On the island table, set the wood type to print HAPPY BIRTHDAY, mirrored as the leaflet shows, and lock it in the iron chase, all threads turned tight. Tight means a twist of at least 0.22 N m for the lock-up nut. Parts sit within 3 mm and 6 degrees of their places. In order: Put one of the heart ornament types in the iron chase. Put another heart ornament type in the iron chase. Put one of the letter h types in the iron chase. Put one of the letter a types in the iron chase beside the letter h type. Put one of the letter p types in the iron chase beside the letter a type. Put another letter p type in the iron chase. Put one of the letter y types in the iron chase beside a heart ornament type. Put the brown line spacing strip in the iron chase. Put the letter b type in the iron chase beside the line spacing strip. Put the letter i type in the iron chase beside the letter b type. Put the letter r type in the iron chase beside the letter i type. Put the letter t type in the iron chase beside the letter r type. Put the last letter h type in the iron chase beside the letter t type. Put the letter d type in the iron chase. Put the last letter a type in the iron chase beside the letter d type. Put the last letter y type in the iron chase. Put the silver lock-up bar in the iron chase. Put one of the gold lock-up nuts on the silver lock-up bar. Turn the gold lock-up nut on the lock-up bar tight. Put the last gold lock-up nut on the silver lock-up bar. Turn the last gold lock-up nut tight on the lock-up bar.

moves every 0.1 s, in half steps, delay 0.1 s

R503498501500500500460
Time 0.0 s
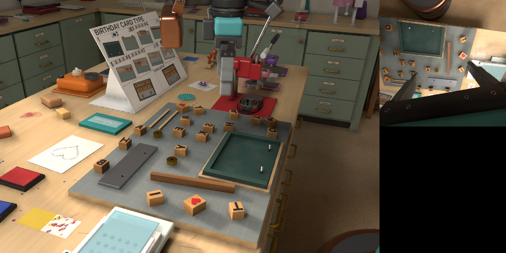C526 R516560418500600500498500400110

R501506497500496500460
R497516490500492500460
R490540478500482500460
R481566462500470500469
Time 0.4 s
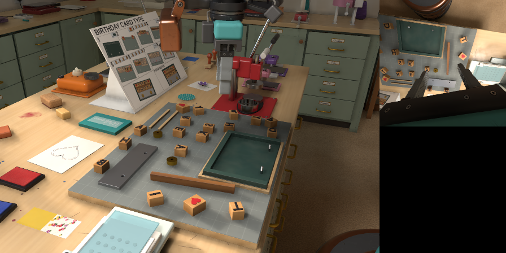C526 R515562418500600500501500400058

R475594448500458500500
R469616437500448500500
R466628432498444501500
R464634428498442501500
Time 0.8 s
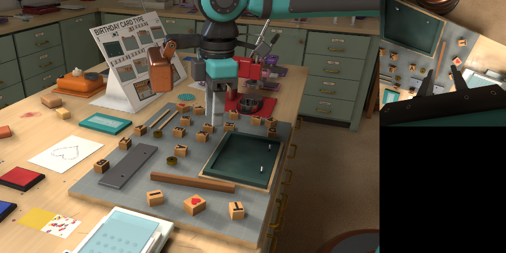C526 R510579408501600501527500404037

R466626432498444501500
R469614437498448501500
R477590451498460501500
R485564465498472501500
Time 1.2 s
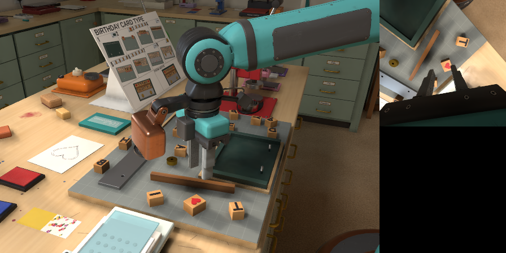C526 R504601397501600500557500418037

R491534480498484501500
hold
R499502498
hold
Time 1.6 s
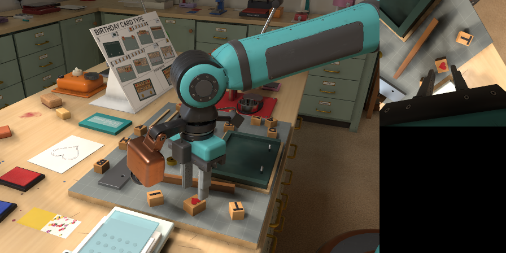C526 R502608393500600500565500424037

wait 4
R504496502
hold
hold
R503496501
hold
hold
R501510502501498502500
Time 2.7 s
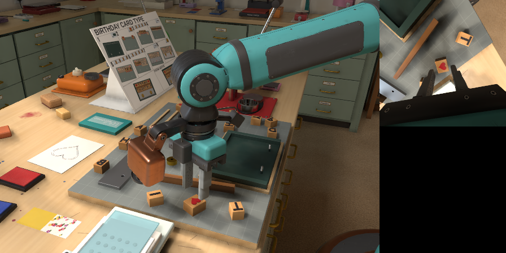C526 R503607393500600500565499424037

R500522504
R500532504
R502532503
R503524501
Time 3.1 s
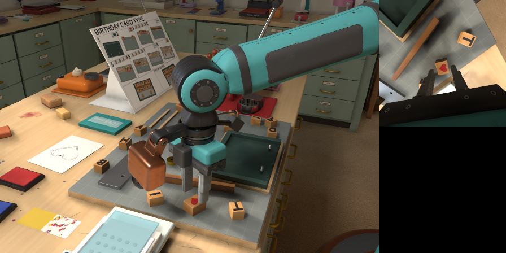C526 R502611393500600500565500424037

R503514501
hold
R501502502
hold
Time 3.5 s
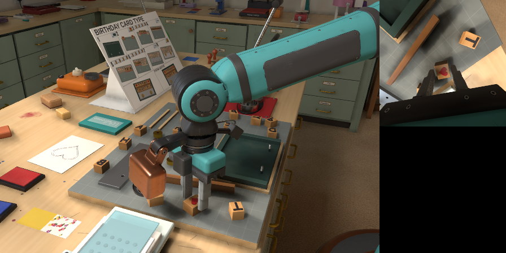C526 R503614393500600500566500424037

hold
hold
R502498499500500500486
hold
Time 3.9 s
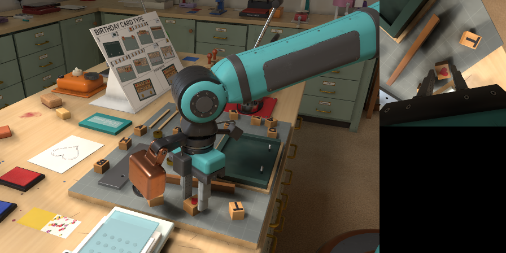C526 R502615394500600500566500424037

hold
hold
R501494502
R501486502
R503472501500500500490
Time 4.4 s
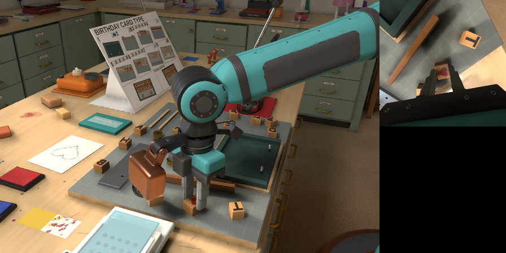C526 R502614393500600500566500424029

R503454501
R504442502
R505444509500508500500
R508452518500520500500
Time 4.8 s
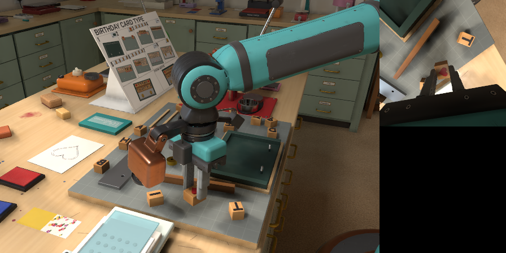C526 R503607394500600500565500424029

R516464537500540500500
R525476557500560500500
R534484575500580500500
R540490590500596500500
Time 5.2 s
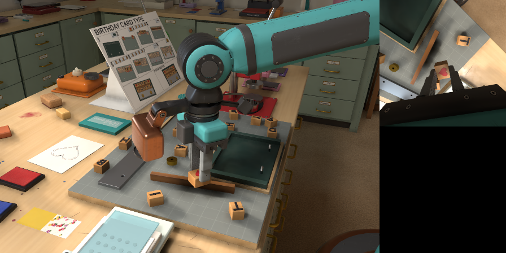C526 R505601400500600500543500410029

R544492597500606500500
R546494601502610499500
R546496601502610499500
R544498602502610499500
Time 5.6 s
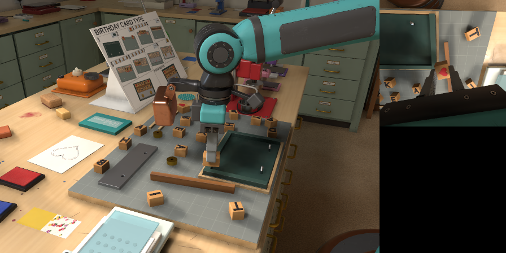C526 R513600417500600499480499402029

R544498602503610501500
R544498602503610501500
R546504601502610499500
R546508601502610499500
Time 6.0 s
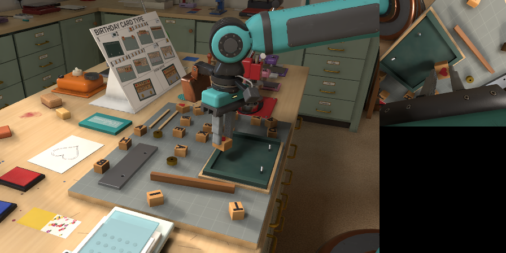C526 R520600435500600499423499436029

R546512601502610499500
R542514598502608499500
R539514588502598499500
R534514575502584499500
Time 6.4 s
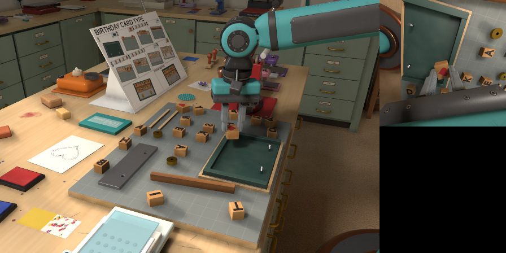C526 R527603453499600499400499498029

R527512556502560499500
R517508539502540499500
R509504520502520499500
hold
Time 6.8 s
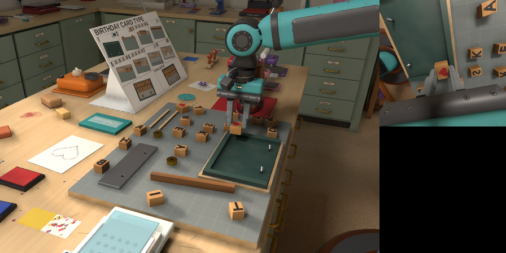C526 R531605462500600500406500533029

R503498501
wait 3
R502498499500502500500
R501498497
hold
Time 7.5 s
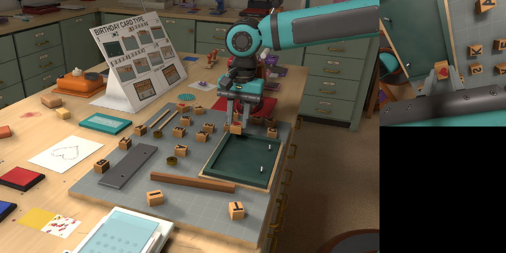C526 R531605463500600500406500535029

hold
hold
R502504499
R501510502500498500500
R501518502
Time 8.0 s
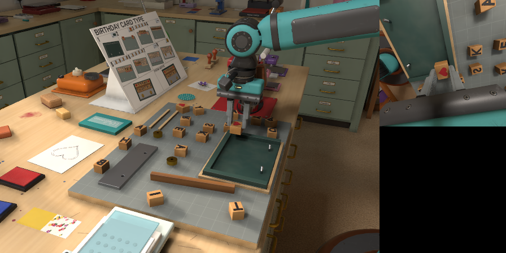C526 R531605462500600500407500536029

R500522500
R502524499
R503522501
R500518504
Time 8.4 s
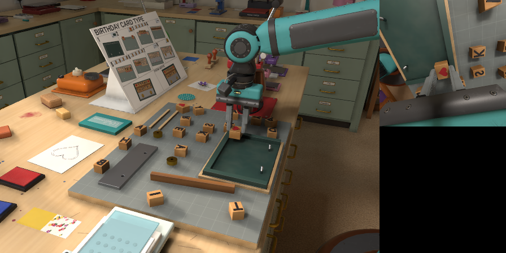C526 R531609463500600500406500535029

R499514507
hold
R502504503
R501500502
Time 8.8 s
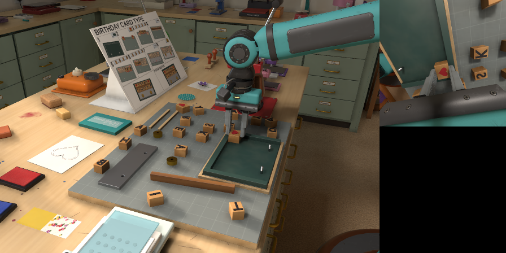C526 R531612464500600500406500535029

hold
hold
R500498500500500500510
R500498500500500500503
R502490499
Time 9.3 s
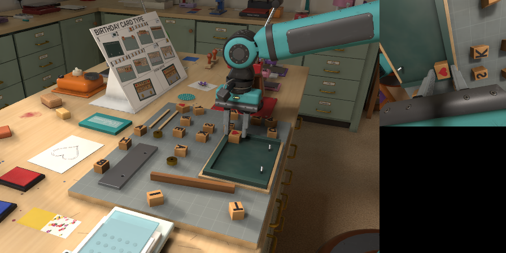C526 R531613464500600500406500535039

R502474499
R500462504501498502500
R492458514501492502500
R478464531500482500505
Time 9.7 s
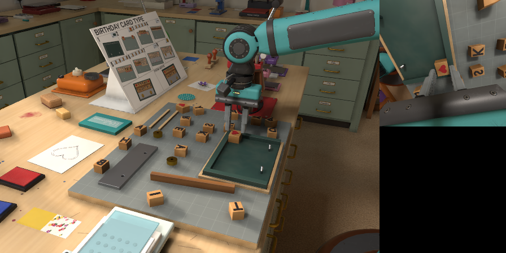C526 R531609464500600500406500534032

R463474553500468500500
R445484577500454500500
R430490600500442500500
R421494612500434500500
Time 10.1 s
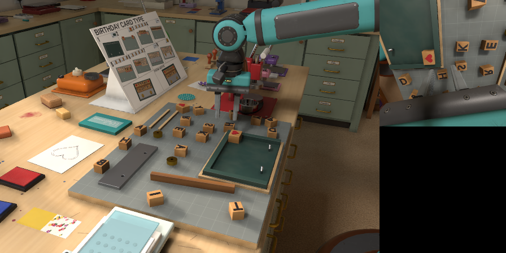C526 R523604474500600500401500514037

R416496619500430500500
R417500621501430502500
R417504621501430502500
R422510613501434502500
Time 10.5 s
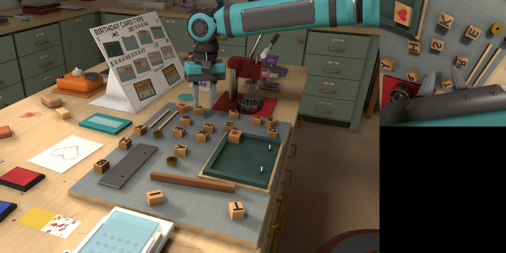C526 R508604495501600499404500472037

R430514600501440502500
R445514577501454502500
R462512554501468502500
R478506531503482501500
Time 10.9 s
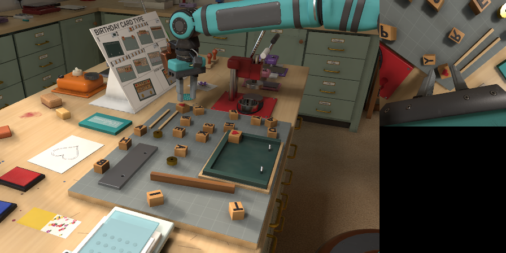C526 R496607512500600499419500441037

hold
R499498503
hold
hold
R502510499500498500500
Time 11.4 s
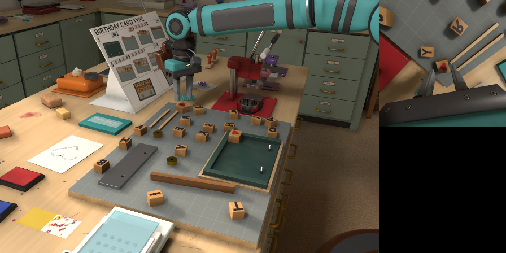C526 R494608515500600500422500437037

R500520500
R500530500
R502530499
R503522498
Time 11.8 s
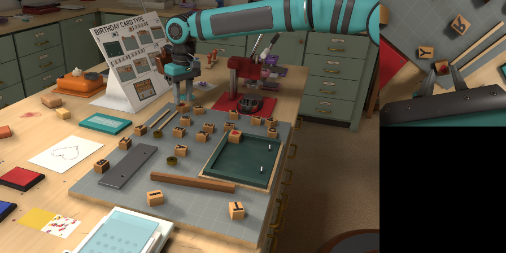C526 R494612515501600500423500436037

R502514499
hold
hold
hold
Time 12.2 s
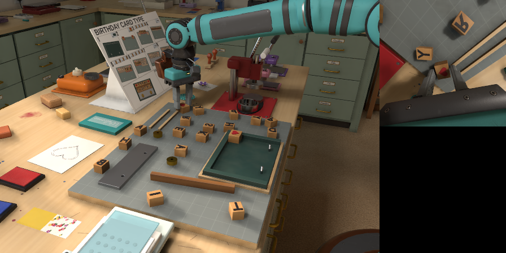C526 R494615515500600500423500436037

hold
hold
hold
R502496496
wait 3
R502498499500500500486
hold
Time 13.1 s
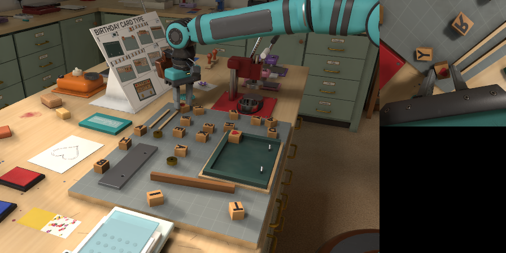C526 R494615515500600500423500436036

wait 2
R502494499
R502486499501500502490
R503472498
R502454496
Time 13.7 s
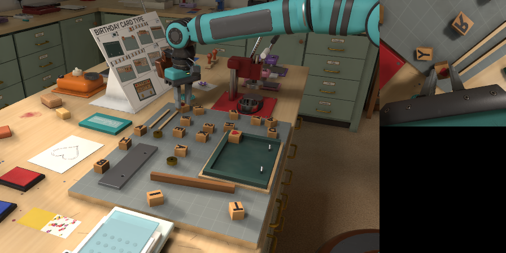C526 R494614515500600500423500436029

R502442496500500500500
R504442486500504500500
R509450472500508500500
R516464443500518500500
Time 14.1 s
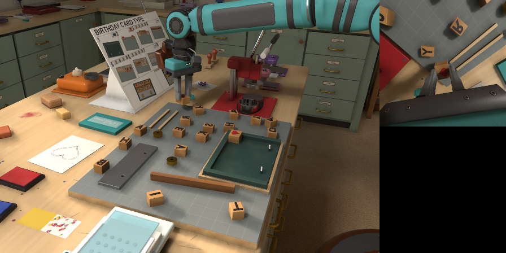C526 R494606515500600500423500437029

R523474415500528500500
R530484386500538500500
R536488369500544500500
R541492357498548501500
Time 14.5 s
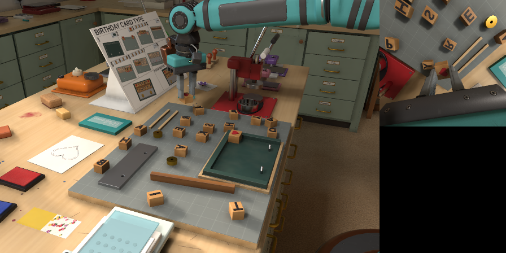C526 R497601502500600500414500449029

R542494355498548501500
R541496353497548499500
R541496353499548498500
R541500353499550498500
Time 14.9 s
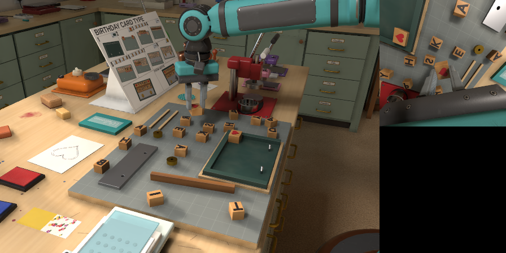C526 R504600477500600501403500476029

R541504353498550501500
R539510354498550501500
R538512356498548501500
R536516369497544499500
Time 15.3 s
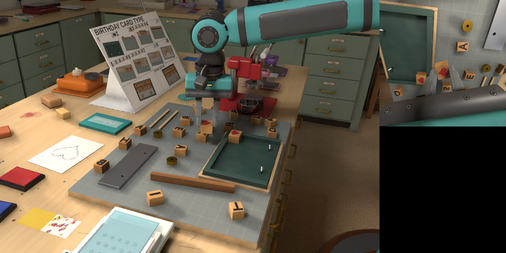C526 R511601451500600501400499507029

R532516385497538499500
R523514415497528499500
R516510443499520498500
R509504472
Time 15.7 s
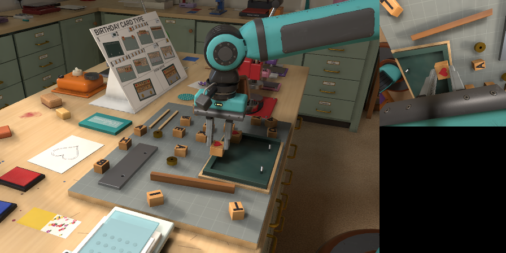C526 R517604431500600500405500531029

hold
hold
hold
hold
hold
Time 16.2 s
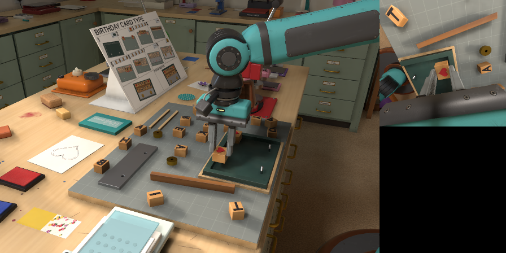C526 R518605427501600500406501535029

hold
R501500502
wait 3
R503502501
R501508502
R501516502
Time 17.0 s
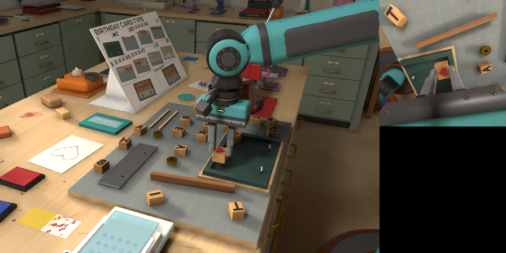C526 R518605427501600500406501535029

R500522500
R502524499
R501524497
R498518497
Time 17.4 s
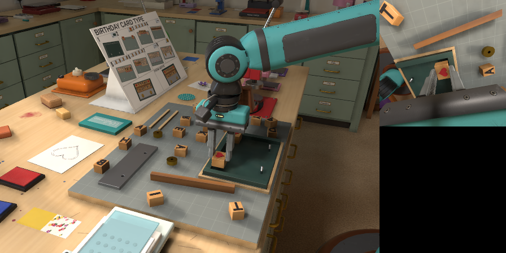C526 R518609427501600500406501535029

R495514496
hold
R498504497
R499500498499500503500
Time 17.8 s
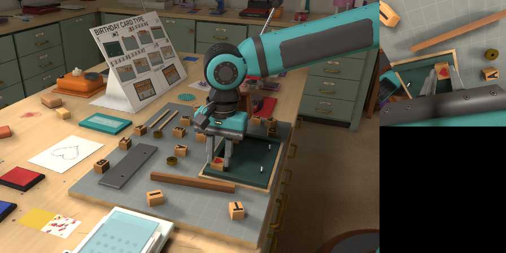C526 R517612427501600500406501535029

hold
hold
hold
R502498499500500500500
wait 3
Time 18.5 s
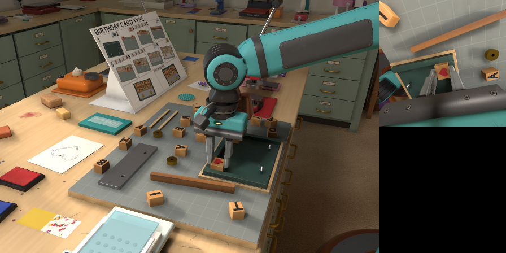C526 R517613427501600500406501535029

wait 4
R502498499500500500510
R502498499500500500503
R502494499
R500480500
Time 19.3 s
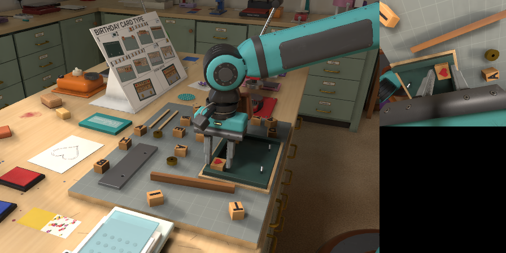C526 R517613427501600500406501535039

R499466503499500503500
R503460514
R508462535501498502505
R517470566500494500500
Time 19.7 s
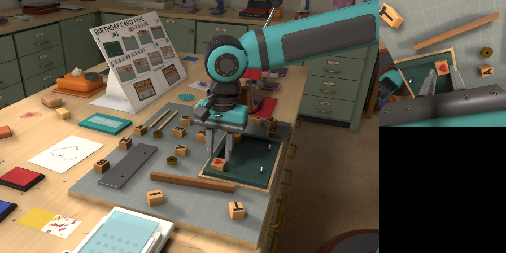C526 R517608428500600500406500535032

R522480596500492500500
R529488624500490500500
R533492640500490500500
R536496648502490499500
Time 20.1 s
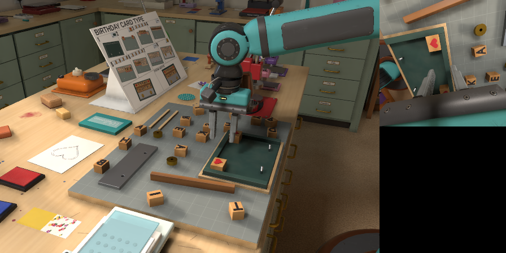C526 R520604445500600499405500531037

R537502649502490499500
R535510639503490501500
R531516623503490501500
R524516590
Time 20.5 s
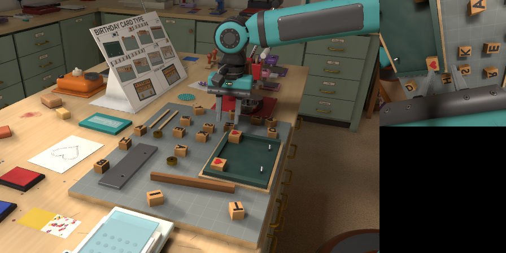C526 R526605470500600499403500525037

R516512560502496499500
R509506532
hold
hold
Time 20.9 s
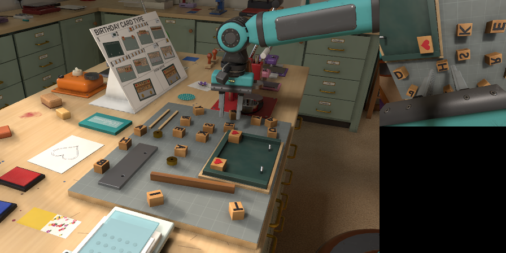C526 R528608481500600499402500522037

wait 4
R502498496
hold
hold
hold
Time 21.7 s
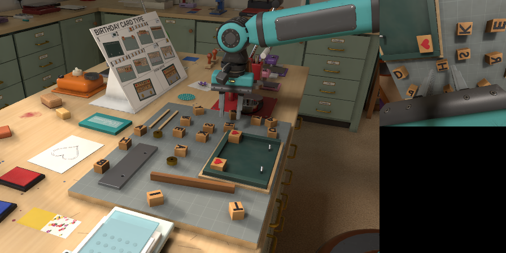C526 R528608481500600500402500522037

R502510499
R501522497500502500500
R501530497
R501530497
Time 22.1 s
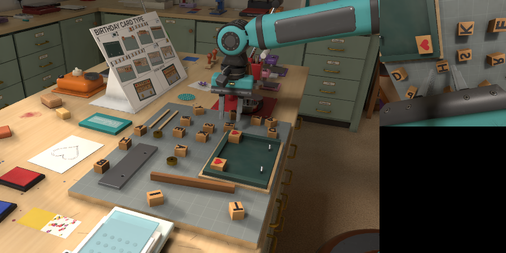C526 R528610481500600500403500523037

R503524498
R503514498
R502506499
hold
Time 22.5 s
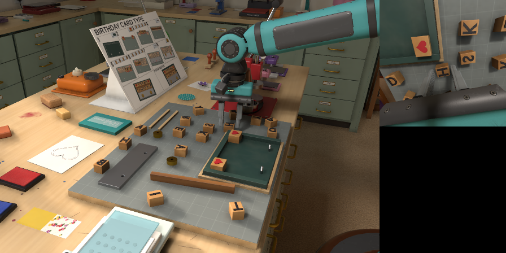C526 R529614480500600500403501523037

hold
hold
R502496499501500502486
hold
hold
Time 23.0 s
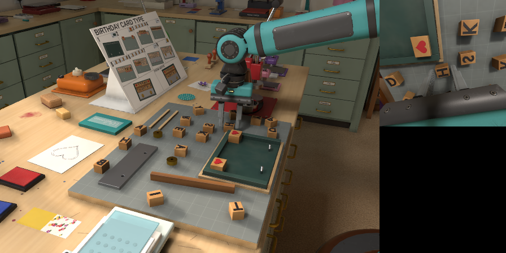C526 R528615481500600500403500523033

hold
R502496499
R502486499
R502474499500500500490
R502456499
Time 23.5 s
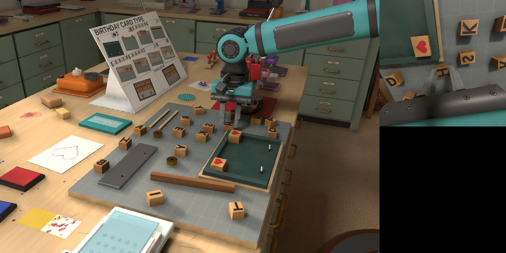C526 R528614481500600500403500523029

R502442496
R502442487500502500500
R502452471500504500500
R501466442500508500500
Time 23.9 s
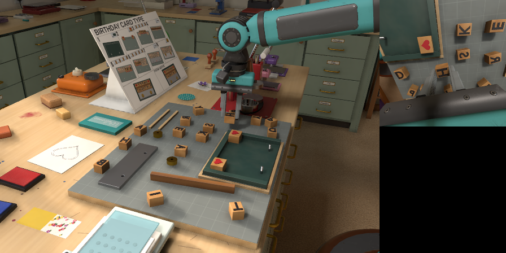C526 R529606480500600500403500523029

R501478417500512500500
R503492400500514500500
R502504398499514498500
R501518417497512499500
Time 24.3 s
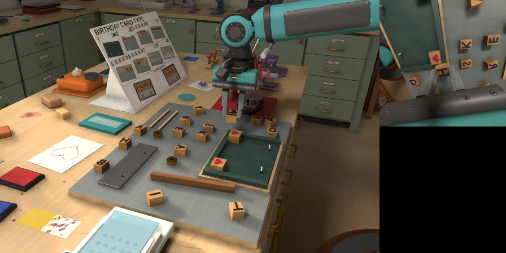C526 R529601468500600501404500529029

R501522442498508501500
R504518470498504501500
R502508487
hold
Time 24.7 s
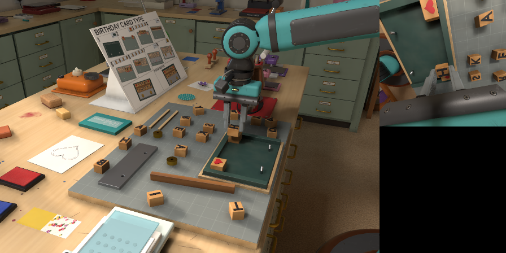C526 R529605456500600500406500535029

hold
hold
R502502499
R502508499500502500500
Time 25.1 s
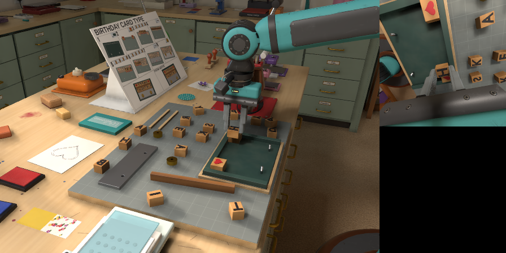C526 R529605456500600500406500535029

R502518499
R502524499
R503526501
R501524502
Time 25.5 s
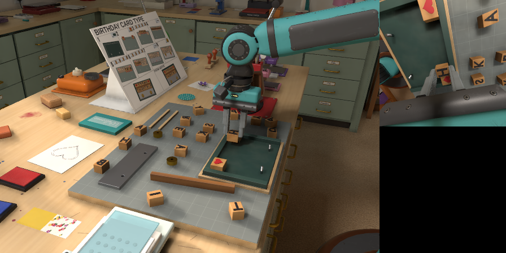C526 R528609456500600500407500536029

R499518503
R500512504
R500506504
R500504504
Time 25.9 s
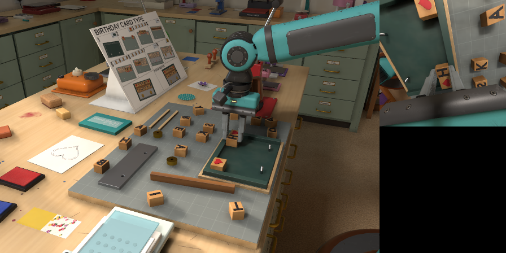C526 R528612456500600500407500536029

hold
R500500500
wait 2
R500498500501500502510
R500498500501500502503
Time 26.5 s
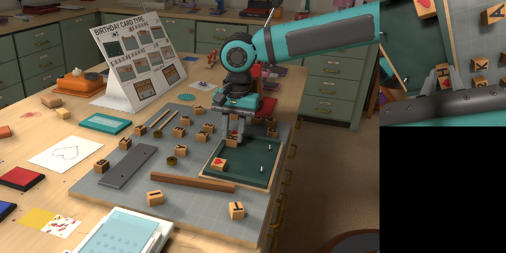C526 R528613457501600500407501536029

R502490499
R502474499
R497462499500496500500
R490458503500492500500
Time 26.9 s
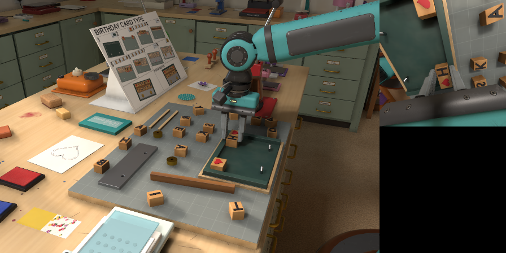C526 R528611457500600500407500536032

R472464507500480500505
R451474514500468500500
R427484521500450500500
R403490528500436500500
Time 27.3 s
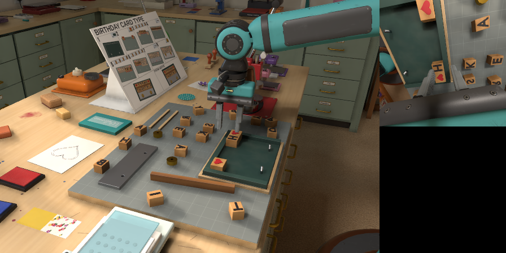C526 R524605458500600500403500526037

R385494533500424500500
R375496534500416500500
R371498536500412500500
R369498537499412503500
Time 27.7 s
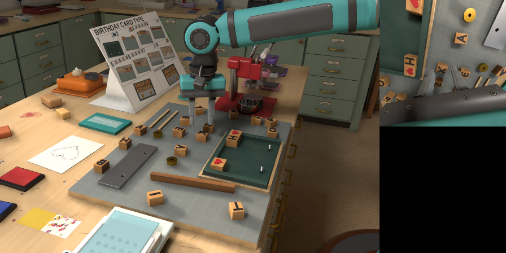C526 R504604463501600500402501482037

R371502536499414503500
R374506537499416503500
R385510533501422502500
R403514528501434502500
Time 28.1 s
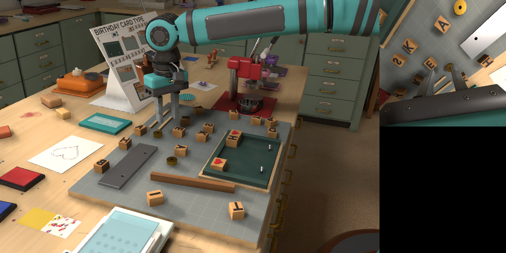C526 R481605470501600500425500434037

R427512521501450502500
R450508513499466503500
R472504507499480503500
hold
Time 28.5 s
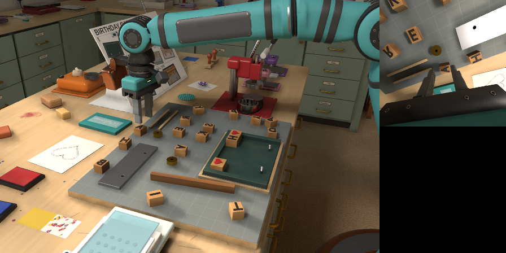C526 R466607474500600500451500413037

R497498499500498500500
hold
hold
hold
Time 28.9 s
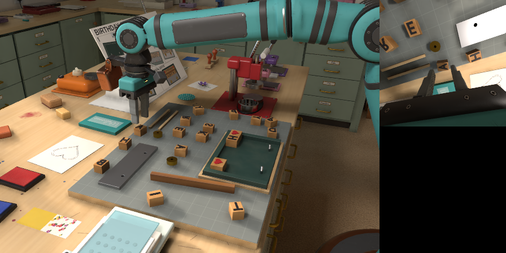C526 R465608474500600500455500411037

R502508499500508500500
R502522499500516500500
R500530500500516500500
R502530499
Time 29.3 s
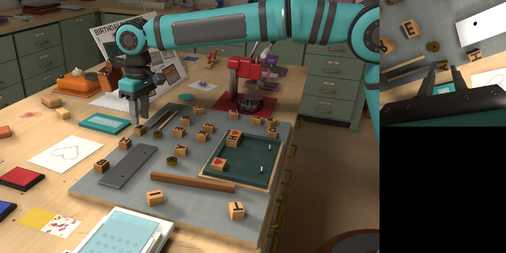C526 R465609474500600500451500413037

R502524499
R502516499
hold
hold
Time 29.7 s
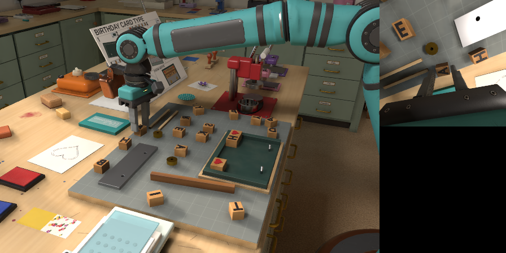C526 R464614474500600500447500415037

hold
R503498498501500502486
hold
hold
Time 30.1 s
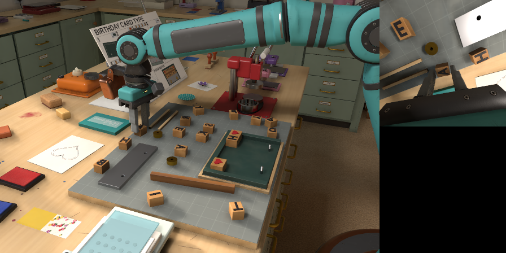C526 R464615475500600500448500415029

hold
R501494497
R501484497
R501472497500500500490
R502454499
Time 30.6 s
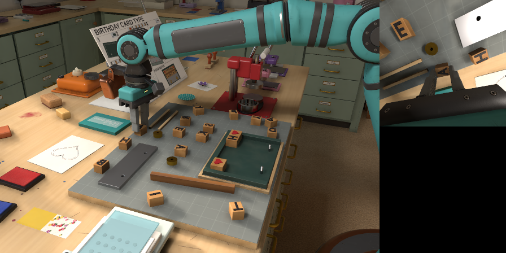C526 R464614474500600500448500415029

R503442498500498500500
R511442496500492500500
R520450491500484500500
R541464483500468500500
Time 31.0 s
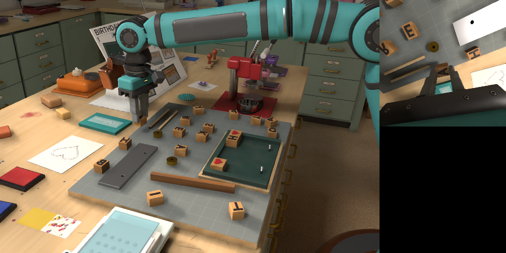C526 R465606474500600500449500414029

R561476474500452500500
R588484464500432500500
R608488455500416500500
R622492451500402500500
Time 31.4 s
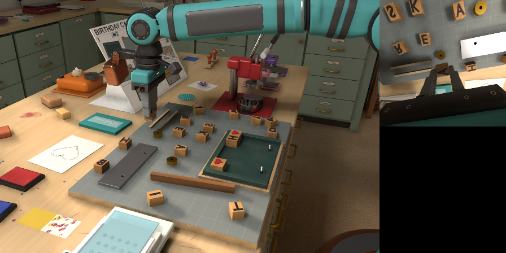C526 R474601471500600500473500404029

R629494448500396500500
R632498448500394500500
R633500447499394498500
R630506449499398498500
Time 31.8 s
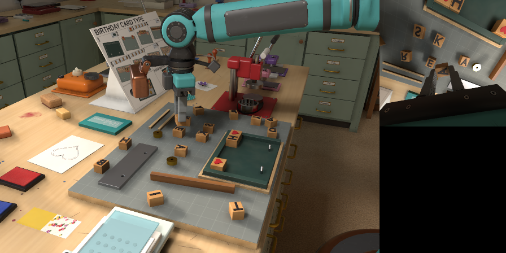C526 R496600462499600500534500406029

R622510451499402498500
R606516456500414500500
R588518464500430500500
R562516476499450498500
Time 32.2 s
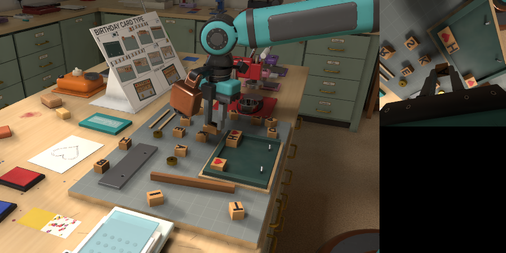C526 R518602454499600500582501442029

R541512483499468498500
R521506493499484498500
hold
R503498498500498500500
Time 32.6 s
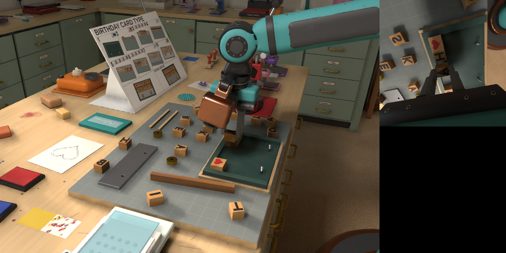C526 R526605450500600500593500464029

R502496499
hold
hold
R503502501
R503508501
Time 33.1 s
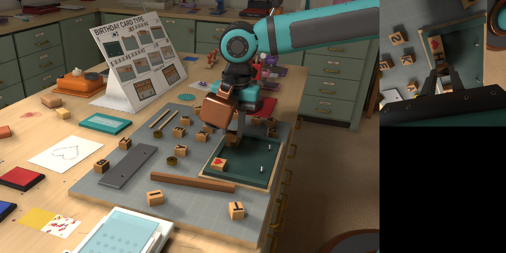C526 R526605450500600500594500465029

R503516501
R502524499
R502526499
R501524502
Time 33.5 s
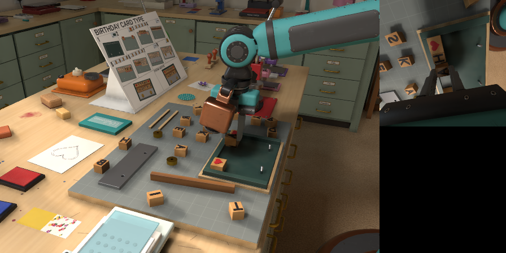C526 R527609450500600500594500465029

R500518504
R498512505
R500508504
hold
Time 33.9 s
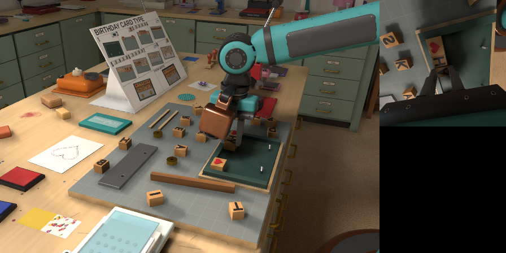C526 R526612451500600500594500465029

R501502502
hold
hold
hold
R503498501500500500510
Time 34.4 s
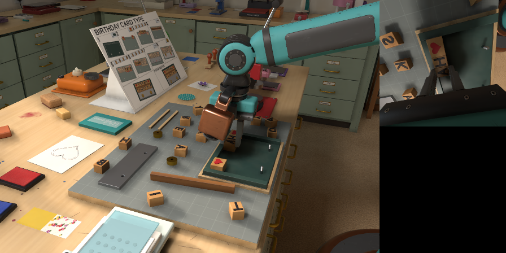C526 R526613451500600500594500465029

R503498501500500500503
R502496499
R502482499
R501466502
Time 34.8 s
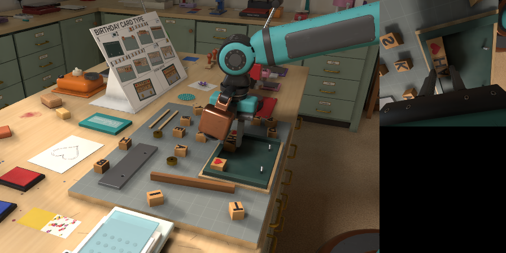C526 R526613451500600500594500465032

R502458508501506502500
R505460520501512502505
R508470539500526500500
R512478562500538500500
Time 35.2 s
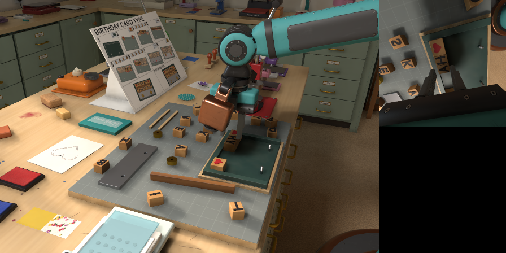C526 R526607453500600500592500462037

R515486588500554500500
R520492608500568500500
R522496623502578499500
R523498630502582499500
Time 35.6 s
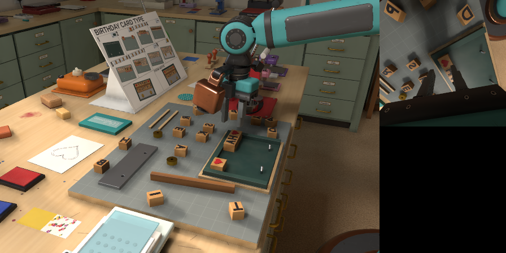C526 R528604466500600499577500436037

R523500630502580499500
R523504625502578499500
R521512610502568499500
R516516590503556501500
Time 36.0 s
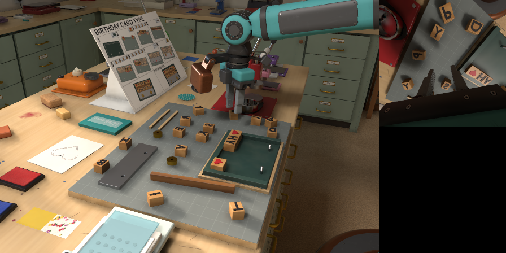C526 R532604489500600499538499407037

R513514564503540501500
R509510541503526501500
R505504520
hold
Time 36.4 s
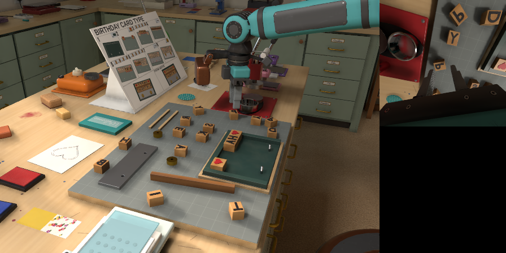C526 R534607502500600499510499401037

hold
hold
R502510499
R502522499
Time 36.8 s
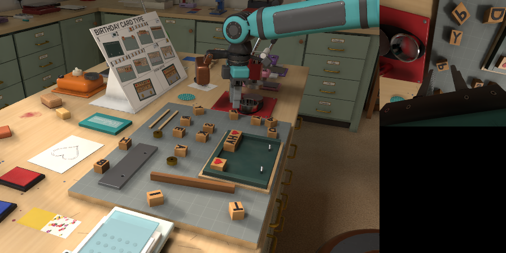C526 R534607503500600500508500400037

R502532499
R502530499
R503524498
R503514498
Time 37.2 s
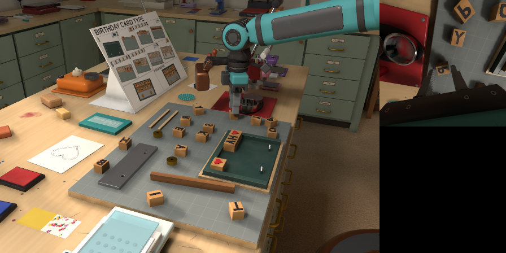C526 R534613504500600500508500400037

R501506497
hold
hold
hold
R502496499500500500486
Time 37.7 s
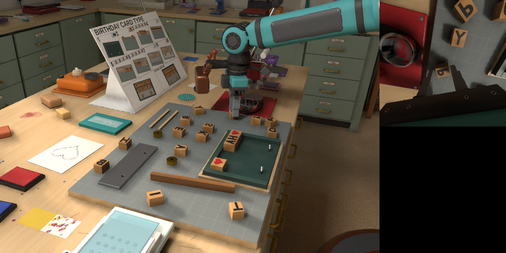C526 R534615504500600500509500400037

hold
hold
hold
hold
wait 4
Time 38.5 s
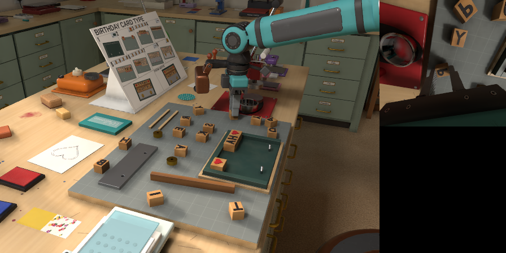C526 R534615504500600500508500400029

R503486498500500500490
R503472498
R502454499
R501442497
R499444487500494500500
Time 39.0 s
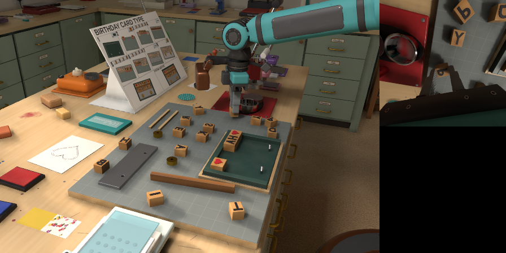C526 R534611504500600500509500400029

R497450474500486500500
R494466448500474500500
R490476425500460500500
R485484396500444500500
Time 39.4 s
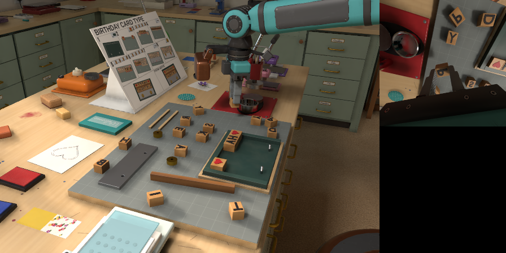C526 R534602500500600500516500401029

R480488376500432500500
R478492361500426500500
R478498356498424501500
R478502356498422501500
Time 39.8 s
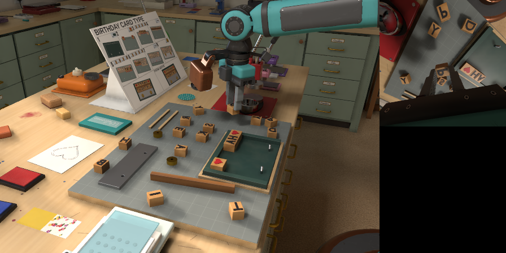C526 R530600480500600501552501414029

R478510361497424499500
R480518376497432499500
R484522394497444499500
R489518424498460501500
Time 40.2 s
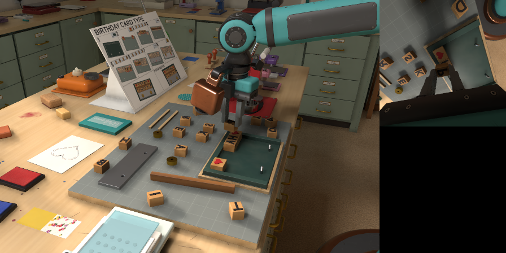C526 R526602456501600501584500446029

R494514448498474501500
R497508474498486501500
hold
hold
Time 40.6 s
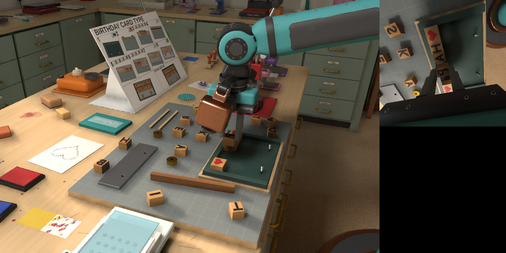C526 R525605445500600500593500464029

hold
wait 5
R501504502
R501510502
R502518499
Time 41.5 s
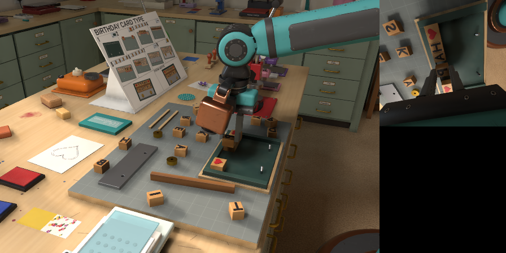C526 R524606445500600500593500464029

R502522499
R502524499
R501524502
R499520503
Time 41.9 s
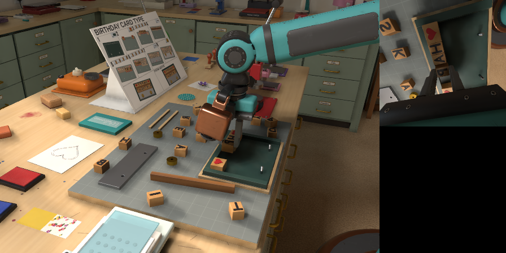C526 R524610445500600500593500464029

R500514504
R500506504
R500502504
R501500502
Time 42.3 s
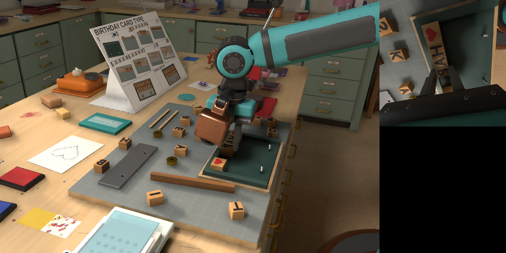C526 R524613446500600500593500464029

hold
hold
R500500500500500500510
R500500500500500500503
R500492500
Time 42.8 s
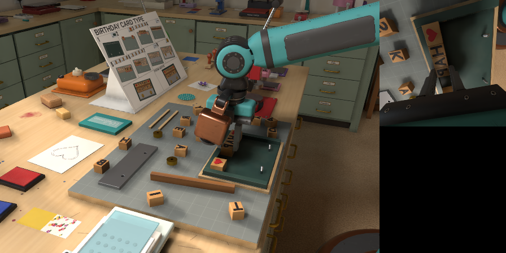C526 R524613446500600500593500464038

R503478501
R503468501
R503464501
R505466504501496502500
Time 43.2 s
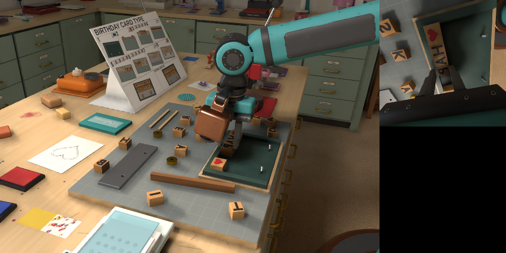C526 R524610446500600500593500464032

R510472510500492500500
R524476526500482500505
R541484544500472500500
R559488568500458500500
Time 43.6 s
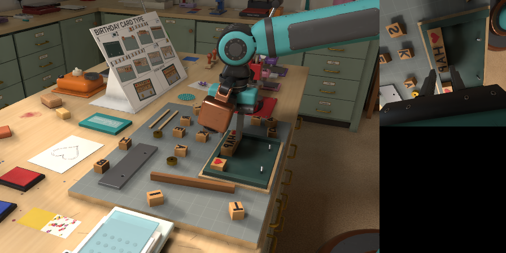C526 R525605448500600500595500469032

R576492586500446500500
R584496599500438500500
R591496604502434499500
R593500608502432499500
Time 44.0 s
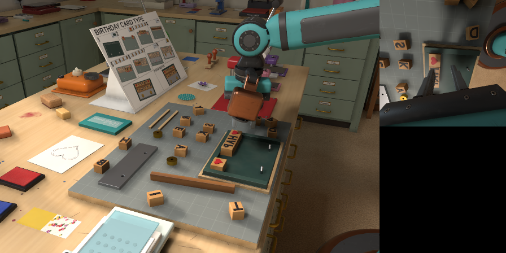C526 R537604461500600499600500498037

R593504608502432499500
R587510600502438499500
R577514587502446499500
R561516567502458499500
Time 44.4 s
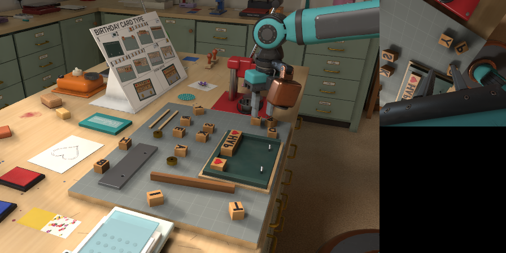C526 R552605480499600499592501538037

R543512547502470499500
R525508527503484498500
R512504514
R505502504502498499500
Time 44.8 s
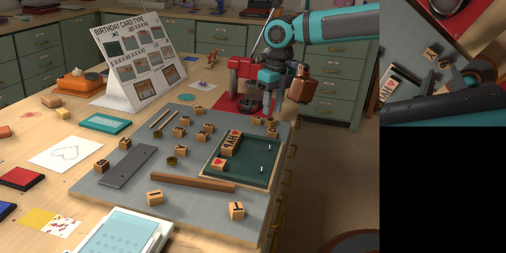C526 R561607490500600499582501557037

hold
hold
hold
R502510499
R502522499
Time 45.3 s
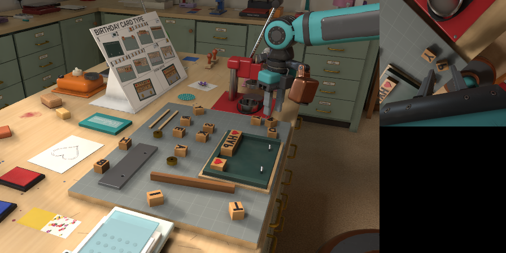C526 R561608490500600500582500558037

R502530499
R502530499
R502524499
R502516499
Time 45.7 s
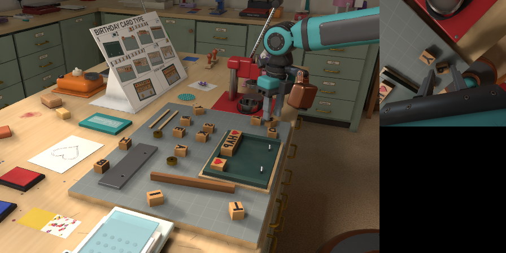C526 R561612490500600500582500558037

hold
hold
hold
R502498499500502500486
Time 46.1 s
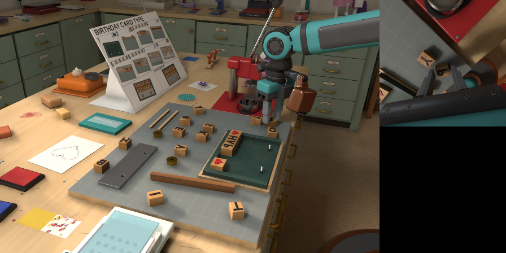C526 R561615490500600500582500558037

hold
hold
hold
R502496499
R502486499500500500490
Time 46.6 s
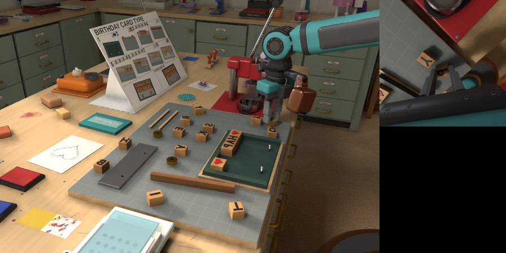C526 R561615490500600500582500557029

R502472499
R502454499
R501444497
R494444490500504500500
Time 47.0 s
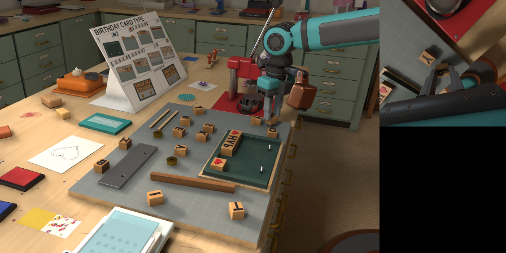C526 R561611490500600500582500557029

R484452477500510500500
R468466456500524500500
R451476434500536500500
R433486410500548500500
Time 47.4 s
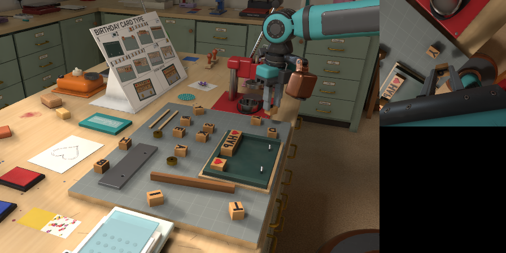C526 R558602487500600500586500552029

R421490393499558503500
R412494382499562503500
R410496378499564503500
R410504378498566501500
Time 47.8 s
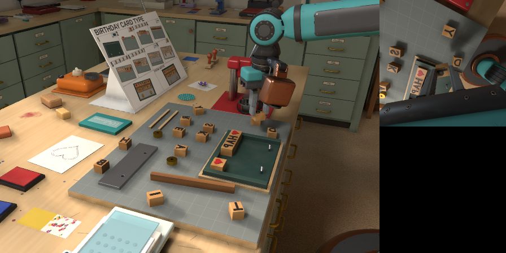C526 R545600470501600501598499521029

R411510380498564501500
R420516391497558502500
R431520406498550504500
R450518432499538503500
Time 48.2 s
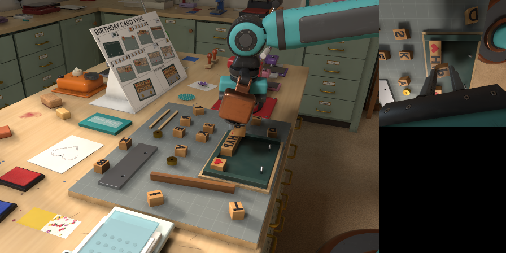C526 R530602449501600501598499483029

R467516454498524501500
R484508477498512501500
hold
R501500497
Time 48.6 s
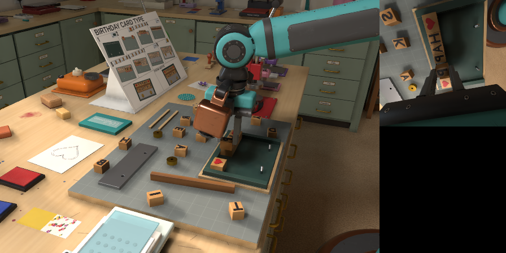C526 R522605440500600500594500465029

hold
hold
R502502499
R502508499
R502516499500502500500
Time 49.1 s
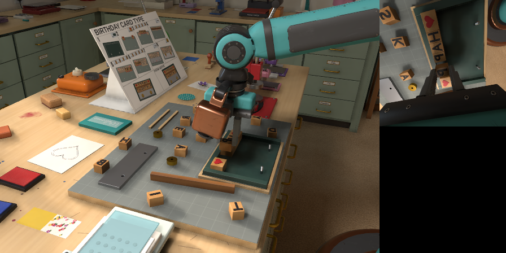C526 R522605439500600500594500465029

R502524499
R502526499
R501524502
R500518504
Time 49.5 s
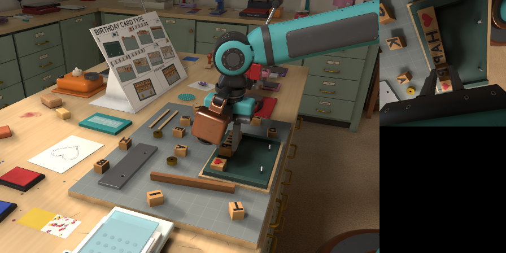C526 R522609439500600500593500464029

R500512504
R500506504
R499502503
R501500502
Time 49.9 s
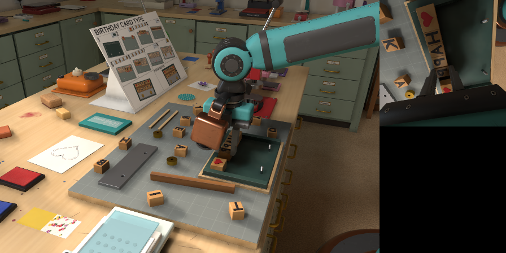C526 R522612440500600500593500464029

hold
hold
R500498500500500500510
R500498500500500500503
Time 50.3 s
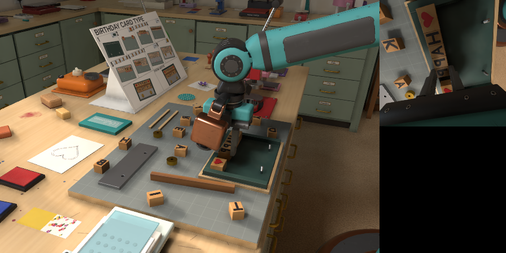C526 R522613440500600500593500464029

R501490502
R503474501
R506462506
R511458515
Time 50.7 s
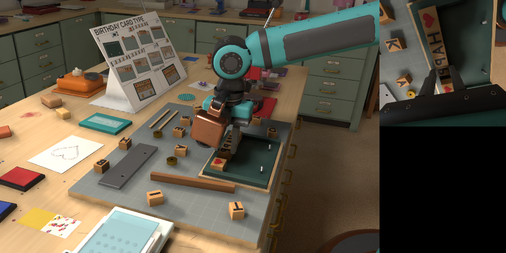C526 R522610440500600500593500464032

R521464534500498500505
R533474557
R546484582500498500500
R557490604501498502500
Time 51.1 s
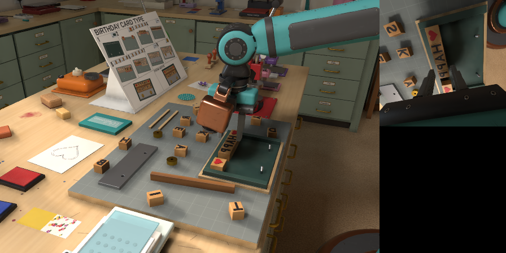C526 R526605447500600499594500465037

R565492615503496501500
R569494622502496499500
R570500623502496499500
R568504624
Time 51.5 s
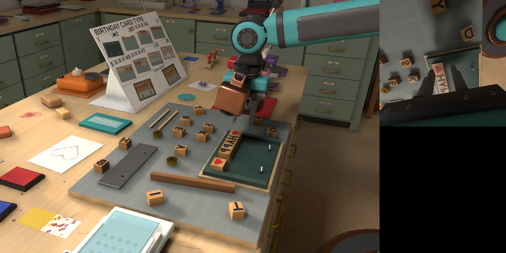C526 R536604467500600499594500467037

R566510617502498499500
R559514604502498499500
R548516585502498499500
R535512561
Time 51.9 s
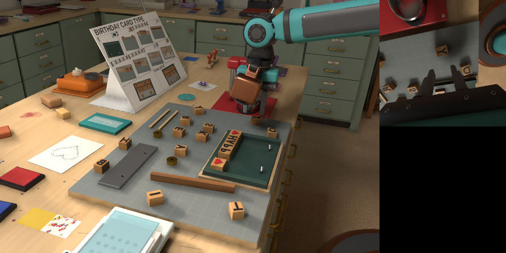C526 R547606487500600499595500468037

R521508537
hold
hold
hold
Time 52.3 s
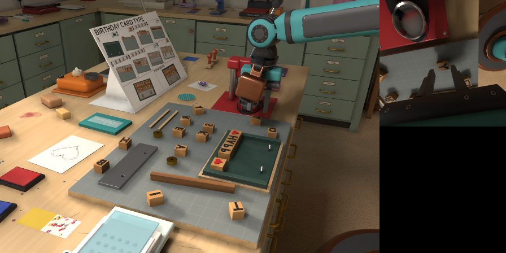C526 R550608494500600499595500469037

hold
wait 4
R502510496500498500500
R502522496
R502532496
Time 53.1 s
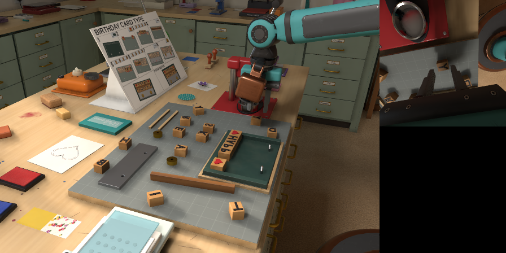C526 R550608494500600500595500469037

R502530499
R502524499
R502514499
R502506499
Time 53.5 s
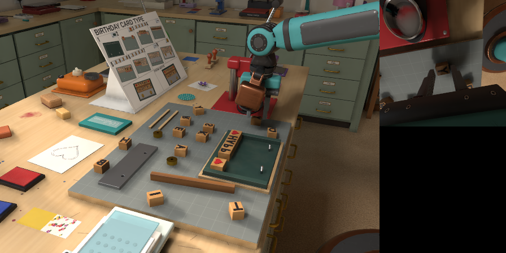C526 R550614493500600500595500470037

hold
hold
hold
R502498499500500500486
hold
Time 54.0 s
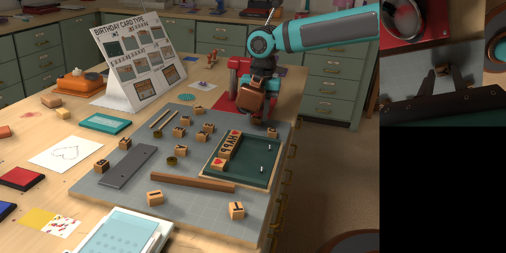C526 R550615493500600500595500470037

hold
hold
R502490499
R502480499
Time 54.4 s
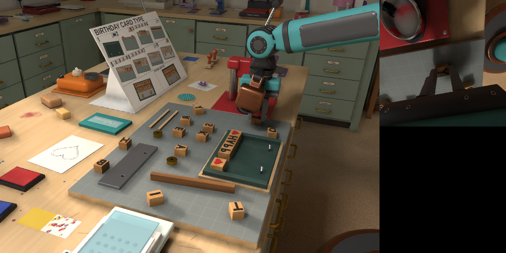C526 R550615494500600500595500470029

R502464499501500502490
R502448499
R502442495500504500500
R496446489500514500500
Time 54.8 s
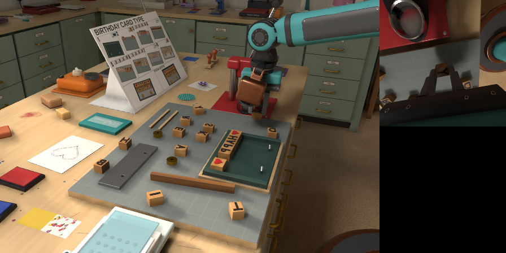C526 R550608494500600500595500469029

R489458476500534500500
R483472461500558500500
R476480445500582500500
R469488433500600500500
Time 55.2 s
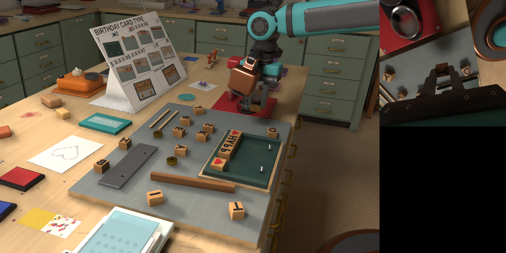C526 R548602489500600500585500447029

R464492428500608500500
R465496426500612500500
R465496426498614501500
R464496424499616503500
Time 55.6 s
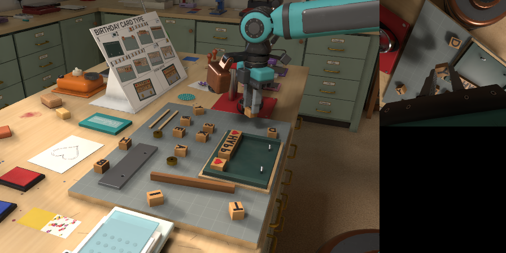C526 R542601477501600500535500406029

R464496424499616503500
R464498424500614500500
R464498424500614500500
R462500425500614500500
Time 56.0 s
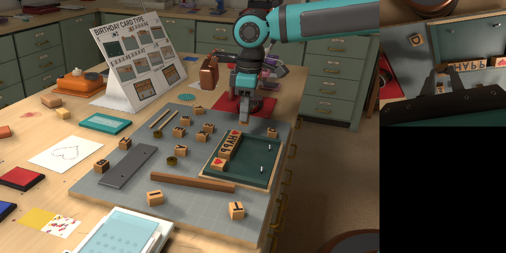C526 R535600463500600500466500406029

R464502424501616502500
R465506426500616500500
R465510426498616501500
R463514427498614501500
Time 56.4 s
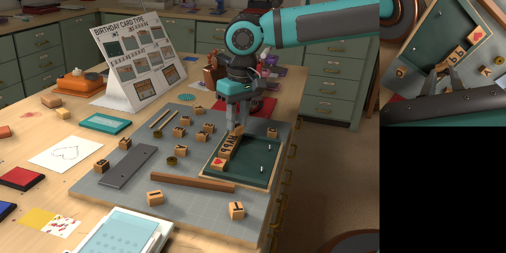C526 R528601450500600501413501451029

R466516427498610501500
R469514433500602500500
R476510445500584500500
R483508461500560500500
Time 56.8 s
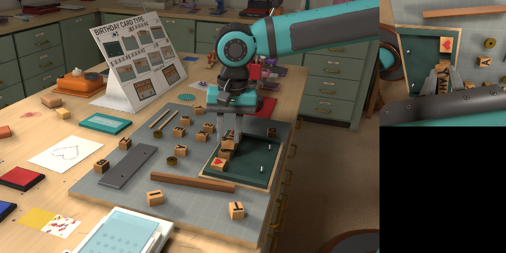C526 R522604438500600500401500515029

R489504476498536501500
hold
hold
hold
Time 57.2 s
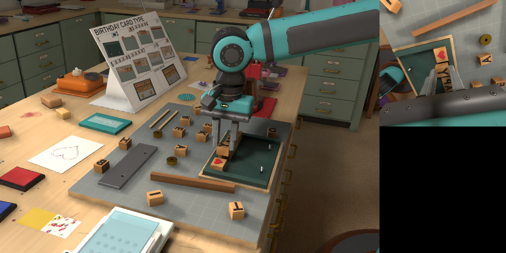C526 R520605434500600500407500536029

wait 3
R503498501
hold
hold
R501502502
R501508502
R501516502
R503524501
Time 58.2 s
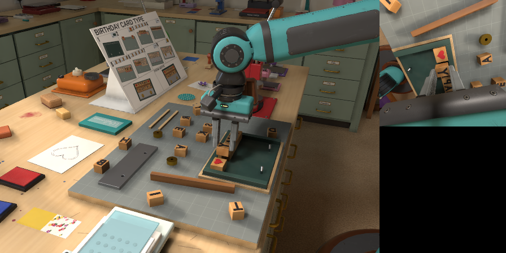C526 R520606434500600500407500535029

R503526501
R500524500
R498518501
R498512501
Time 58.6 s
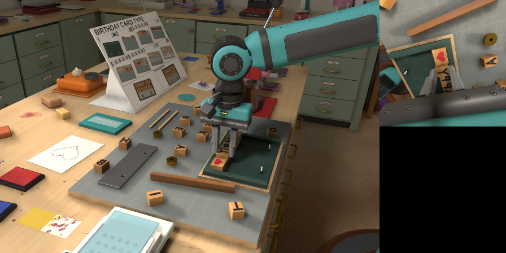C526 R520611434500600500407500535029

R498508501
hold
hold
hold
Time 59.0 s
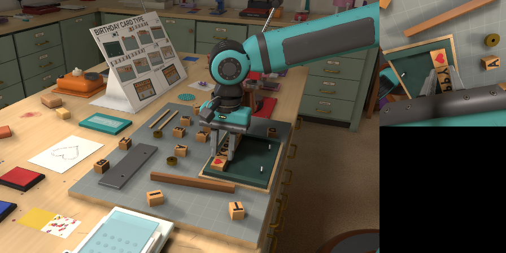C526 R520612434500600500406500535029

R500500500500500500510
R500500500500500500503
R500498500
R503484501
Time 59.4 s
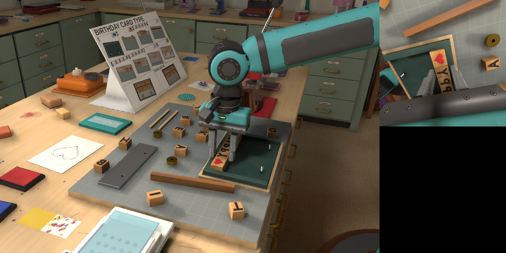C526 R519613434500600500406500535032

R503472501
R503464501
R502464499
R497468495500490500500
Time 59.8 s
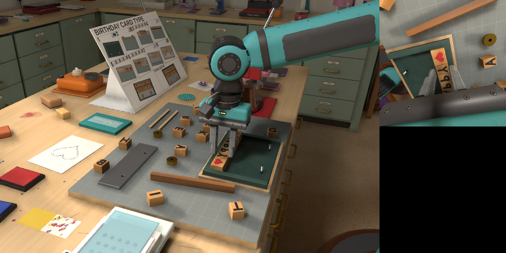C526 R520609434500600500406500535032

R496474489500478500488
R490482478500454500500
R487488468501434502500
R482492460500412500500
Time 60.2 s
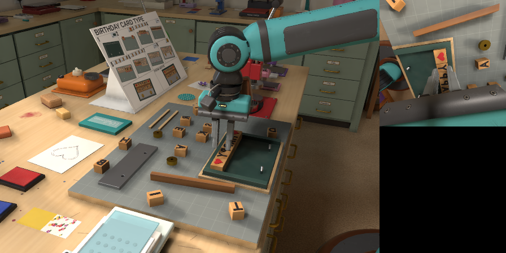C526 R519605433500600500403500524020

R479494455500400500500
R477496451500394500500
R478496448498394501500
R478500448498392501500
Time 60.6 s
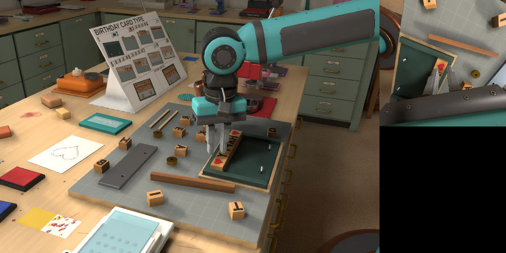C526 R515604425501600500406501467020

R479506450498394501500
R479514455498400501500
R482516460498412501500
R487514468498432501500
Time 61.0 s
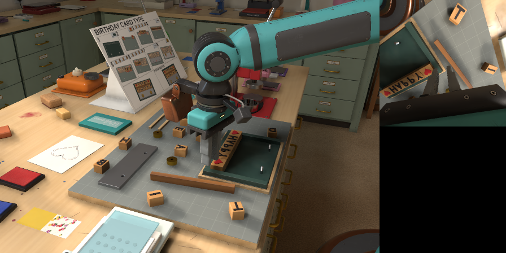C526 R511605416501600500445500416020

R490508478500454500500
R496504489500476500500
hold
hold
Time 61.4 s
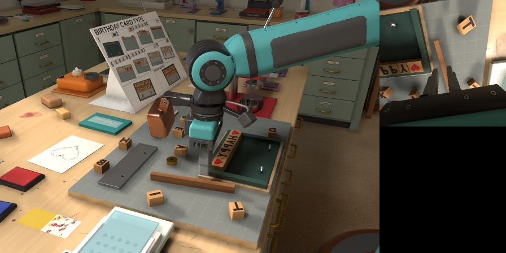C526 R508607412501600500476500403020

hold
R501508502
R502516503
R502526503
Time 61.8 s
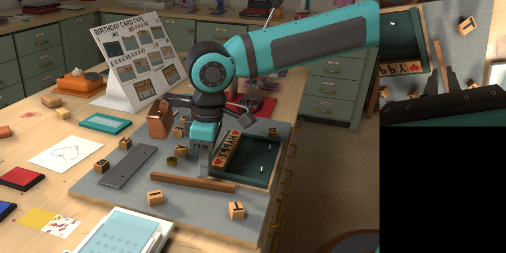C526 R508608412501600500476500403020

R503530501
R503530501
R503526501
R503518501
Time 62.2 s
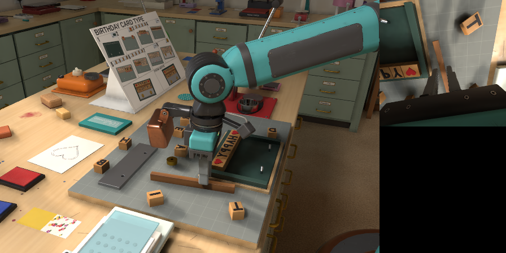C526 R508614412501600500476500403020

R502510499
hold
hold
hold
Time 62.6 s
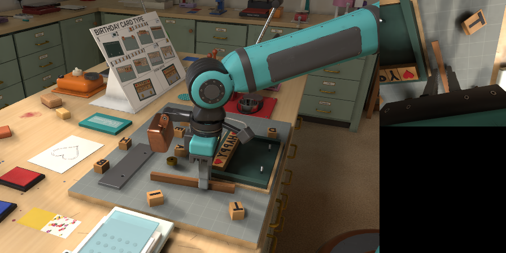C526 R508616412501600500476500403020

R501498502500500500488
hold
hold
hold
R503496501
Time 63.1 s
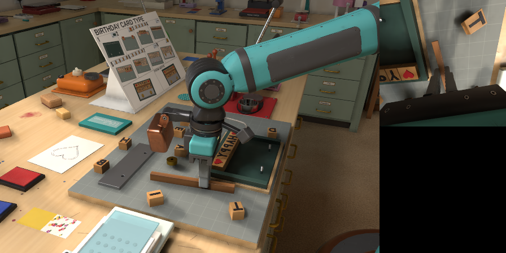C526 R508616412501600500476500403011

R503490501500500500490
R502480499
R502466499
R502456499
R503448501
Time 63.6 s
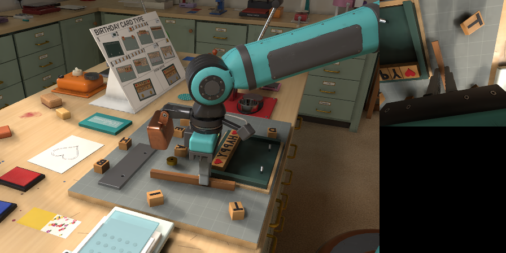C526 R508614412501600500476500403011

R504448502
R508456509500492500500
R517466518500482500500
R534478536500464500500
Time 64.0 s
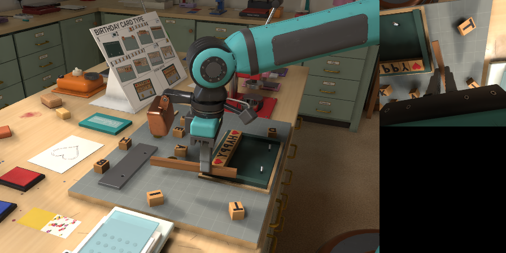C526 R509605412500600500477500403011

R552484555500444500500
R572490579498422501500
R586494594500406500500
R593498603500398500500
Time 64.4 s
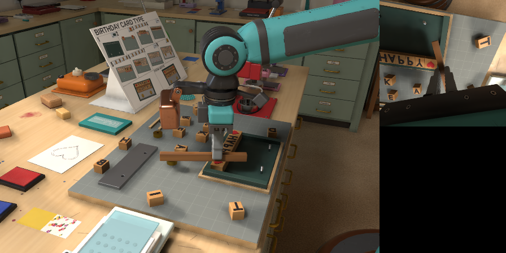C526 R516602421500600500508500400011

R593502603501398502500
R585512592500406500500
R572520579502420499500
R553522557502440499500
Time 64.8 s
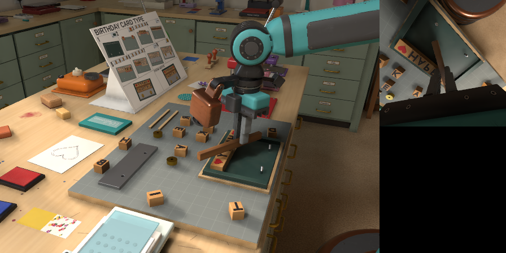C526 R532603439499600499564500423011

R536520539502460499500
R518512520
R509506508502492499500
hold
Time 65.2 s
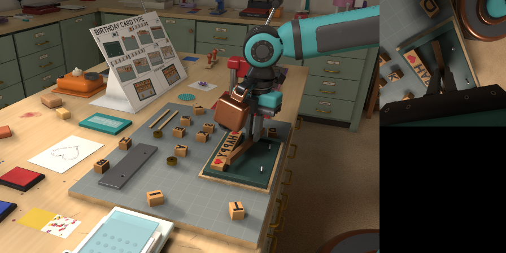C526 R539607447500600500583500445011

hold
hold
R500502500
R500508500
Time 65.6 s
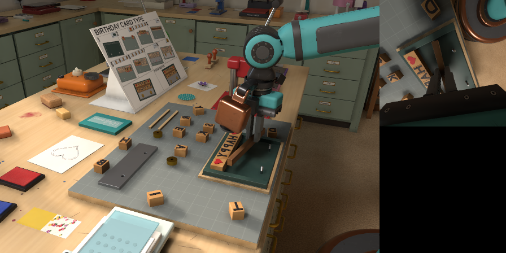C526 R540607447500600500584500446011

R500516500
R502520499498498501500
R502522499498496501500
R500520500500494500500
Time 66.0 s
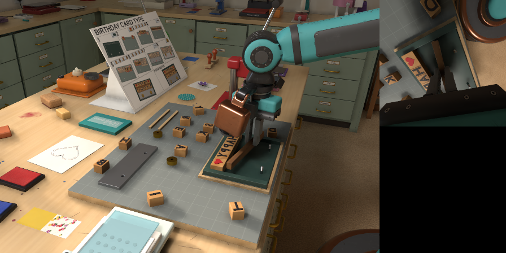C526 R539610447500600500584500446011

R493514504500488500500
R487508505500482500500
R483504507500476500500
R482504508500476500500
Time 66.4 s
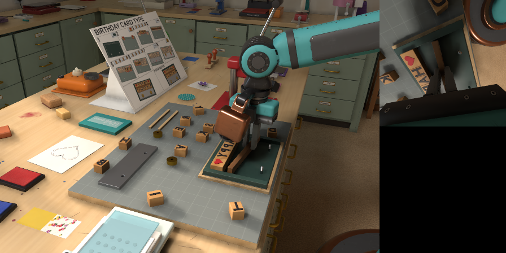C526 R538613448500600500588500453011

R485504506501480502500
R489502504501484502500
hold
R498500501500496500500
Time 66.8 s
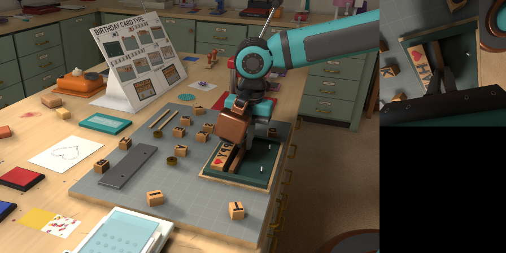C526 R535614449500600500593500464011

hold
hold
hold
R502498499500500500510
R502498499500500500505
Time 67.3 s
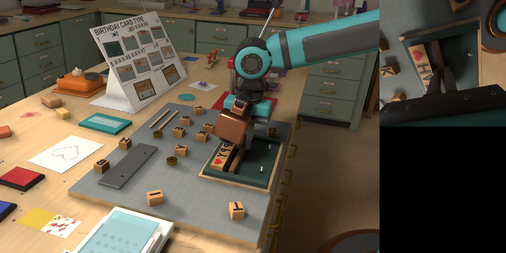C526 R535614449500600500594500465011

hold
hold
hold
R502490499
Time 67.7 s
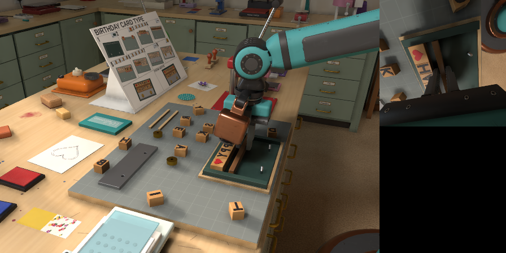C526 R535614449500600500594500465016

R503482498
R505478493
R509478483
R516486468
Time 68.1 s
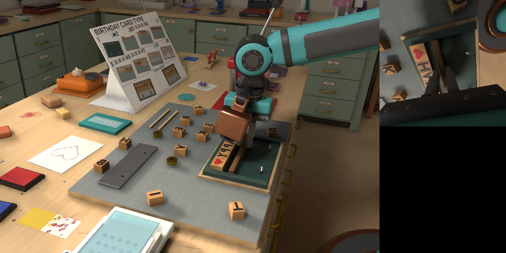C526 R535612448500600500594500465016

R523492455
R521502456
R515510466
R507520480
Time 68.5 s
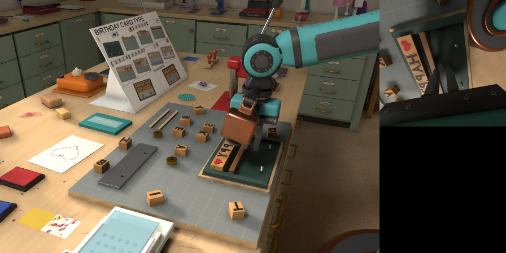C526 R538611441500600500594500465016

R502526492
R499522498
R494516501
R487508505
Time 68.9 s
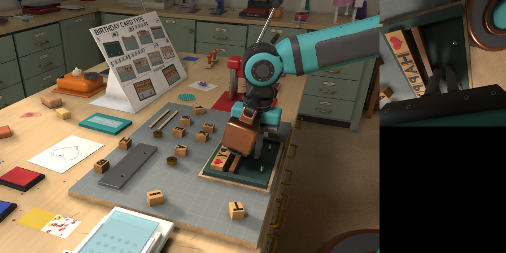C526 R538615440500600500594500465016

R483502507
R483498507
R487496505
R493498504
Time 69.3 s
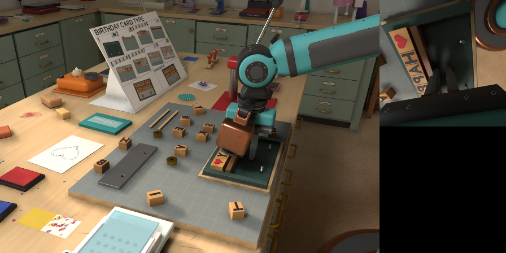C526 R535616441500600500594500465016

R497498502
hold
hold
R503496498
R508490498
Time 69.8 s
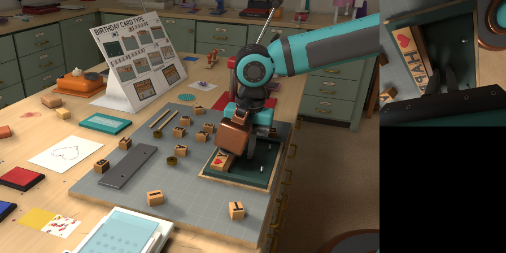C526 R534616441500600500594500465015

R508480498
R506466499
R503454498
R502448499
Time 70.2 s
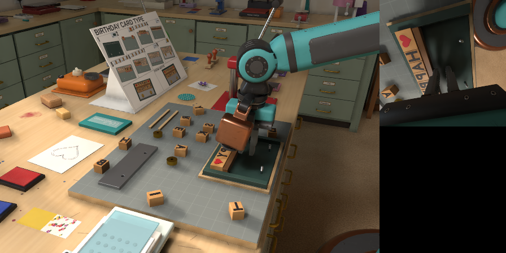C526 R535612441500600500594500465016

R492454498500506500500
R477466497500514500521
R449480492500528500500
R422488489500540500500
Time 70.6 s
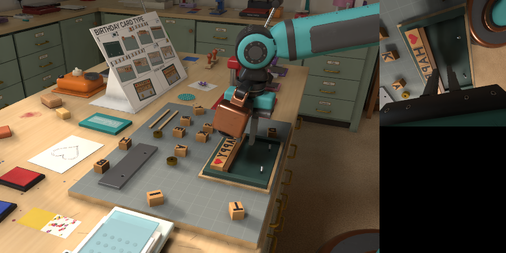C526 R533605441500600500592500460030

R392494483500556500500
R372496481500566500500
R359496479500574500500
R356496478501576502500
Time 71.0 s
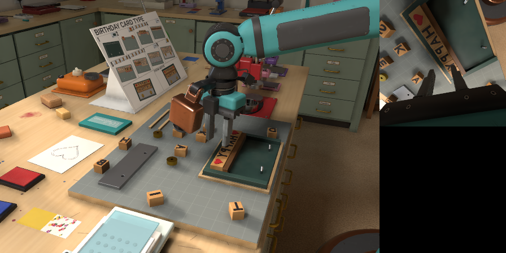C526 R513604438501600500573500431037

R354498477501578502500
R354498477499576503500
R354502477499576503500
R354504477499576503500
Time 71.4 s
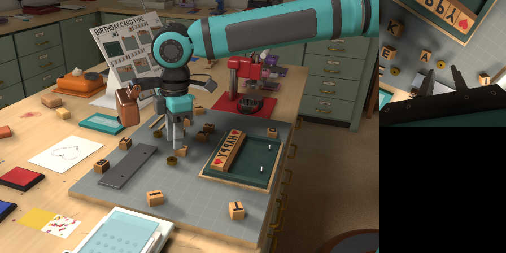C526 R487604434501600500533500406037

R355508479501578502500
R357510480501576502500
R372512481500568500500
R393512482500556500500
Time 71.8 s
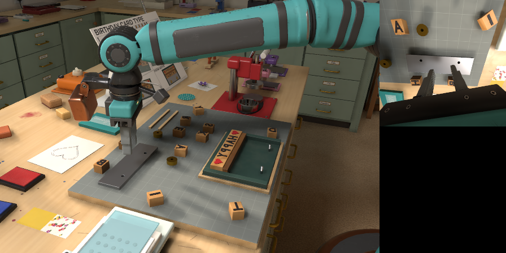C526 R461606430500600500487500401037

R424510488501540502500
R449506492501526502500
R475502496499514503500
hold
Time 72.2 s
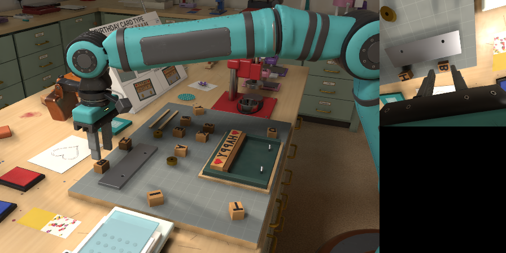C526 R448607428500600500463500407037

hold
R503498501500500500500
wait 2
R503508501500502500500
R503518501
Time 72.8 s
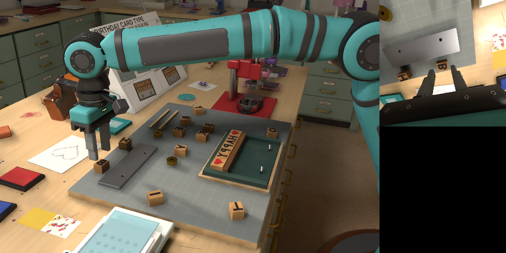C526 R447608427500600500462500408037

R503526501
R502526499500502500500
R502520499
R502512499
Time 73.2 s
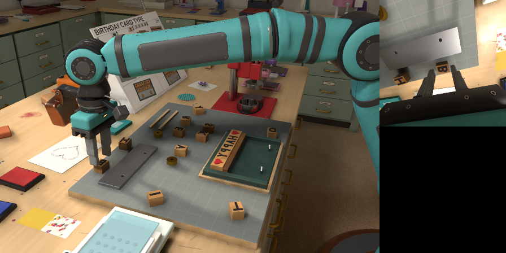C526 R448612428500600500461500408037

hold
hold
R501498502
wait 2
R502498499500500500486
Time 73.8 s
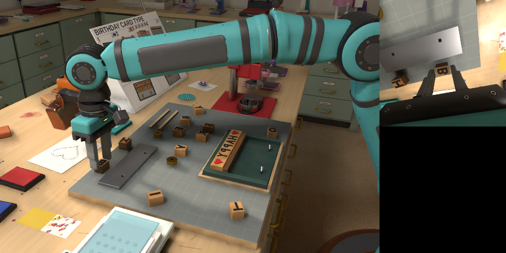C526 R447614428500600500460500408037

hold
hold
hold
R503492501
R503480501500500500490
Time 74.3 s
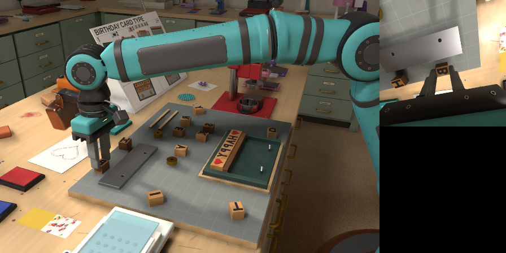C526 R447614427500600500460500408029

R503462501
R503446501
R508440502501496502500
R516446505500492500500
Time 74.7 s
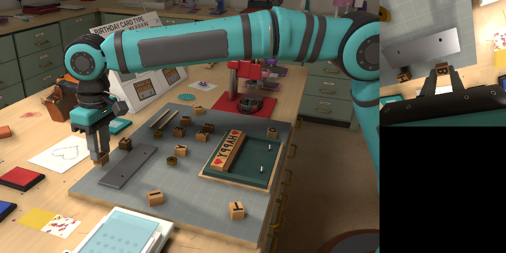C526 R448608428500600500460500408029

R536458512500482500500
R562470520500472500500
R590480529500458500500
R616486538500446500500
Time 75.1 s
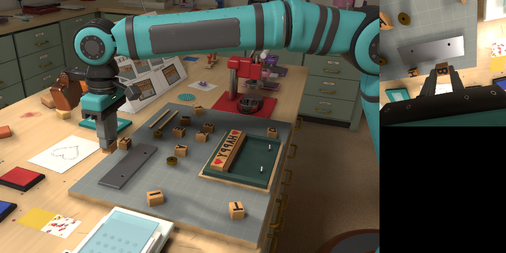C526 R455601430500600500472500404029

R630490543500438500500
R639494546500434500500
R640496547500432500500
R640496547500432500500
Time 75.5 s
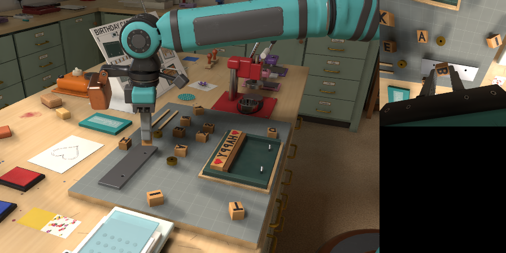C526 R477600438500600500510500400029

R640496547500432500500
R641498546500432500500
R641500546501434497500
R640504545501434497500
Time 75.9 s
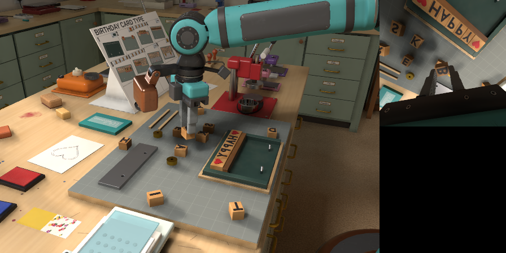C526 R501600446499600500550500413029

R639508546502434499500
R639512546500432500500
R630514543500436500500
R614514539501444497500
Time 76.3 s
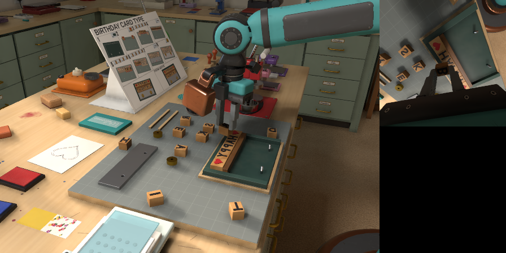C526 R526602455499600500580500440029

R590512529501458497500
R562508520502470499500
R536504512502482499500
R517500506
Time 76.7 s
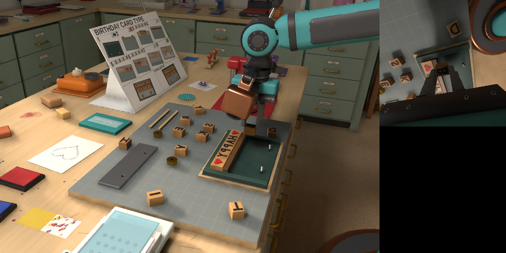C526 R541604460500600500593500463029

hold
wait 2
R502502499
R502508499
R502518499
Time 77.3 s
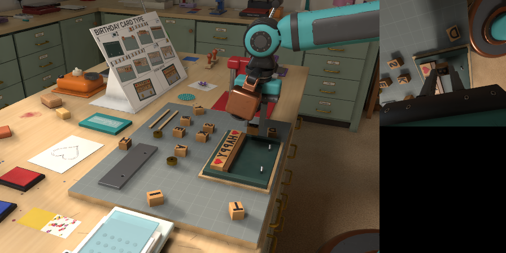C526 R542604460500600500594500465029

R502524499
R500526500
R501524502
R500518504
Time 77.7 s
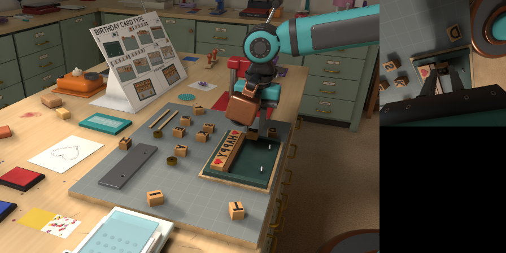C526 R542608460500600500594500465029

R501514506
R499508507
hold
hold
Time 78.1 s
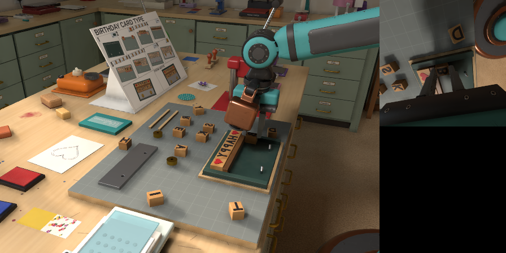C526 R541612461500600500594500465029

hold
R503498501500500500510
R503498501500500500503
R502496499
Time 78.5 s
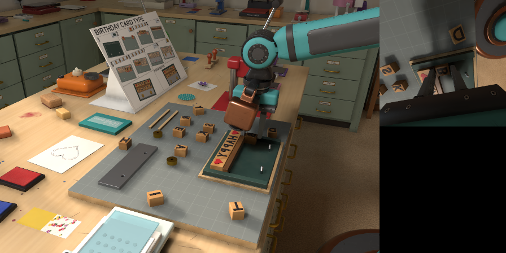C526 R542612461500600500594500465038

R500482500
R501466497
R495460491500498500500
R484466479500494500505
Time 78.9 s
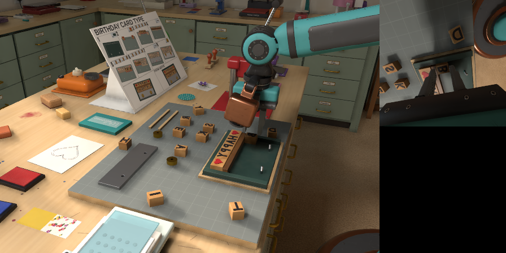C526 R541608461500600500594500465032

R464476461500488500500
R444484442500482500500
R426488422500474500500
R413492407498470501500
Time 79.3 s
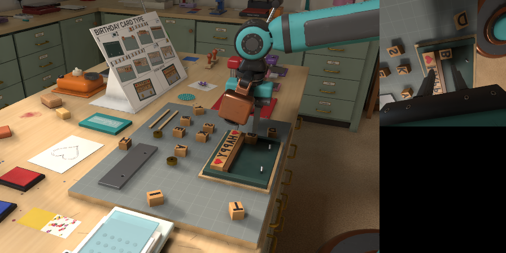C526 R534604454500600500596500472037

R406494399498468501500
R404496396498466501500
R403498394498466501500
R403498394498466501500
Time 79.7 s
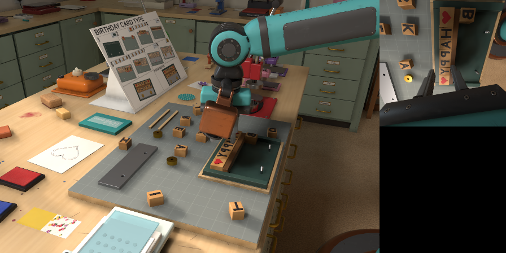C526 R518604437500600500600500492037

R403500394498466501500
R403504394498466501500
R401508395498466501500
R403510399498466501500
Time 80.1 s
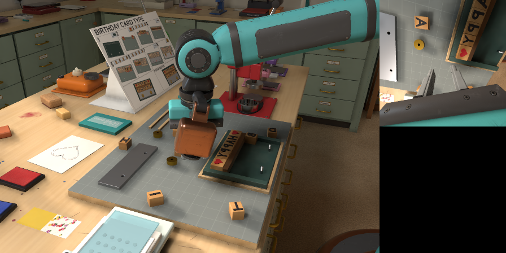C526 R500604418500600500599499512037

R413512407498470501500
R427512420498474501500
R446510441498480501500
R464508461498486501500
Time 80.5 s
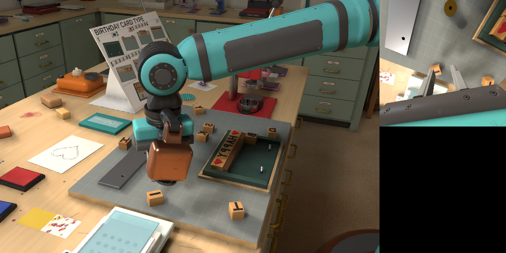C526 R485607402501600500595499530037

R482504480
hold
hold
hold
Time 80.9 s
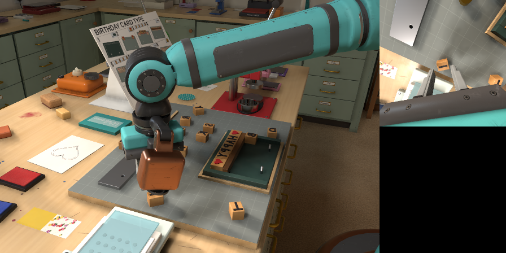C526 R482608398500600500594500534037

R501508502
R501518502
R501526502
R503526501
R503522501
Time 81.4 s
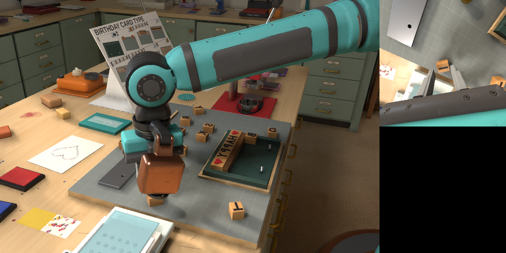C526 R482611398500600500594500534037

R503514501
hold
hold
hold
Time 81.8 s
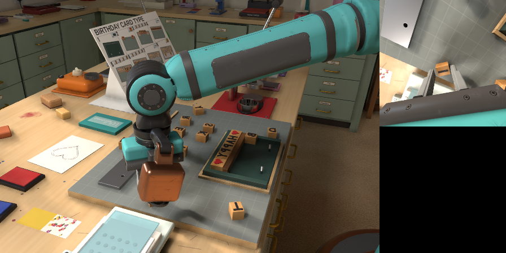C526 R482614398500600500594500534037

R503496501501498502486
hold
hold
R501498502
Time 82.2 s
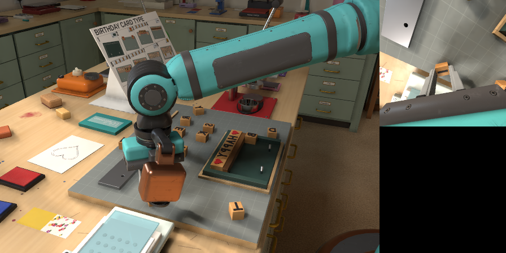C526 R482614398500600500594500535029

R501496502
R501486502
R503472501500500500490
R503454501
R504442502500502500500
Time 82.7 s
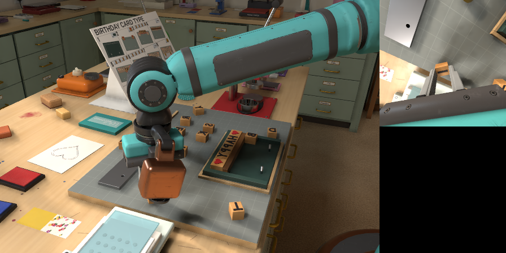C526 R482611398500600500594500535029

R510444510500504500500
R524452521500508500500
R545464543500516500500
R569474564500524500500
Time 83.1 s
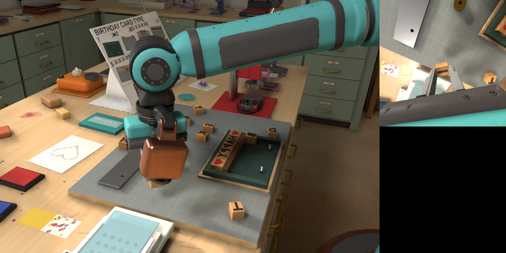C526 R484602400500600500595500532029

R588484586500530500500
R604490598500534500500
R610494605500538500500
R611496607502538499500
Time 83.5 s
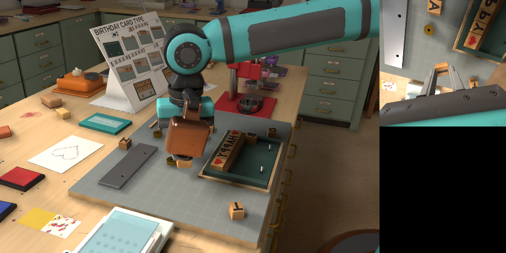C526 R499600415499600500599501514029

R611498607502538499500
R611500607502538499500
R611504607502540499500
R610510605502538499500
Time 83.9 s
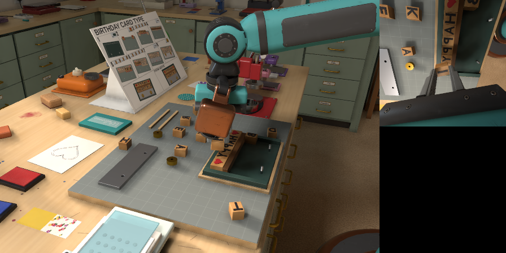C526 R519600434499600500600500490029

R604516598502536499500
R591518587502530499500
R569516564502524499500
R545512543502516499500
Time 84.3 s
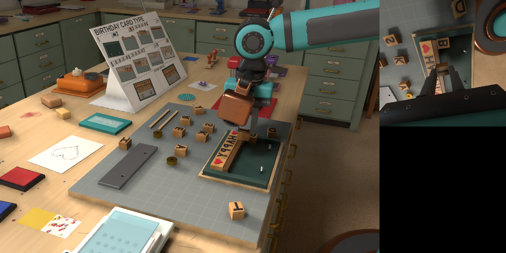C526 R536603451500600500595500470029

R524506523
hold
hold
R502498499
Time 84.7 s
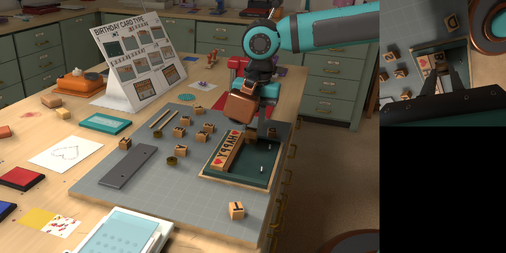C526 R540604455500600500594500465029

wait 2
R502502499
R502508499
R502518499
R502524499
R502526499
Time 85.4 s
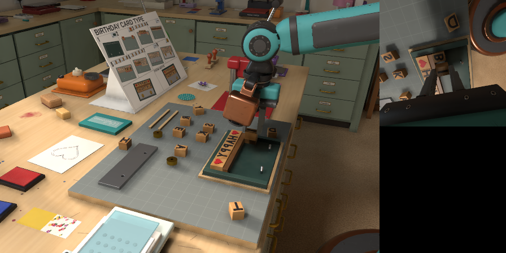C526 R540606455500600500594500465029

R501524502
R500518504
R498514505
hold
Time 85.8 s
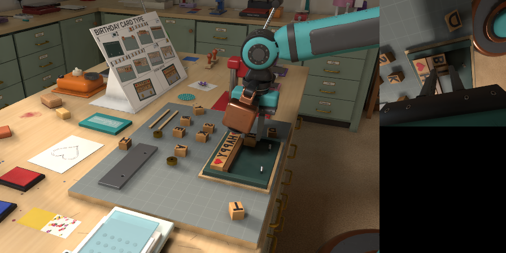C526 R540611455500600500594500465029

R499502503
R501500502
hold
hold
hold
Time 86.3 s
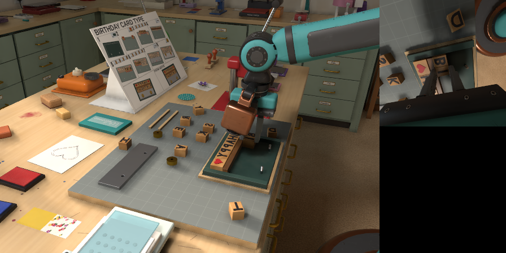C526 R539612456500600500594500465029

R503498501500500500510
R503498501500500500503
R503490501
R501474502
R496462505
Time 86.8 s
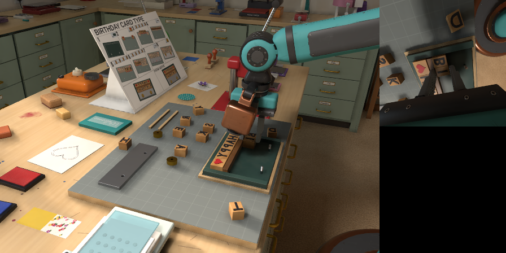C526 R539612456500600500594500465032

R486460512500498500500
R464468530500496500505
R441480550500492500500
R416486571500488500500
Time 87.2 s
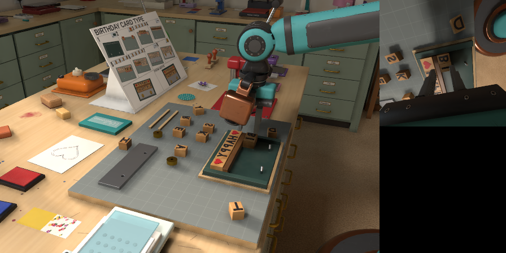C526 R537606458500600500594500466037

R399492585500484500500
R388496594500482500500
R385498597501482502500
R390506594501484502500
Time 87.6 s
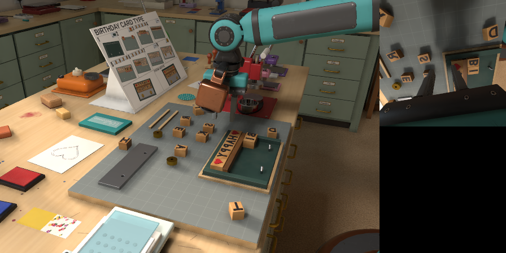C526 R520604472500600499597499474037

R400512587501486502500
R418516570503488501500
R441516550503490501500
R466510529
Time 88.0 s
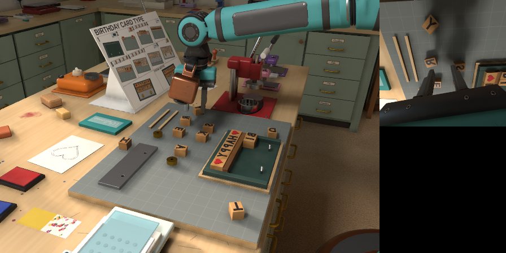C526 R501606487500600499599500483037

hold
hold
hold
hold
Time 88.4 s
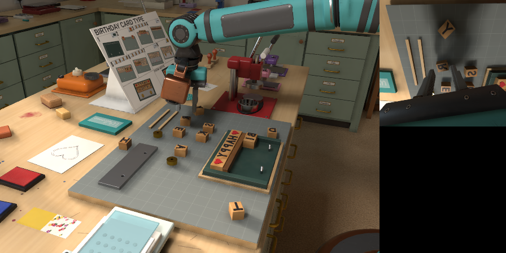C526 R497608491500600500599500485037

hold
R501498497
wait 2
R500508496
R500518496
R500526496
R501526497
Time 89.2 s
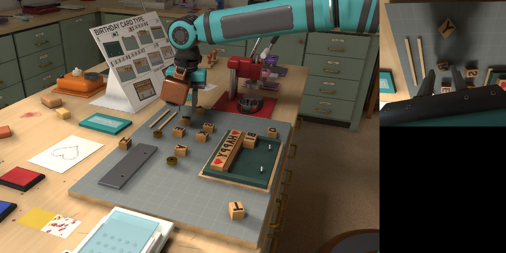C526 R496609491500600500599500485037

R503520498
R502512499
R502504499
hold
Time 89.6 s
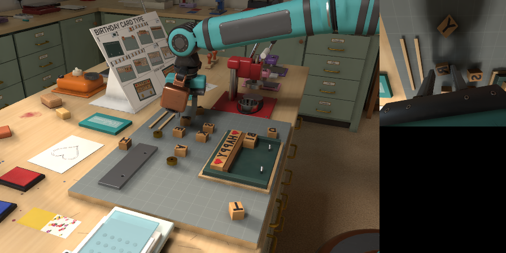C526 R496614491500600500599500485037

hold
hold
R502498499500500500486
hold
hold
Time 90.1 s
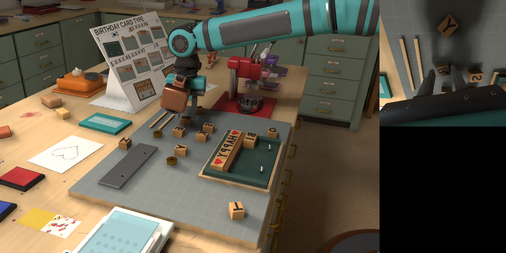C526 R496614491500600500599500485035

hold
R502490496
R502480496
R502462496500500500490
R502446499
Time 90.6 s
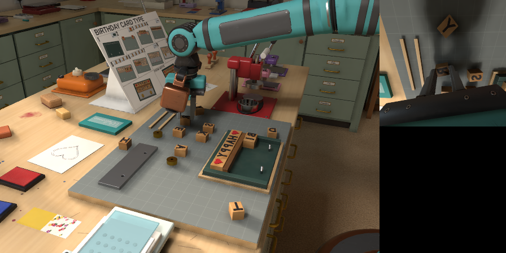C526 R496613491500600500599500485029

R506440494
R514446488500502500500
R527458471500504500500
R545472454500506500500
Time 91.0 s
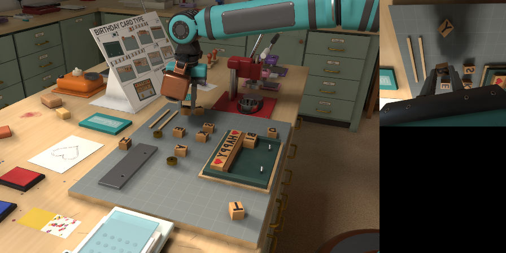C526 R497604490500600500599500485029

R565480433500510500500
R582486417500512500500
R592490406500514500500
R597494404500514500500
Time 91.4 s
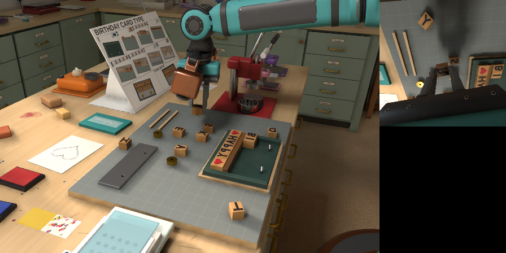C526 R507600480500600500598500480029

R596498402500514500500
R596504402498514501500
R592512406497514499500
R582518417497512499500
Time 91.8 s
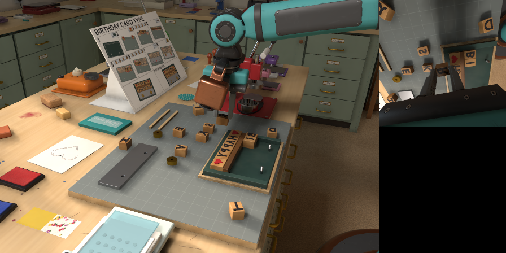C526 R524600463500600501596500471029

R565520436499510498500
R545518454
R528512473500504500500
R515504487
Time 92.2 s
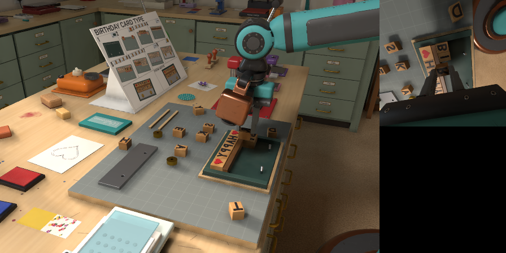C526 R536604451500600500594500465029

hold
hold
hold
hold
hold
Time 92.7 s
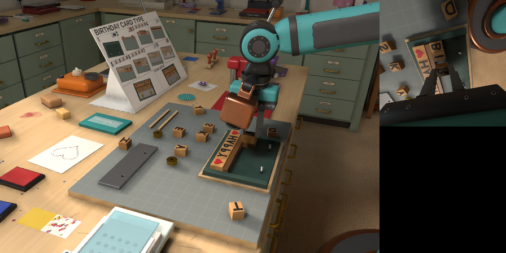C526 R538604449500600500594500465029

hold
R501498502
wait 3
R503502501
R503508501
R503518501
R502524499
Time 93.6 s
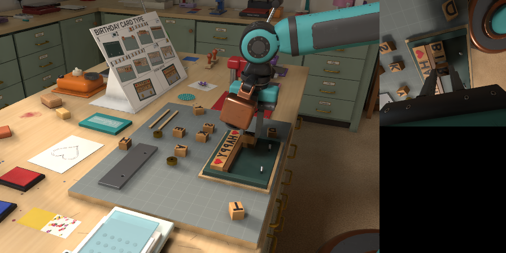C526 R538605449500600500594500465029

R502526499
R501524502
R500518504
R498512505
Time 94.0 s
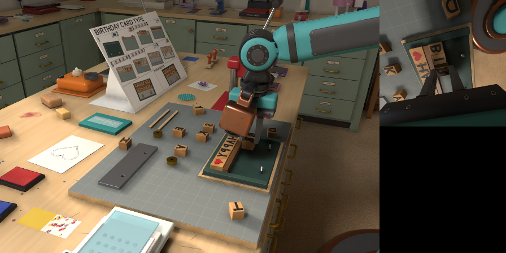C526 R538610449500600500594500465029

R500506504
R501504502
hold
hold
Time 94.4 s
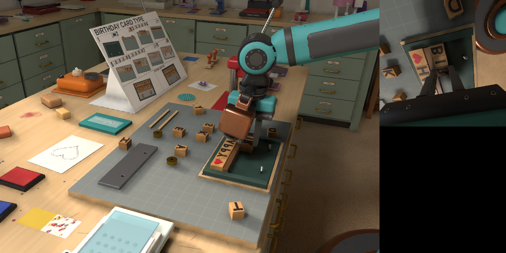C526 R537612450500600500594500465029

hold
R503498501500502500510
R503498501500502500503
R503494501
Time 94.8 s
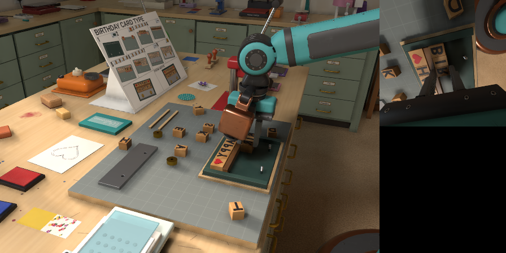C526 R537612450500600500593500464035

R500482500
R501466497
R498460488500504500500
R495462475500512500505
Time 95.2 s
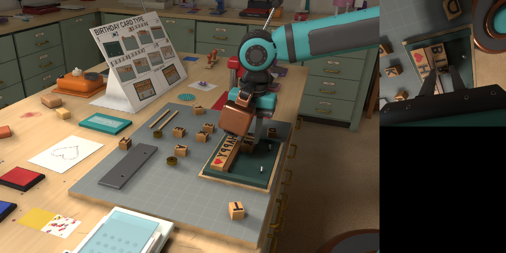C526 R537609450500600500593500464032

R489474449500526500500
R483482422500540500500
R476488392498554501500
R471492372498564501500
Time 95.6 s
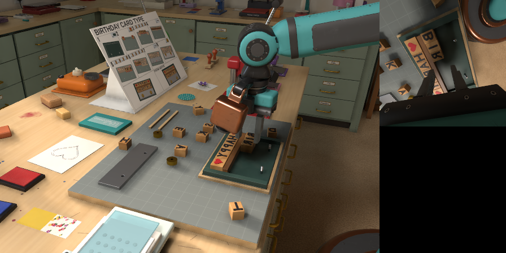C526 R535604440500600500585500448037

R468494359498570501500
R470498354500572500500
R470502354498572501500
R469508357498570501500
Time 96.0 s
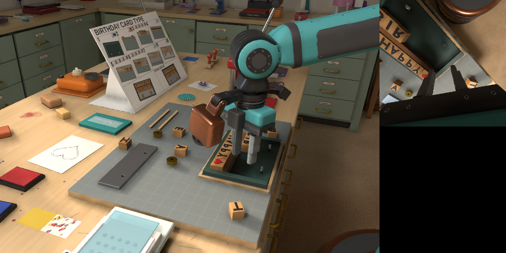C526 R529604416500600501557500418037

R473512371498564501500
R476516389498556501500
R482514420498540501500
R488512447498526501500
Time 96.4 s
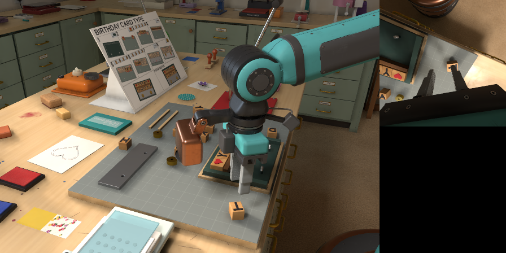C526 R524606394500600501522501402037

R494506473498514501500
hold
hold
hold
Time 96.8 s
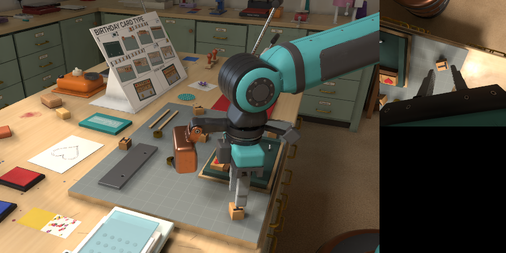C526 R523607389500600500513500401037

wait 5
R502510503
R502520503
R502528503
R503528501
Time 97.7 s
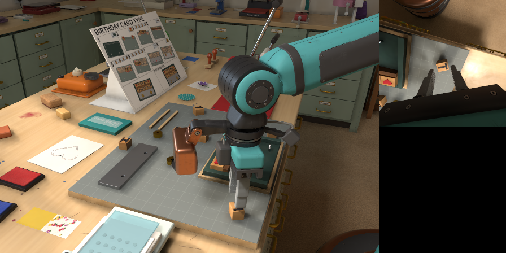C526 R523609390500600500513500401037

R503522501
R503514501
hold
hold
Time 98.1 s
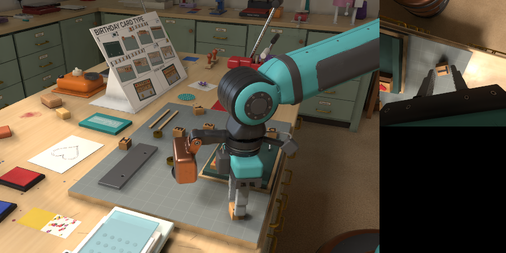C526 R523614390500600500514500401037

hold
R501498502500500500486
hold
hold
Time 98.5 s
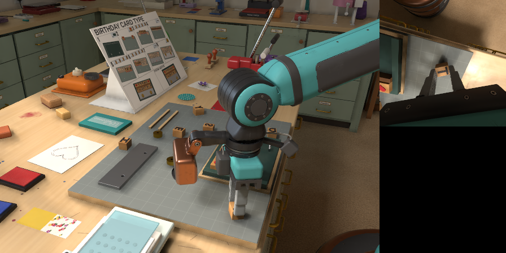C526 R523614390500600500514500401029

hold
R502496499
R502486499500500500490
R503472501
R503454501
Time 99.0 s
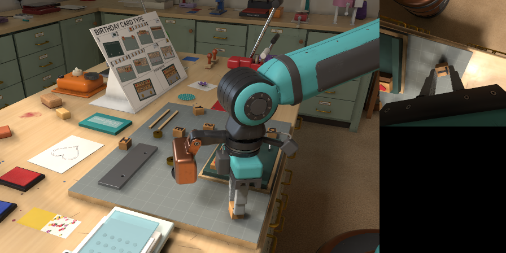C526 R523613390500600500514500401029

R502442503500502500500
R503442510500510500500
R506452519500522500500
R511464540500542500500
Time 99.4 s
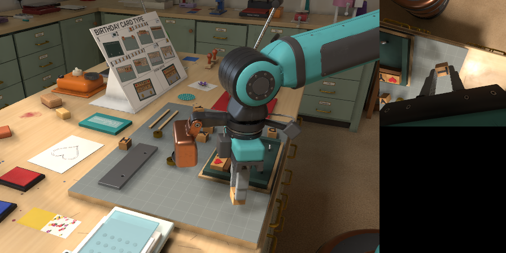C526 R523604390500600500510500401029

R516476560500564500500
R520484580500586500500
R524490595500602500500
R526494603502610499500
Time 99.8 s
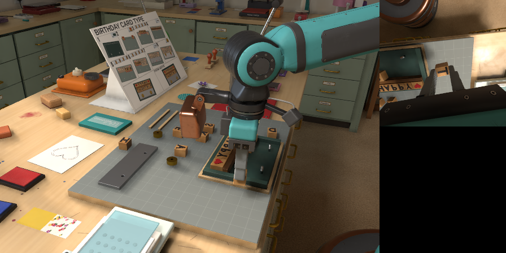C526 R526600401500600499469499405029

R525496605502612499500
R525498605502614499500
R526502607502614499500
R528506606503614501500
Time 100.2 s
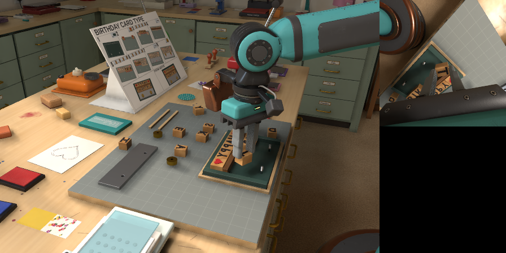C526 R530600419500600499416499446029

R527512604503612498500
R524518595503602498500
R520520583502590499500
R514516561502566499500
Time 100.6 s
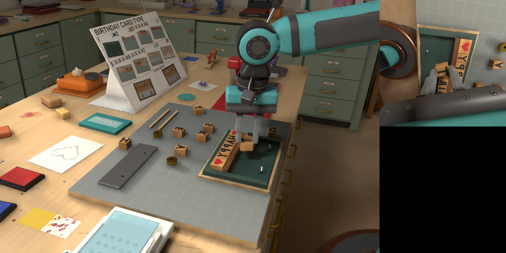C526 R534602437500600499400500510029

R512510541502544499500
R507506521502522499500
hold
hold
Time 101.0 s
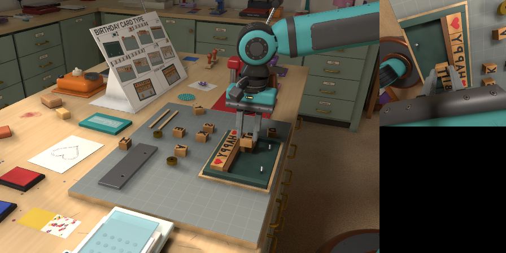C526 R535605444500600500406500535029

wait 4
R503498498
hold
hold
hold
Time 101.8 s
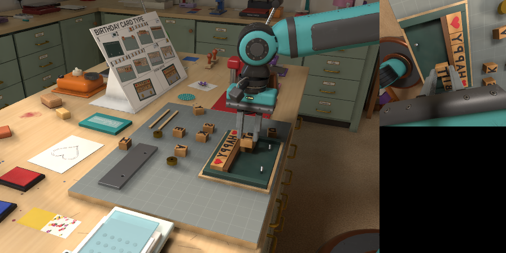C526 R536605444500600500406500535029

R500502500
R499508498500502500500
R499516498
R502522499
R503524501
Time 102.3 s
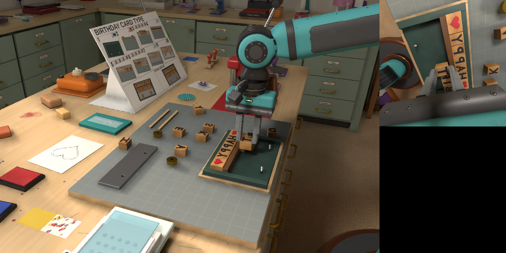C526 R535607444501600500407501536029

R501524502
R499520503
R498514505
R500506504501500502500
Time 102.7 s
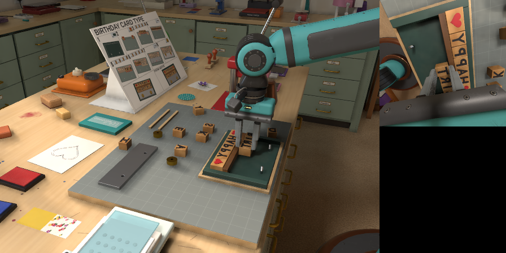C526 R535611444501600500407501536029

R500502504
R501500502
hold
hold
R502498499500500500510
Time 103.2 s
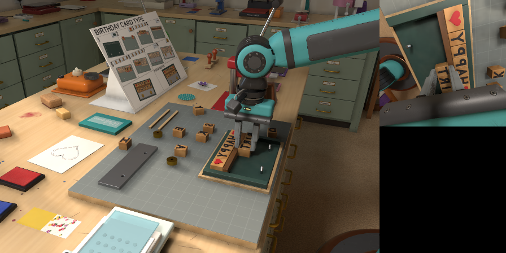C526 R535612445500600500407500536029

R502498499500500500503
R502490499
R500474500
R496462500500496500500
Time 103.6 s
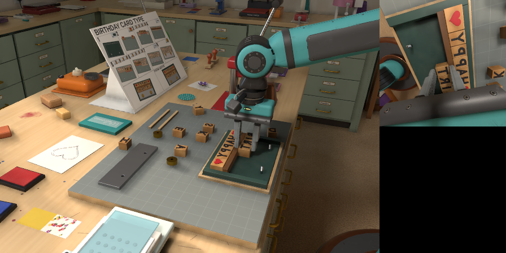C526 R535612445500600500407500536032

R485460502500490500500
R462470506500476500505
R434478510500458500500
R404486513500440500500
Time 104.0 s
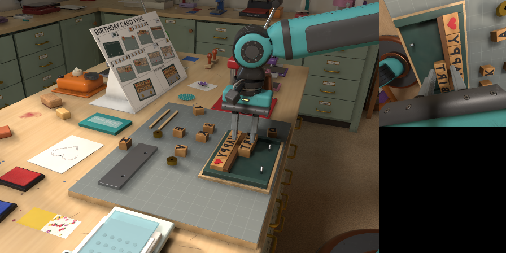C526 R532606445500600500405500530037

R378490516500424500500
R360494520498414501500
R351496520498408501500
R349498521499406503500
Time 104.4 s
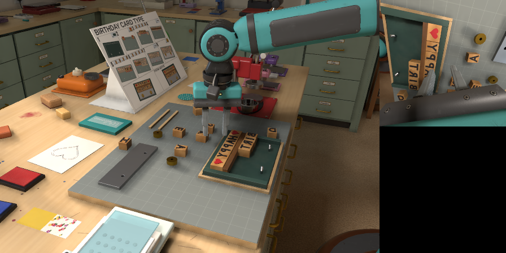C526 R512604448501600500401501488037

R348498520501406502500
R348502520501406502500
R348508520499408503500
R360512520499414503500
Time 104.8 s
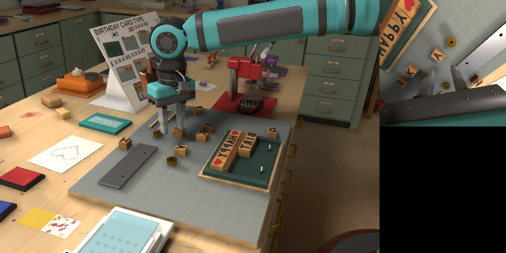C526 R485604451501600500423501436037

R376514517499424503500
R404512513501440502500
R433510508501458502500
R462506506500476500500
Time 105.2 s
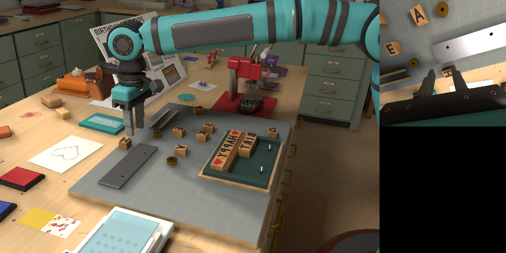C526 R462607454501600500462500407037

R483502503498488501500
hold
hold
hold
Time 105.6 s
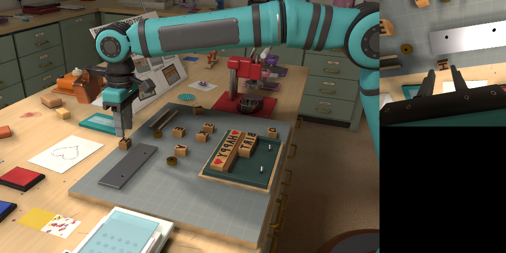C526 R457608455500600500473500404037

R502508496
R502518496500502500500
R502526496
R501526497
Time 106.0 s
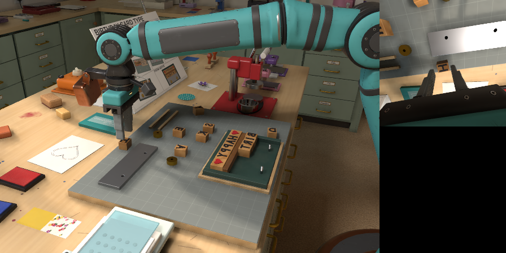C526 R457610455500600500472500404037

R502520499
R502512499
R502504499
R502500499
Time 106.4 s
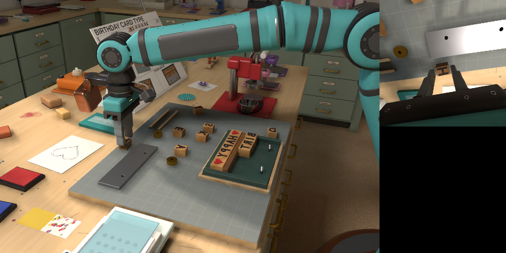C526 R457614455500600500472500404037

hold
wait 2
R502496499501500502486
hold
hold
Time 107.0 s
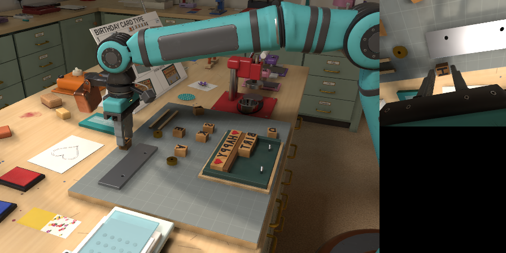C526 R457614455500600500472500404030

hold
R502492499
R502480499
R502464499500500500490
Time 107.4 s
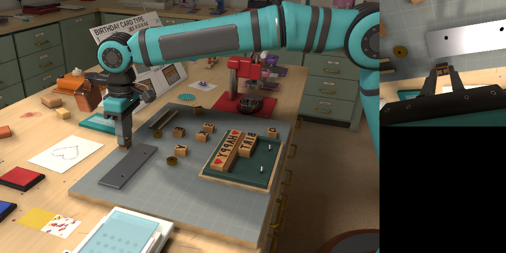C526 R457613455500600500472500404029

R502446499
R508442498500496500500
R519446496500490500500
R542458490500478500500
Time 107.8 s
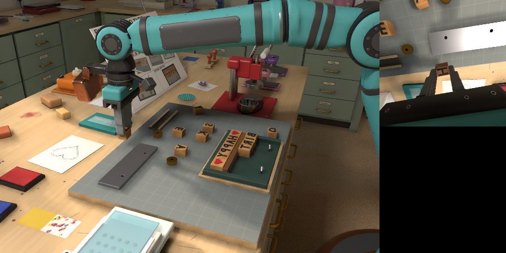C526 R457605455500600500473500404029

R569470484500464500500
R599480476500448500500
R624486471500432500500
R641490468500422500500
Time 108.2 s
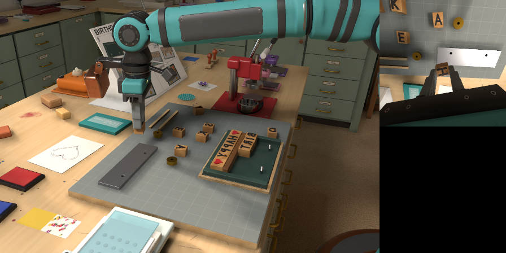C526 R470600452500600500497500400029

R649494466499418498500
R651496467499418498500
R651498467499416498500
R653502466500416500500
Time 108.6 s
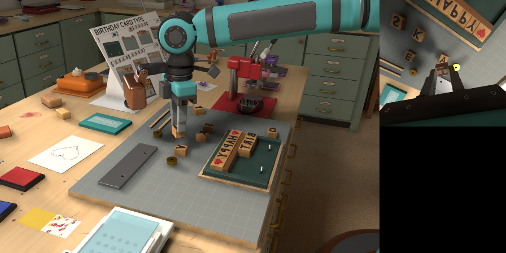C526 R496600446500600500546500411029

R653508466500416500500
R642516467500422500500
R624518471499432498500
R597518477501446497500
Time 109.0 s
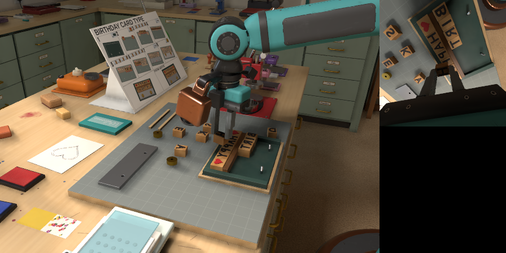C526 R522602441499600500583501444029

R567514485501462497500
R542508492499478498500
hold
hold
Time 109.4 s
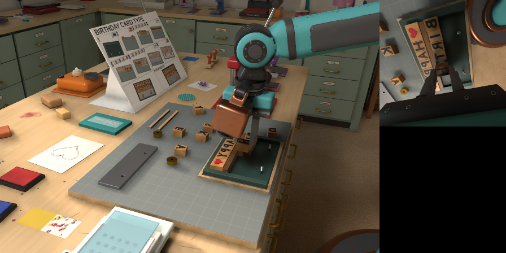C526 R533604438500600500593500464029

hold
R502498499
hold
R502500499
R502506499
R502514499
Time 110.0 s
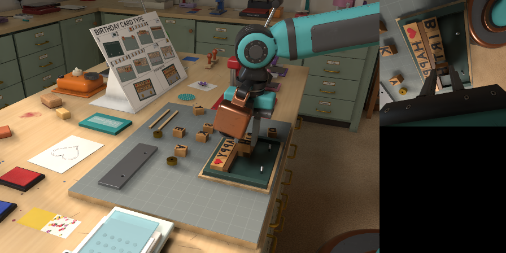C526 R533605438500600500593500464029

R503520501
R501524502
R501524502
R501522502
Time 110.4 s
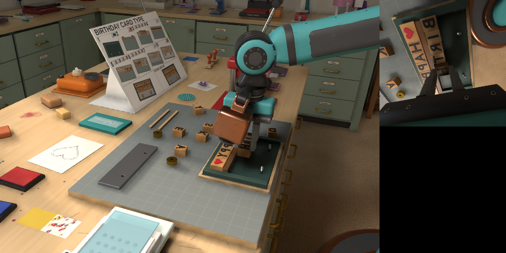C526 R533608438500600500593500464029

R499516503
R498510505
R498506505
hold
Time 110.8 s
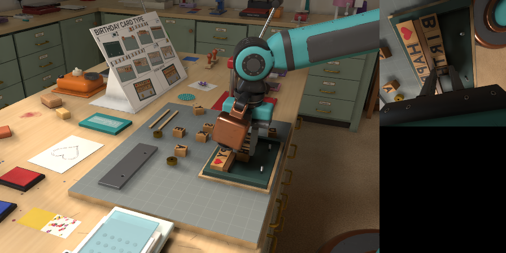C526 R533612439500600500593500464029

hold
hold
R502498499500500500510
R502498499500500500503
R500490500
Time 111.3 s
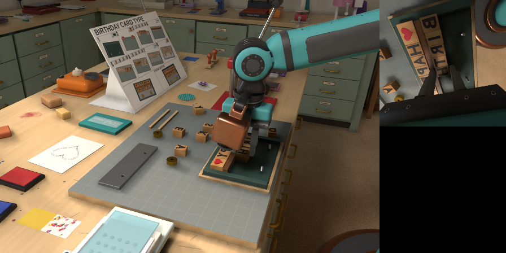C526 R533612439500600500593499464037

R498474501
R503462505501504502500
R511460512501512502500
R524468526500530500500
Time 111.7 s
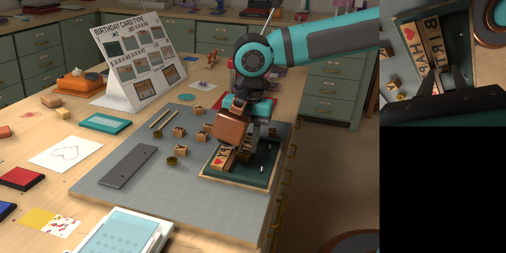C526 R533609439500600500593500464035

R536476544500552500505
R551484565500574500500
R565490583500594500500
R574496594502608499500
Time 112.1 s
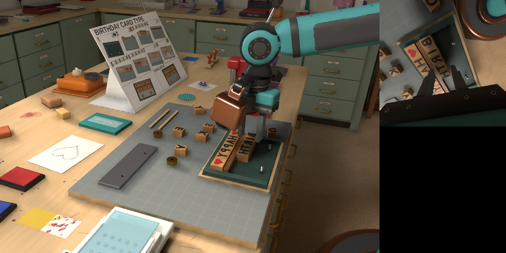C526 R538604446500600499580500440037

R579500598502614499500
R574506594502608499500
R566512584502596499500
R554518566502576499500
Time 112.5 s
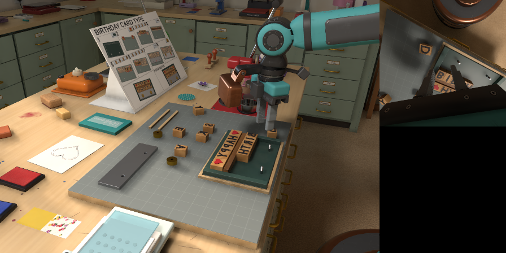C526 R551604463500600499526499403037

R537516546502554499500
R525512527503532501500
hold
hold
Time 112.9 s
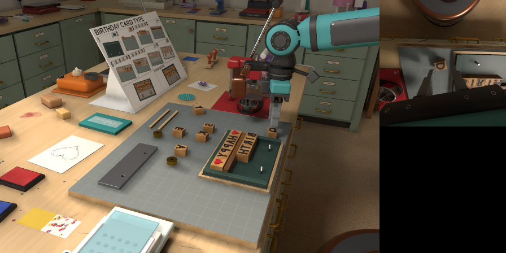C526 R558607472500600499488499401037

R500498500502500499500
R500498500
hold
R502504499
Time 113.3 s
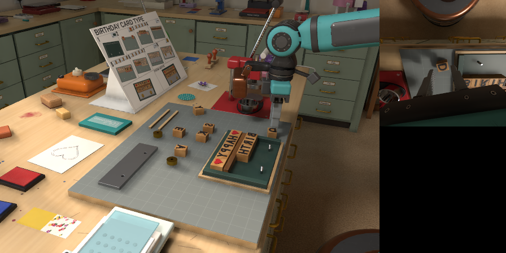C526 R558608473500600500486500401037

R500514500500498500500
R500524500
R500528500500498500500
R502526499
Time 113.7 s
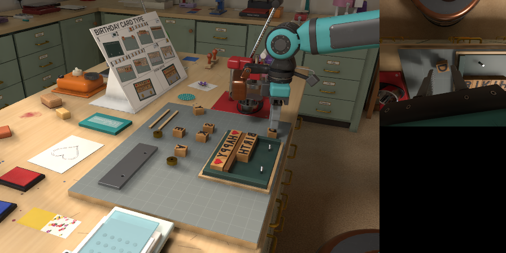C526 R558610473500600500487500401037

R502518499
R502510499
hold
hold
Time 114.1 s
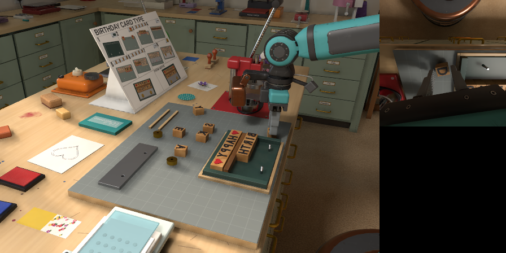C526 R558614473500600500487500401037

hold
R502498499500500500486
hold
hold
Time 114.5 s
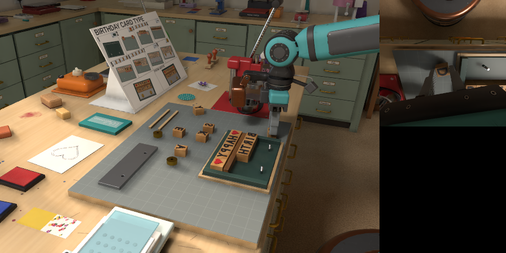C526 R558614473500600500487500401029

hold
R502496499
R502486499
R503472501500500500490
R501454502
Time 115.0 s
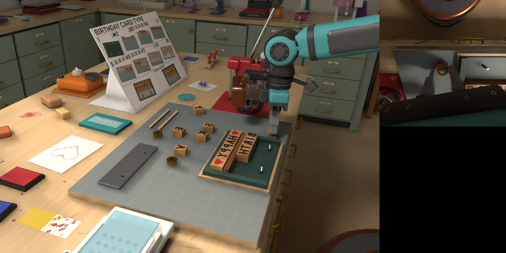C526 R558613473500600500487500401029

R500444500500498500500
R498444492500492500500
R491452484500486500500
R481466467500470500500
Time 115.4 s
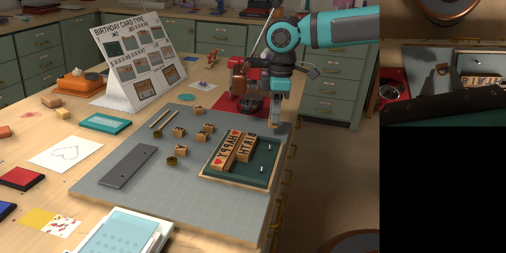C526 R558604472500600500490500401029

R468476452500456500500
R456486431500436500500
R445490416498422501500
R436494403498408501500
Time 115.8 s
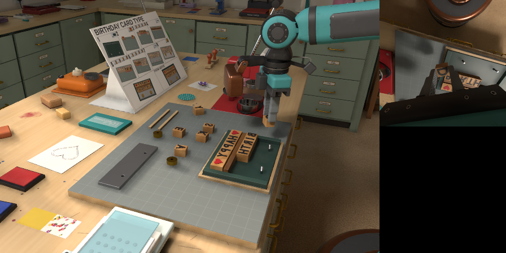C526 R552600463501600501519501402029

R432496396498402501500
R432504396498402501500
R437508400497408499500
R444516414497420499500
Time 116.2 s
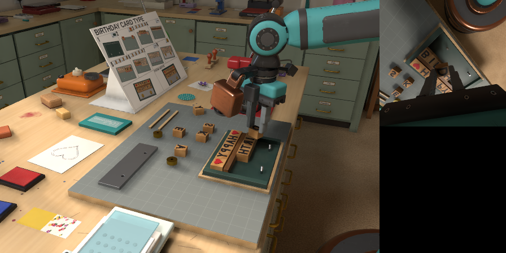C526 R540600446500600501570501429029

R455520429497434499500
R470520451498452501500
R480516468498470501500
R491508484498484501500
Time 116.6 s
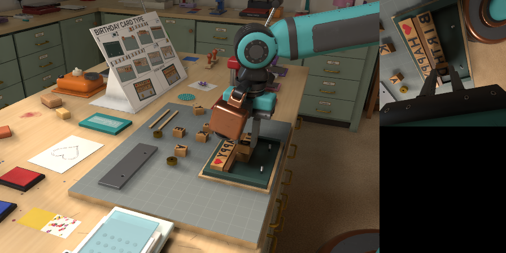C526 R532604434500600501592500460029

hold
hold
R502498499
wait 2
R500504500
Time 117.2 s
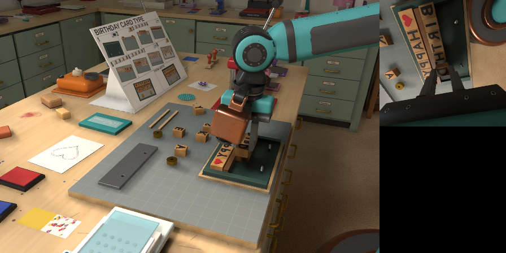C526 R531604432500600500594500465029

R500510500
R501518502
R503522501
R503526501
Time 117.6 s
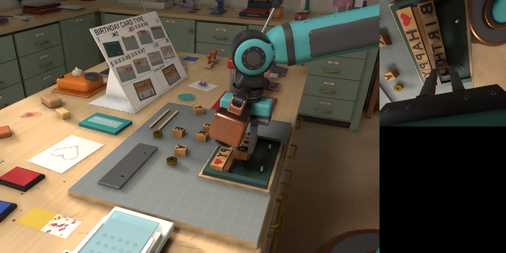C526 R531607433500600500594500465029

R501524502
R499518503
R498512505
R500508504
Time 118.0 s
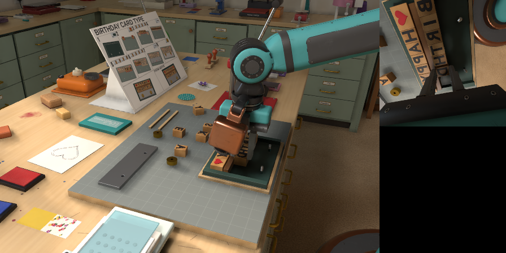C526 R531611433500600500594500465029

hold
R501500502
hold
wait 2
R503498501500500500510
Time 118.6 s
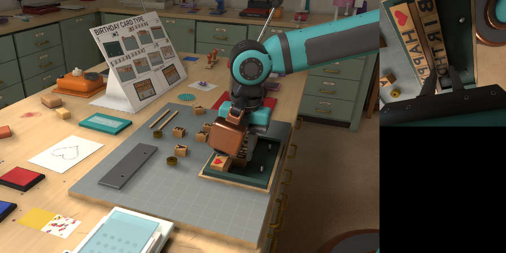C526 R531612433500600500594500465029

R503498501500500500503
R500496500
R498484501
R500468500
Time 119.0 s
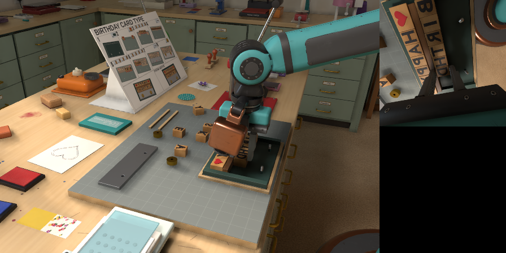C526 R531612434501600500594499465032

R491458505
R475462509501498502505
R447472521500494500500
R420482529500490500500
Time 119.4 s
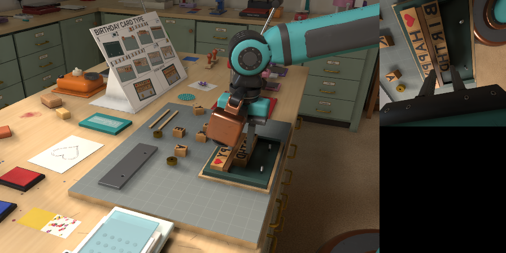C526 R529606434500600500594500465032

R392488541500488500500
R377494547500486500500
R379504546500486500500
R392514541501488502500
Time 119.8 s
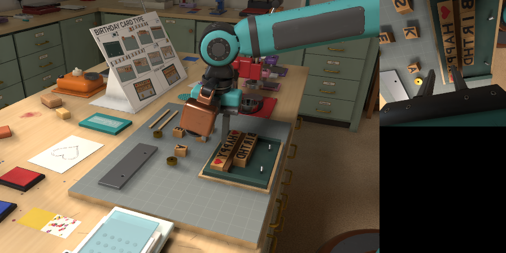C526 R512604440500600500596500471037

R421518531501490502500
R447516521
R474510510
hold
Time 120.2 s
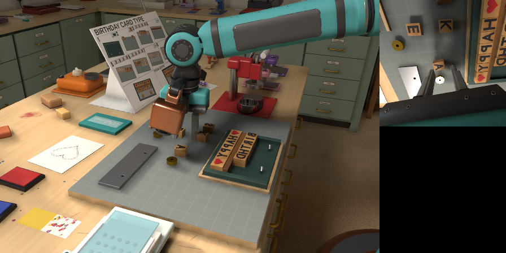C526 R496607446501600500597499478037

hold
hold
R502510499
R502520499
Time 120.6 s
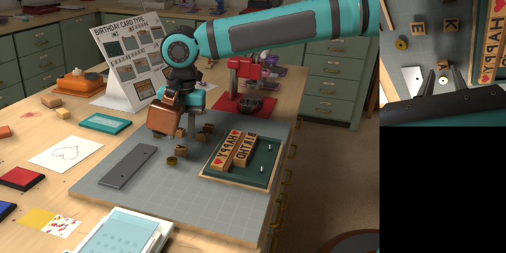C526 R494608447500600500597500478037

R502528499
R502526499
R502520499
R502512499
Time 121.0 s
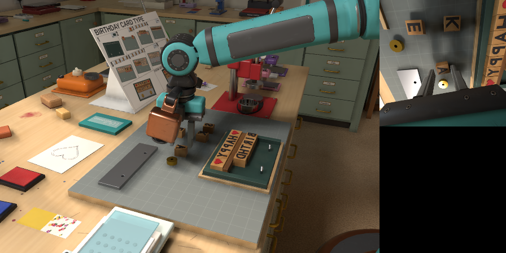C526 R494612447500600500597500478037

hold
hold
hold
R503498501500498500486
hold
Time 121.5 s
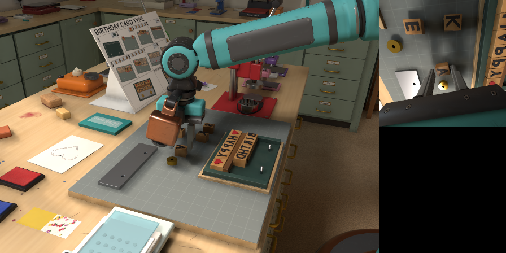C526 R494614447500600500597500478037

hold
R502498499
R502496499
R502486499
R502472499500500500490
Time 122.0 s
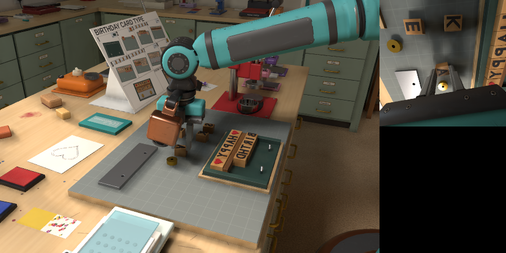C526 R494614447500600500598500479029

R502454499
R502442499500502500500
R505444497500512500500
R510452494500526500500
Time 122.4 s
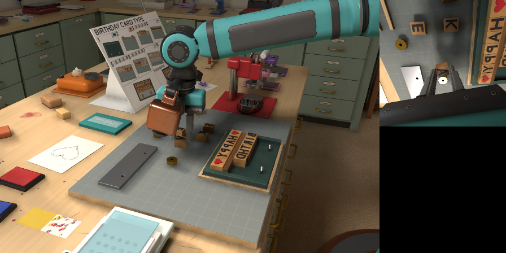C526 R494606447500600500597500478029

R521466488500552500500
R530476483500576500500
R538486478500596500500
R542488476500606500500
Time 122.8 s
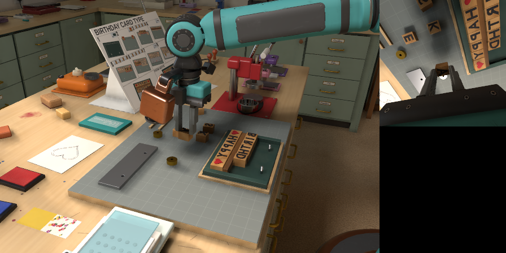C526 R498601445500600500584500446029

R543492475501612502500
R545494474500614500500
R545496474500614500500
R543498475500614500500
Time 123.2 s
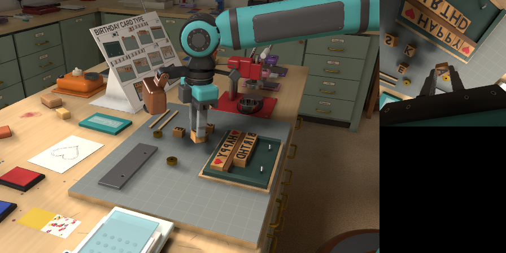C526 R505600440500600500531500405029

R543498475500614500500
R545498474500616500500
R545498474500616500500
R545500474502616499500
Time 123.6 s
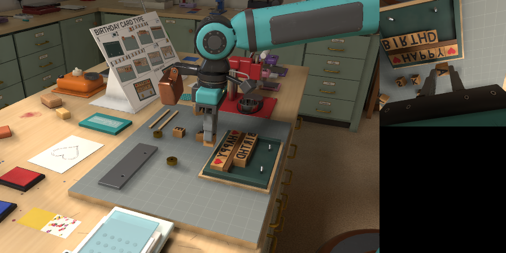C526 R513600436500600500462500408029

R543506475502614499500
R543508475500614500500
R543512475500614500500
R544512477500614500500
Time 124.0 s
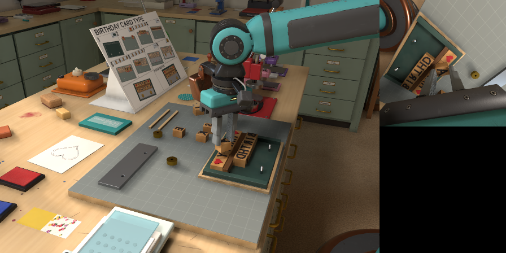C526 R520601432500600500411500454029

R543514478500610500500
R538512478500600500500
R531508482499576498500
R521504488499552498500
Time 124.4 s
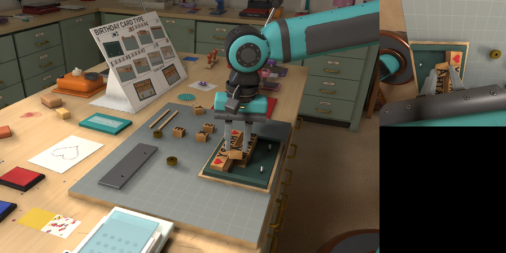C526 R527604428499600500402499518029

R511502496499528498500
hold
R502498499500504500500
R502498499
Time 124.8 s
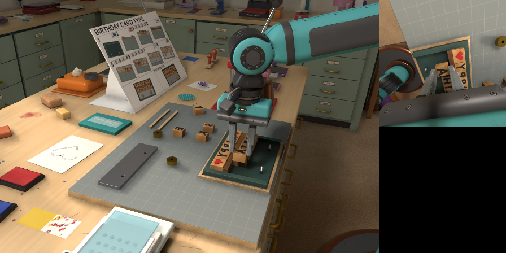C526 R529604427500600500406500535029

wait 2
R502502499
R502508499
R502516499500502500500
R500522500
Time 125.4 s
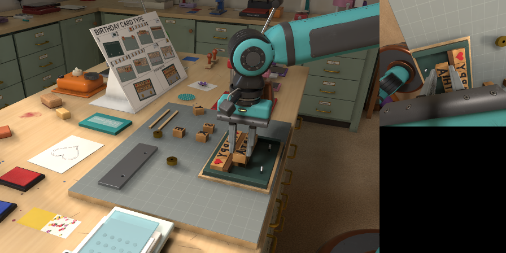C526 R529605427500600500406500535029

R501526502
R501524502
R502520503
R500512504
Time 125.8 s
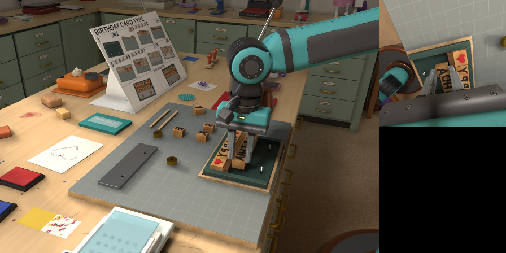C526 R529610427501600500407501536029

R498508505
hold
hold
hold
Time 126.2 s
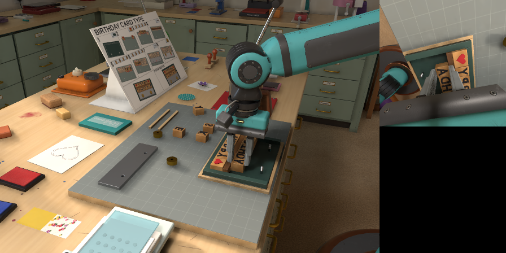C526 R529612428500600500407500536029

R503498501500500500510
R503498501500500500503
R501496502
R498482501
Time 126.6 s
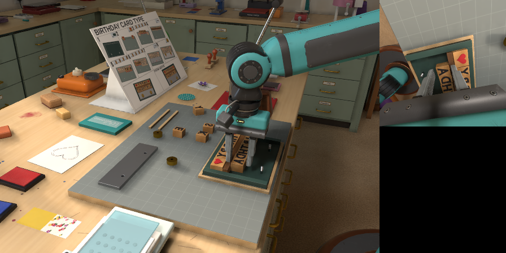C526 R529612428501600500407501536032

R501466502
R499460510501496502500
R496464525501494502505
R489474550500486500500
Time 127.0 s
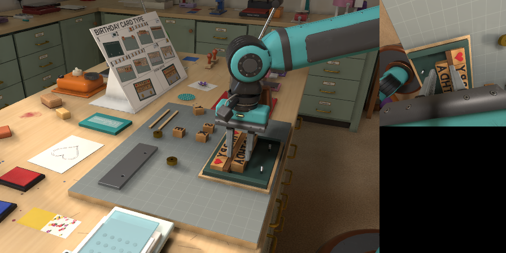C526 R528608428500600500406500535032

R483480576500480500500
R476488603500472500500
R471492622500468500500
R468494633500466500500
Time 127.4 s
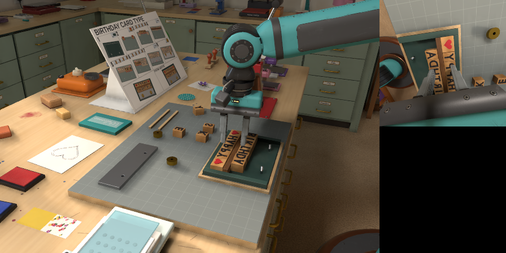C526 R525604440500600500403500525037

R467496636500464500500
R466498639501464502500
R466498639503464501500
R466500639503464501500
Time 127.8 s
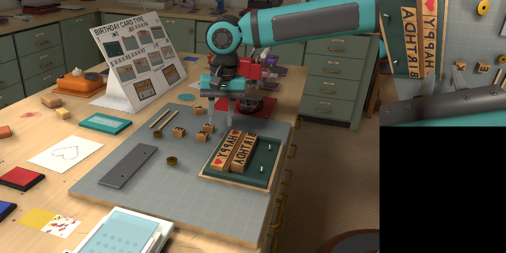C526 R519603463500600499400500503037

R468504638503464501500
R468508638503464501500
R469512635503464501500
R471514622500468500500
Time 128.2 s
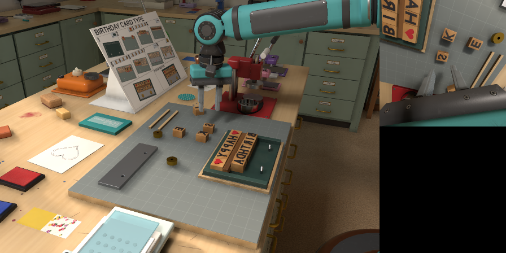C526 R513604488500600499402500481037

R474514604500472500500
R481510575501480502500
R489506550503486501500
R496502525
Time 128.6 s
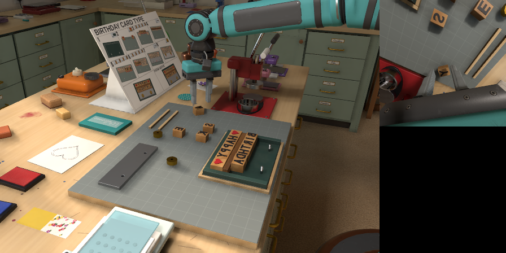C526 R508607507500600499407500464037

hold
hold
hold
hold
hold
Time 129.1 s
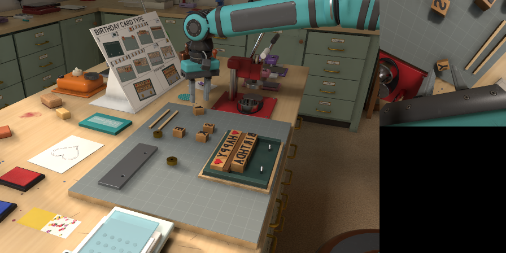C526 R507608511500600500408500461037

R501496497
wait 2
R500508496
R500518496500502500500
R501528497
R502528499
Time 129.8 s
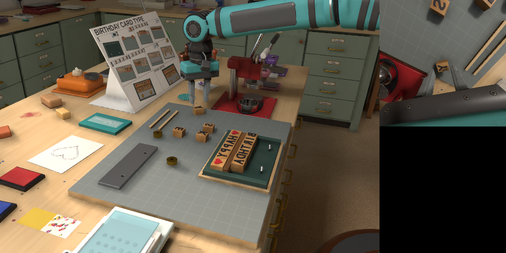C526 R506609510500600500408500461037

R503520498
R502512496
hold
hold
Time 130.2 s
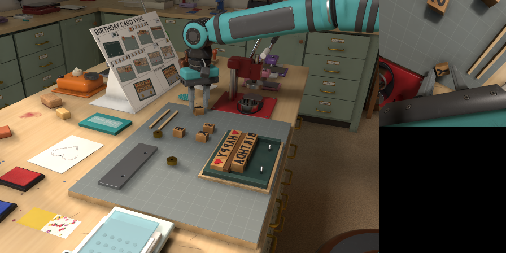C526 R507613510500600500408500462037

hold
hold
R502496499500500500486
hold
hold
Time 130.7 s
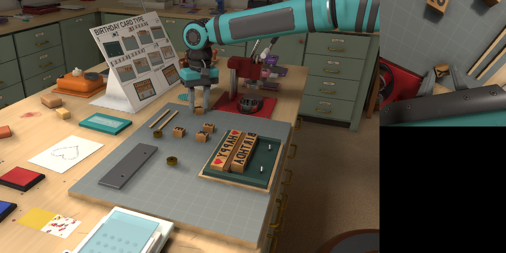C526 R507614510500600500408500462035

hold
R502492499
R502480499
R502464499501500502490
R501446497
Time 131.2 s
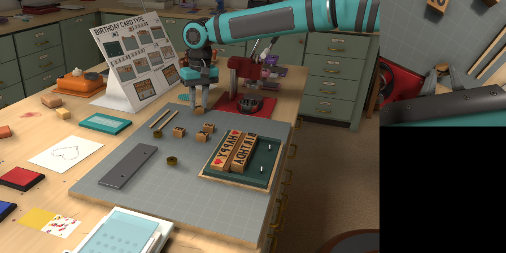C526 R507613510500600500408500462029

R502440492500496500500
R505446484500490500500
R509458467500476500500
R514470448500460500500
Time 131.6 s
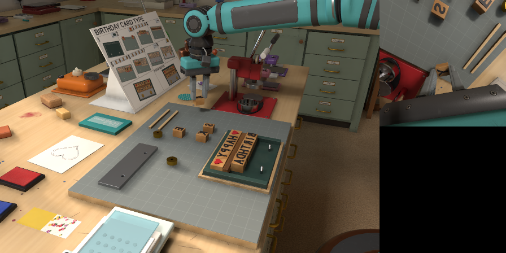C526 R507604509500600500408500460029

R520480422500442500500
R523486399500424500500
R529490380500410500500
R532494369498402501500
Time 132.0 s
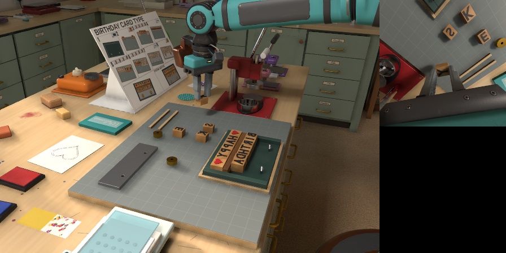C526 R509600498500600500426500433029

R533496364498396501500
R532496362498394501500
R533496359498394501500
R533498359497394499500
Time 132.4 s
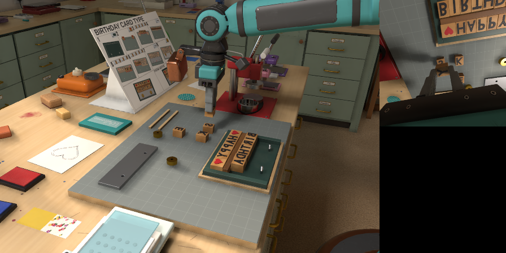C526 R515600475500600501479501402029

R534502361499394498500
R532506362499394498500
R531508365498396501500
R531512368497400499500
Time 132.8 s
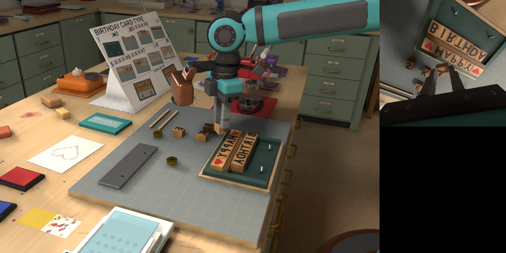C526 R520600450500600501543501410029

R529514380497410499500
R525516398497422499500
R520514422497440499500
R513510446497460499500
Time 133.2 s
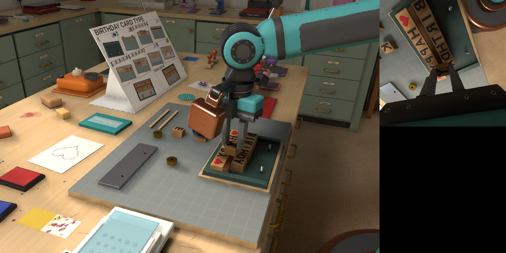C526 R525603429500600501585500447029

R507504468498476501500
hold
hold
hold
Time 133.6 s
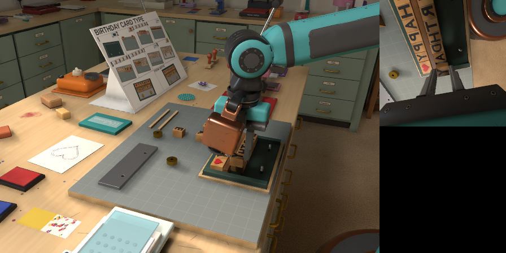C526 R527604422500600500594500465029

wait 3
R501500502
hold
hold
R503498501
hold
hold
R503502501
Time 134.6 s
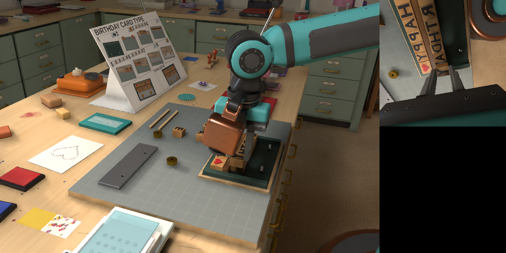C526 R527604422500600500594500465029

R503508501
R503516501
R503522501
R500526500
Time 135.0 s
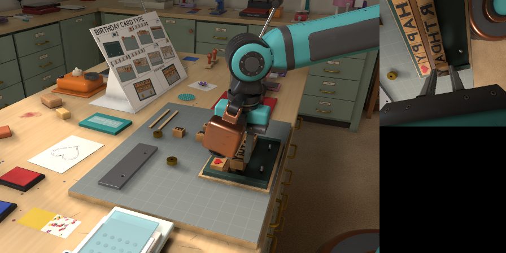C526 R527607422500600500594500465029

R500524500
R498520501
R498514501
hold
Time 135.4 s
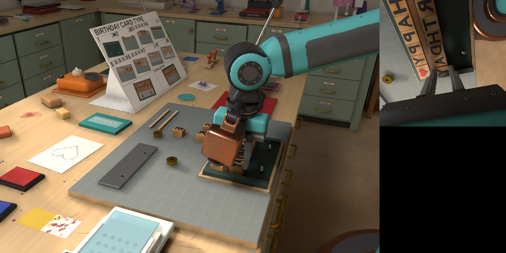C526 R527611422500600500594500465029

R498502501
hold
hold
R503498501
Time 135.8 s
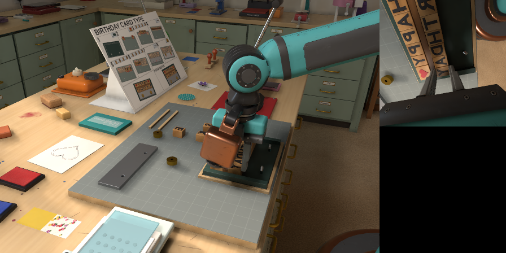C526 R526612422500600500594500465029

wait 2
R503498501500500500510
R502498499500500500503
R500490500
R498474501
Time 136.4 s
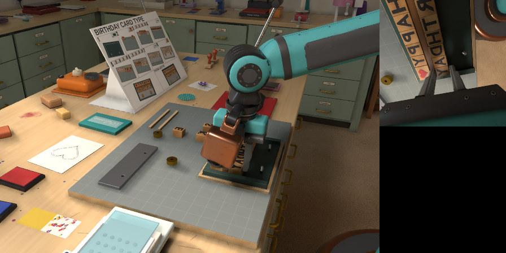C526 R527612422500600500594500465032

R495462503
R486460503
R460468507500500500533
R431478512
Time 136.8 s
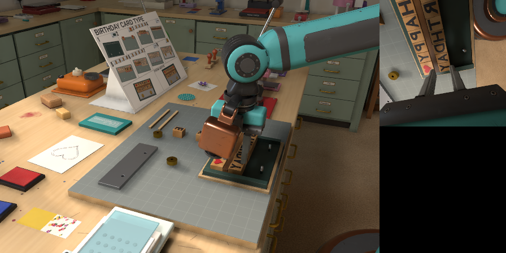C526 R525606423500600500594500465032

R402484519
R379492522
R367494525
R360496524
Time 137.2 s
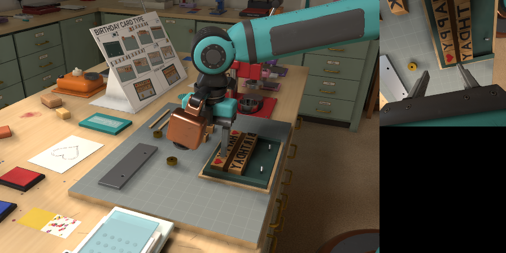C526 R507604426500600500594500465065

R361500526
R359504527
R367510525
R377516522
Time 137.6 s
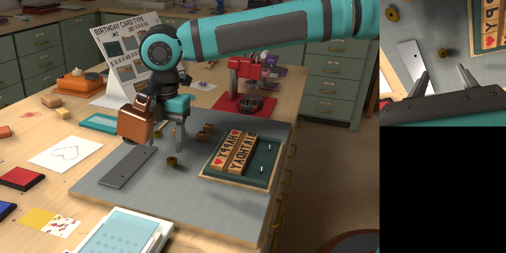C526 R482604430500600500594500465065

R403516516
R431514512
R461508508
hold
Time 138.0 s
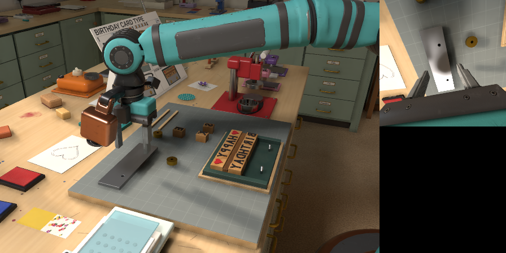C526 R465607433500600500594500465065

R497500502
hold
hold
R502508499
R502520499500502500500
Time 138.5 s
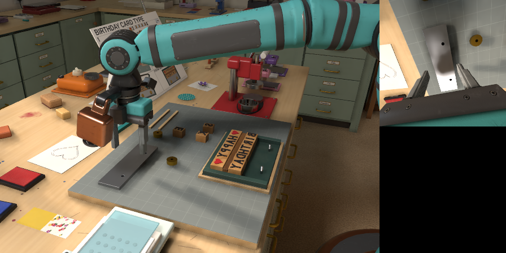C526 R464608433500600500594500465065

R502532499
R502536499
R502534499
R503528501
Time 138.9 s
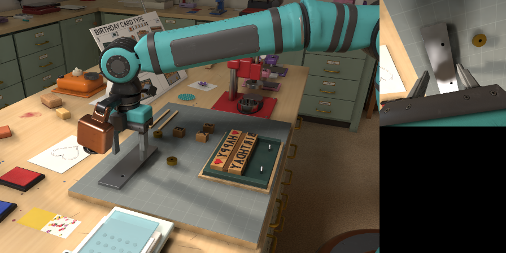C526 R463613433500600500593500464065

R503520501
R502510499
R502504499
hold
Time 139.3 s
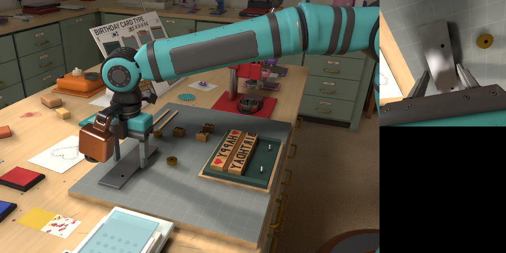C526 R464617433500600500593500464065

hold
hold
R503496501500500500479
hold
hold
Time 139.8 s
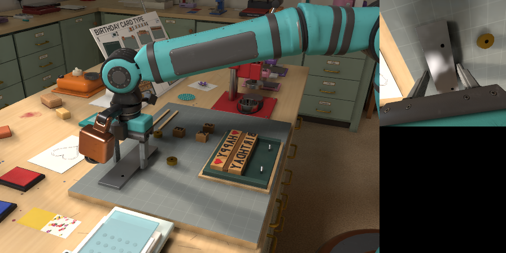C526 R464617433500600500593500464063

R500498500
R500496500
R502490499
R502480499
R502464499
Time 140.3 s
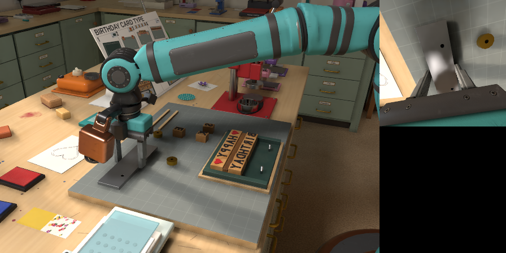C526 R464617433500600500593500464055

R502452499
R503446501
R504446500
R514454501
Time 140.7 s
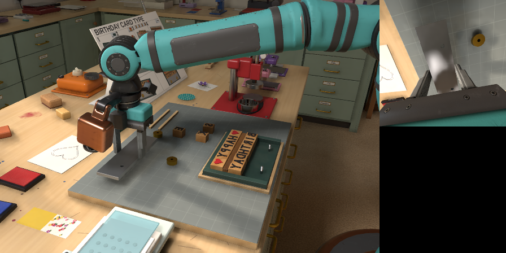C526 R464610433500600500593500464055

R529464502
R557476502
R580482503
R599486504
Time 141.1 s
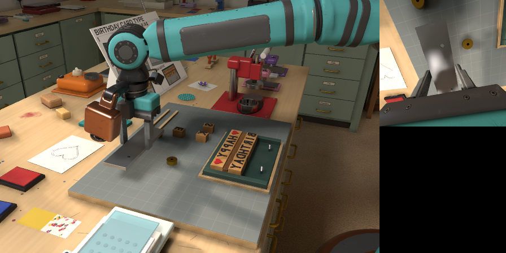C526 R470604433500600500593500464055

R607490506
R609494505
R609496505
R609496505
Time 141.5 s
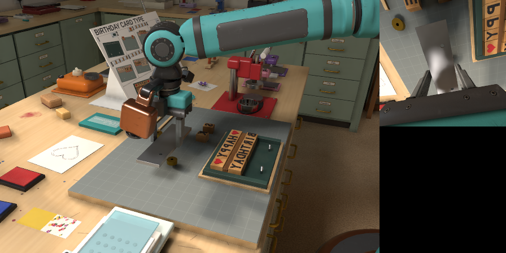C526 R488603434500600500593500464055

R609496505
R609496505
R609498505
R609502505
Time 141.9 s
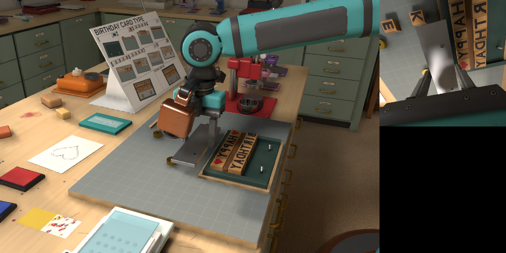C526 R507603435500600500593500464055

R610506504
R610510504
R609514505
R607516506500498500500
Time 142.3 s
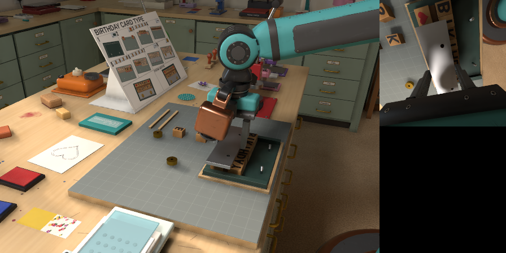C526 R526605436500600500593500464055

R600516506
R580512503
R557506502
R531502501
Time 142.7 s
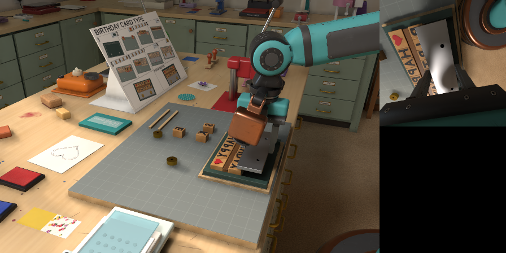C526 R542608437499600500594501465055

hold
hold
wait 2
R503500501499502498500
R503502501500502496500
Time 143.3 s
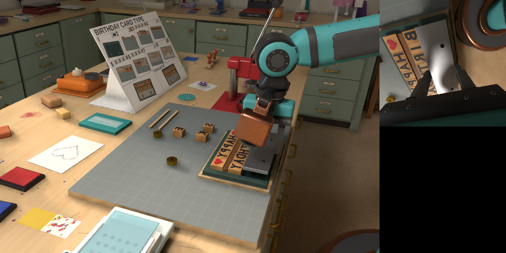C526 R545609437500600500594500465055

R501504502499502494500
R500504500
R498504501
R498502501499500503500
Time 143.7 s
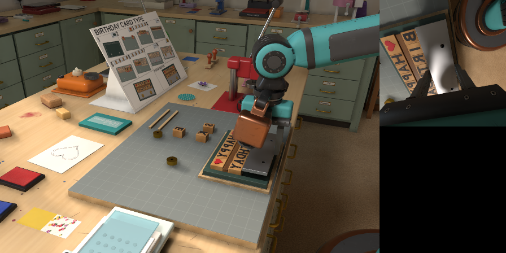C526 R544610438503600499593497464055

R500500500502498508500
R500500500505498513500
R502500499507500517500
R502500499506500519500
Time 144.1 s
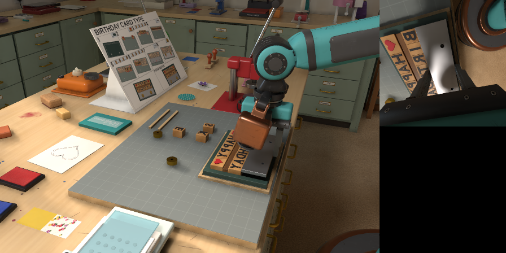C526 R544611438499600500593501464055

R503500501505500518500
R503502501506500515500
hold
R502498499
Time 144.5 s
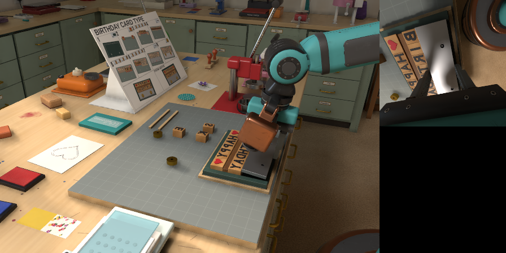C526 R544611438489599504593512464055

hold
hold
R502498499500500500510
R502498499500500500505
hold
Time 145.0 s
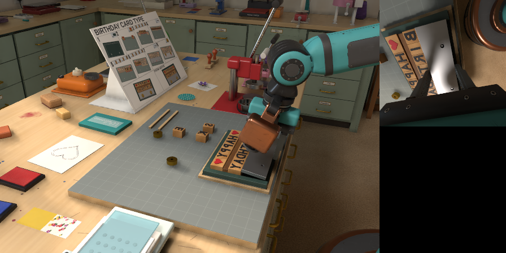C526 R544612438487599505592514465057

hold
R503490501
R503474501
R496462500499498498500
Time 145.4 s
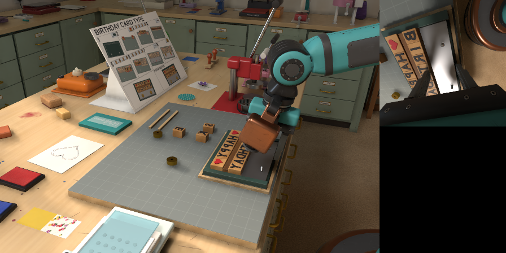C526 R544611438487599505593513465060

R483462498497496495500
R455470498496492489477
R424480495495486487500
R391486495496480484500
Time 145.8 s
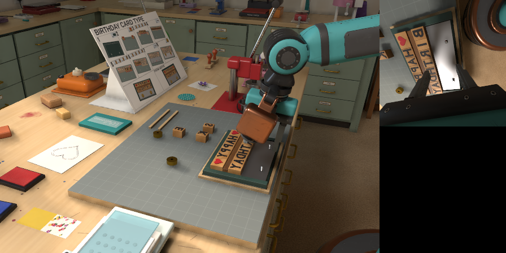C526 R541605437490599504594510466050

R368492494497476486500
R355496495498474488500
R350500495499474494500
R355506495499474498500
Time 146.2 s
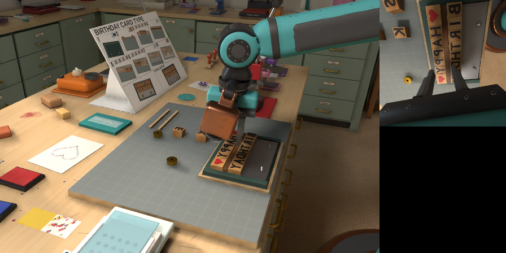C526 R519604436499600501598501479037

R365514496500476500500
R388518497500480500500
R420518497500486500500
R455510498499490503500
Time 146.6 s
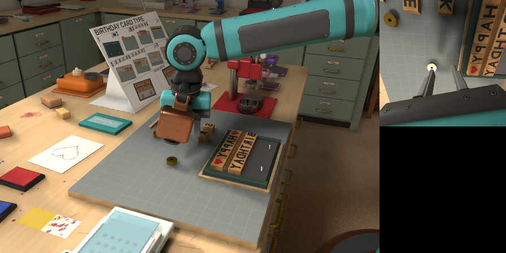C526 R495606436501600500600499494037

R481504499
hold
hold
hold
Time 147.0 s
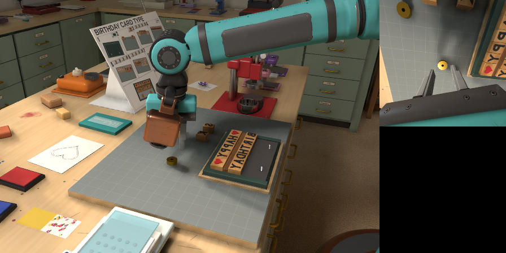C526 R489608435500600500600500498037

hold
R502508499
R502520499
R502532499
R502538499
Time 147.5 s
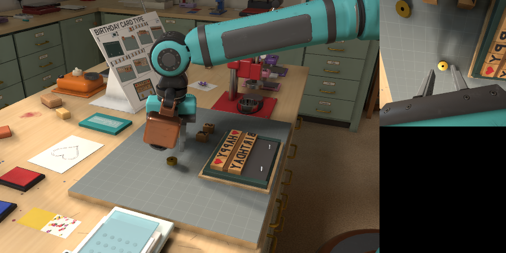C526 R489609435500600500600500498037

R502536499
R502532499
R503520501
R502510499
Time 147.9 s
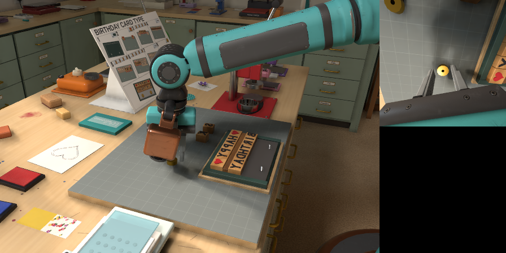C526 R489616435500600500600500498037

hold
R502500499
hold
hold
R503498501500502500483
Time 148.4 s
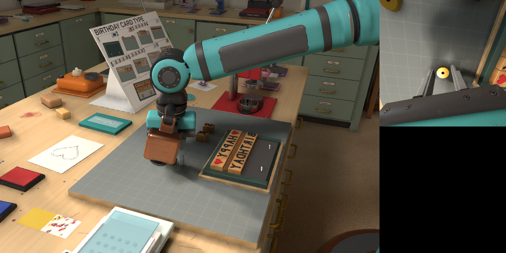C526 R489618435500600500600500498037

hold
hold
hold
R502492499
R502486499500498500493
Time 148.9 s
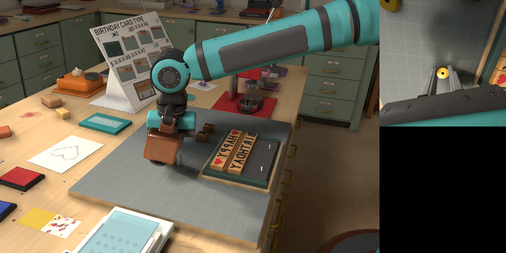C526 R489618435500600500600500497025

R502474499500498500504
R500460500500500500500
R500450500
R503446501
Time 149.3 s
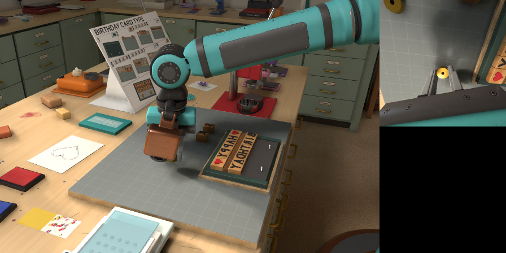C526 R489614435500600500600500498025

R508452502500496500500
R518462504500492500500
R542474509500480500500
R568480514500466500500
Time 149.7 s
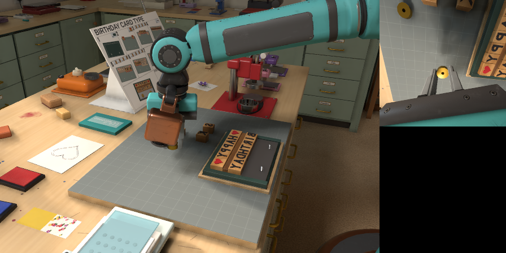C526 R490606436500600500600500500025

R600486522500452500500
R625490526500440500500
R641494530502432499500
R649494531502426499500
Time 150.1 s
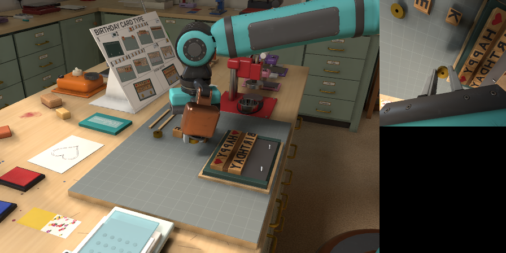C526 R505604439500600500597501526025

R649500532501424497500
R649508532499426498500
R641516530501430497500
R628522526502438499500
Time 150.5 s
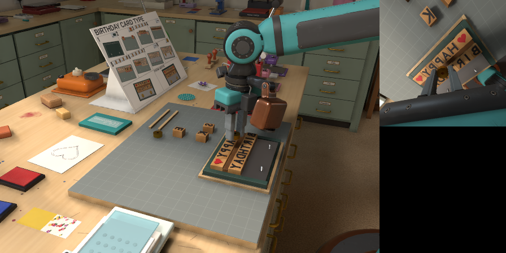C526 R531604445500600500575501566025

R600524522502450499500
R571522515502466499500
R542514509502480499500
hold
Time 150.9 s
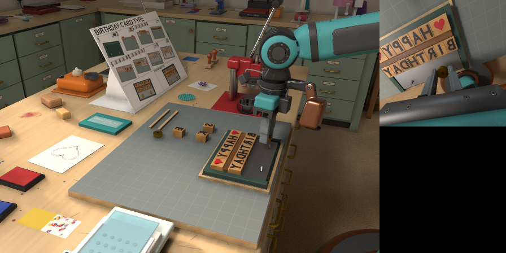C526 R550608449500600500550500587025

hold
hold
hold
R503502501
R501508502
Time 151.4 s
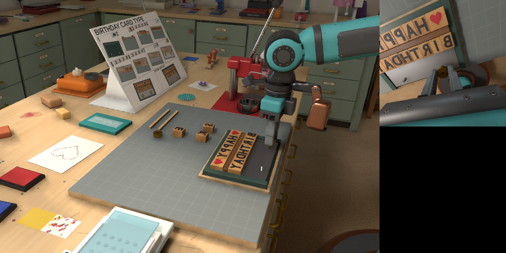C526 R552609449500600501547500589025

R501510502500516500500
R500508500500548500500
R502504499498574501500
R502502499498588501500
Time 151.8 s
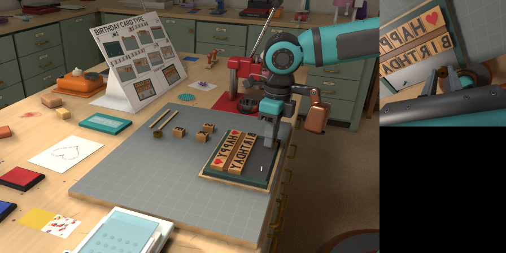C526 R552611450500600501556499583025

R503502501500592500500
R502502499500592500500
R502502499500592500500
R502502499500592500500
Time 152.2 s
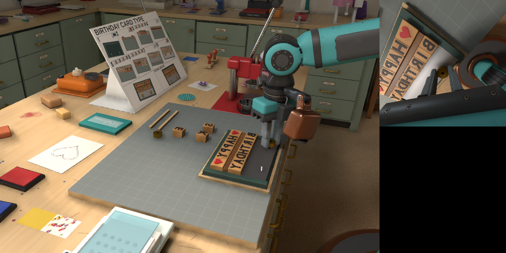C526 R552612450501600500591499542025

R503502501501594502500
R503502501501594502500
R502502499501592502500
R502502499500592500500
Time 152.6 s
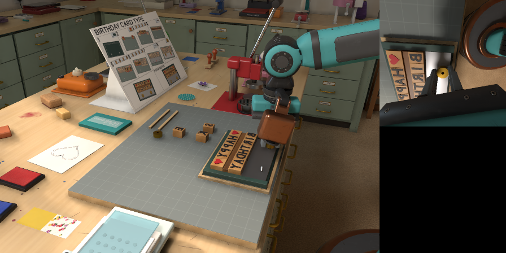C526 R552613450500600500599500485025

R502504499500592500500
R502502499500594500500
R502502499500594500504
R502502499501592502500
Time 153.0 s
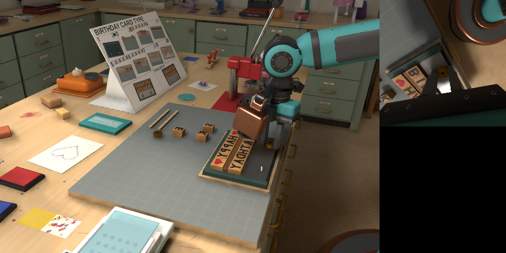C526 R552613450501600500575500434024

R502502499501592502500
R502500499500592500500
R502502499500594500500
R502502499500594500500
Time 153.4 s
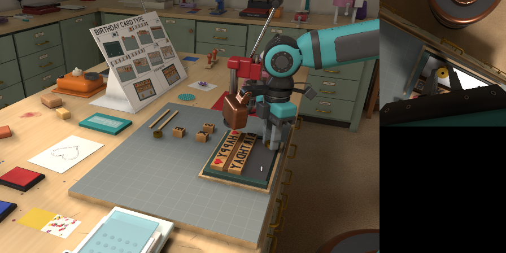C526 R552613450500600500528500404024

R502500499500592500500
R502500499500592500500
R502502499500592500500
R502502499500594500500
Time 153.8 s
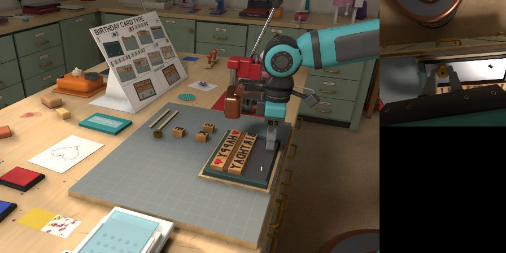C526 R552613450500600500471500404024

R502502499502594499500
R502502499502592499500
R502500499500592500500
R502500499500592500500
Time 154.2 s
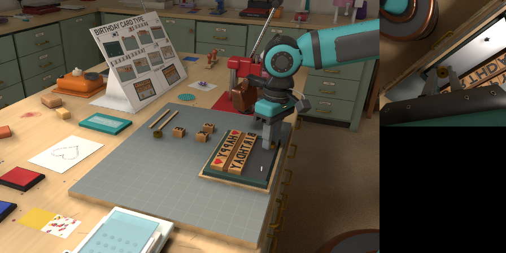C526 R552613450500600500424500435024

R502502499500594500500
R502502499502594499500
R502502499502594499500
R502502499500592500500
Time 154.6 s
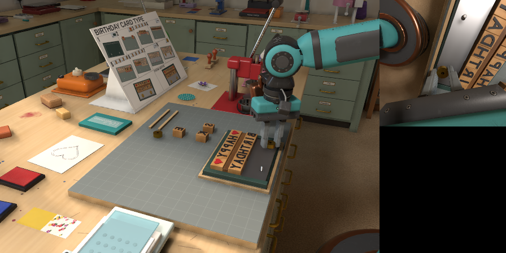C526 R552613450500600500401500487024

R502500499500592500500
R502500499500592500500
R502502499500592500500
R502502499500592500500
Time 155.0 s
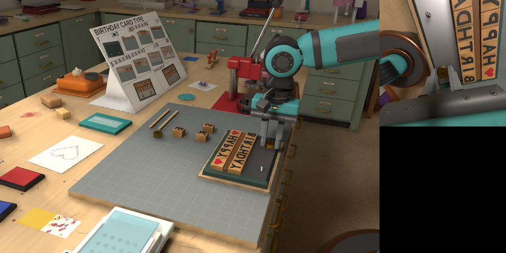C526 R552613450500600500409500542024

R502502499500594500500
R502500499500594500500
R502500499500594500500
R502502499500592500500
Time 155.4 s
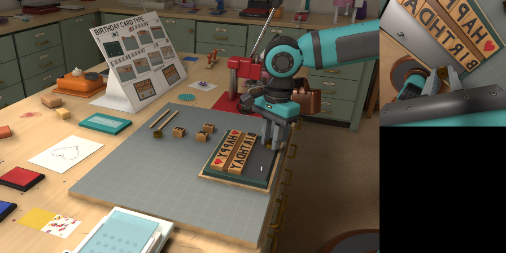C526 R552613450500600500447500585024

R502502499500588500500
R502502499500564500500
hold
hold
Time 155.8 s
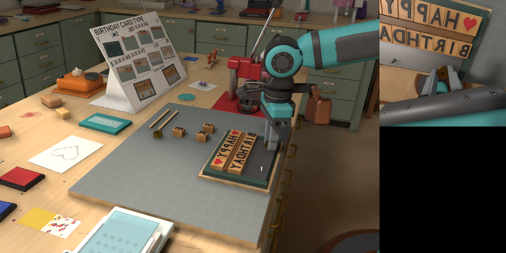C526 R552613450500600500497500600024

R502502499500502500500
hold
hold
R502498499500500500500
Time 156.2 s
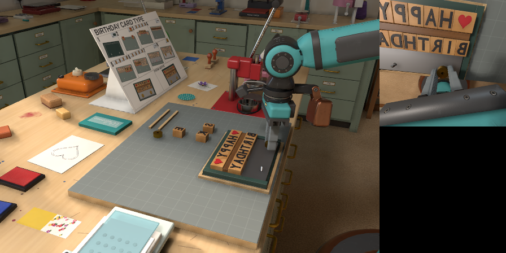C526 R552613450500600500502500600024

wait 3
R502500499500458500510
R502500499500416500508
R502502499500384500500
R503500501500376500500
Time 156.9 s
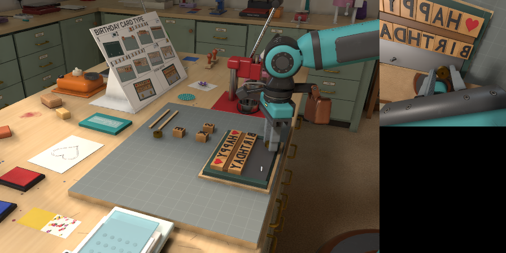C526 R552613449500600500481500598032

R503498501500372500500
R503498501500370500500
R502498499500368500500
R502498499500368500500
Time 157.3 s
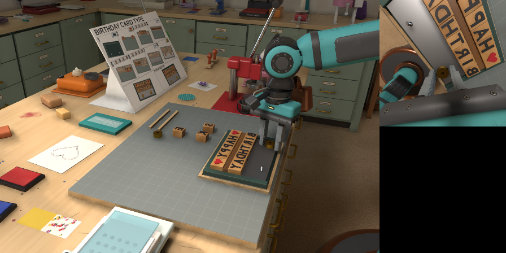C526 R552613450500600500417500556032

R502498499500370500500
R502498499501370502500
R502498499501370502500
R503498501500368500500
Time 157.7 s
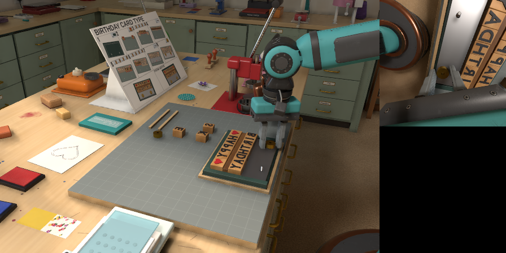C526 R552613449501600500402501479032

R503498501500368500500
R503498501498370501500
R502494499498370501500
R502494499498370501500
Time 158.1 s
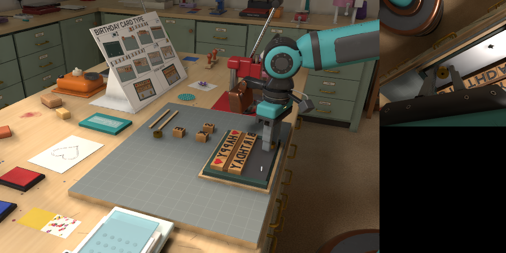C526 R552613450500600500447500415032

R500496500500368500500
R501498502500368500500
R503498501500370500500
R502498499498370501500
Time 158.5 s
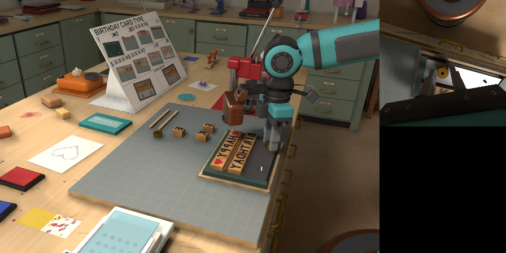C526 R552613450500600500525500403032

R502498499498370501500
R502498499500370500500
R503498501500370500500
R503498501500368500500
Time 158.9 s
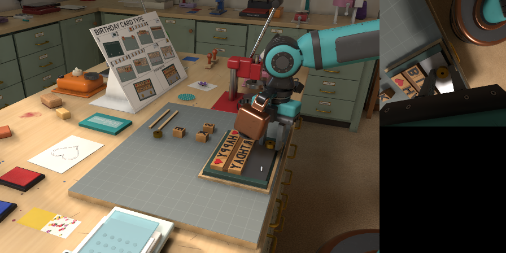C526 R552613449500600500587500450032

R500498500500368500500
R500498500500368500500
R502498499499370498500
R503498501499370498500
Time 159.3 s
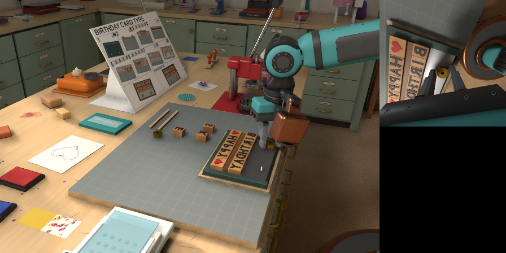C526 R552613450499600500596500529032

R502498499500384500500
R502498499500422500500
R502498499500476500488
R502498499502544499500
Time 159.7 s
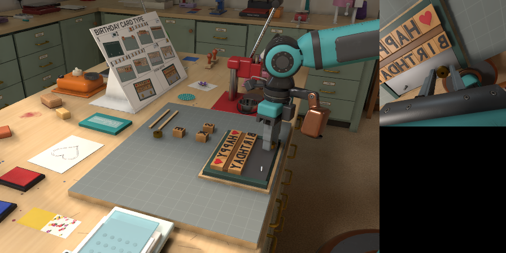C526 R552613449500600500555500584032

R501498502500594500500
R501498502500622500500
R501498502500630500492
R503498501500632500500
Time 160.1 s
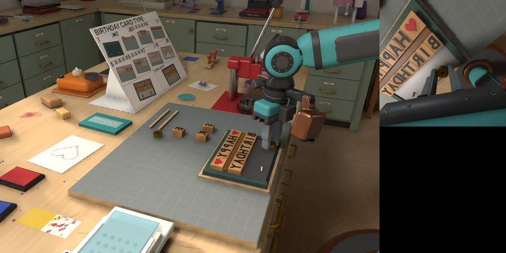C526 R552613449500600500584500554025

R503498501500632500500
R503498501500632500500
R503498501502632499500
R503498501502632499500
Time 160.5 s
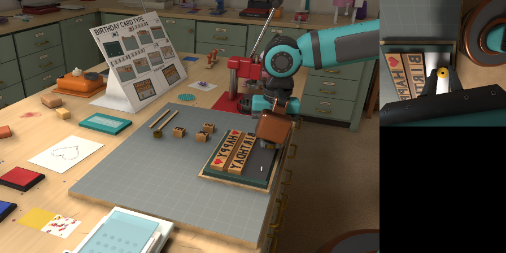C526 R552613449500600499597500477025

R503498501502632499500
R503498501500630500500
R503498501500630500500
R503498501500632500500
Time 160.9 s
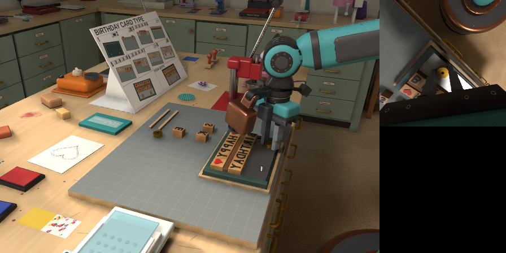C526 R552613449500600500551500414025

R503498501502632499500
R504498500502632499500
R504498500502630499504
R504498500500630500500
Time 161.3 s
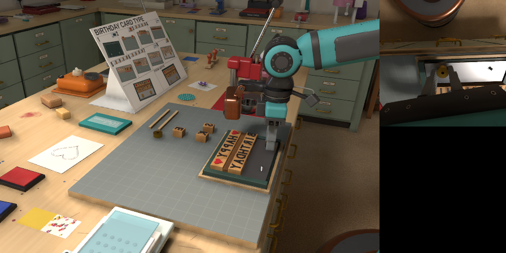C526 R552613450500600500473500404025

R502498499500630500500
R501498502500632500500
R501496502502632499504
R503496501502632499500
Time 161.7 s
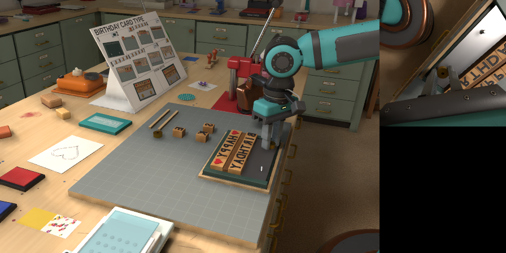C526 R552613449500600500412500452024

R503496501500630500500
R503496501500630500500
R503496501500630500500
R503496501500632500500
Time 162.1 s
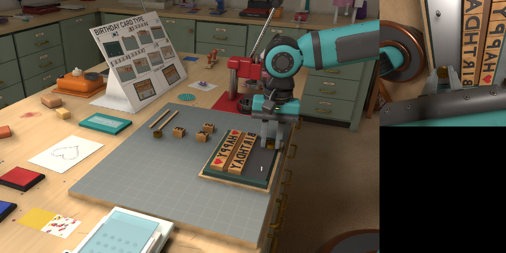C526 R552613449500600500405500530024

R503496501499632498500
R503496501499632498500
R503496501500630500500
R504496500500602500500
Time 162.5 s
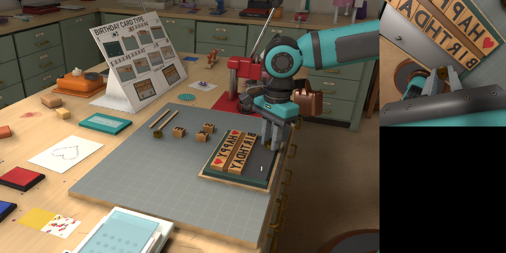C526 R552613449500600500456500590024

R504496500500560500500
hold
hold
hold
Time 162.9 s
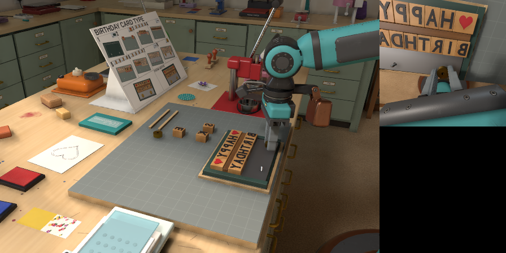C526 R552613450500600500501500600024

R502498499500500500500
hold
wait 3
R502498499500458500510
R503496501499416498508
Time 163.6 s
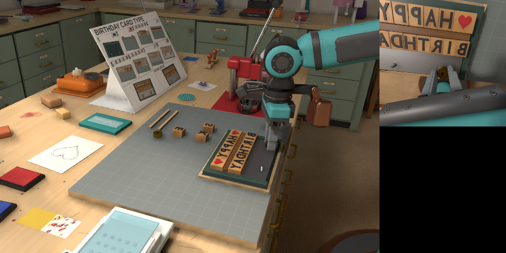C526 R552613450500600500502500600024

R503496501499384498500
R503496501500374500500
R502498499501372502500
R502498499501370502500
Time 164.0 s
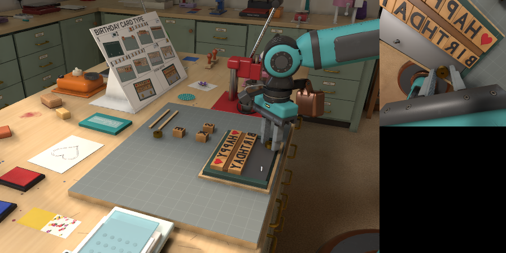C526 R552613450500600500445501584032

R502498499500370500500
R502498499500368500500
R502498499500368500500
R502498499501368502500
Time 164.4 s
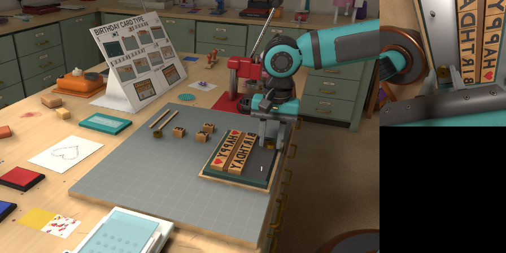C526 R552613450501600500402501519032

R503498501501370502500
R503498501500370500500
R503498501500370500500
R502498499498370501500
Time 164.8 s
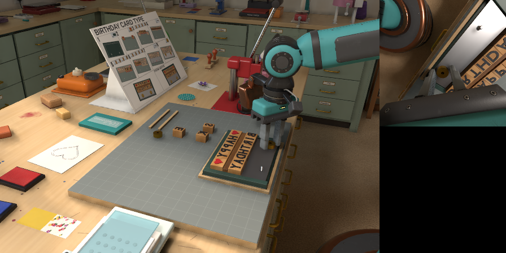C526 R552613450500600500418500442032

R502498499498370501500
R502498499498370501500
R500498500500368500500
R503498501500368500500
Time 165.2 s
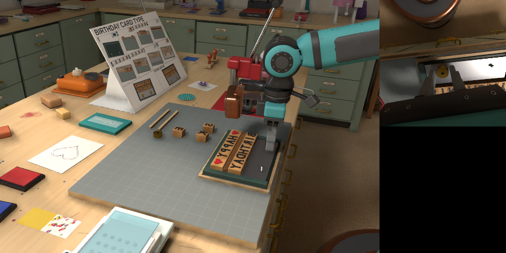C526 R552613449500600500485500401032

R503498501500368500500
R503498501498370501500
R500498500498370501500
R500498500498370501500
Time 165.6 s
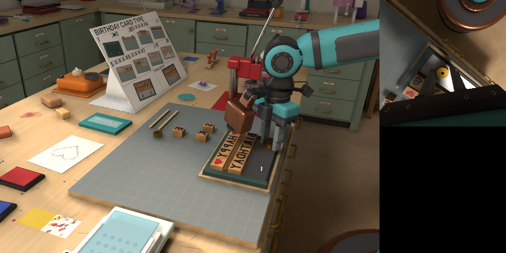C526 R552613450500600500561500421032

R502498499500370500500
R502498499500370500500
R502498499500368500500
R503498501500368500500
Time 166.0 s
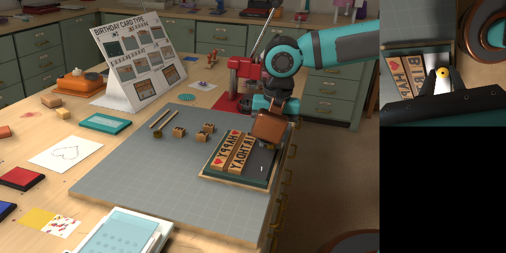C526 R552613449500600500599500489032

R503498501500368500500
R503498501500370500500
R502498499500384500500
R502498499502424499500
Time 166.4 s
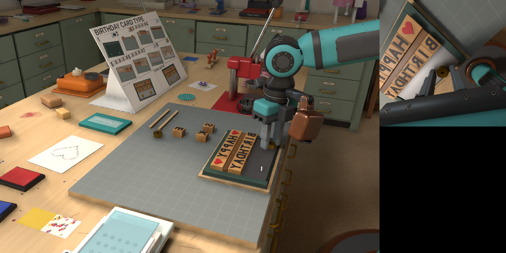C526 R552613450499600500577501564032

R502498499502476499488
R500498500500544500500
R500498500500594500500
R500498500500622500500
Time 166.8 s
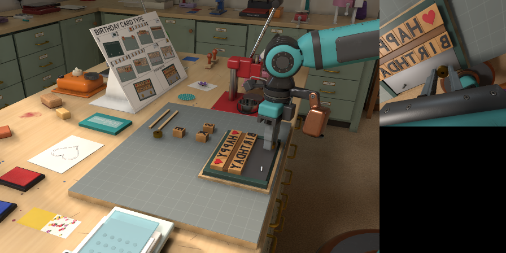C526 R552613449500600500559500581026

R500498500500630500492
R502498499500632500500
R502498499500632500500
R502498499500630500500
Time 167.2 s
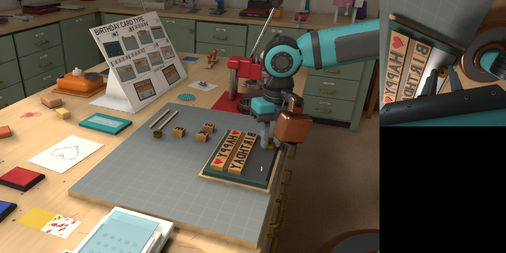C526 R552613449500600500599500517025

R502498499501630502500
R502498499501630502500
R503498501500632500500
R503498501500632500500
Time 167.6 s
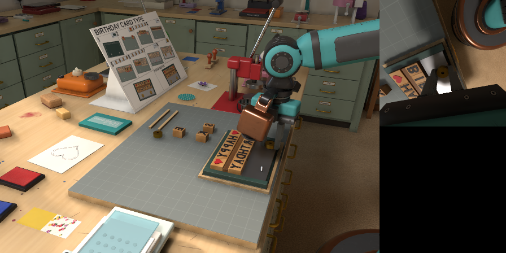C526 R552613449500600500581500441025

R502498499500632500500
R502498499500630500500
R502498499500630500500
R502498499500630500500
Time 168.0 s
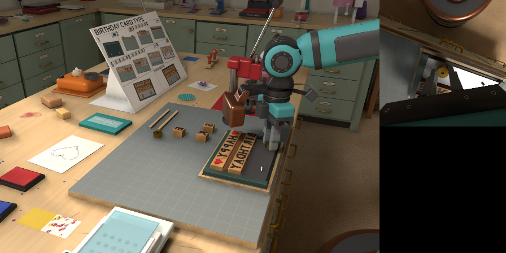C526 R552613450500600500513500401025

R502498499500632500500
R502498499500632500500
R502498499500612500500
R502498499500584500500
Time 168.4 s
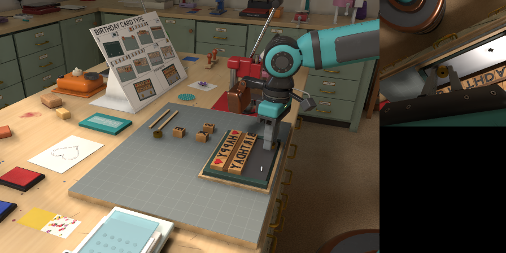C526 R552613450500600500438500422025

R502498499500558500500
R502498499500548500500
R502498499500544500500
R502498499500544500500
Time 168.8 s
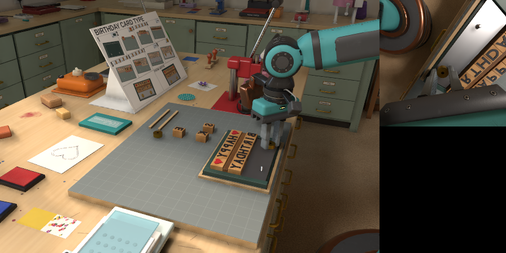C526 R552613450500600500410500456025

R502498499500550500500
R502498499500576500500
R502498499500604500500
R502498499500624500500
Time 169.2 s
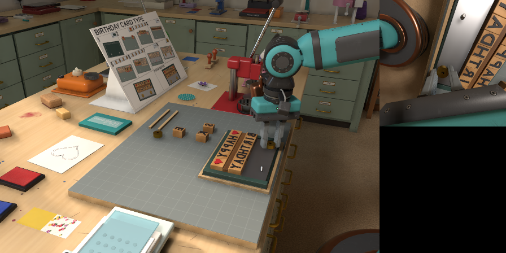C526 R552613450500600500401500488025

R502498499500630500500
R502498499500630500500
R502498499500630500500
R502498499500630500500
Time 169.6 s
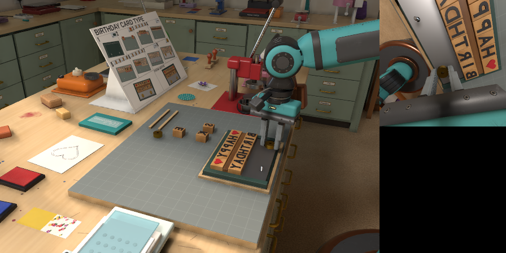C526 R552613450500600500421500561025

R502498499500632500500
R502498499498614501500
R502498499498574501500
hold
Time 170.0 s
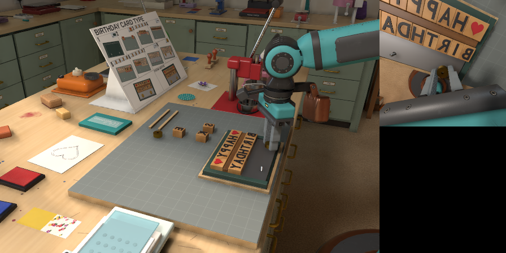C526 R552613450500600500486500599025

hold
hold
hold
R502496499500456500510
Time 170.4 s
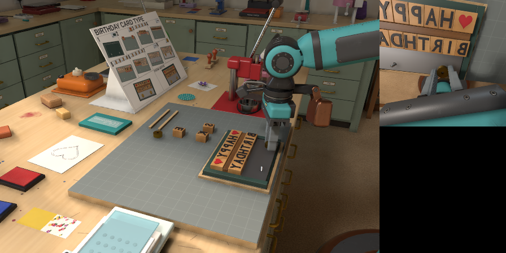C526 R552613450500600500501500600025

R502496499500410500507
R500498500500378500500
R500498500500370500500
R502498499500370500500
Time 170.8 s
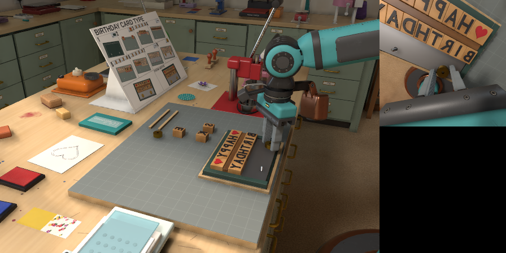C526 R552613449500600500460500591032

R502498499500370500500
R503498501500370500500
R503498501500368500500
R503498501500368500500
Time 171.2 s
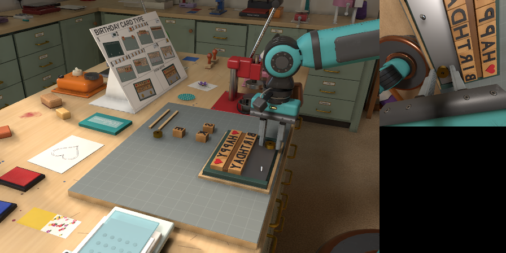C526 R552613449500600500406500535032

R502498499501368502500
R502498499501370502500
R502498499501370502500
R502498499500370500500
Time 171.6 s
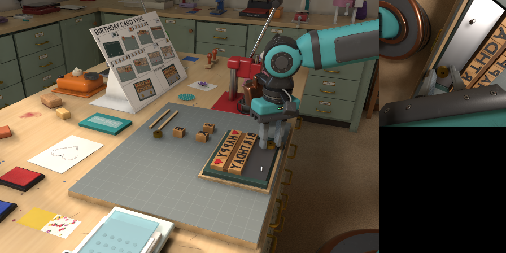C526 R552613450500600500410500456032

R502498499500370500500
R503500501498370501500
R503500501498368501500
R503500501500368500500
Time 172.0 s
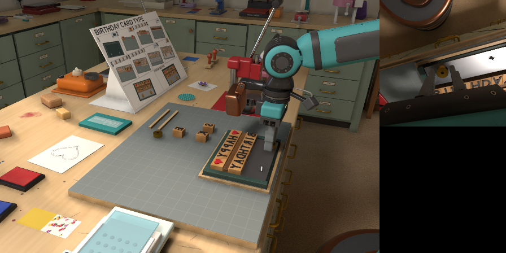C526 R552613449500600500469500405032

R500498500500370500500
R502498499500370500500
R502498499500370500500
R503498501500368500500
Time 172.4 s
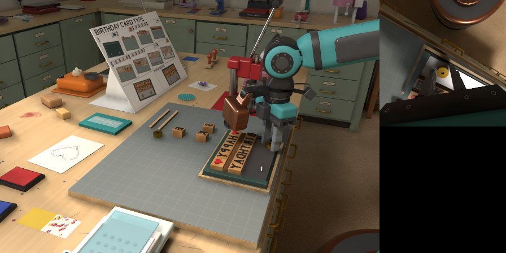C526 R552613449500600500547500412032

R503498501500368500500
R501498502499370498500
R502498499499370498500
R500498500499370498500
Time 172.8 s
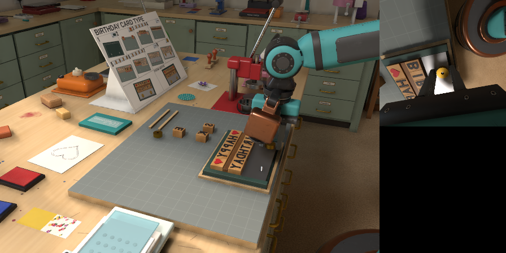C526 R552613450500600501596500473032

R502498499500368500500
R502498499500370500500
R502498499500370500500
R502498499500390500500
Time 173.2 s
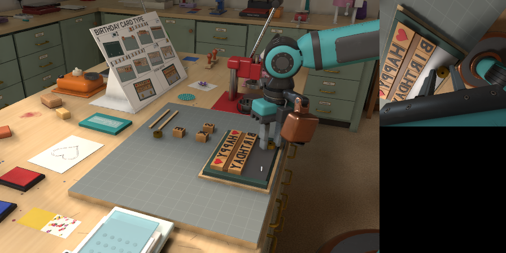C526 R552613450500600500586500551032

R500498500500430500500
R503498501500490500488
R503498501500556500500
R502498499500602500500
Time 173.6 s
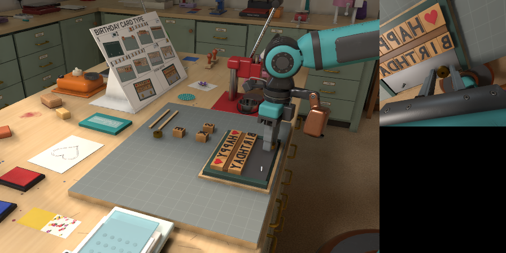C526 R552613450500600500553500585027

R502498499500626500500
R502498499500630500492
R502498499500632500500
R502498499500630500500
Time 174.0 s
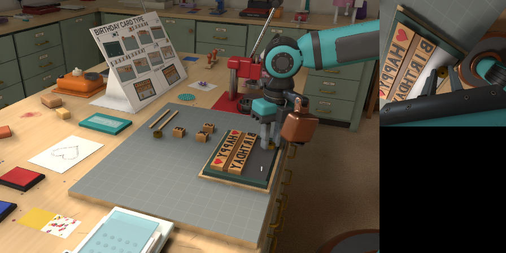C526 R552613450500600500595500533026

R502498499500632500500
R502498499500632500500
R502498499500632500500
R502498499500630500500
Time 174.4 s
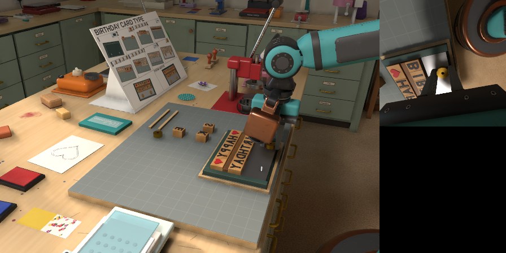C526 R552613450500600500589500454026

R502498499500630500500
R502498499500630500500
R502498499500632500500
R502498499500632500500
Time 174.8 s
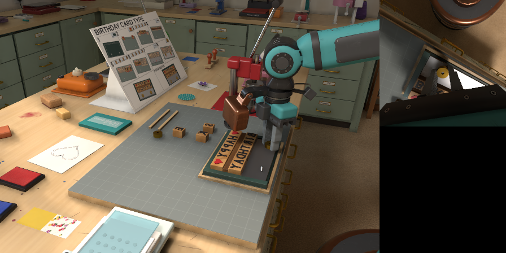C526 R552613450500600500529500404026

R502498499500632500500
R502498499500630500500
R500498500500630500500
R500498500501632502500
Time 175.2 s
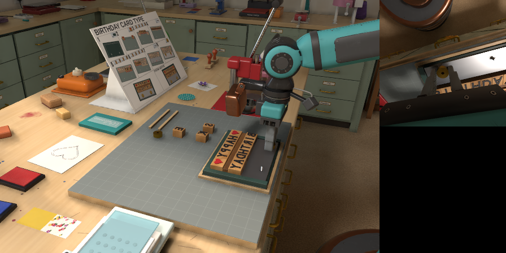C526 R552613450500600500451500413026

R500498500501632502500
R502498499501632502500
R502498499500630500500
R502498499500630500500
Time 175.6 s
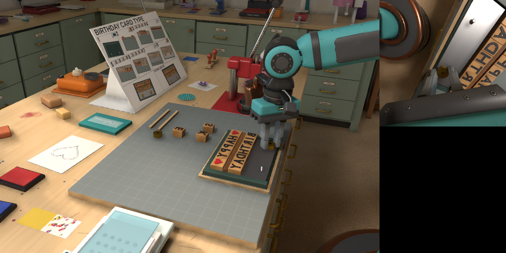C526 R552613449500600500403500475026

R502498499500630500500
R502496499500632500500
R502496499500632500500
R503496501500632500500
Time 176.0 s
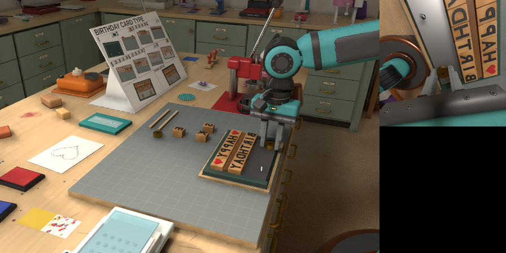C526 R552613449500600500415500553026

R503496501500630500500
R502496499500628500500
R502496499500596500500
R502496499500552500500
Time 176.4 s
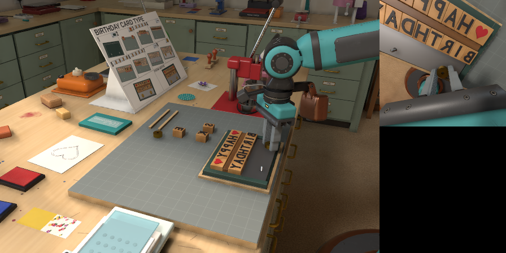C526 R552613450500600500479500598026

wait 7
R502494499
hold
hold
R502494499500456500510
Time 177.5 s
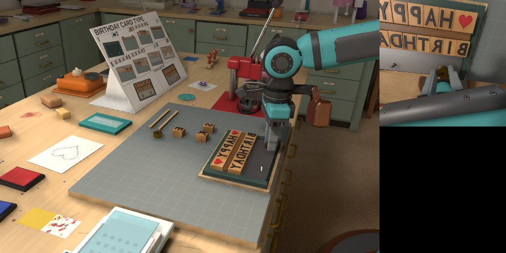C526 R552613450500600500501500600026

R502494499500410500506
R502496499500378500500
R502498499500370500500
R502500499500370500500
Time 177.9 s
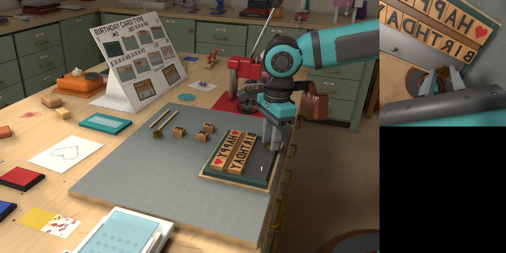C526 R552613449500600500460500592032

R502498499501370502500
R503498501501370502500
R503498501501368502500
R503498501500368500500
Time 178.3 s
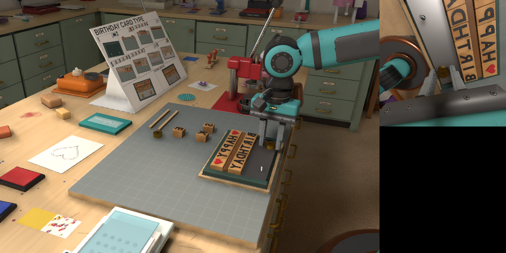C526 R552613449500600500406500535032

R502498499500368500500
R502498499500370500500
R502498499501370502500
R502498499501370502500
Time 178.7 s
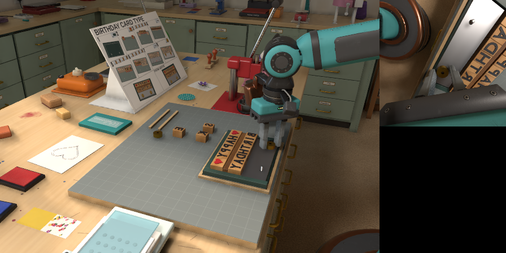C526 R552613449501600500410500456032

R503498501500370500500
R503498501500370500500
R503498501498368501500
R502498499498368501500
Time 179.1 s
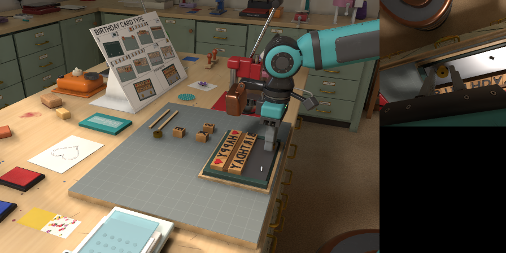C526 R552613449500600500469501405032

R502498499500370500500
R500498500500370500500
R502498499500370500500
R503498501500368500500
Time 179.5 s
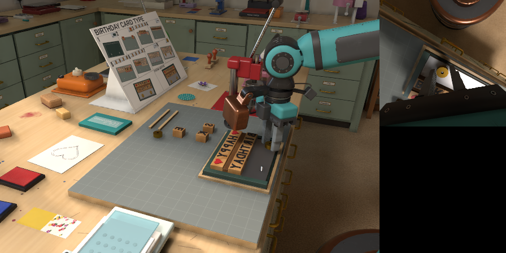C526 R552613449500600500547500412032

R503498501500368500500
R501498502499370498500
R500498500499370498500
R502498499499370498500
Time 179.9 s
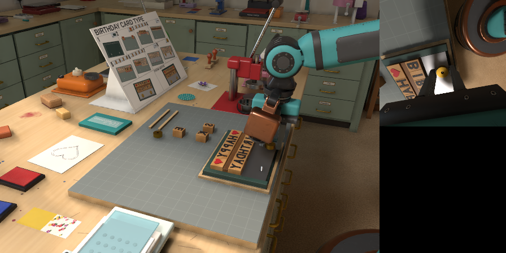C526 R552613449500600500596500473032

R502498499500370500500
R502498499500370500500
R502498499500368500500
R502498499500388500500
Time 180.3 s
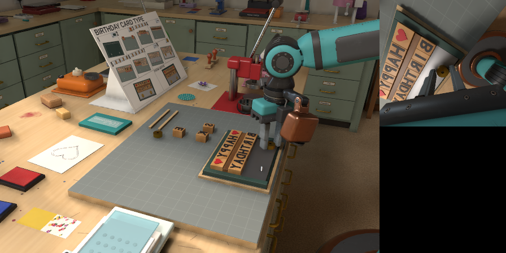C526 R552613449500600500587500550032

R503498501500432500500
R503498501500492500489
R502498499500556500500
R502498499500600500492
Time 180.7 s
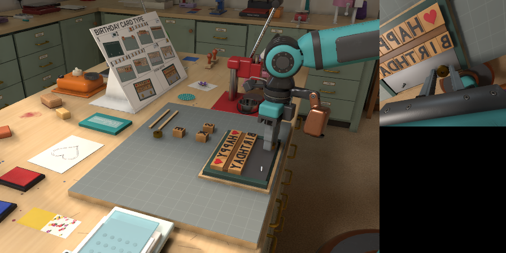C526 R552613449500600500554500584026

R502498499500624500500
R502498499500630500500
R502498499500632500504
R502498499500632500500
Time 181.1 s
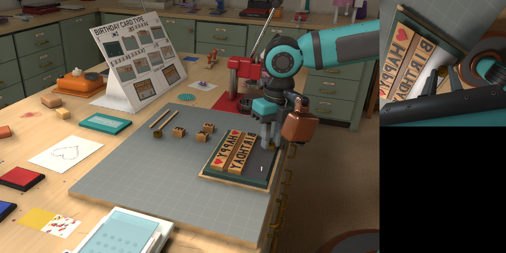C526 R552613449500600500595500532025

R502498499500632500500
R503498501500630500500
R503498501500612500500
R503498501500584500500
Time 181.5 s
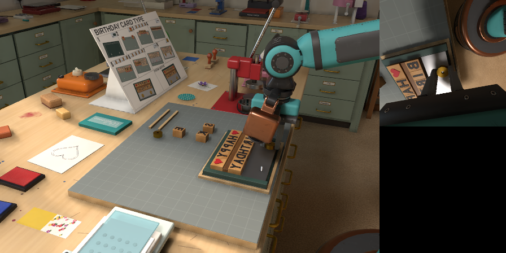C526 R552613449500600500589500454025

R503498501500560500500
R502498499500548500500
R502498499500544500500
R502498499500544500500
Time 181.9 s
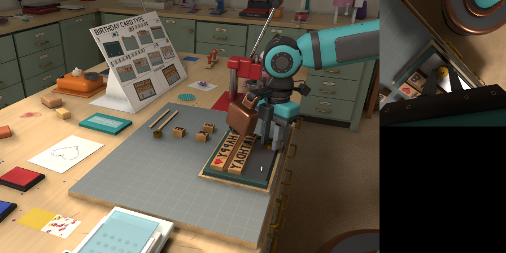C526 R552613449500600500560500420025

R502498499500550500500
R503498501500576500500
R503498501500604500500
R503498498500622500500
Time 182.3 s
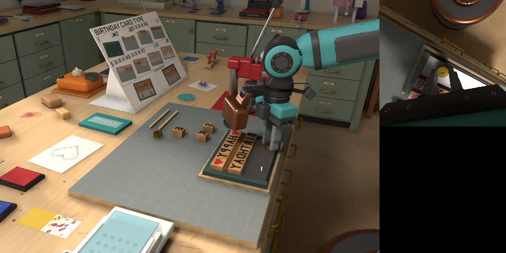C526 R552613449500600500531500405025

R503498498500630500500
R503498498500630500500
R503498498500630500500
R503498498500630500500
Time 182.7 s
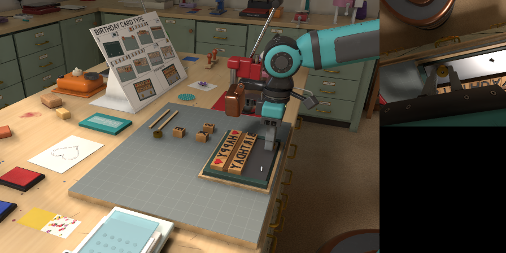C526 R552613450500600500456500410025

R503498498500632500500
R503498498500620500500
R503498498500594500500
R502498499500496500500
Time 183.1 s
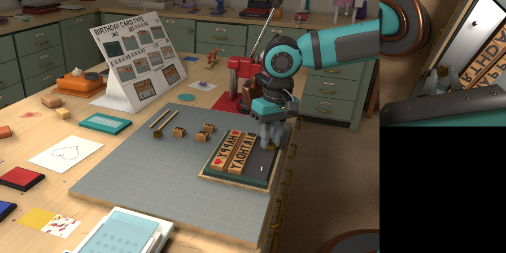C526 R552613450500600500405500468025

hold
hold
hold
hold
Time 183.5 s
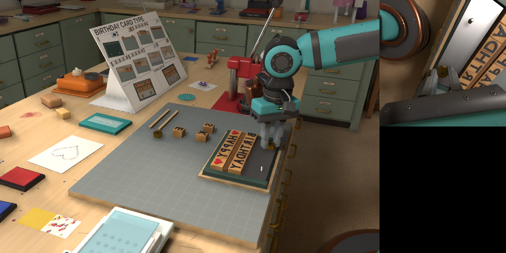C526 R552613450500600500405500467024

R502498499500518500500
R502498499500534500500
R502498499500534500500
hold
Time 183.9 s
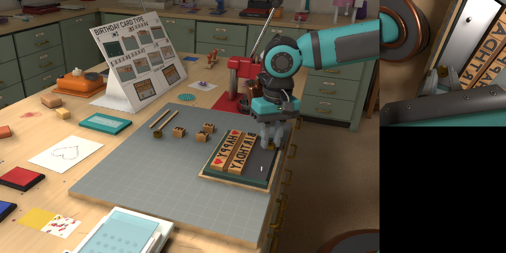C526 R552613449500600500403500475024

hold
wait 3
R501498502
R501500502
hold
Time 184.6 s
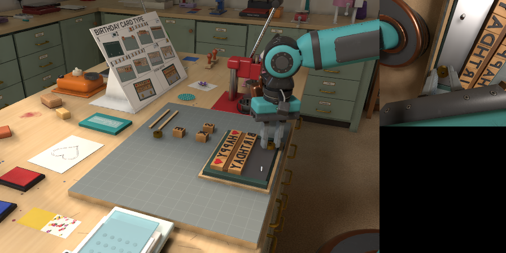C526 R552613449500600500402500482024

hold
R501500502500508500500
R501500502500512500500
R501500502501512502500
R501500502501508502500
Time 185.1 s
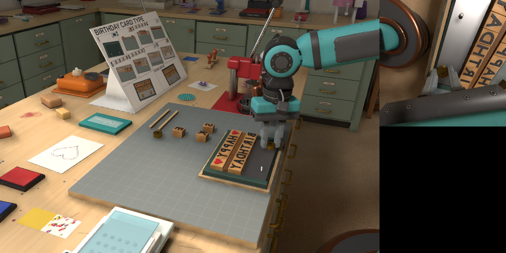C526 R552613450501600499401500486025

hold
hold
R502498499500500500500
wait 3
R503498501500500500510
R503498501500500500507
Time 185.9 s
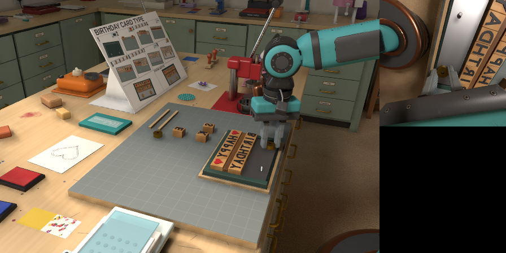C526 R552613450500600500401500487025

hold
hold
hold
R500488500500502500500
R500478500
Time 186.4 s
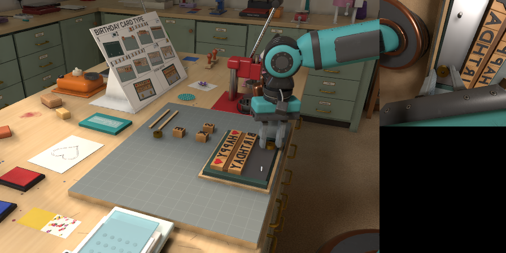C526 R552613450500600500401500487032

R500468500
R502464499
R497466502500496500500
R487472505500488500505
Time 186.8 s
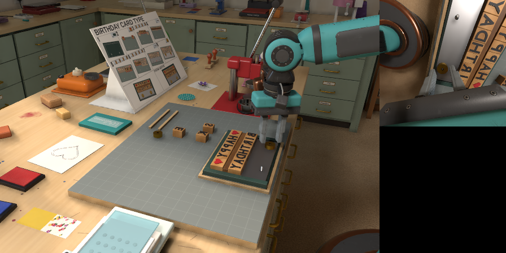C526 R552609450500600500401500488032

R466480510500474500500
R446486514500458500500
R421492522500440500500
R399494529500424500500
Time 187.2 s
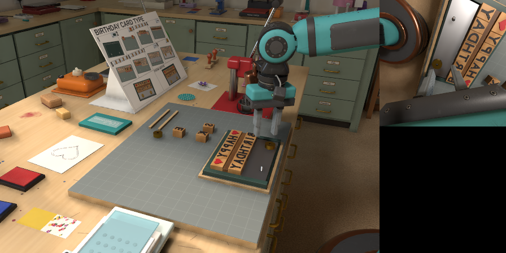C526 R546605451500600500403500475037

R384496534500412500500
R373496535501404502500
R368498536501400502500
R367498537499398503500
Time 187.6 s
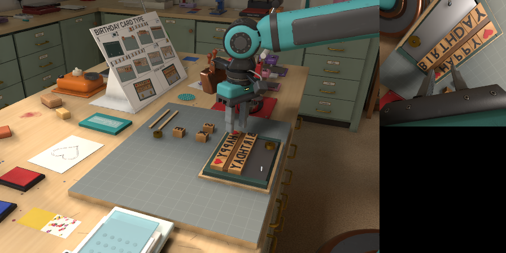C526 R527604457501600500428501431037

R368500538498398501500
R368502538498398501500
R371508536501402502500
R376512533501406502500
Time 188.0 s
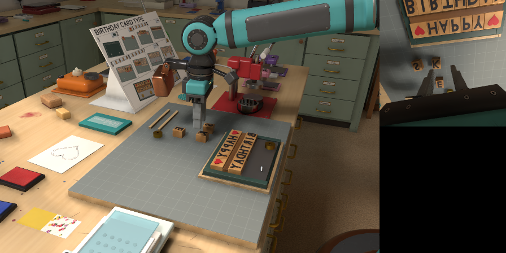C526 R503604463501600500483500402037

R392514529501418502500
R411514525500432500500
R436510518498450501500
R459508512499466503500
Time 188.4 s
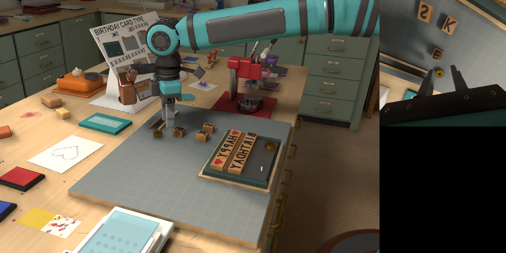C526 R483607469501600501534500406037

R478502506499482503500
hold
hold
hold
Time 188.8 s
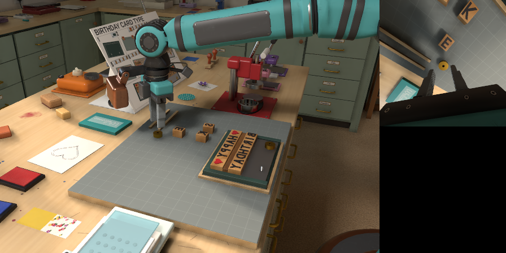C526 R477608470500600500548500412037

hold
hold
hold
R502496496
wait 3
R501508497
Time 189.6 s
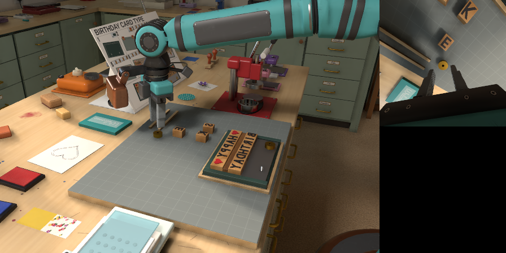C526 R477608470500600500548500412037

R501520497
R502532496
R503536498
R502534499
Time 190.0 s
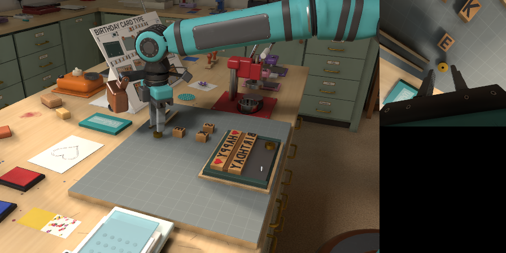C526 R477612470500600500548500412037

R502528499
R502518499
R502510499
R502504499
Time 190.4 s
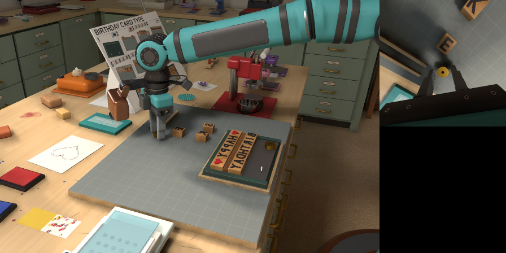C526 R477617470500600500548500412037

hold
hold
hold
R502498499500500500484
hold
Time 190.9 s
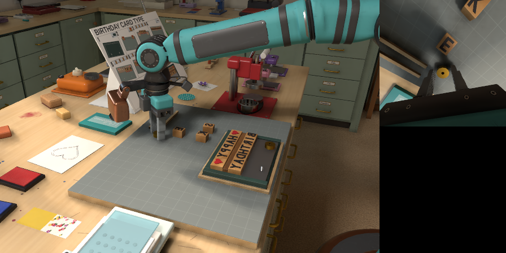C526 R477618470500600500548500412037

hold
hold
R502496499502500499494
R502490499
R502480499
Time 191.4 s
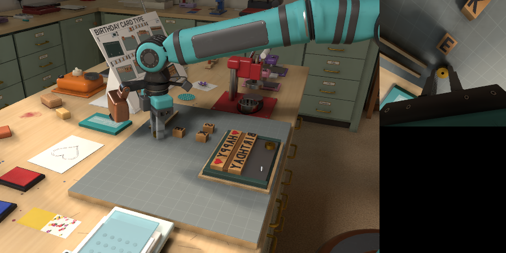C526 R477618470500600500548500412024

R502466499
R502454499
R502448499
R502448496500498500500
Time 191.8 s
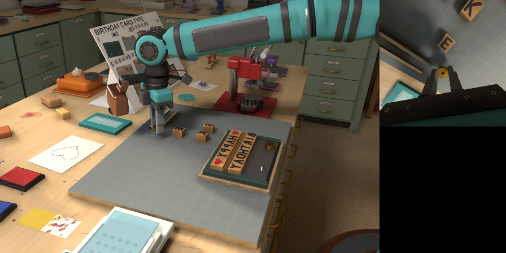C526 R477612470500600500548500412024

R509456492500490500500
R521464484500480500500
R541474470500460500500
R560482457500440500500
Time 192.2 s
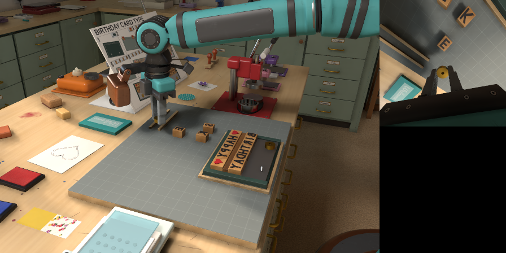C526 R479605468500600500555500416024

R582490442500416500500
R597492431500400500500
R606494424499390498500
R609496420499386498500
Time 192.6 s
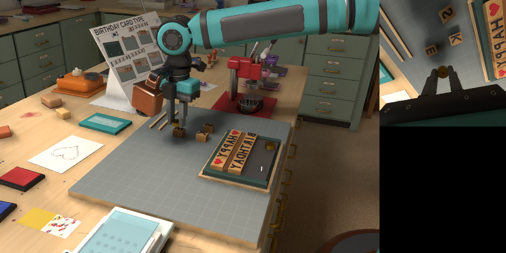C526 R493604458500600501589501455024

R610498422499384498500
R610498419499384498500
R611500421499384498500
R611506421499384498500
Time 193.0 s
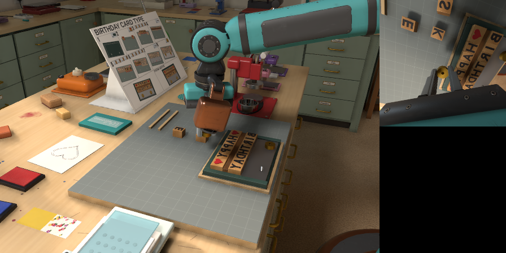C526 R512604444499600501597500524024

R610512422499384498500
R606518424499388498500
R596520430499400498500
R581522440499414498500
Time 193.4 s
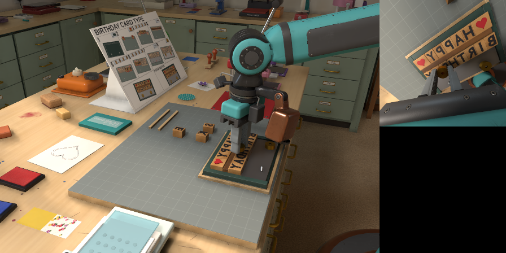C526 R531606431499600501558500581024

R560518457499438498500
R540512473499458498500
R522506485
hold
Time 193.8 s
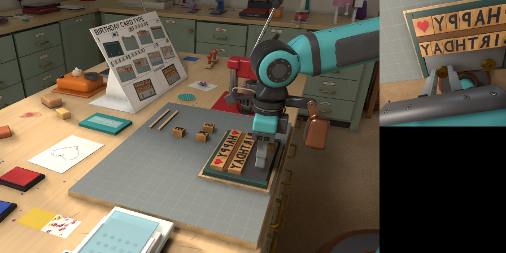C526 R541610424500600500525500597024

R503498498500498500500
hold
hold
R503498501
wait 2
R502500503
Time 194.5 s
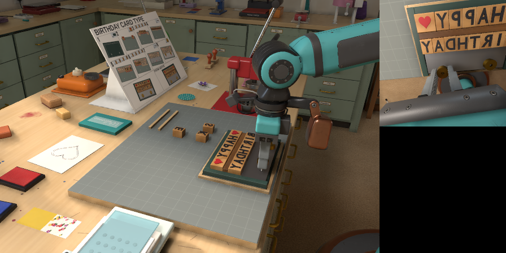C526 R542610423500600500523500597024

hold
hold
R502498499
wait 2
R503500501
R503504501
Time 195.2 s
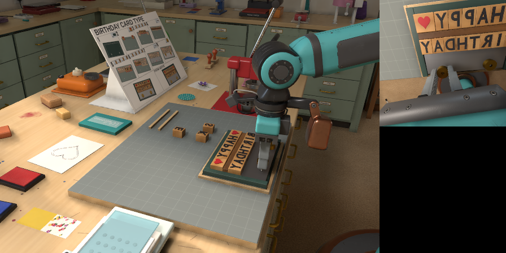C526 R542610424500600500523500597024

R503506501500516500500
R502504499500548500500
R502504499500574500500
R502502499500588500500
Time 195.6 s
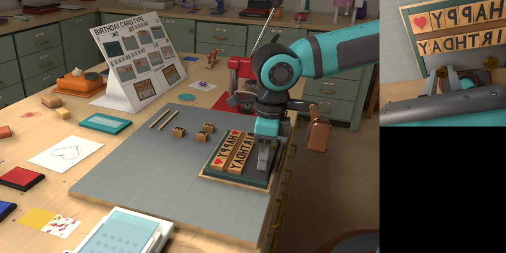C526 R542611424500600500533500594024

R503502501500592500500
R501502502500592500500
R501502502498592501500
R500502500499592503500
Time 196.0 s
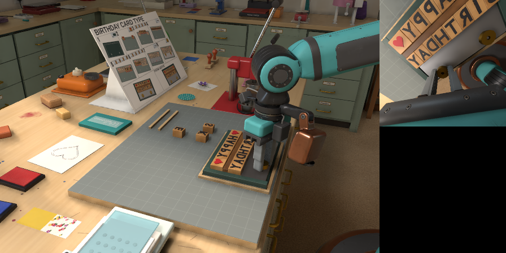C526 R542612424501600501578499563024

R502502499501594502500
R502502499501594502500
R503502501500592500500
R502502499500592500500
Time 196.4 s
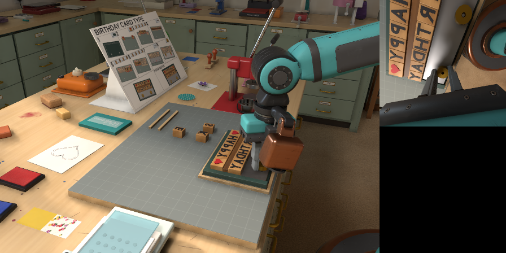C526 R542613424500600501599500510024

R503502501500592500500
R503500501501594502500
R503500501501594502500
R503500501501592502500
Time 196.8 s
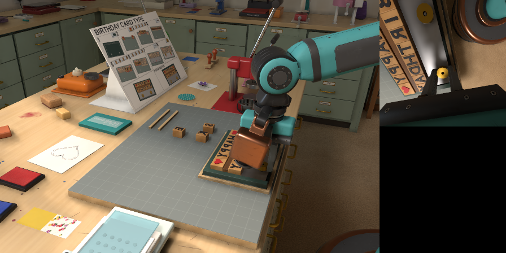C526 R542613424500600500589500455024

R502502499501592502500
R502502499501592502500
R502502499501594502500
R503500501501594502500
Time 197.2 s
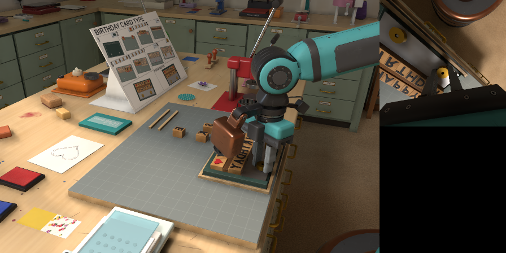C526 R542613424500600500551500414024

R503500501501594502500
R503502501501592502500
R502502499500592500500
R502502499500592500500
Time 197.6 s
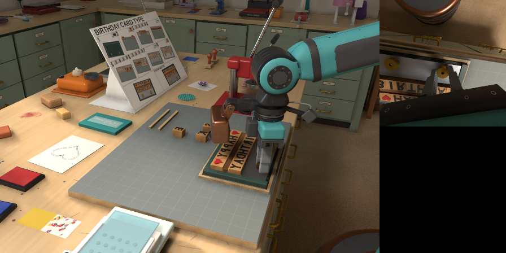C526 R542613424500600500496500400024

R502500499500592500500
R502500499500592500500
R502502499500594500500
R502502499500594500500
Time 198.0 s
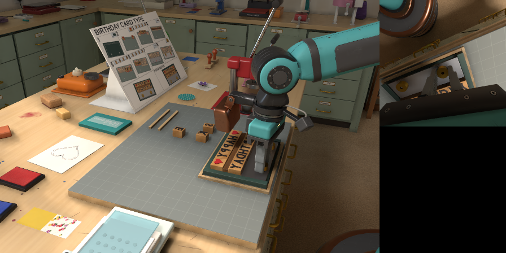C526 R542613424500600500443500418024

R502502499500594500500
R502500499500592500500
R502500499500592500500
R502502499500592500500
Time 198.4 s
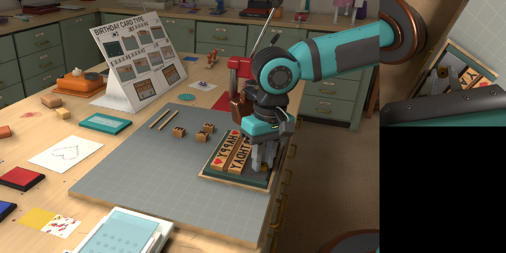C526 R542613424500600500407500463024

R502502499500592500500
R502500499500592500500
R502500499500594500500
R502502499500594500500
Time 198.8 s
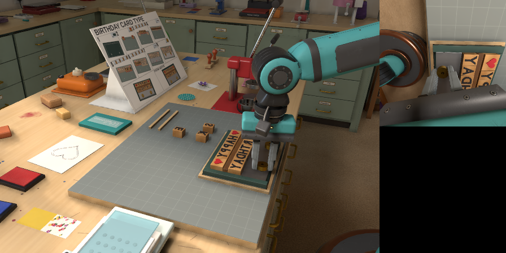C526 R542613424500600500402500518024

R502502499500594500500
R502502499500592500500
R502500499500592500500
R502500499500592500500
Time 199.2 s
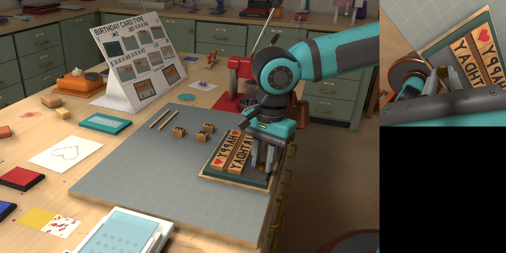C526 R542613424500600500428500569024

R502502499500590500500
R502502499500564500500
R502502499500534500500
hold
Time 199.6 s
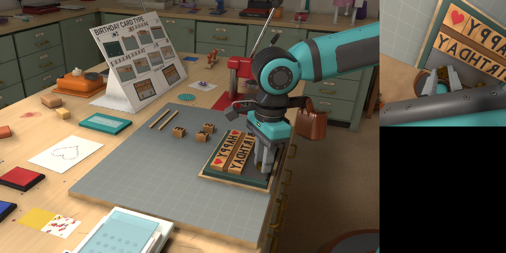C526 R542613424500600500472500596024

hold
hold
R502498499500500500500
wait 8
R502500499500460500510
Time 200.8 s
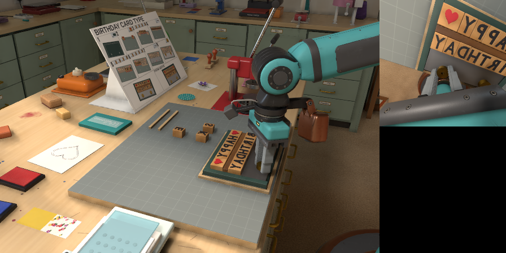C526 R542613424500600500477500597024

R502500499500420500508
R502502499500388500500
R503500501500378500500
R503500501500372500500
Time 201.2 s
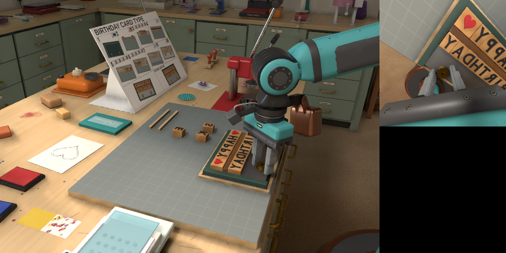C526 R542613424500600500443500582032

R503498501500370500500
R502498499500368500500
R500498500500368500500
R500498500501370502500
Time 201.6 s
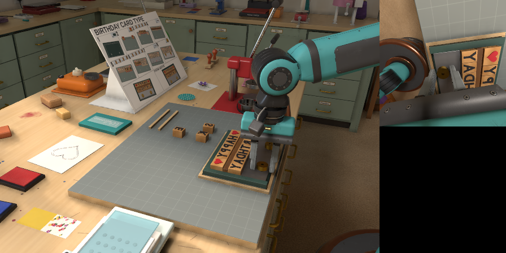C526 R542614424500600500401500517032

R503498501501370502500
R503496501501370502500
R503498501500368500500
R502498499500368500500
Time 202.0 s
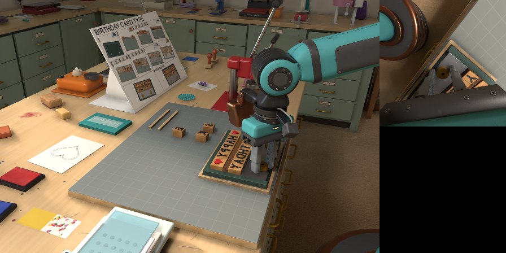C526 R542614424500600500420500440032

R502498499500370500500
R502496499500370500500
R503494501500370500500
R501494502500370500500
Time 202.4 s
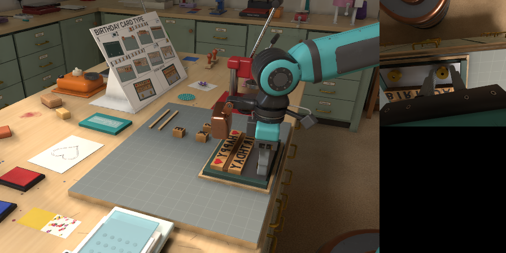C526 R542613424500600501487501401032

R501496502500370500500
R501498502499368498500
R502498499499368498500
R502498499499370498500
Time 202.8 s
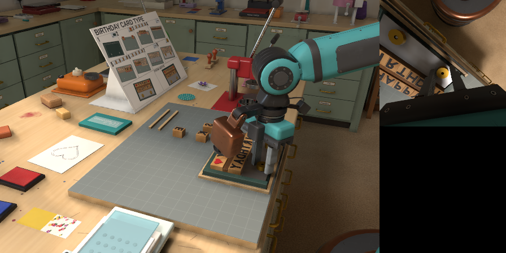C526 R542613424500600501563501422032

R502498499500370500500
R503498501500370500500
R503498501499368498500
R503498501499368498500
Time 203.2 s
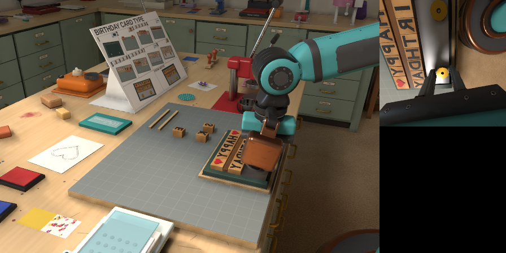C526 R542613424500600501600500491032

R500498500499370498500
R500498500500370500500
R500498500500370500500
R502498499500380500500
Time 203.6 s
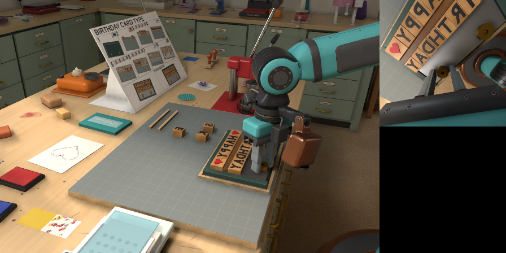C526 R542613424500600500575500566032

R503498501500418500500
R503498501500470500488
R503498501500538500500
R502498499500590500500
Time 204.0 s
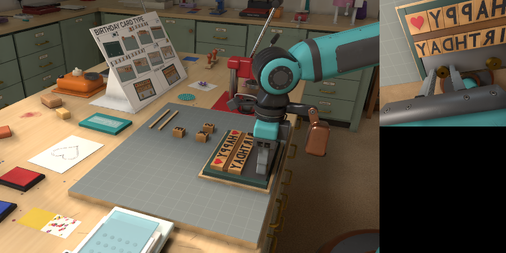C526 R542613424500600500530500595031

R502498499500620500500
R502498499500628500500
R502498499500630500491
R503498501500632500500
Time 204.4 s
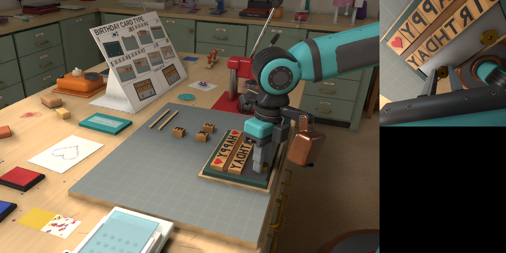C526 R542613424500600500580500560026

R503498501500632500500
R503498501500632500500
R503498501500630500500
R503498501500630500500
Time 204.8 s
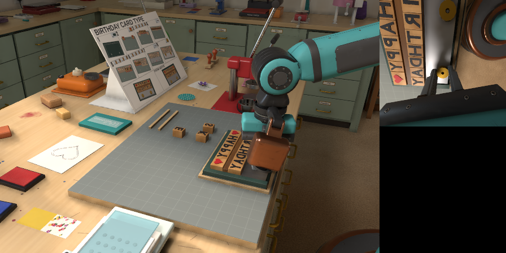C526 R542613424500600500599500484025

R503498501500630500500
R503498501500632500500
R503498501500632500500
R503498501500632500500
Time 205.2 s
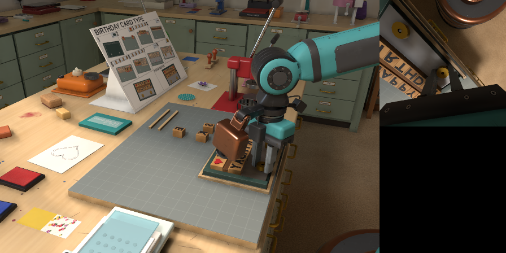C526 R542613424500600500557500418025

R503498501500630500500
R503498501500630500500
R503498498500630500500
R503498498500632500500
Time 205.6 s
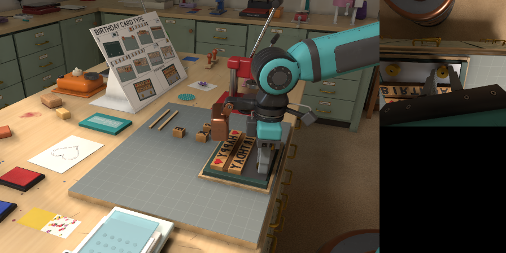C526 R542613424500600500480500402025

R503498498500632500500
R502498499500630500500
R502496499500630500500
R502496499500630500500
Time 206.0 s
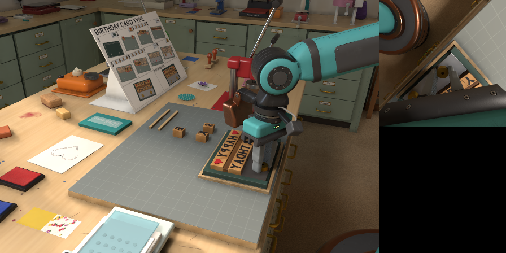C526 R542613424500600500415500447025

R502496499500632500500
R502496499500632500500
R502496499500632500500
R502496499500630500500
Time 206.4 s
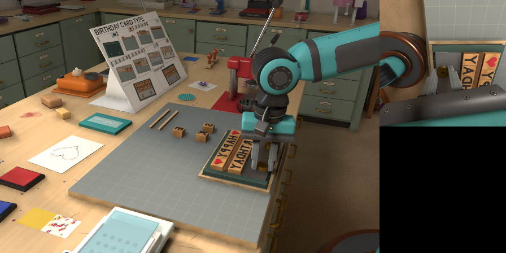C526 R542613424500600500403500524025

R502496499500630500500
R502496499500630500500
R502496499500606500500
R502496499500564500500
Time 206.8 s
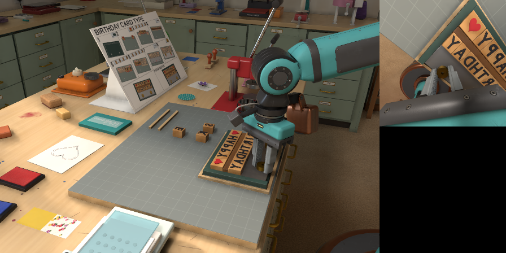C526 R542613424500600500450500587025

hold
hold
hold
hold
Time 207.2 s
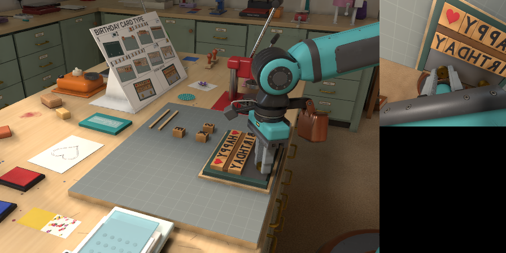C526 R542613424500600500476500597025

R502496499500456500510
R502496499500412500506
R502496499500378500500
R503498501500370500500
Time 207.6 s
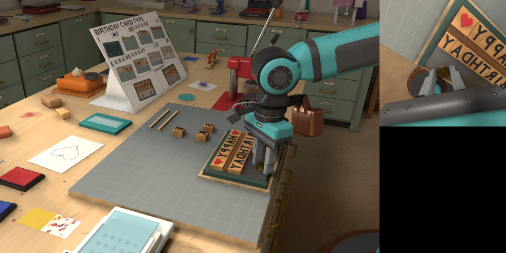C526 R542613424500600500447500585031

R503498501500370500500
R503498501500370500500
R502498499501370502500
R500498500501368502500
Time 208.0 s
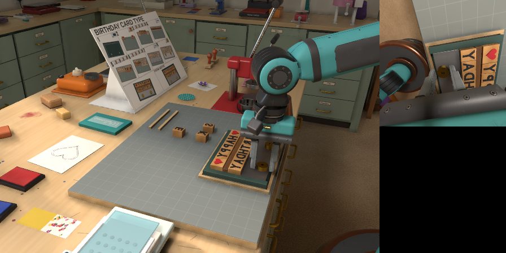C526 R542613424501600500402501520031

R502498499500368500500
R503498501500368500500
R503498501500370500500
R503498501500370500500
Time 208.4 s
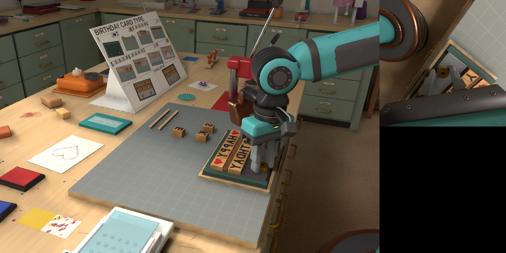C526 R542613424500600500418501443031

R502498499500370500500
R500498500500370500500
R500498500498370501500
R503498501498368501500
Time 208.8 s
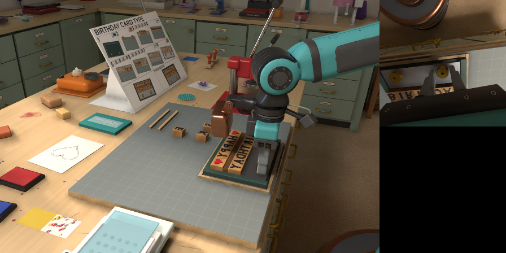C526 R542613424500600501484501401031

R503498501498368501500
R503498501500368500500
R500498500500370500500
R502498499500370500500
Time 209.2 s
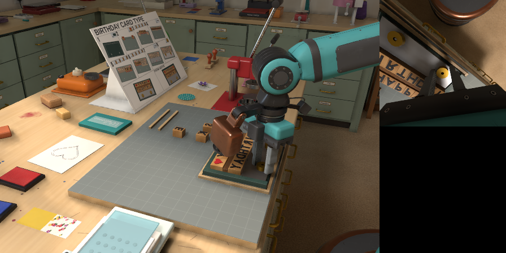C526 R542613424500600500560500420031

R503498501500370500500
R503498501500370500500
R501498502499370498500
R500498500499368498500
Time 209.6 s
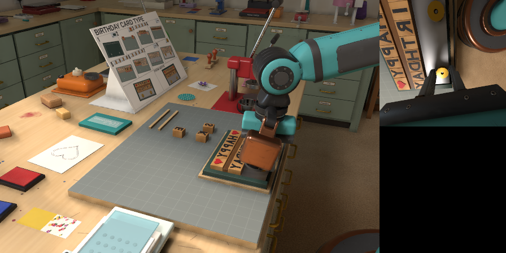C526 R542613424499600500599501488031

R502498499500368500500
R502498499500370500500
R503498501502370499500
R500498500502370499500
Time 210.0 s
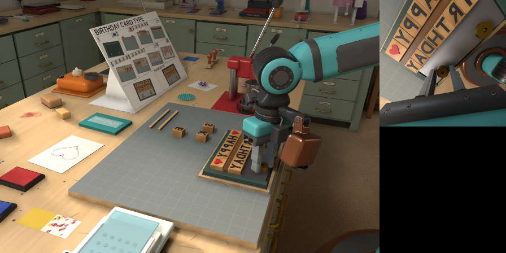C526 R542613424500600500578500563031

R502498499500388500500
R502498499500432500500
R503498501500492500489
R503498501500556500500
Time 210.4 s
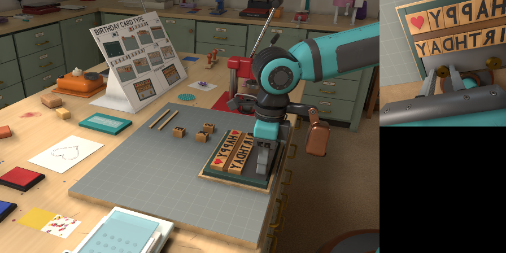C526 R542613424500600500530500596031

R502498499500600500500
R502498499500624500500
R503498501500630500500
R503498501500632500490
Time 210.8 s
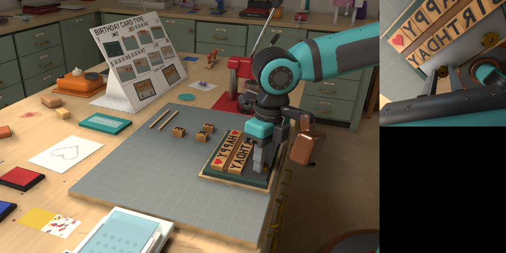C526 R542613424500600500577500563026

R503498501500632500500
R503498501500632500500
R503498501500632500500
R503498501500630500500
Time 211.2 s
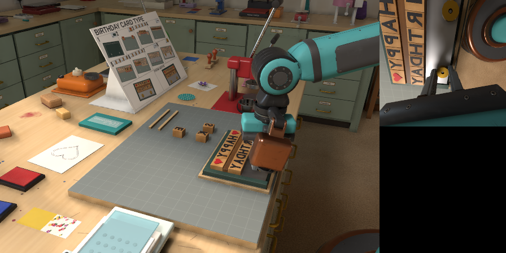C526 R542613424500600500599500488026

R503498501500630500500
R503498501500632500500
R503498501500632500500
R503498501500632500500
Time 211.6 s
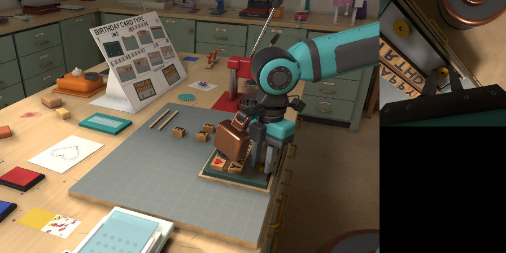C526 R542613424500600500560500420026

R503498501501630502500
R503498501501630502500
R504498500501632502500
R504498500500632500500
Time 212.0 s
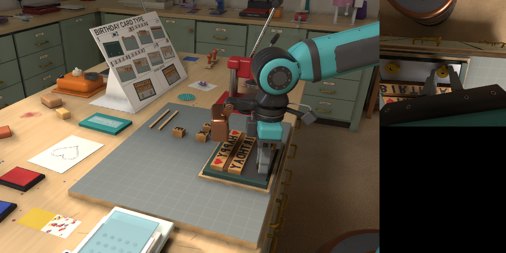C526 R542613424500600500484500401026

R504498500500632500500
R504498500500630500500
R503498498500630500500
R503498498500632500500
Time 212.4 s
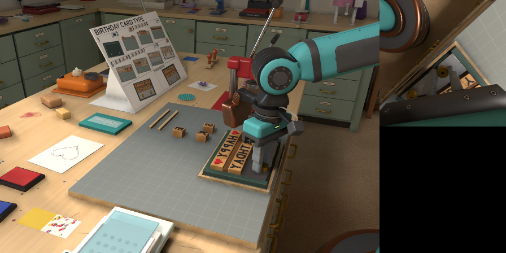C526 R542613424500600500417500443026

R503498498500632500500
R502496499500632500500
R502496499500630500500
R502496499500630500500
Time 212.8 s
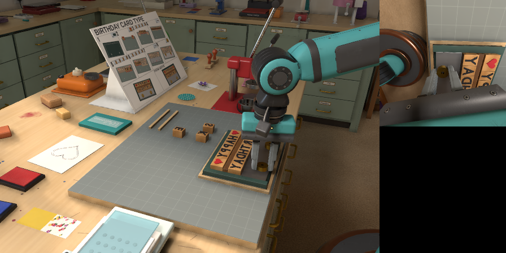C526 R542613424500600500402500521026

R502496499500632500500
R502496499500632500500
R502496499500628500500
R502496499501594502500
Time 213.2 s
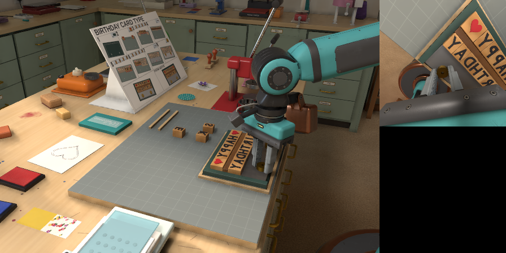C526 R542613424500600500447500585026

R502496499501552502500
hold
hold
hold
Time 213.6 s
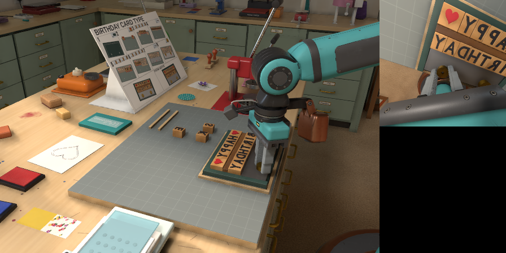C526 R542613424500600500477500597026

R502496499500456500510
R502496499500410500506
R502496499500378500500
R501498502501370502500
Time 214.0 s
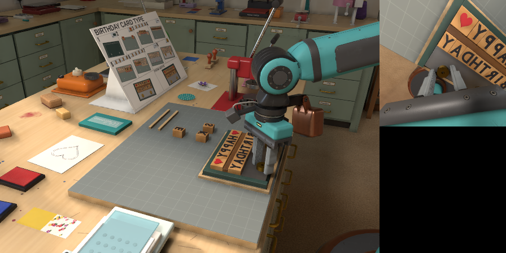C526 R542613424500600500447500585032

R501498502501370502500
R503498501500368500500
R502498499500368500500
R502500499500368500500
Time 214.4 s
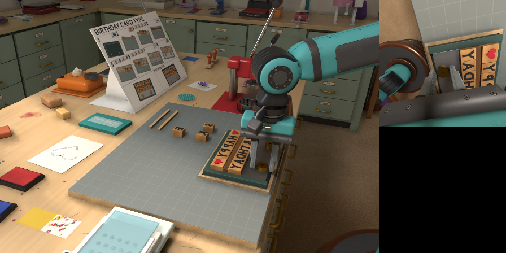C526 R542613424500600500402500521032

R502498499500370500500
R503498501500370500500
R503498501501370502500
R503498501501370502500
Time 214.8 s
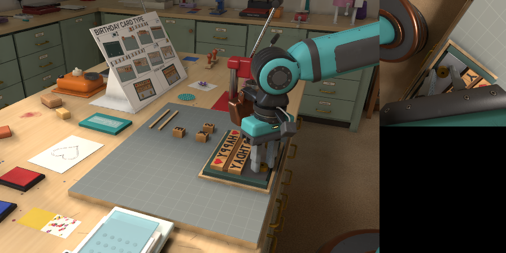C526 R542613424501600500417501444032

R502498499500370500500
R500498500500368500500
R500500500500368500500
R503500501498368501500
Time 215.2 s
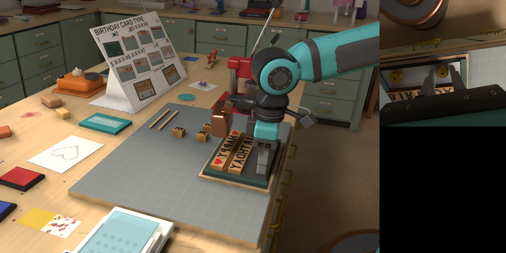C526 R542613424500600501483501401032

R503498501500370500500
R503498501500370500500
R503498501500370500500
R503498501499370498500
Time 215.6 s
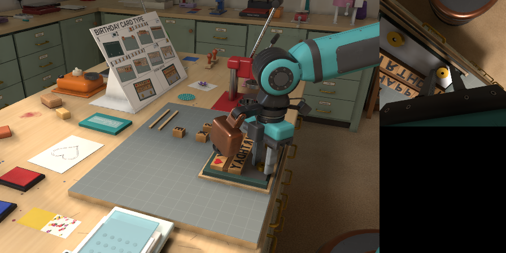C526 R542613424500600501559501420032

R500498500499370498500
R500498500499370498500
R500498500500368500500
R503498501500368500500
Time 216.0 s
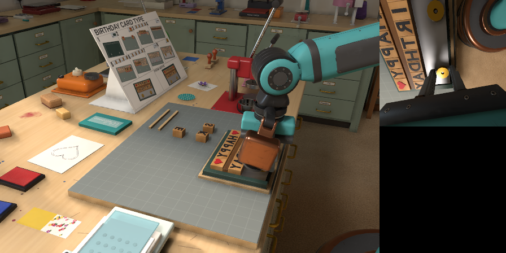C526 R542613424500600500599500487032

R503498501500368500500
R502498499499370498500
R502498499499370498500
R502498499500370500500
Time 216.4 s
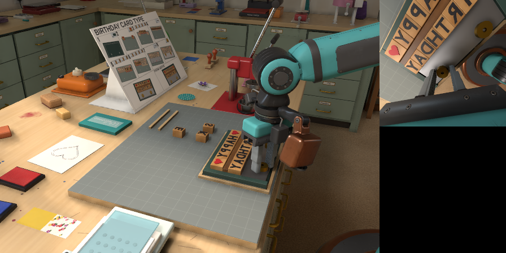C526 R542613424500600500578500563032

R503498501500390500500
R503498501502432499500
R500498500502490499488
R500498500500554500500
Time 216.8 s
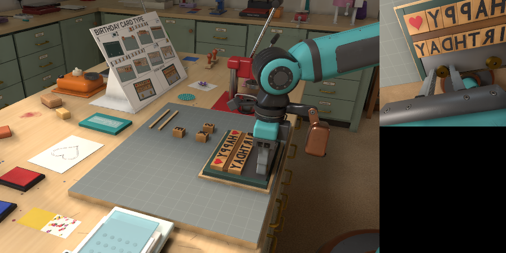C526 R542613424500600500530500595032

R502498499500602500500
R503498501500624500500
R503498501500630500500
R501498502501630502500
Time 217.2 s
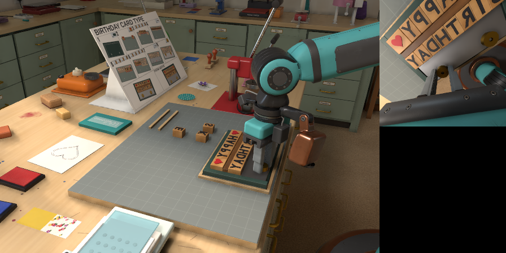C526 R542613424500600500578499563025

R503498501501630502500
R503498501501630502493
R503498501501632502504
R503498501501632502500
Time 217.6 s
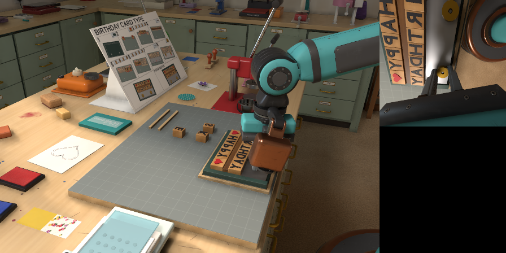C526 R542613424501600500599500487024

R503498501501632502500
R503498501501630502500
R503498501501630502500
R503498501501630502500
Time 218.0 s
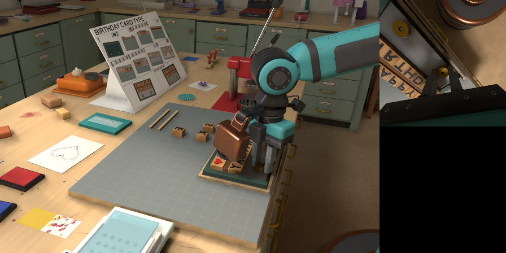C526 R542613424501600500560500420024

R503498501501632502500
R503498501501632502500
R503498501503632501500
R503498501502630499500
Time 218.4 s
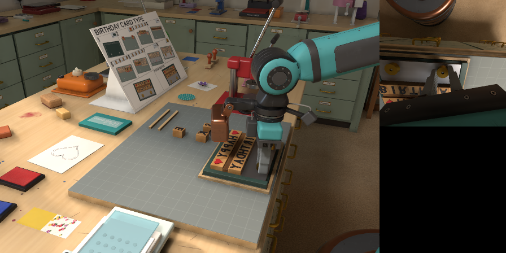C526 R542613424500600500483500401024

R503498501502630499500
R503498501502630499500
R503498501502630499500
R503496501502632499500
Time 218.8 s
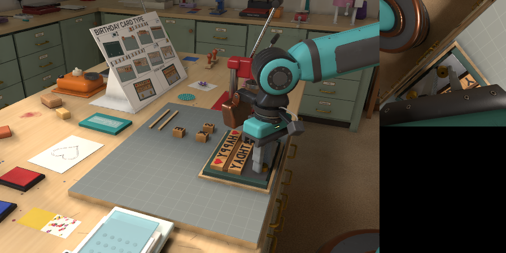C526 R542613424500600500417500444024

R502496499502632499500
R502496499500632500500
R502496499500630500500
R502496499500630500500
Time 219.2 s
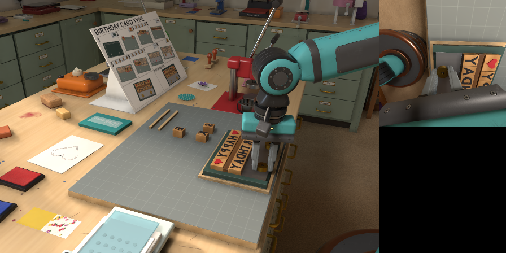C526 R542613424500600500402500521024

R502496499500630500500
R502496499500630500500
R502496499500628500500
R502496499500596500500
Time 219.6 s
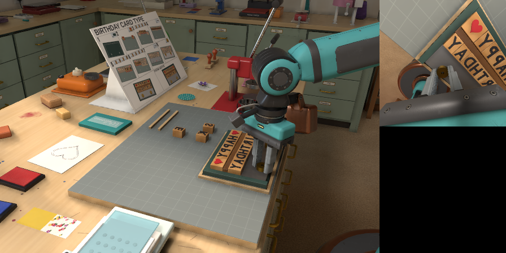C526 R542613424500600500447500585024

R502496499500552500500
hold
hold
hold
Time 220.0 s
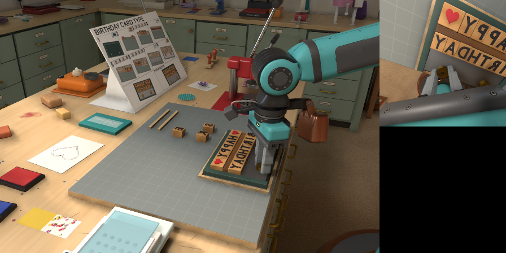C526 R542614424500600500476500597024

R502496499500456500510
R502496499500410500508
R503496501500378500500
R501498502500370500500
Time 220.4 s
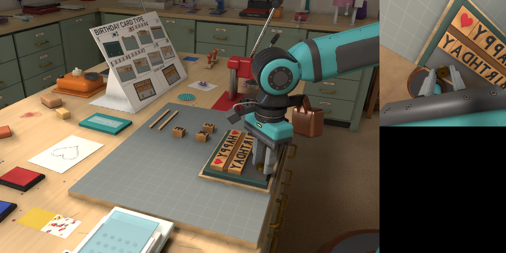C526 R542613424500600500447500585032

R503498501500370500500
R502500499500370500500
R502498499500370500500
R502498499500368500500
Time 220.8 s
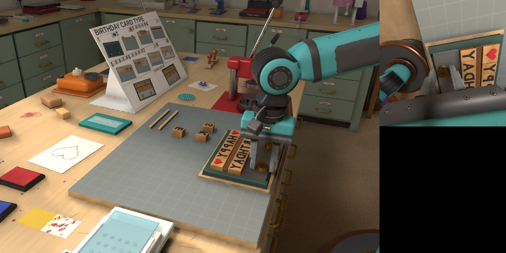C526 R542613424500600500402500521032

R503498501500368500500
R503498501501370502500
R503498501501370502500
R502498499500370500500
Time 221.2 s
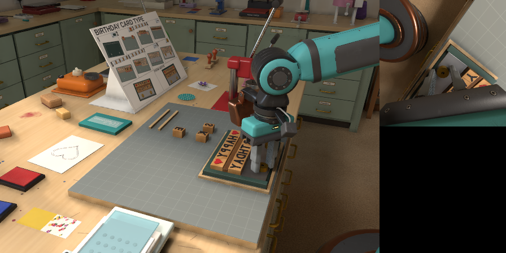C526 R542613424500600500417500444032

R500498500500368500500
R500498500500368500500
R503498501498370501500
R503498501500370500500
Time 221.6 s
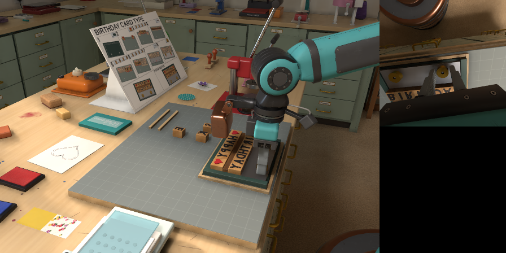C526 R542613424500600501484501401032

R503498501500370500500
R501498502500368500500
R503498501499370498500
R503498501499370498500
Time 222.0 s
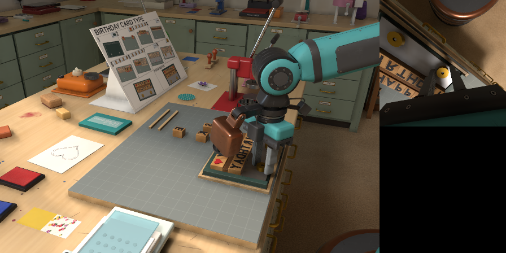C526 R542613424500600501560501420032

R502498499500370500500
R500498500500368500500
R500498500500368500500
R500498500499370498500
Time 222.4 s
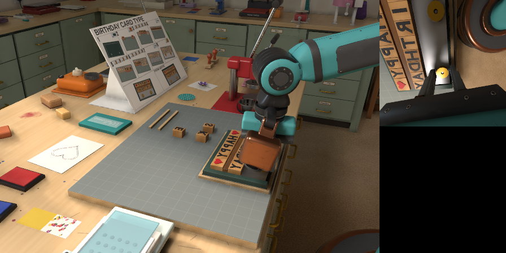C526 R542613424500600501599500488032

R503498501499370498500
R503498501499370498500
R503498501500368500500
R502498499500368500500
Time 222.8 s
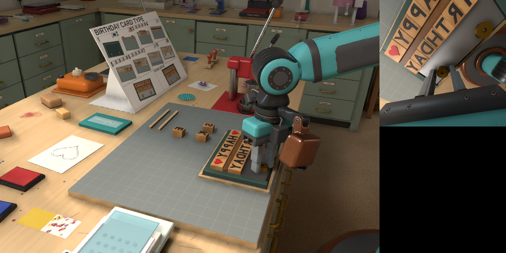C526 R542613424500600500578500563032

R502498499500390500500
R502498499502432499500
R500498500502492499488
R502498499500556500500
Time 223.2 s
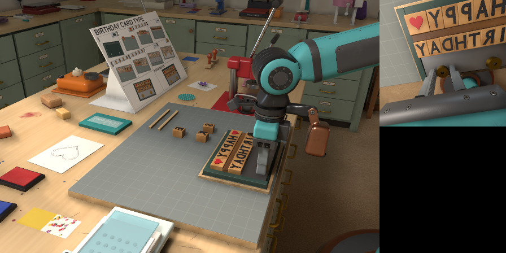C526 R542613424500600500530500595031

R503498501500602500500
R503498501500624500500
R503498501500630500492
R503498501500632500500
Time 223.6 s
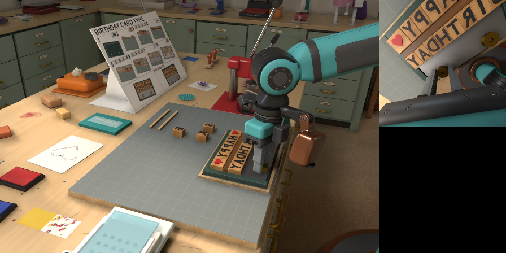C526 R542613424500600500577500563025

R503498501501632502500
R503498501501632502500
R503498501501632502500
R503498501500632500500
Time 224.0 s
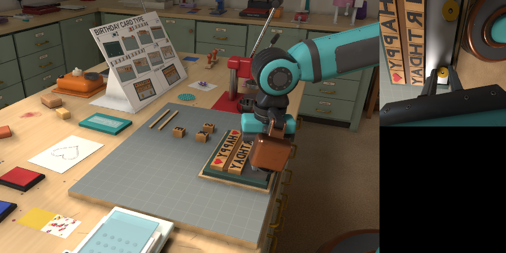C526 R542613424500600500599500488025

R503498501501632502500
R503498501501632502500
R503498501501632502500
R503498501501632502500
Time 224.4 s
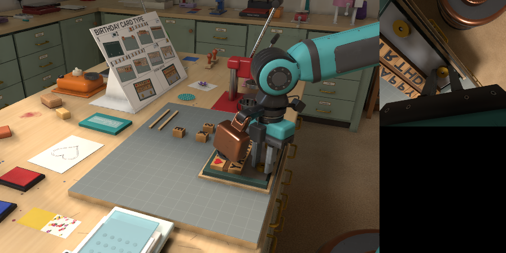C526 R542613424500600500560500420025

R503498501501630502500
R503498501501630502500
R503498501500632500500
R503498501500632500500
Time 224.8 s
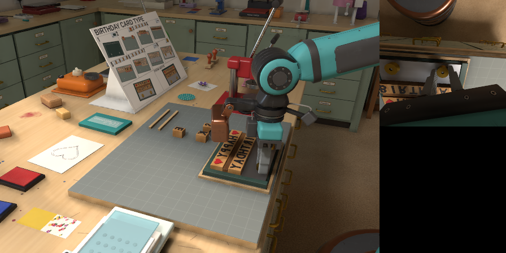C526 R542613424500600500484500401025

R503498501500632500500
R503498501500630500500
R503498501500630500500
R503498501500632500500
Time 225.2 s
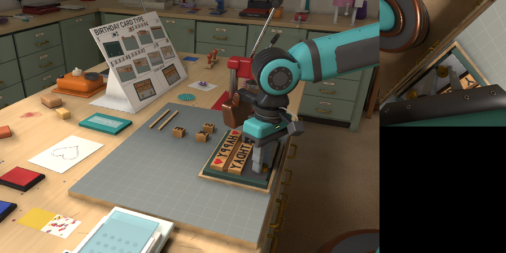C526 R542613424500600500418500443025

R502498499500632500500
R502498499500632500500
R502498499500630500504
R502496499500632500500
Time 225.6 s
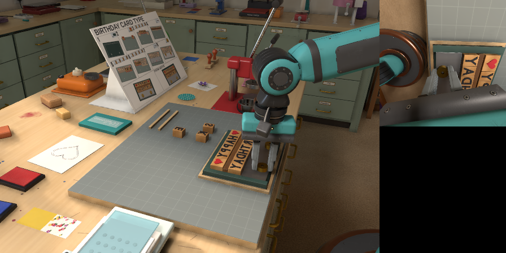C526 R542613424499600500402499520024

R502498499500464500500
hold
hold
hold
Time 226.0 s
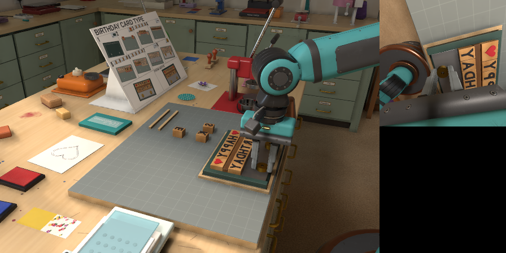C526 R542613424500600500404500527025

hold
R503498501501516502500
R503498501501534502500
R503498501500534500500
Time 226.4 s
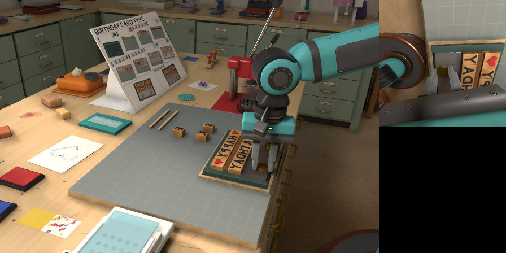C526 R542613424499600500402499519024

hold
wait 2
R503498501500504500500
hold
R503498501500504500510
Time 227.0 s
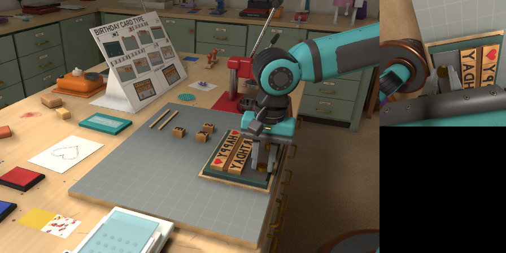C526 R542613424499600500405499530024

R503498501500504500508
hold
hold
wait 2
R500496500
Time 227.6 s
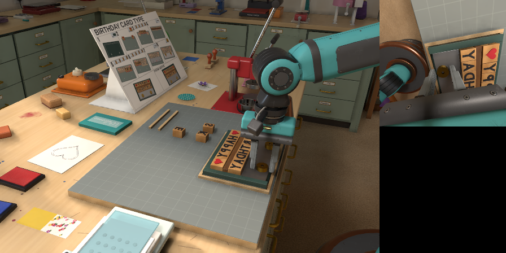C526 R542613424500600500405499531032

R500484500
R500456500
R499380503
R495312507500500500540
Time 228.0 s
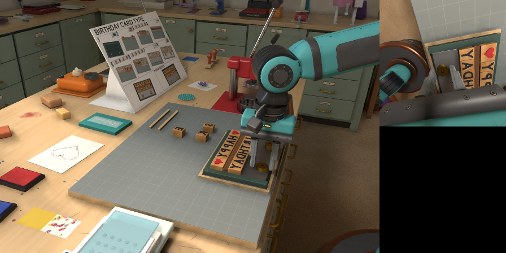C526 R542611424500600500405500532032

R488308516500500500540
R481352523500500500540
R471410530499500498540
R469444534499498498536
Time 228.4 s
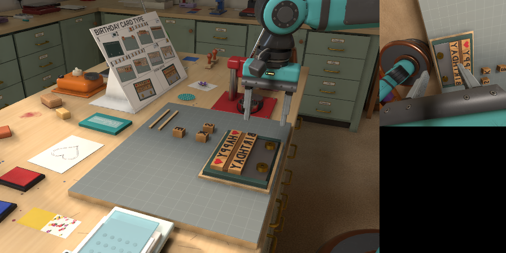C526 R540581426499600500405499532074

R469468534
R472480532
R479490524
R487496517
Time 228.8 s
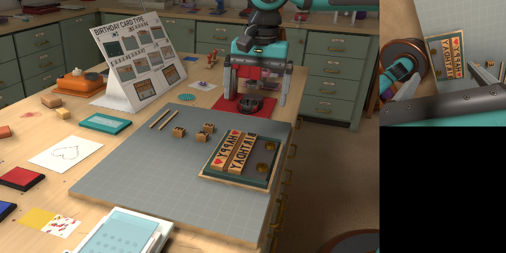C526 R534574432500600500405500531110

R495500507
hold
hold
hold
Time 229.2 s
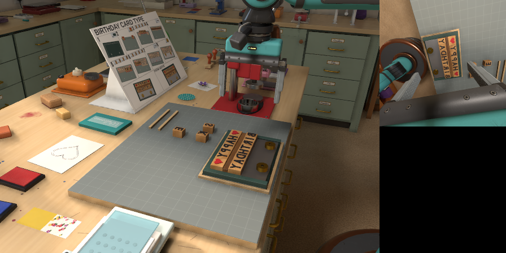C526 R532574434500600500405500531110

hold
hold
hold
hold
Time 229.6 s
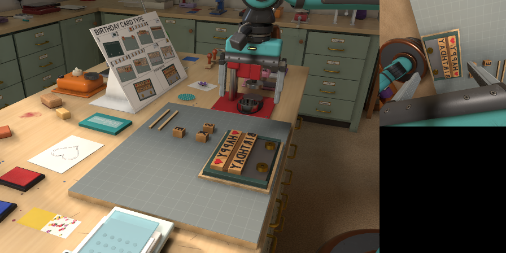C526 R532574434500600500405500531110

hold
hold
hold
hold
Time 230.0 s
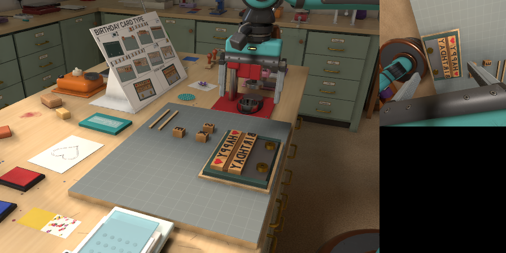C526 R532574434500600500405500531110

done
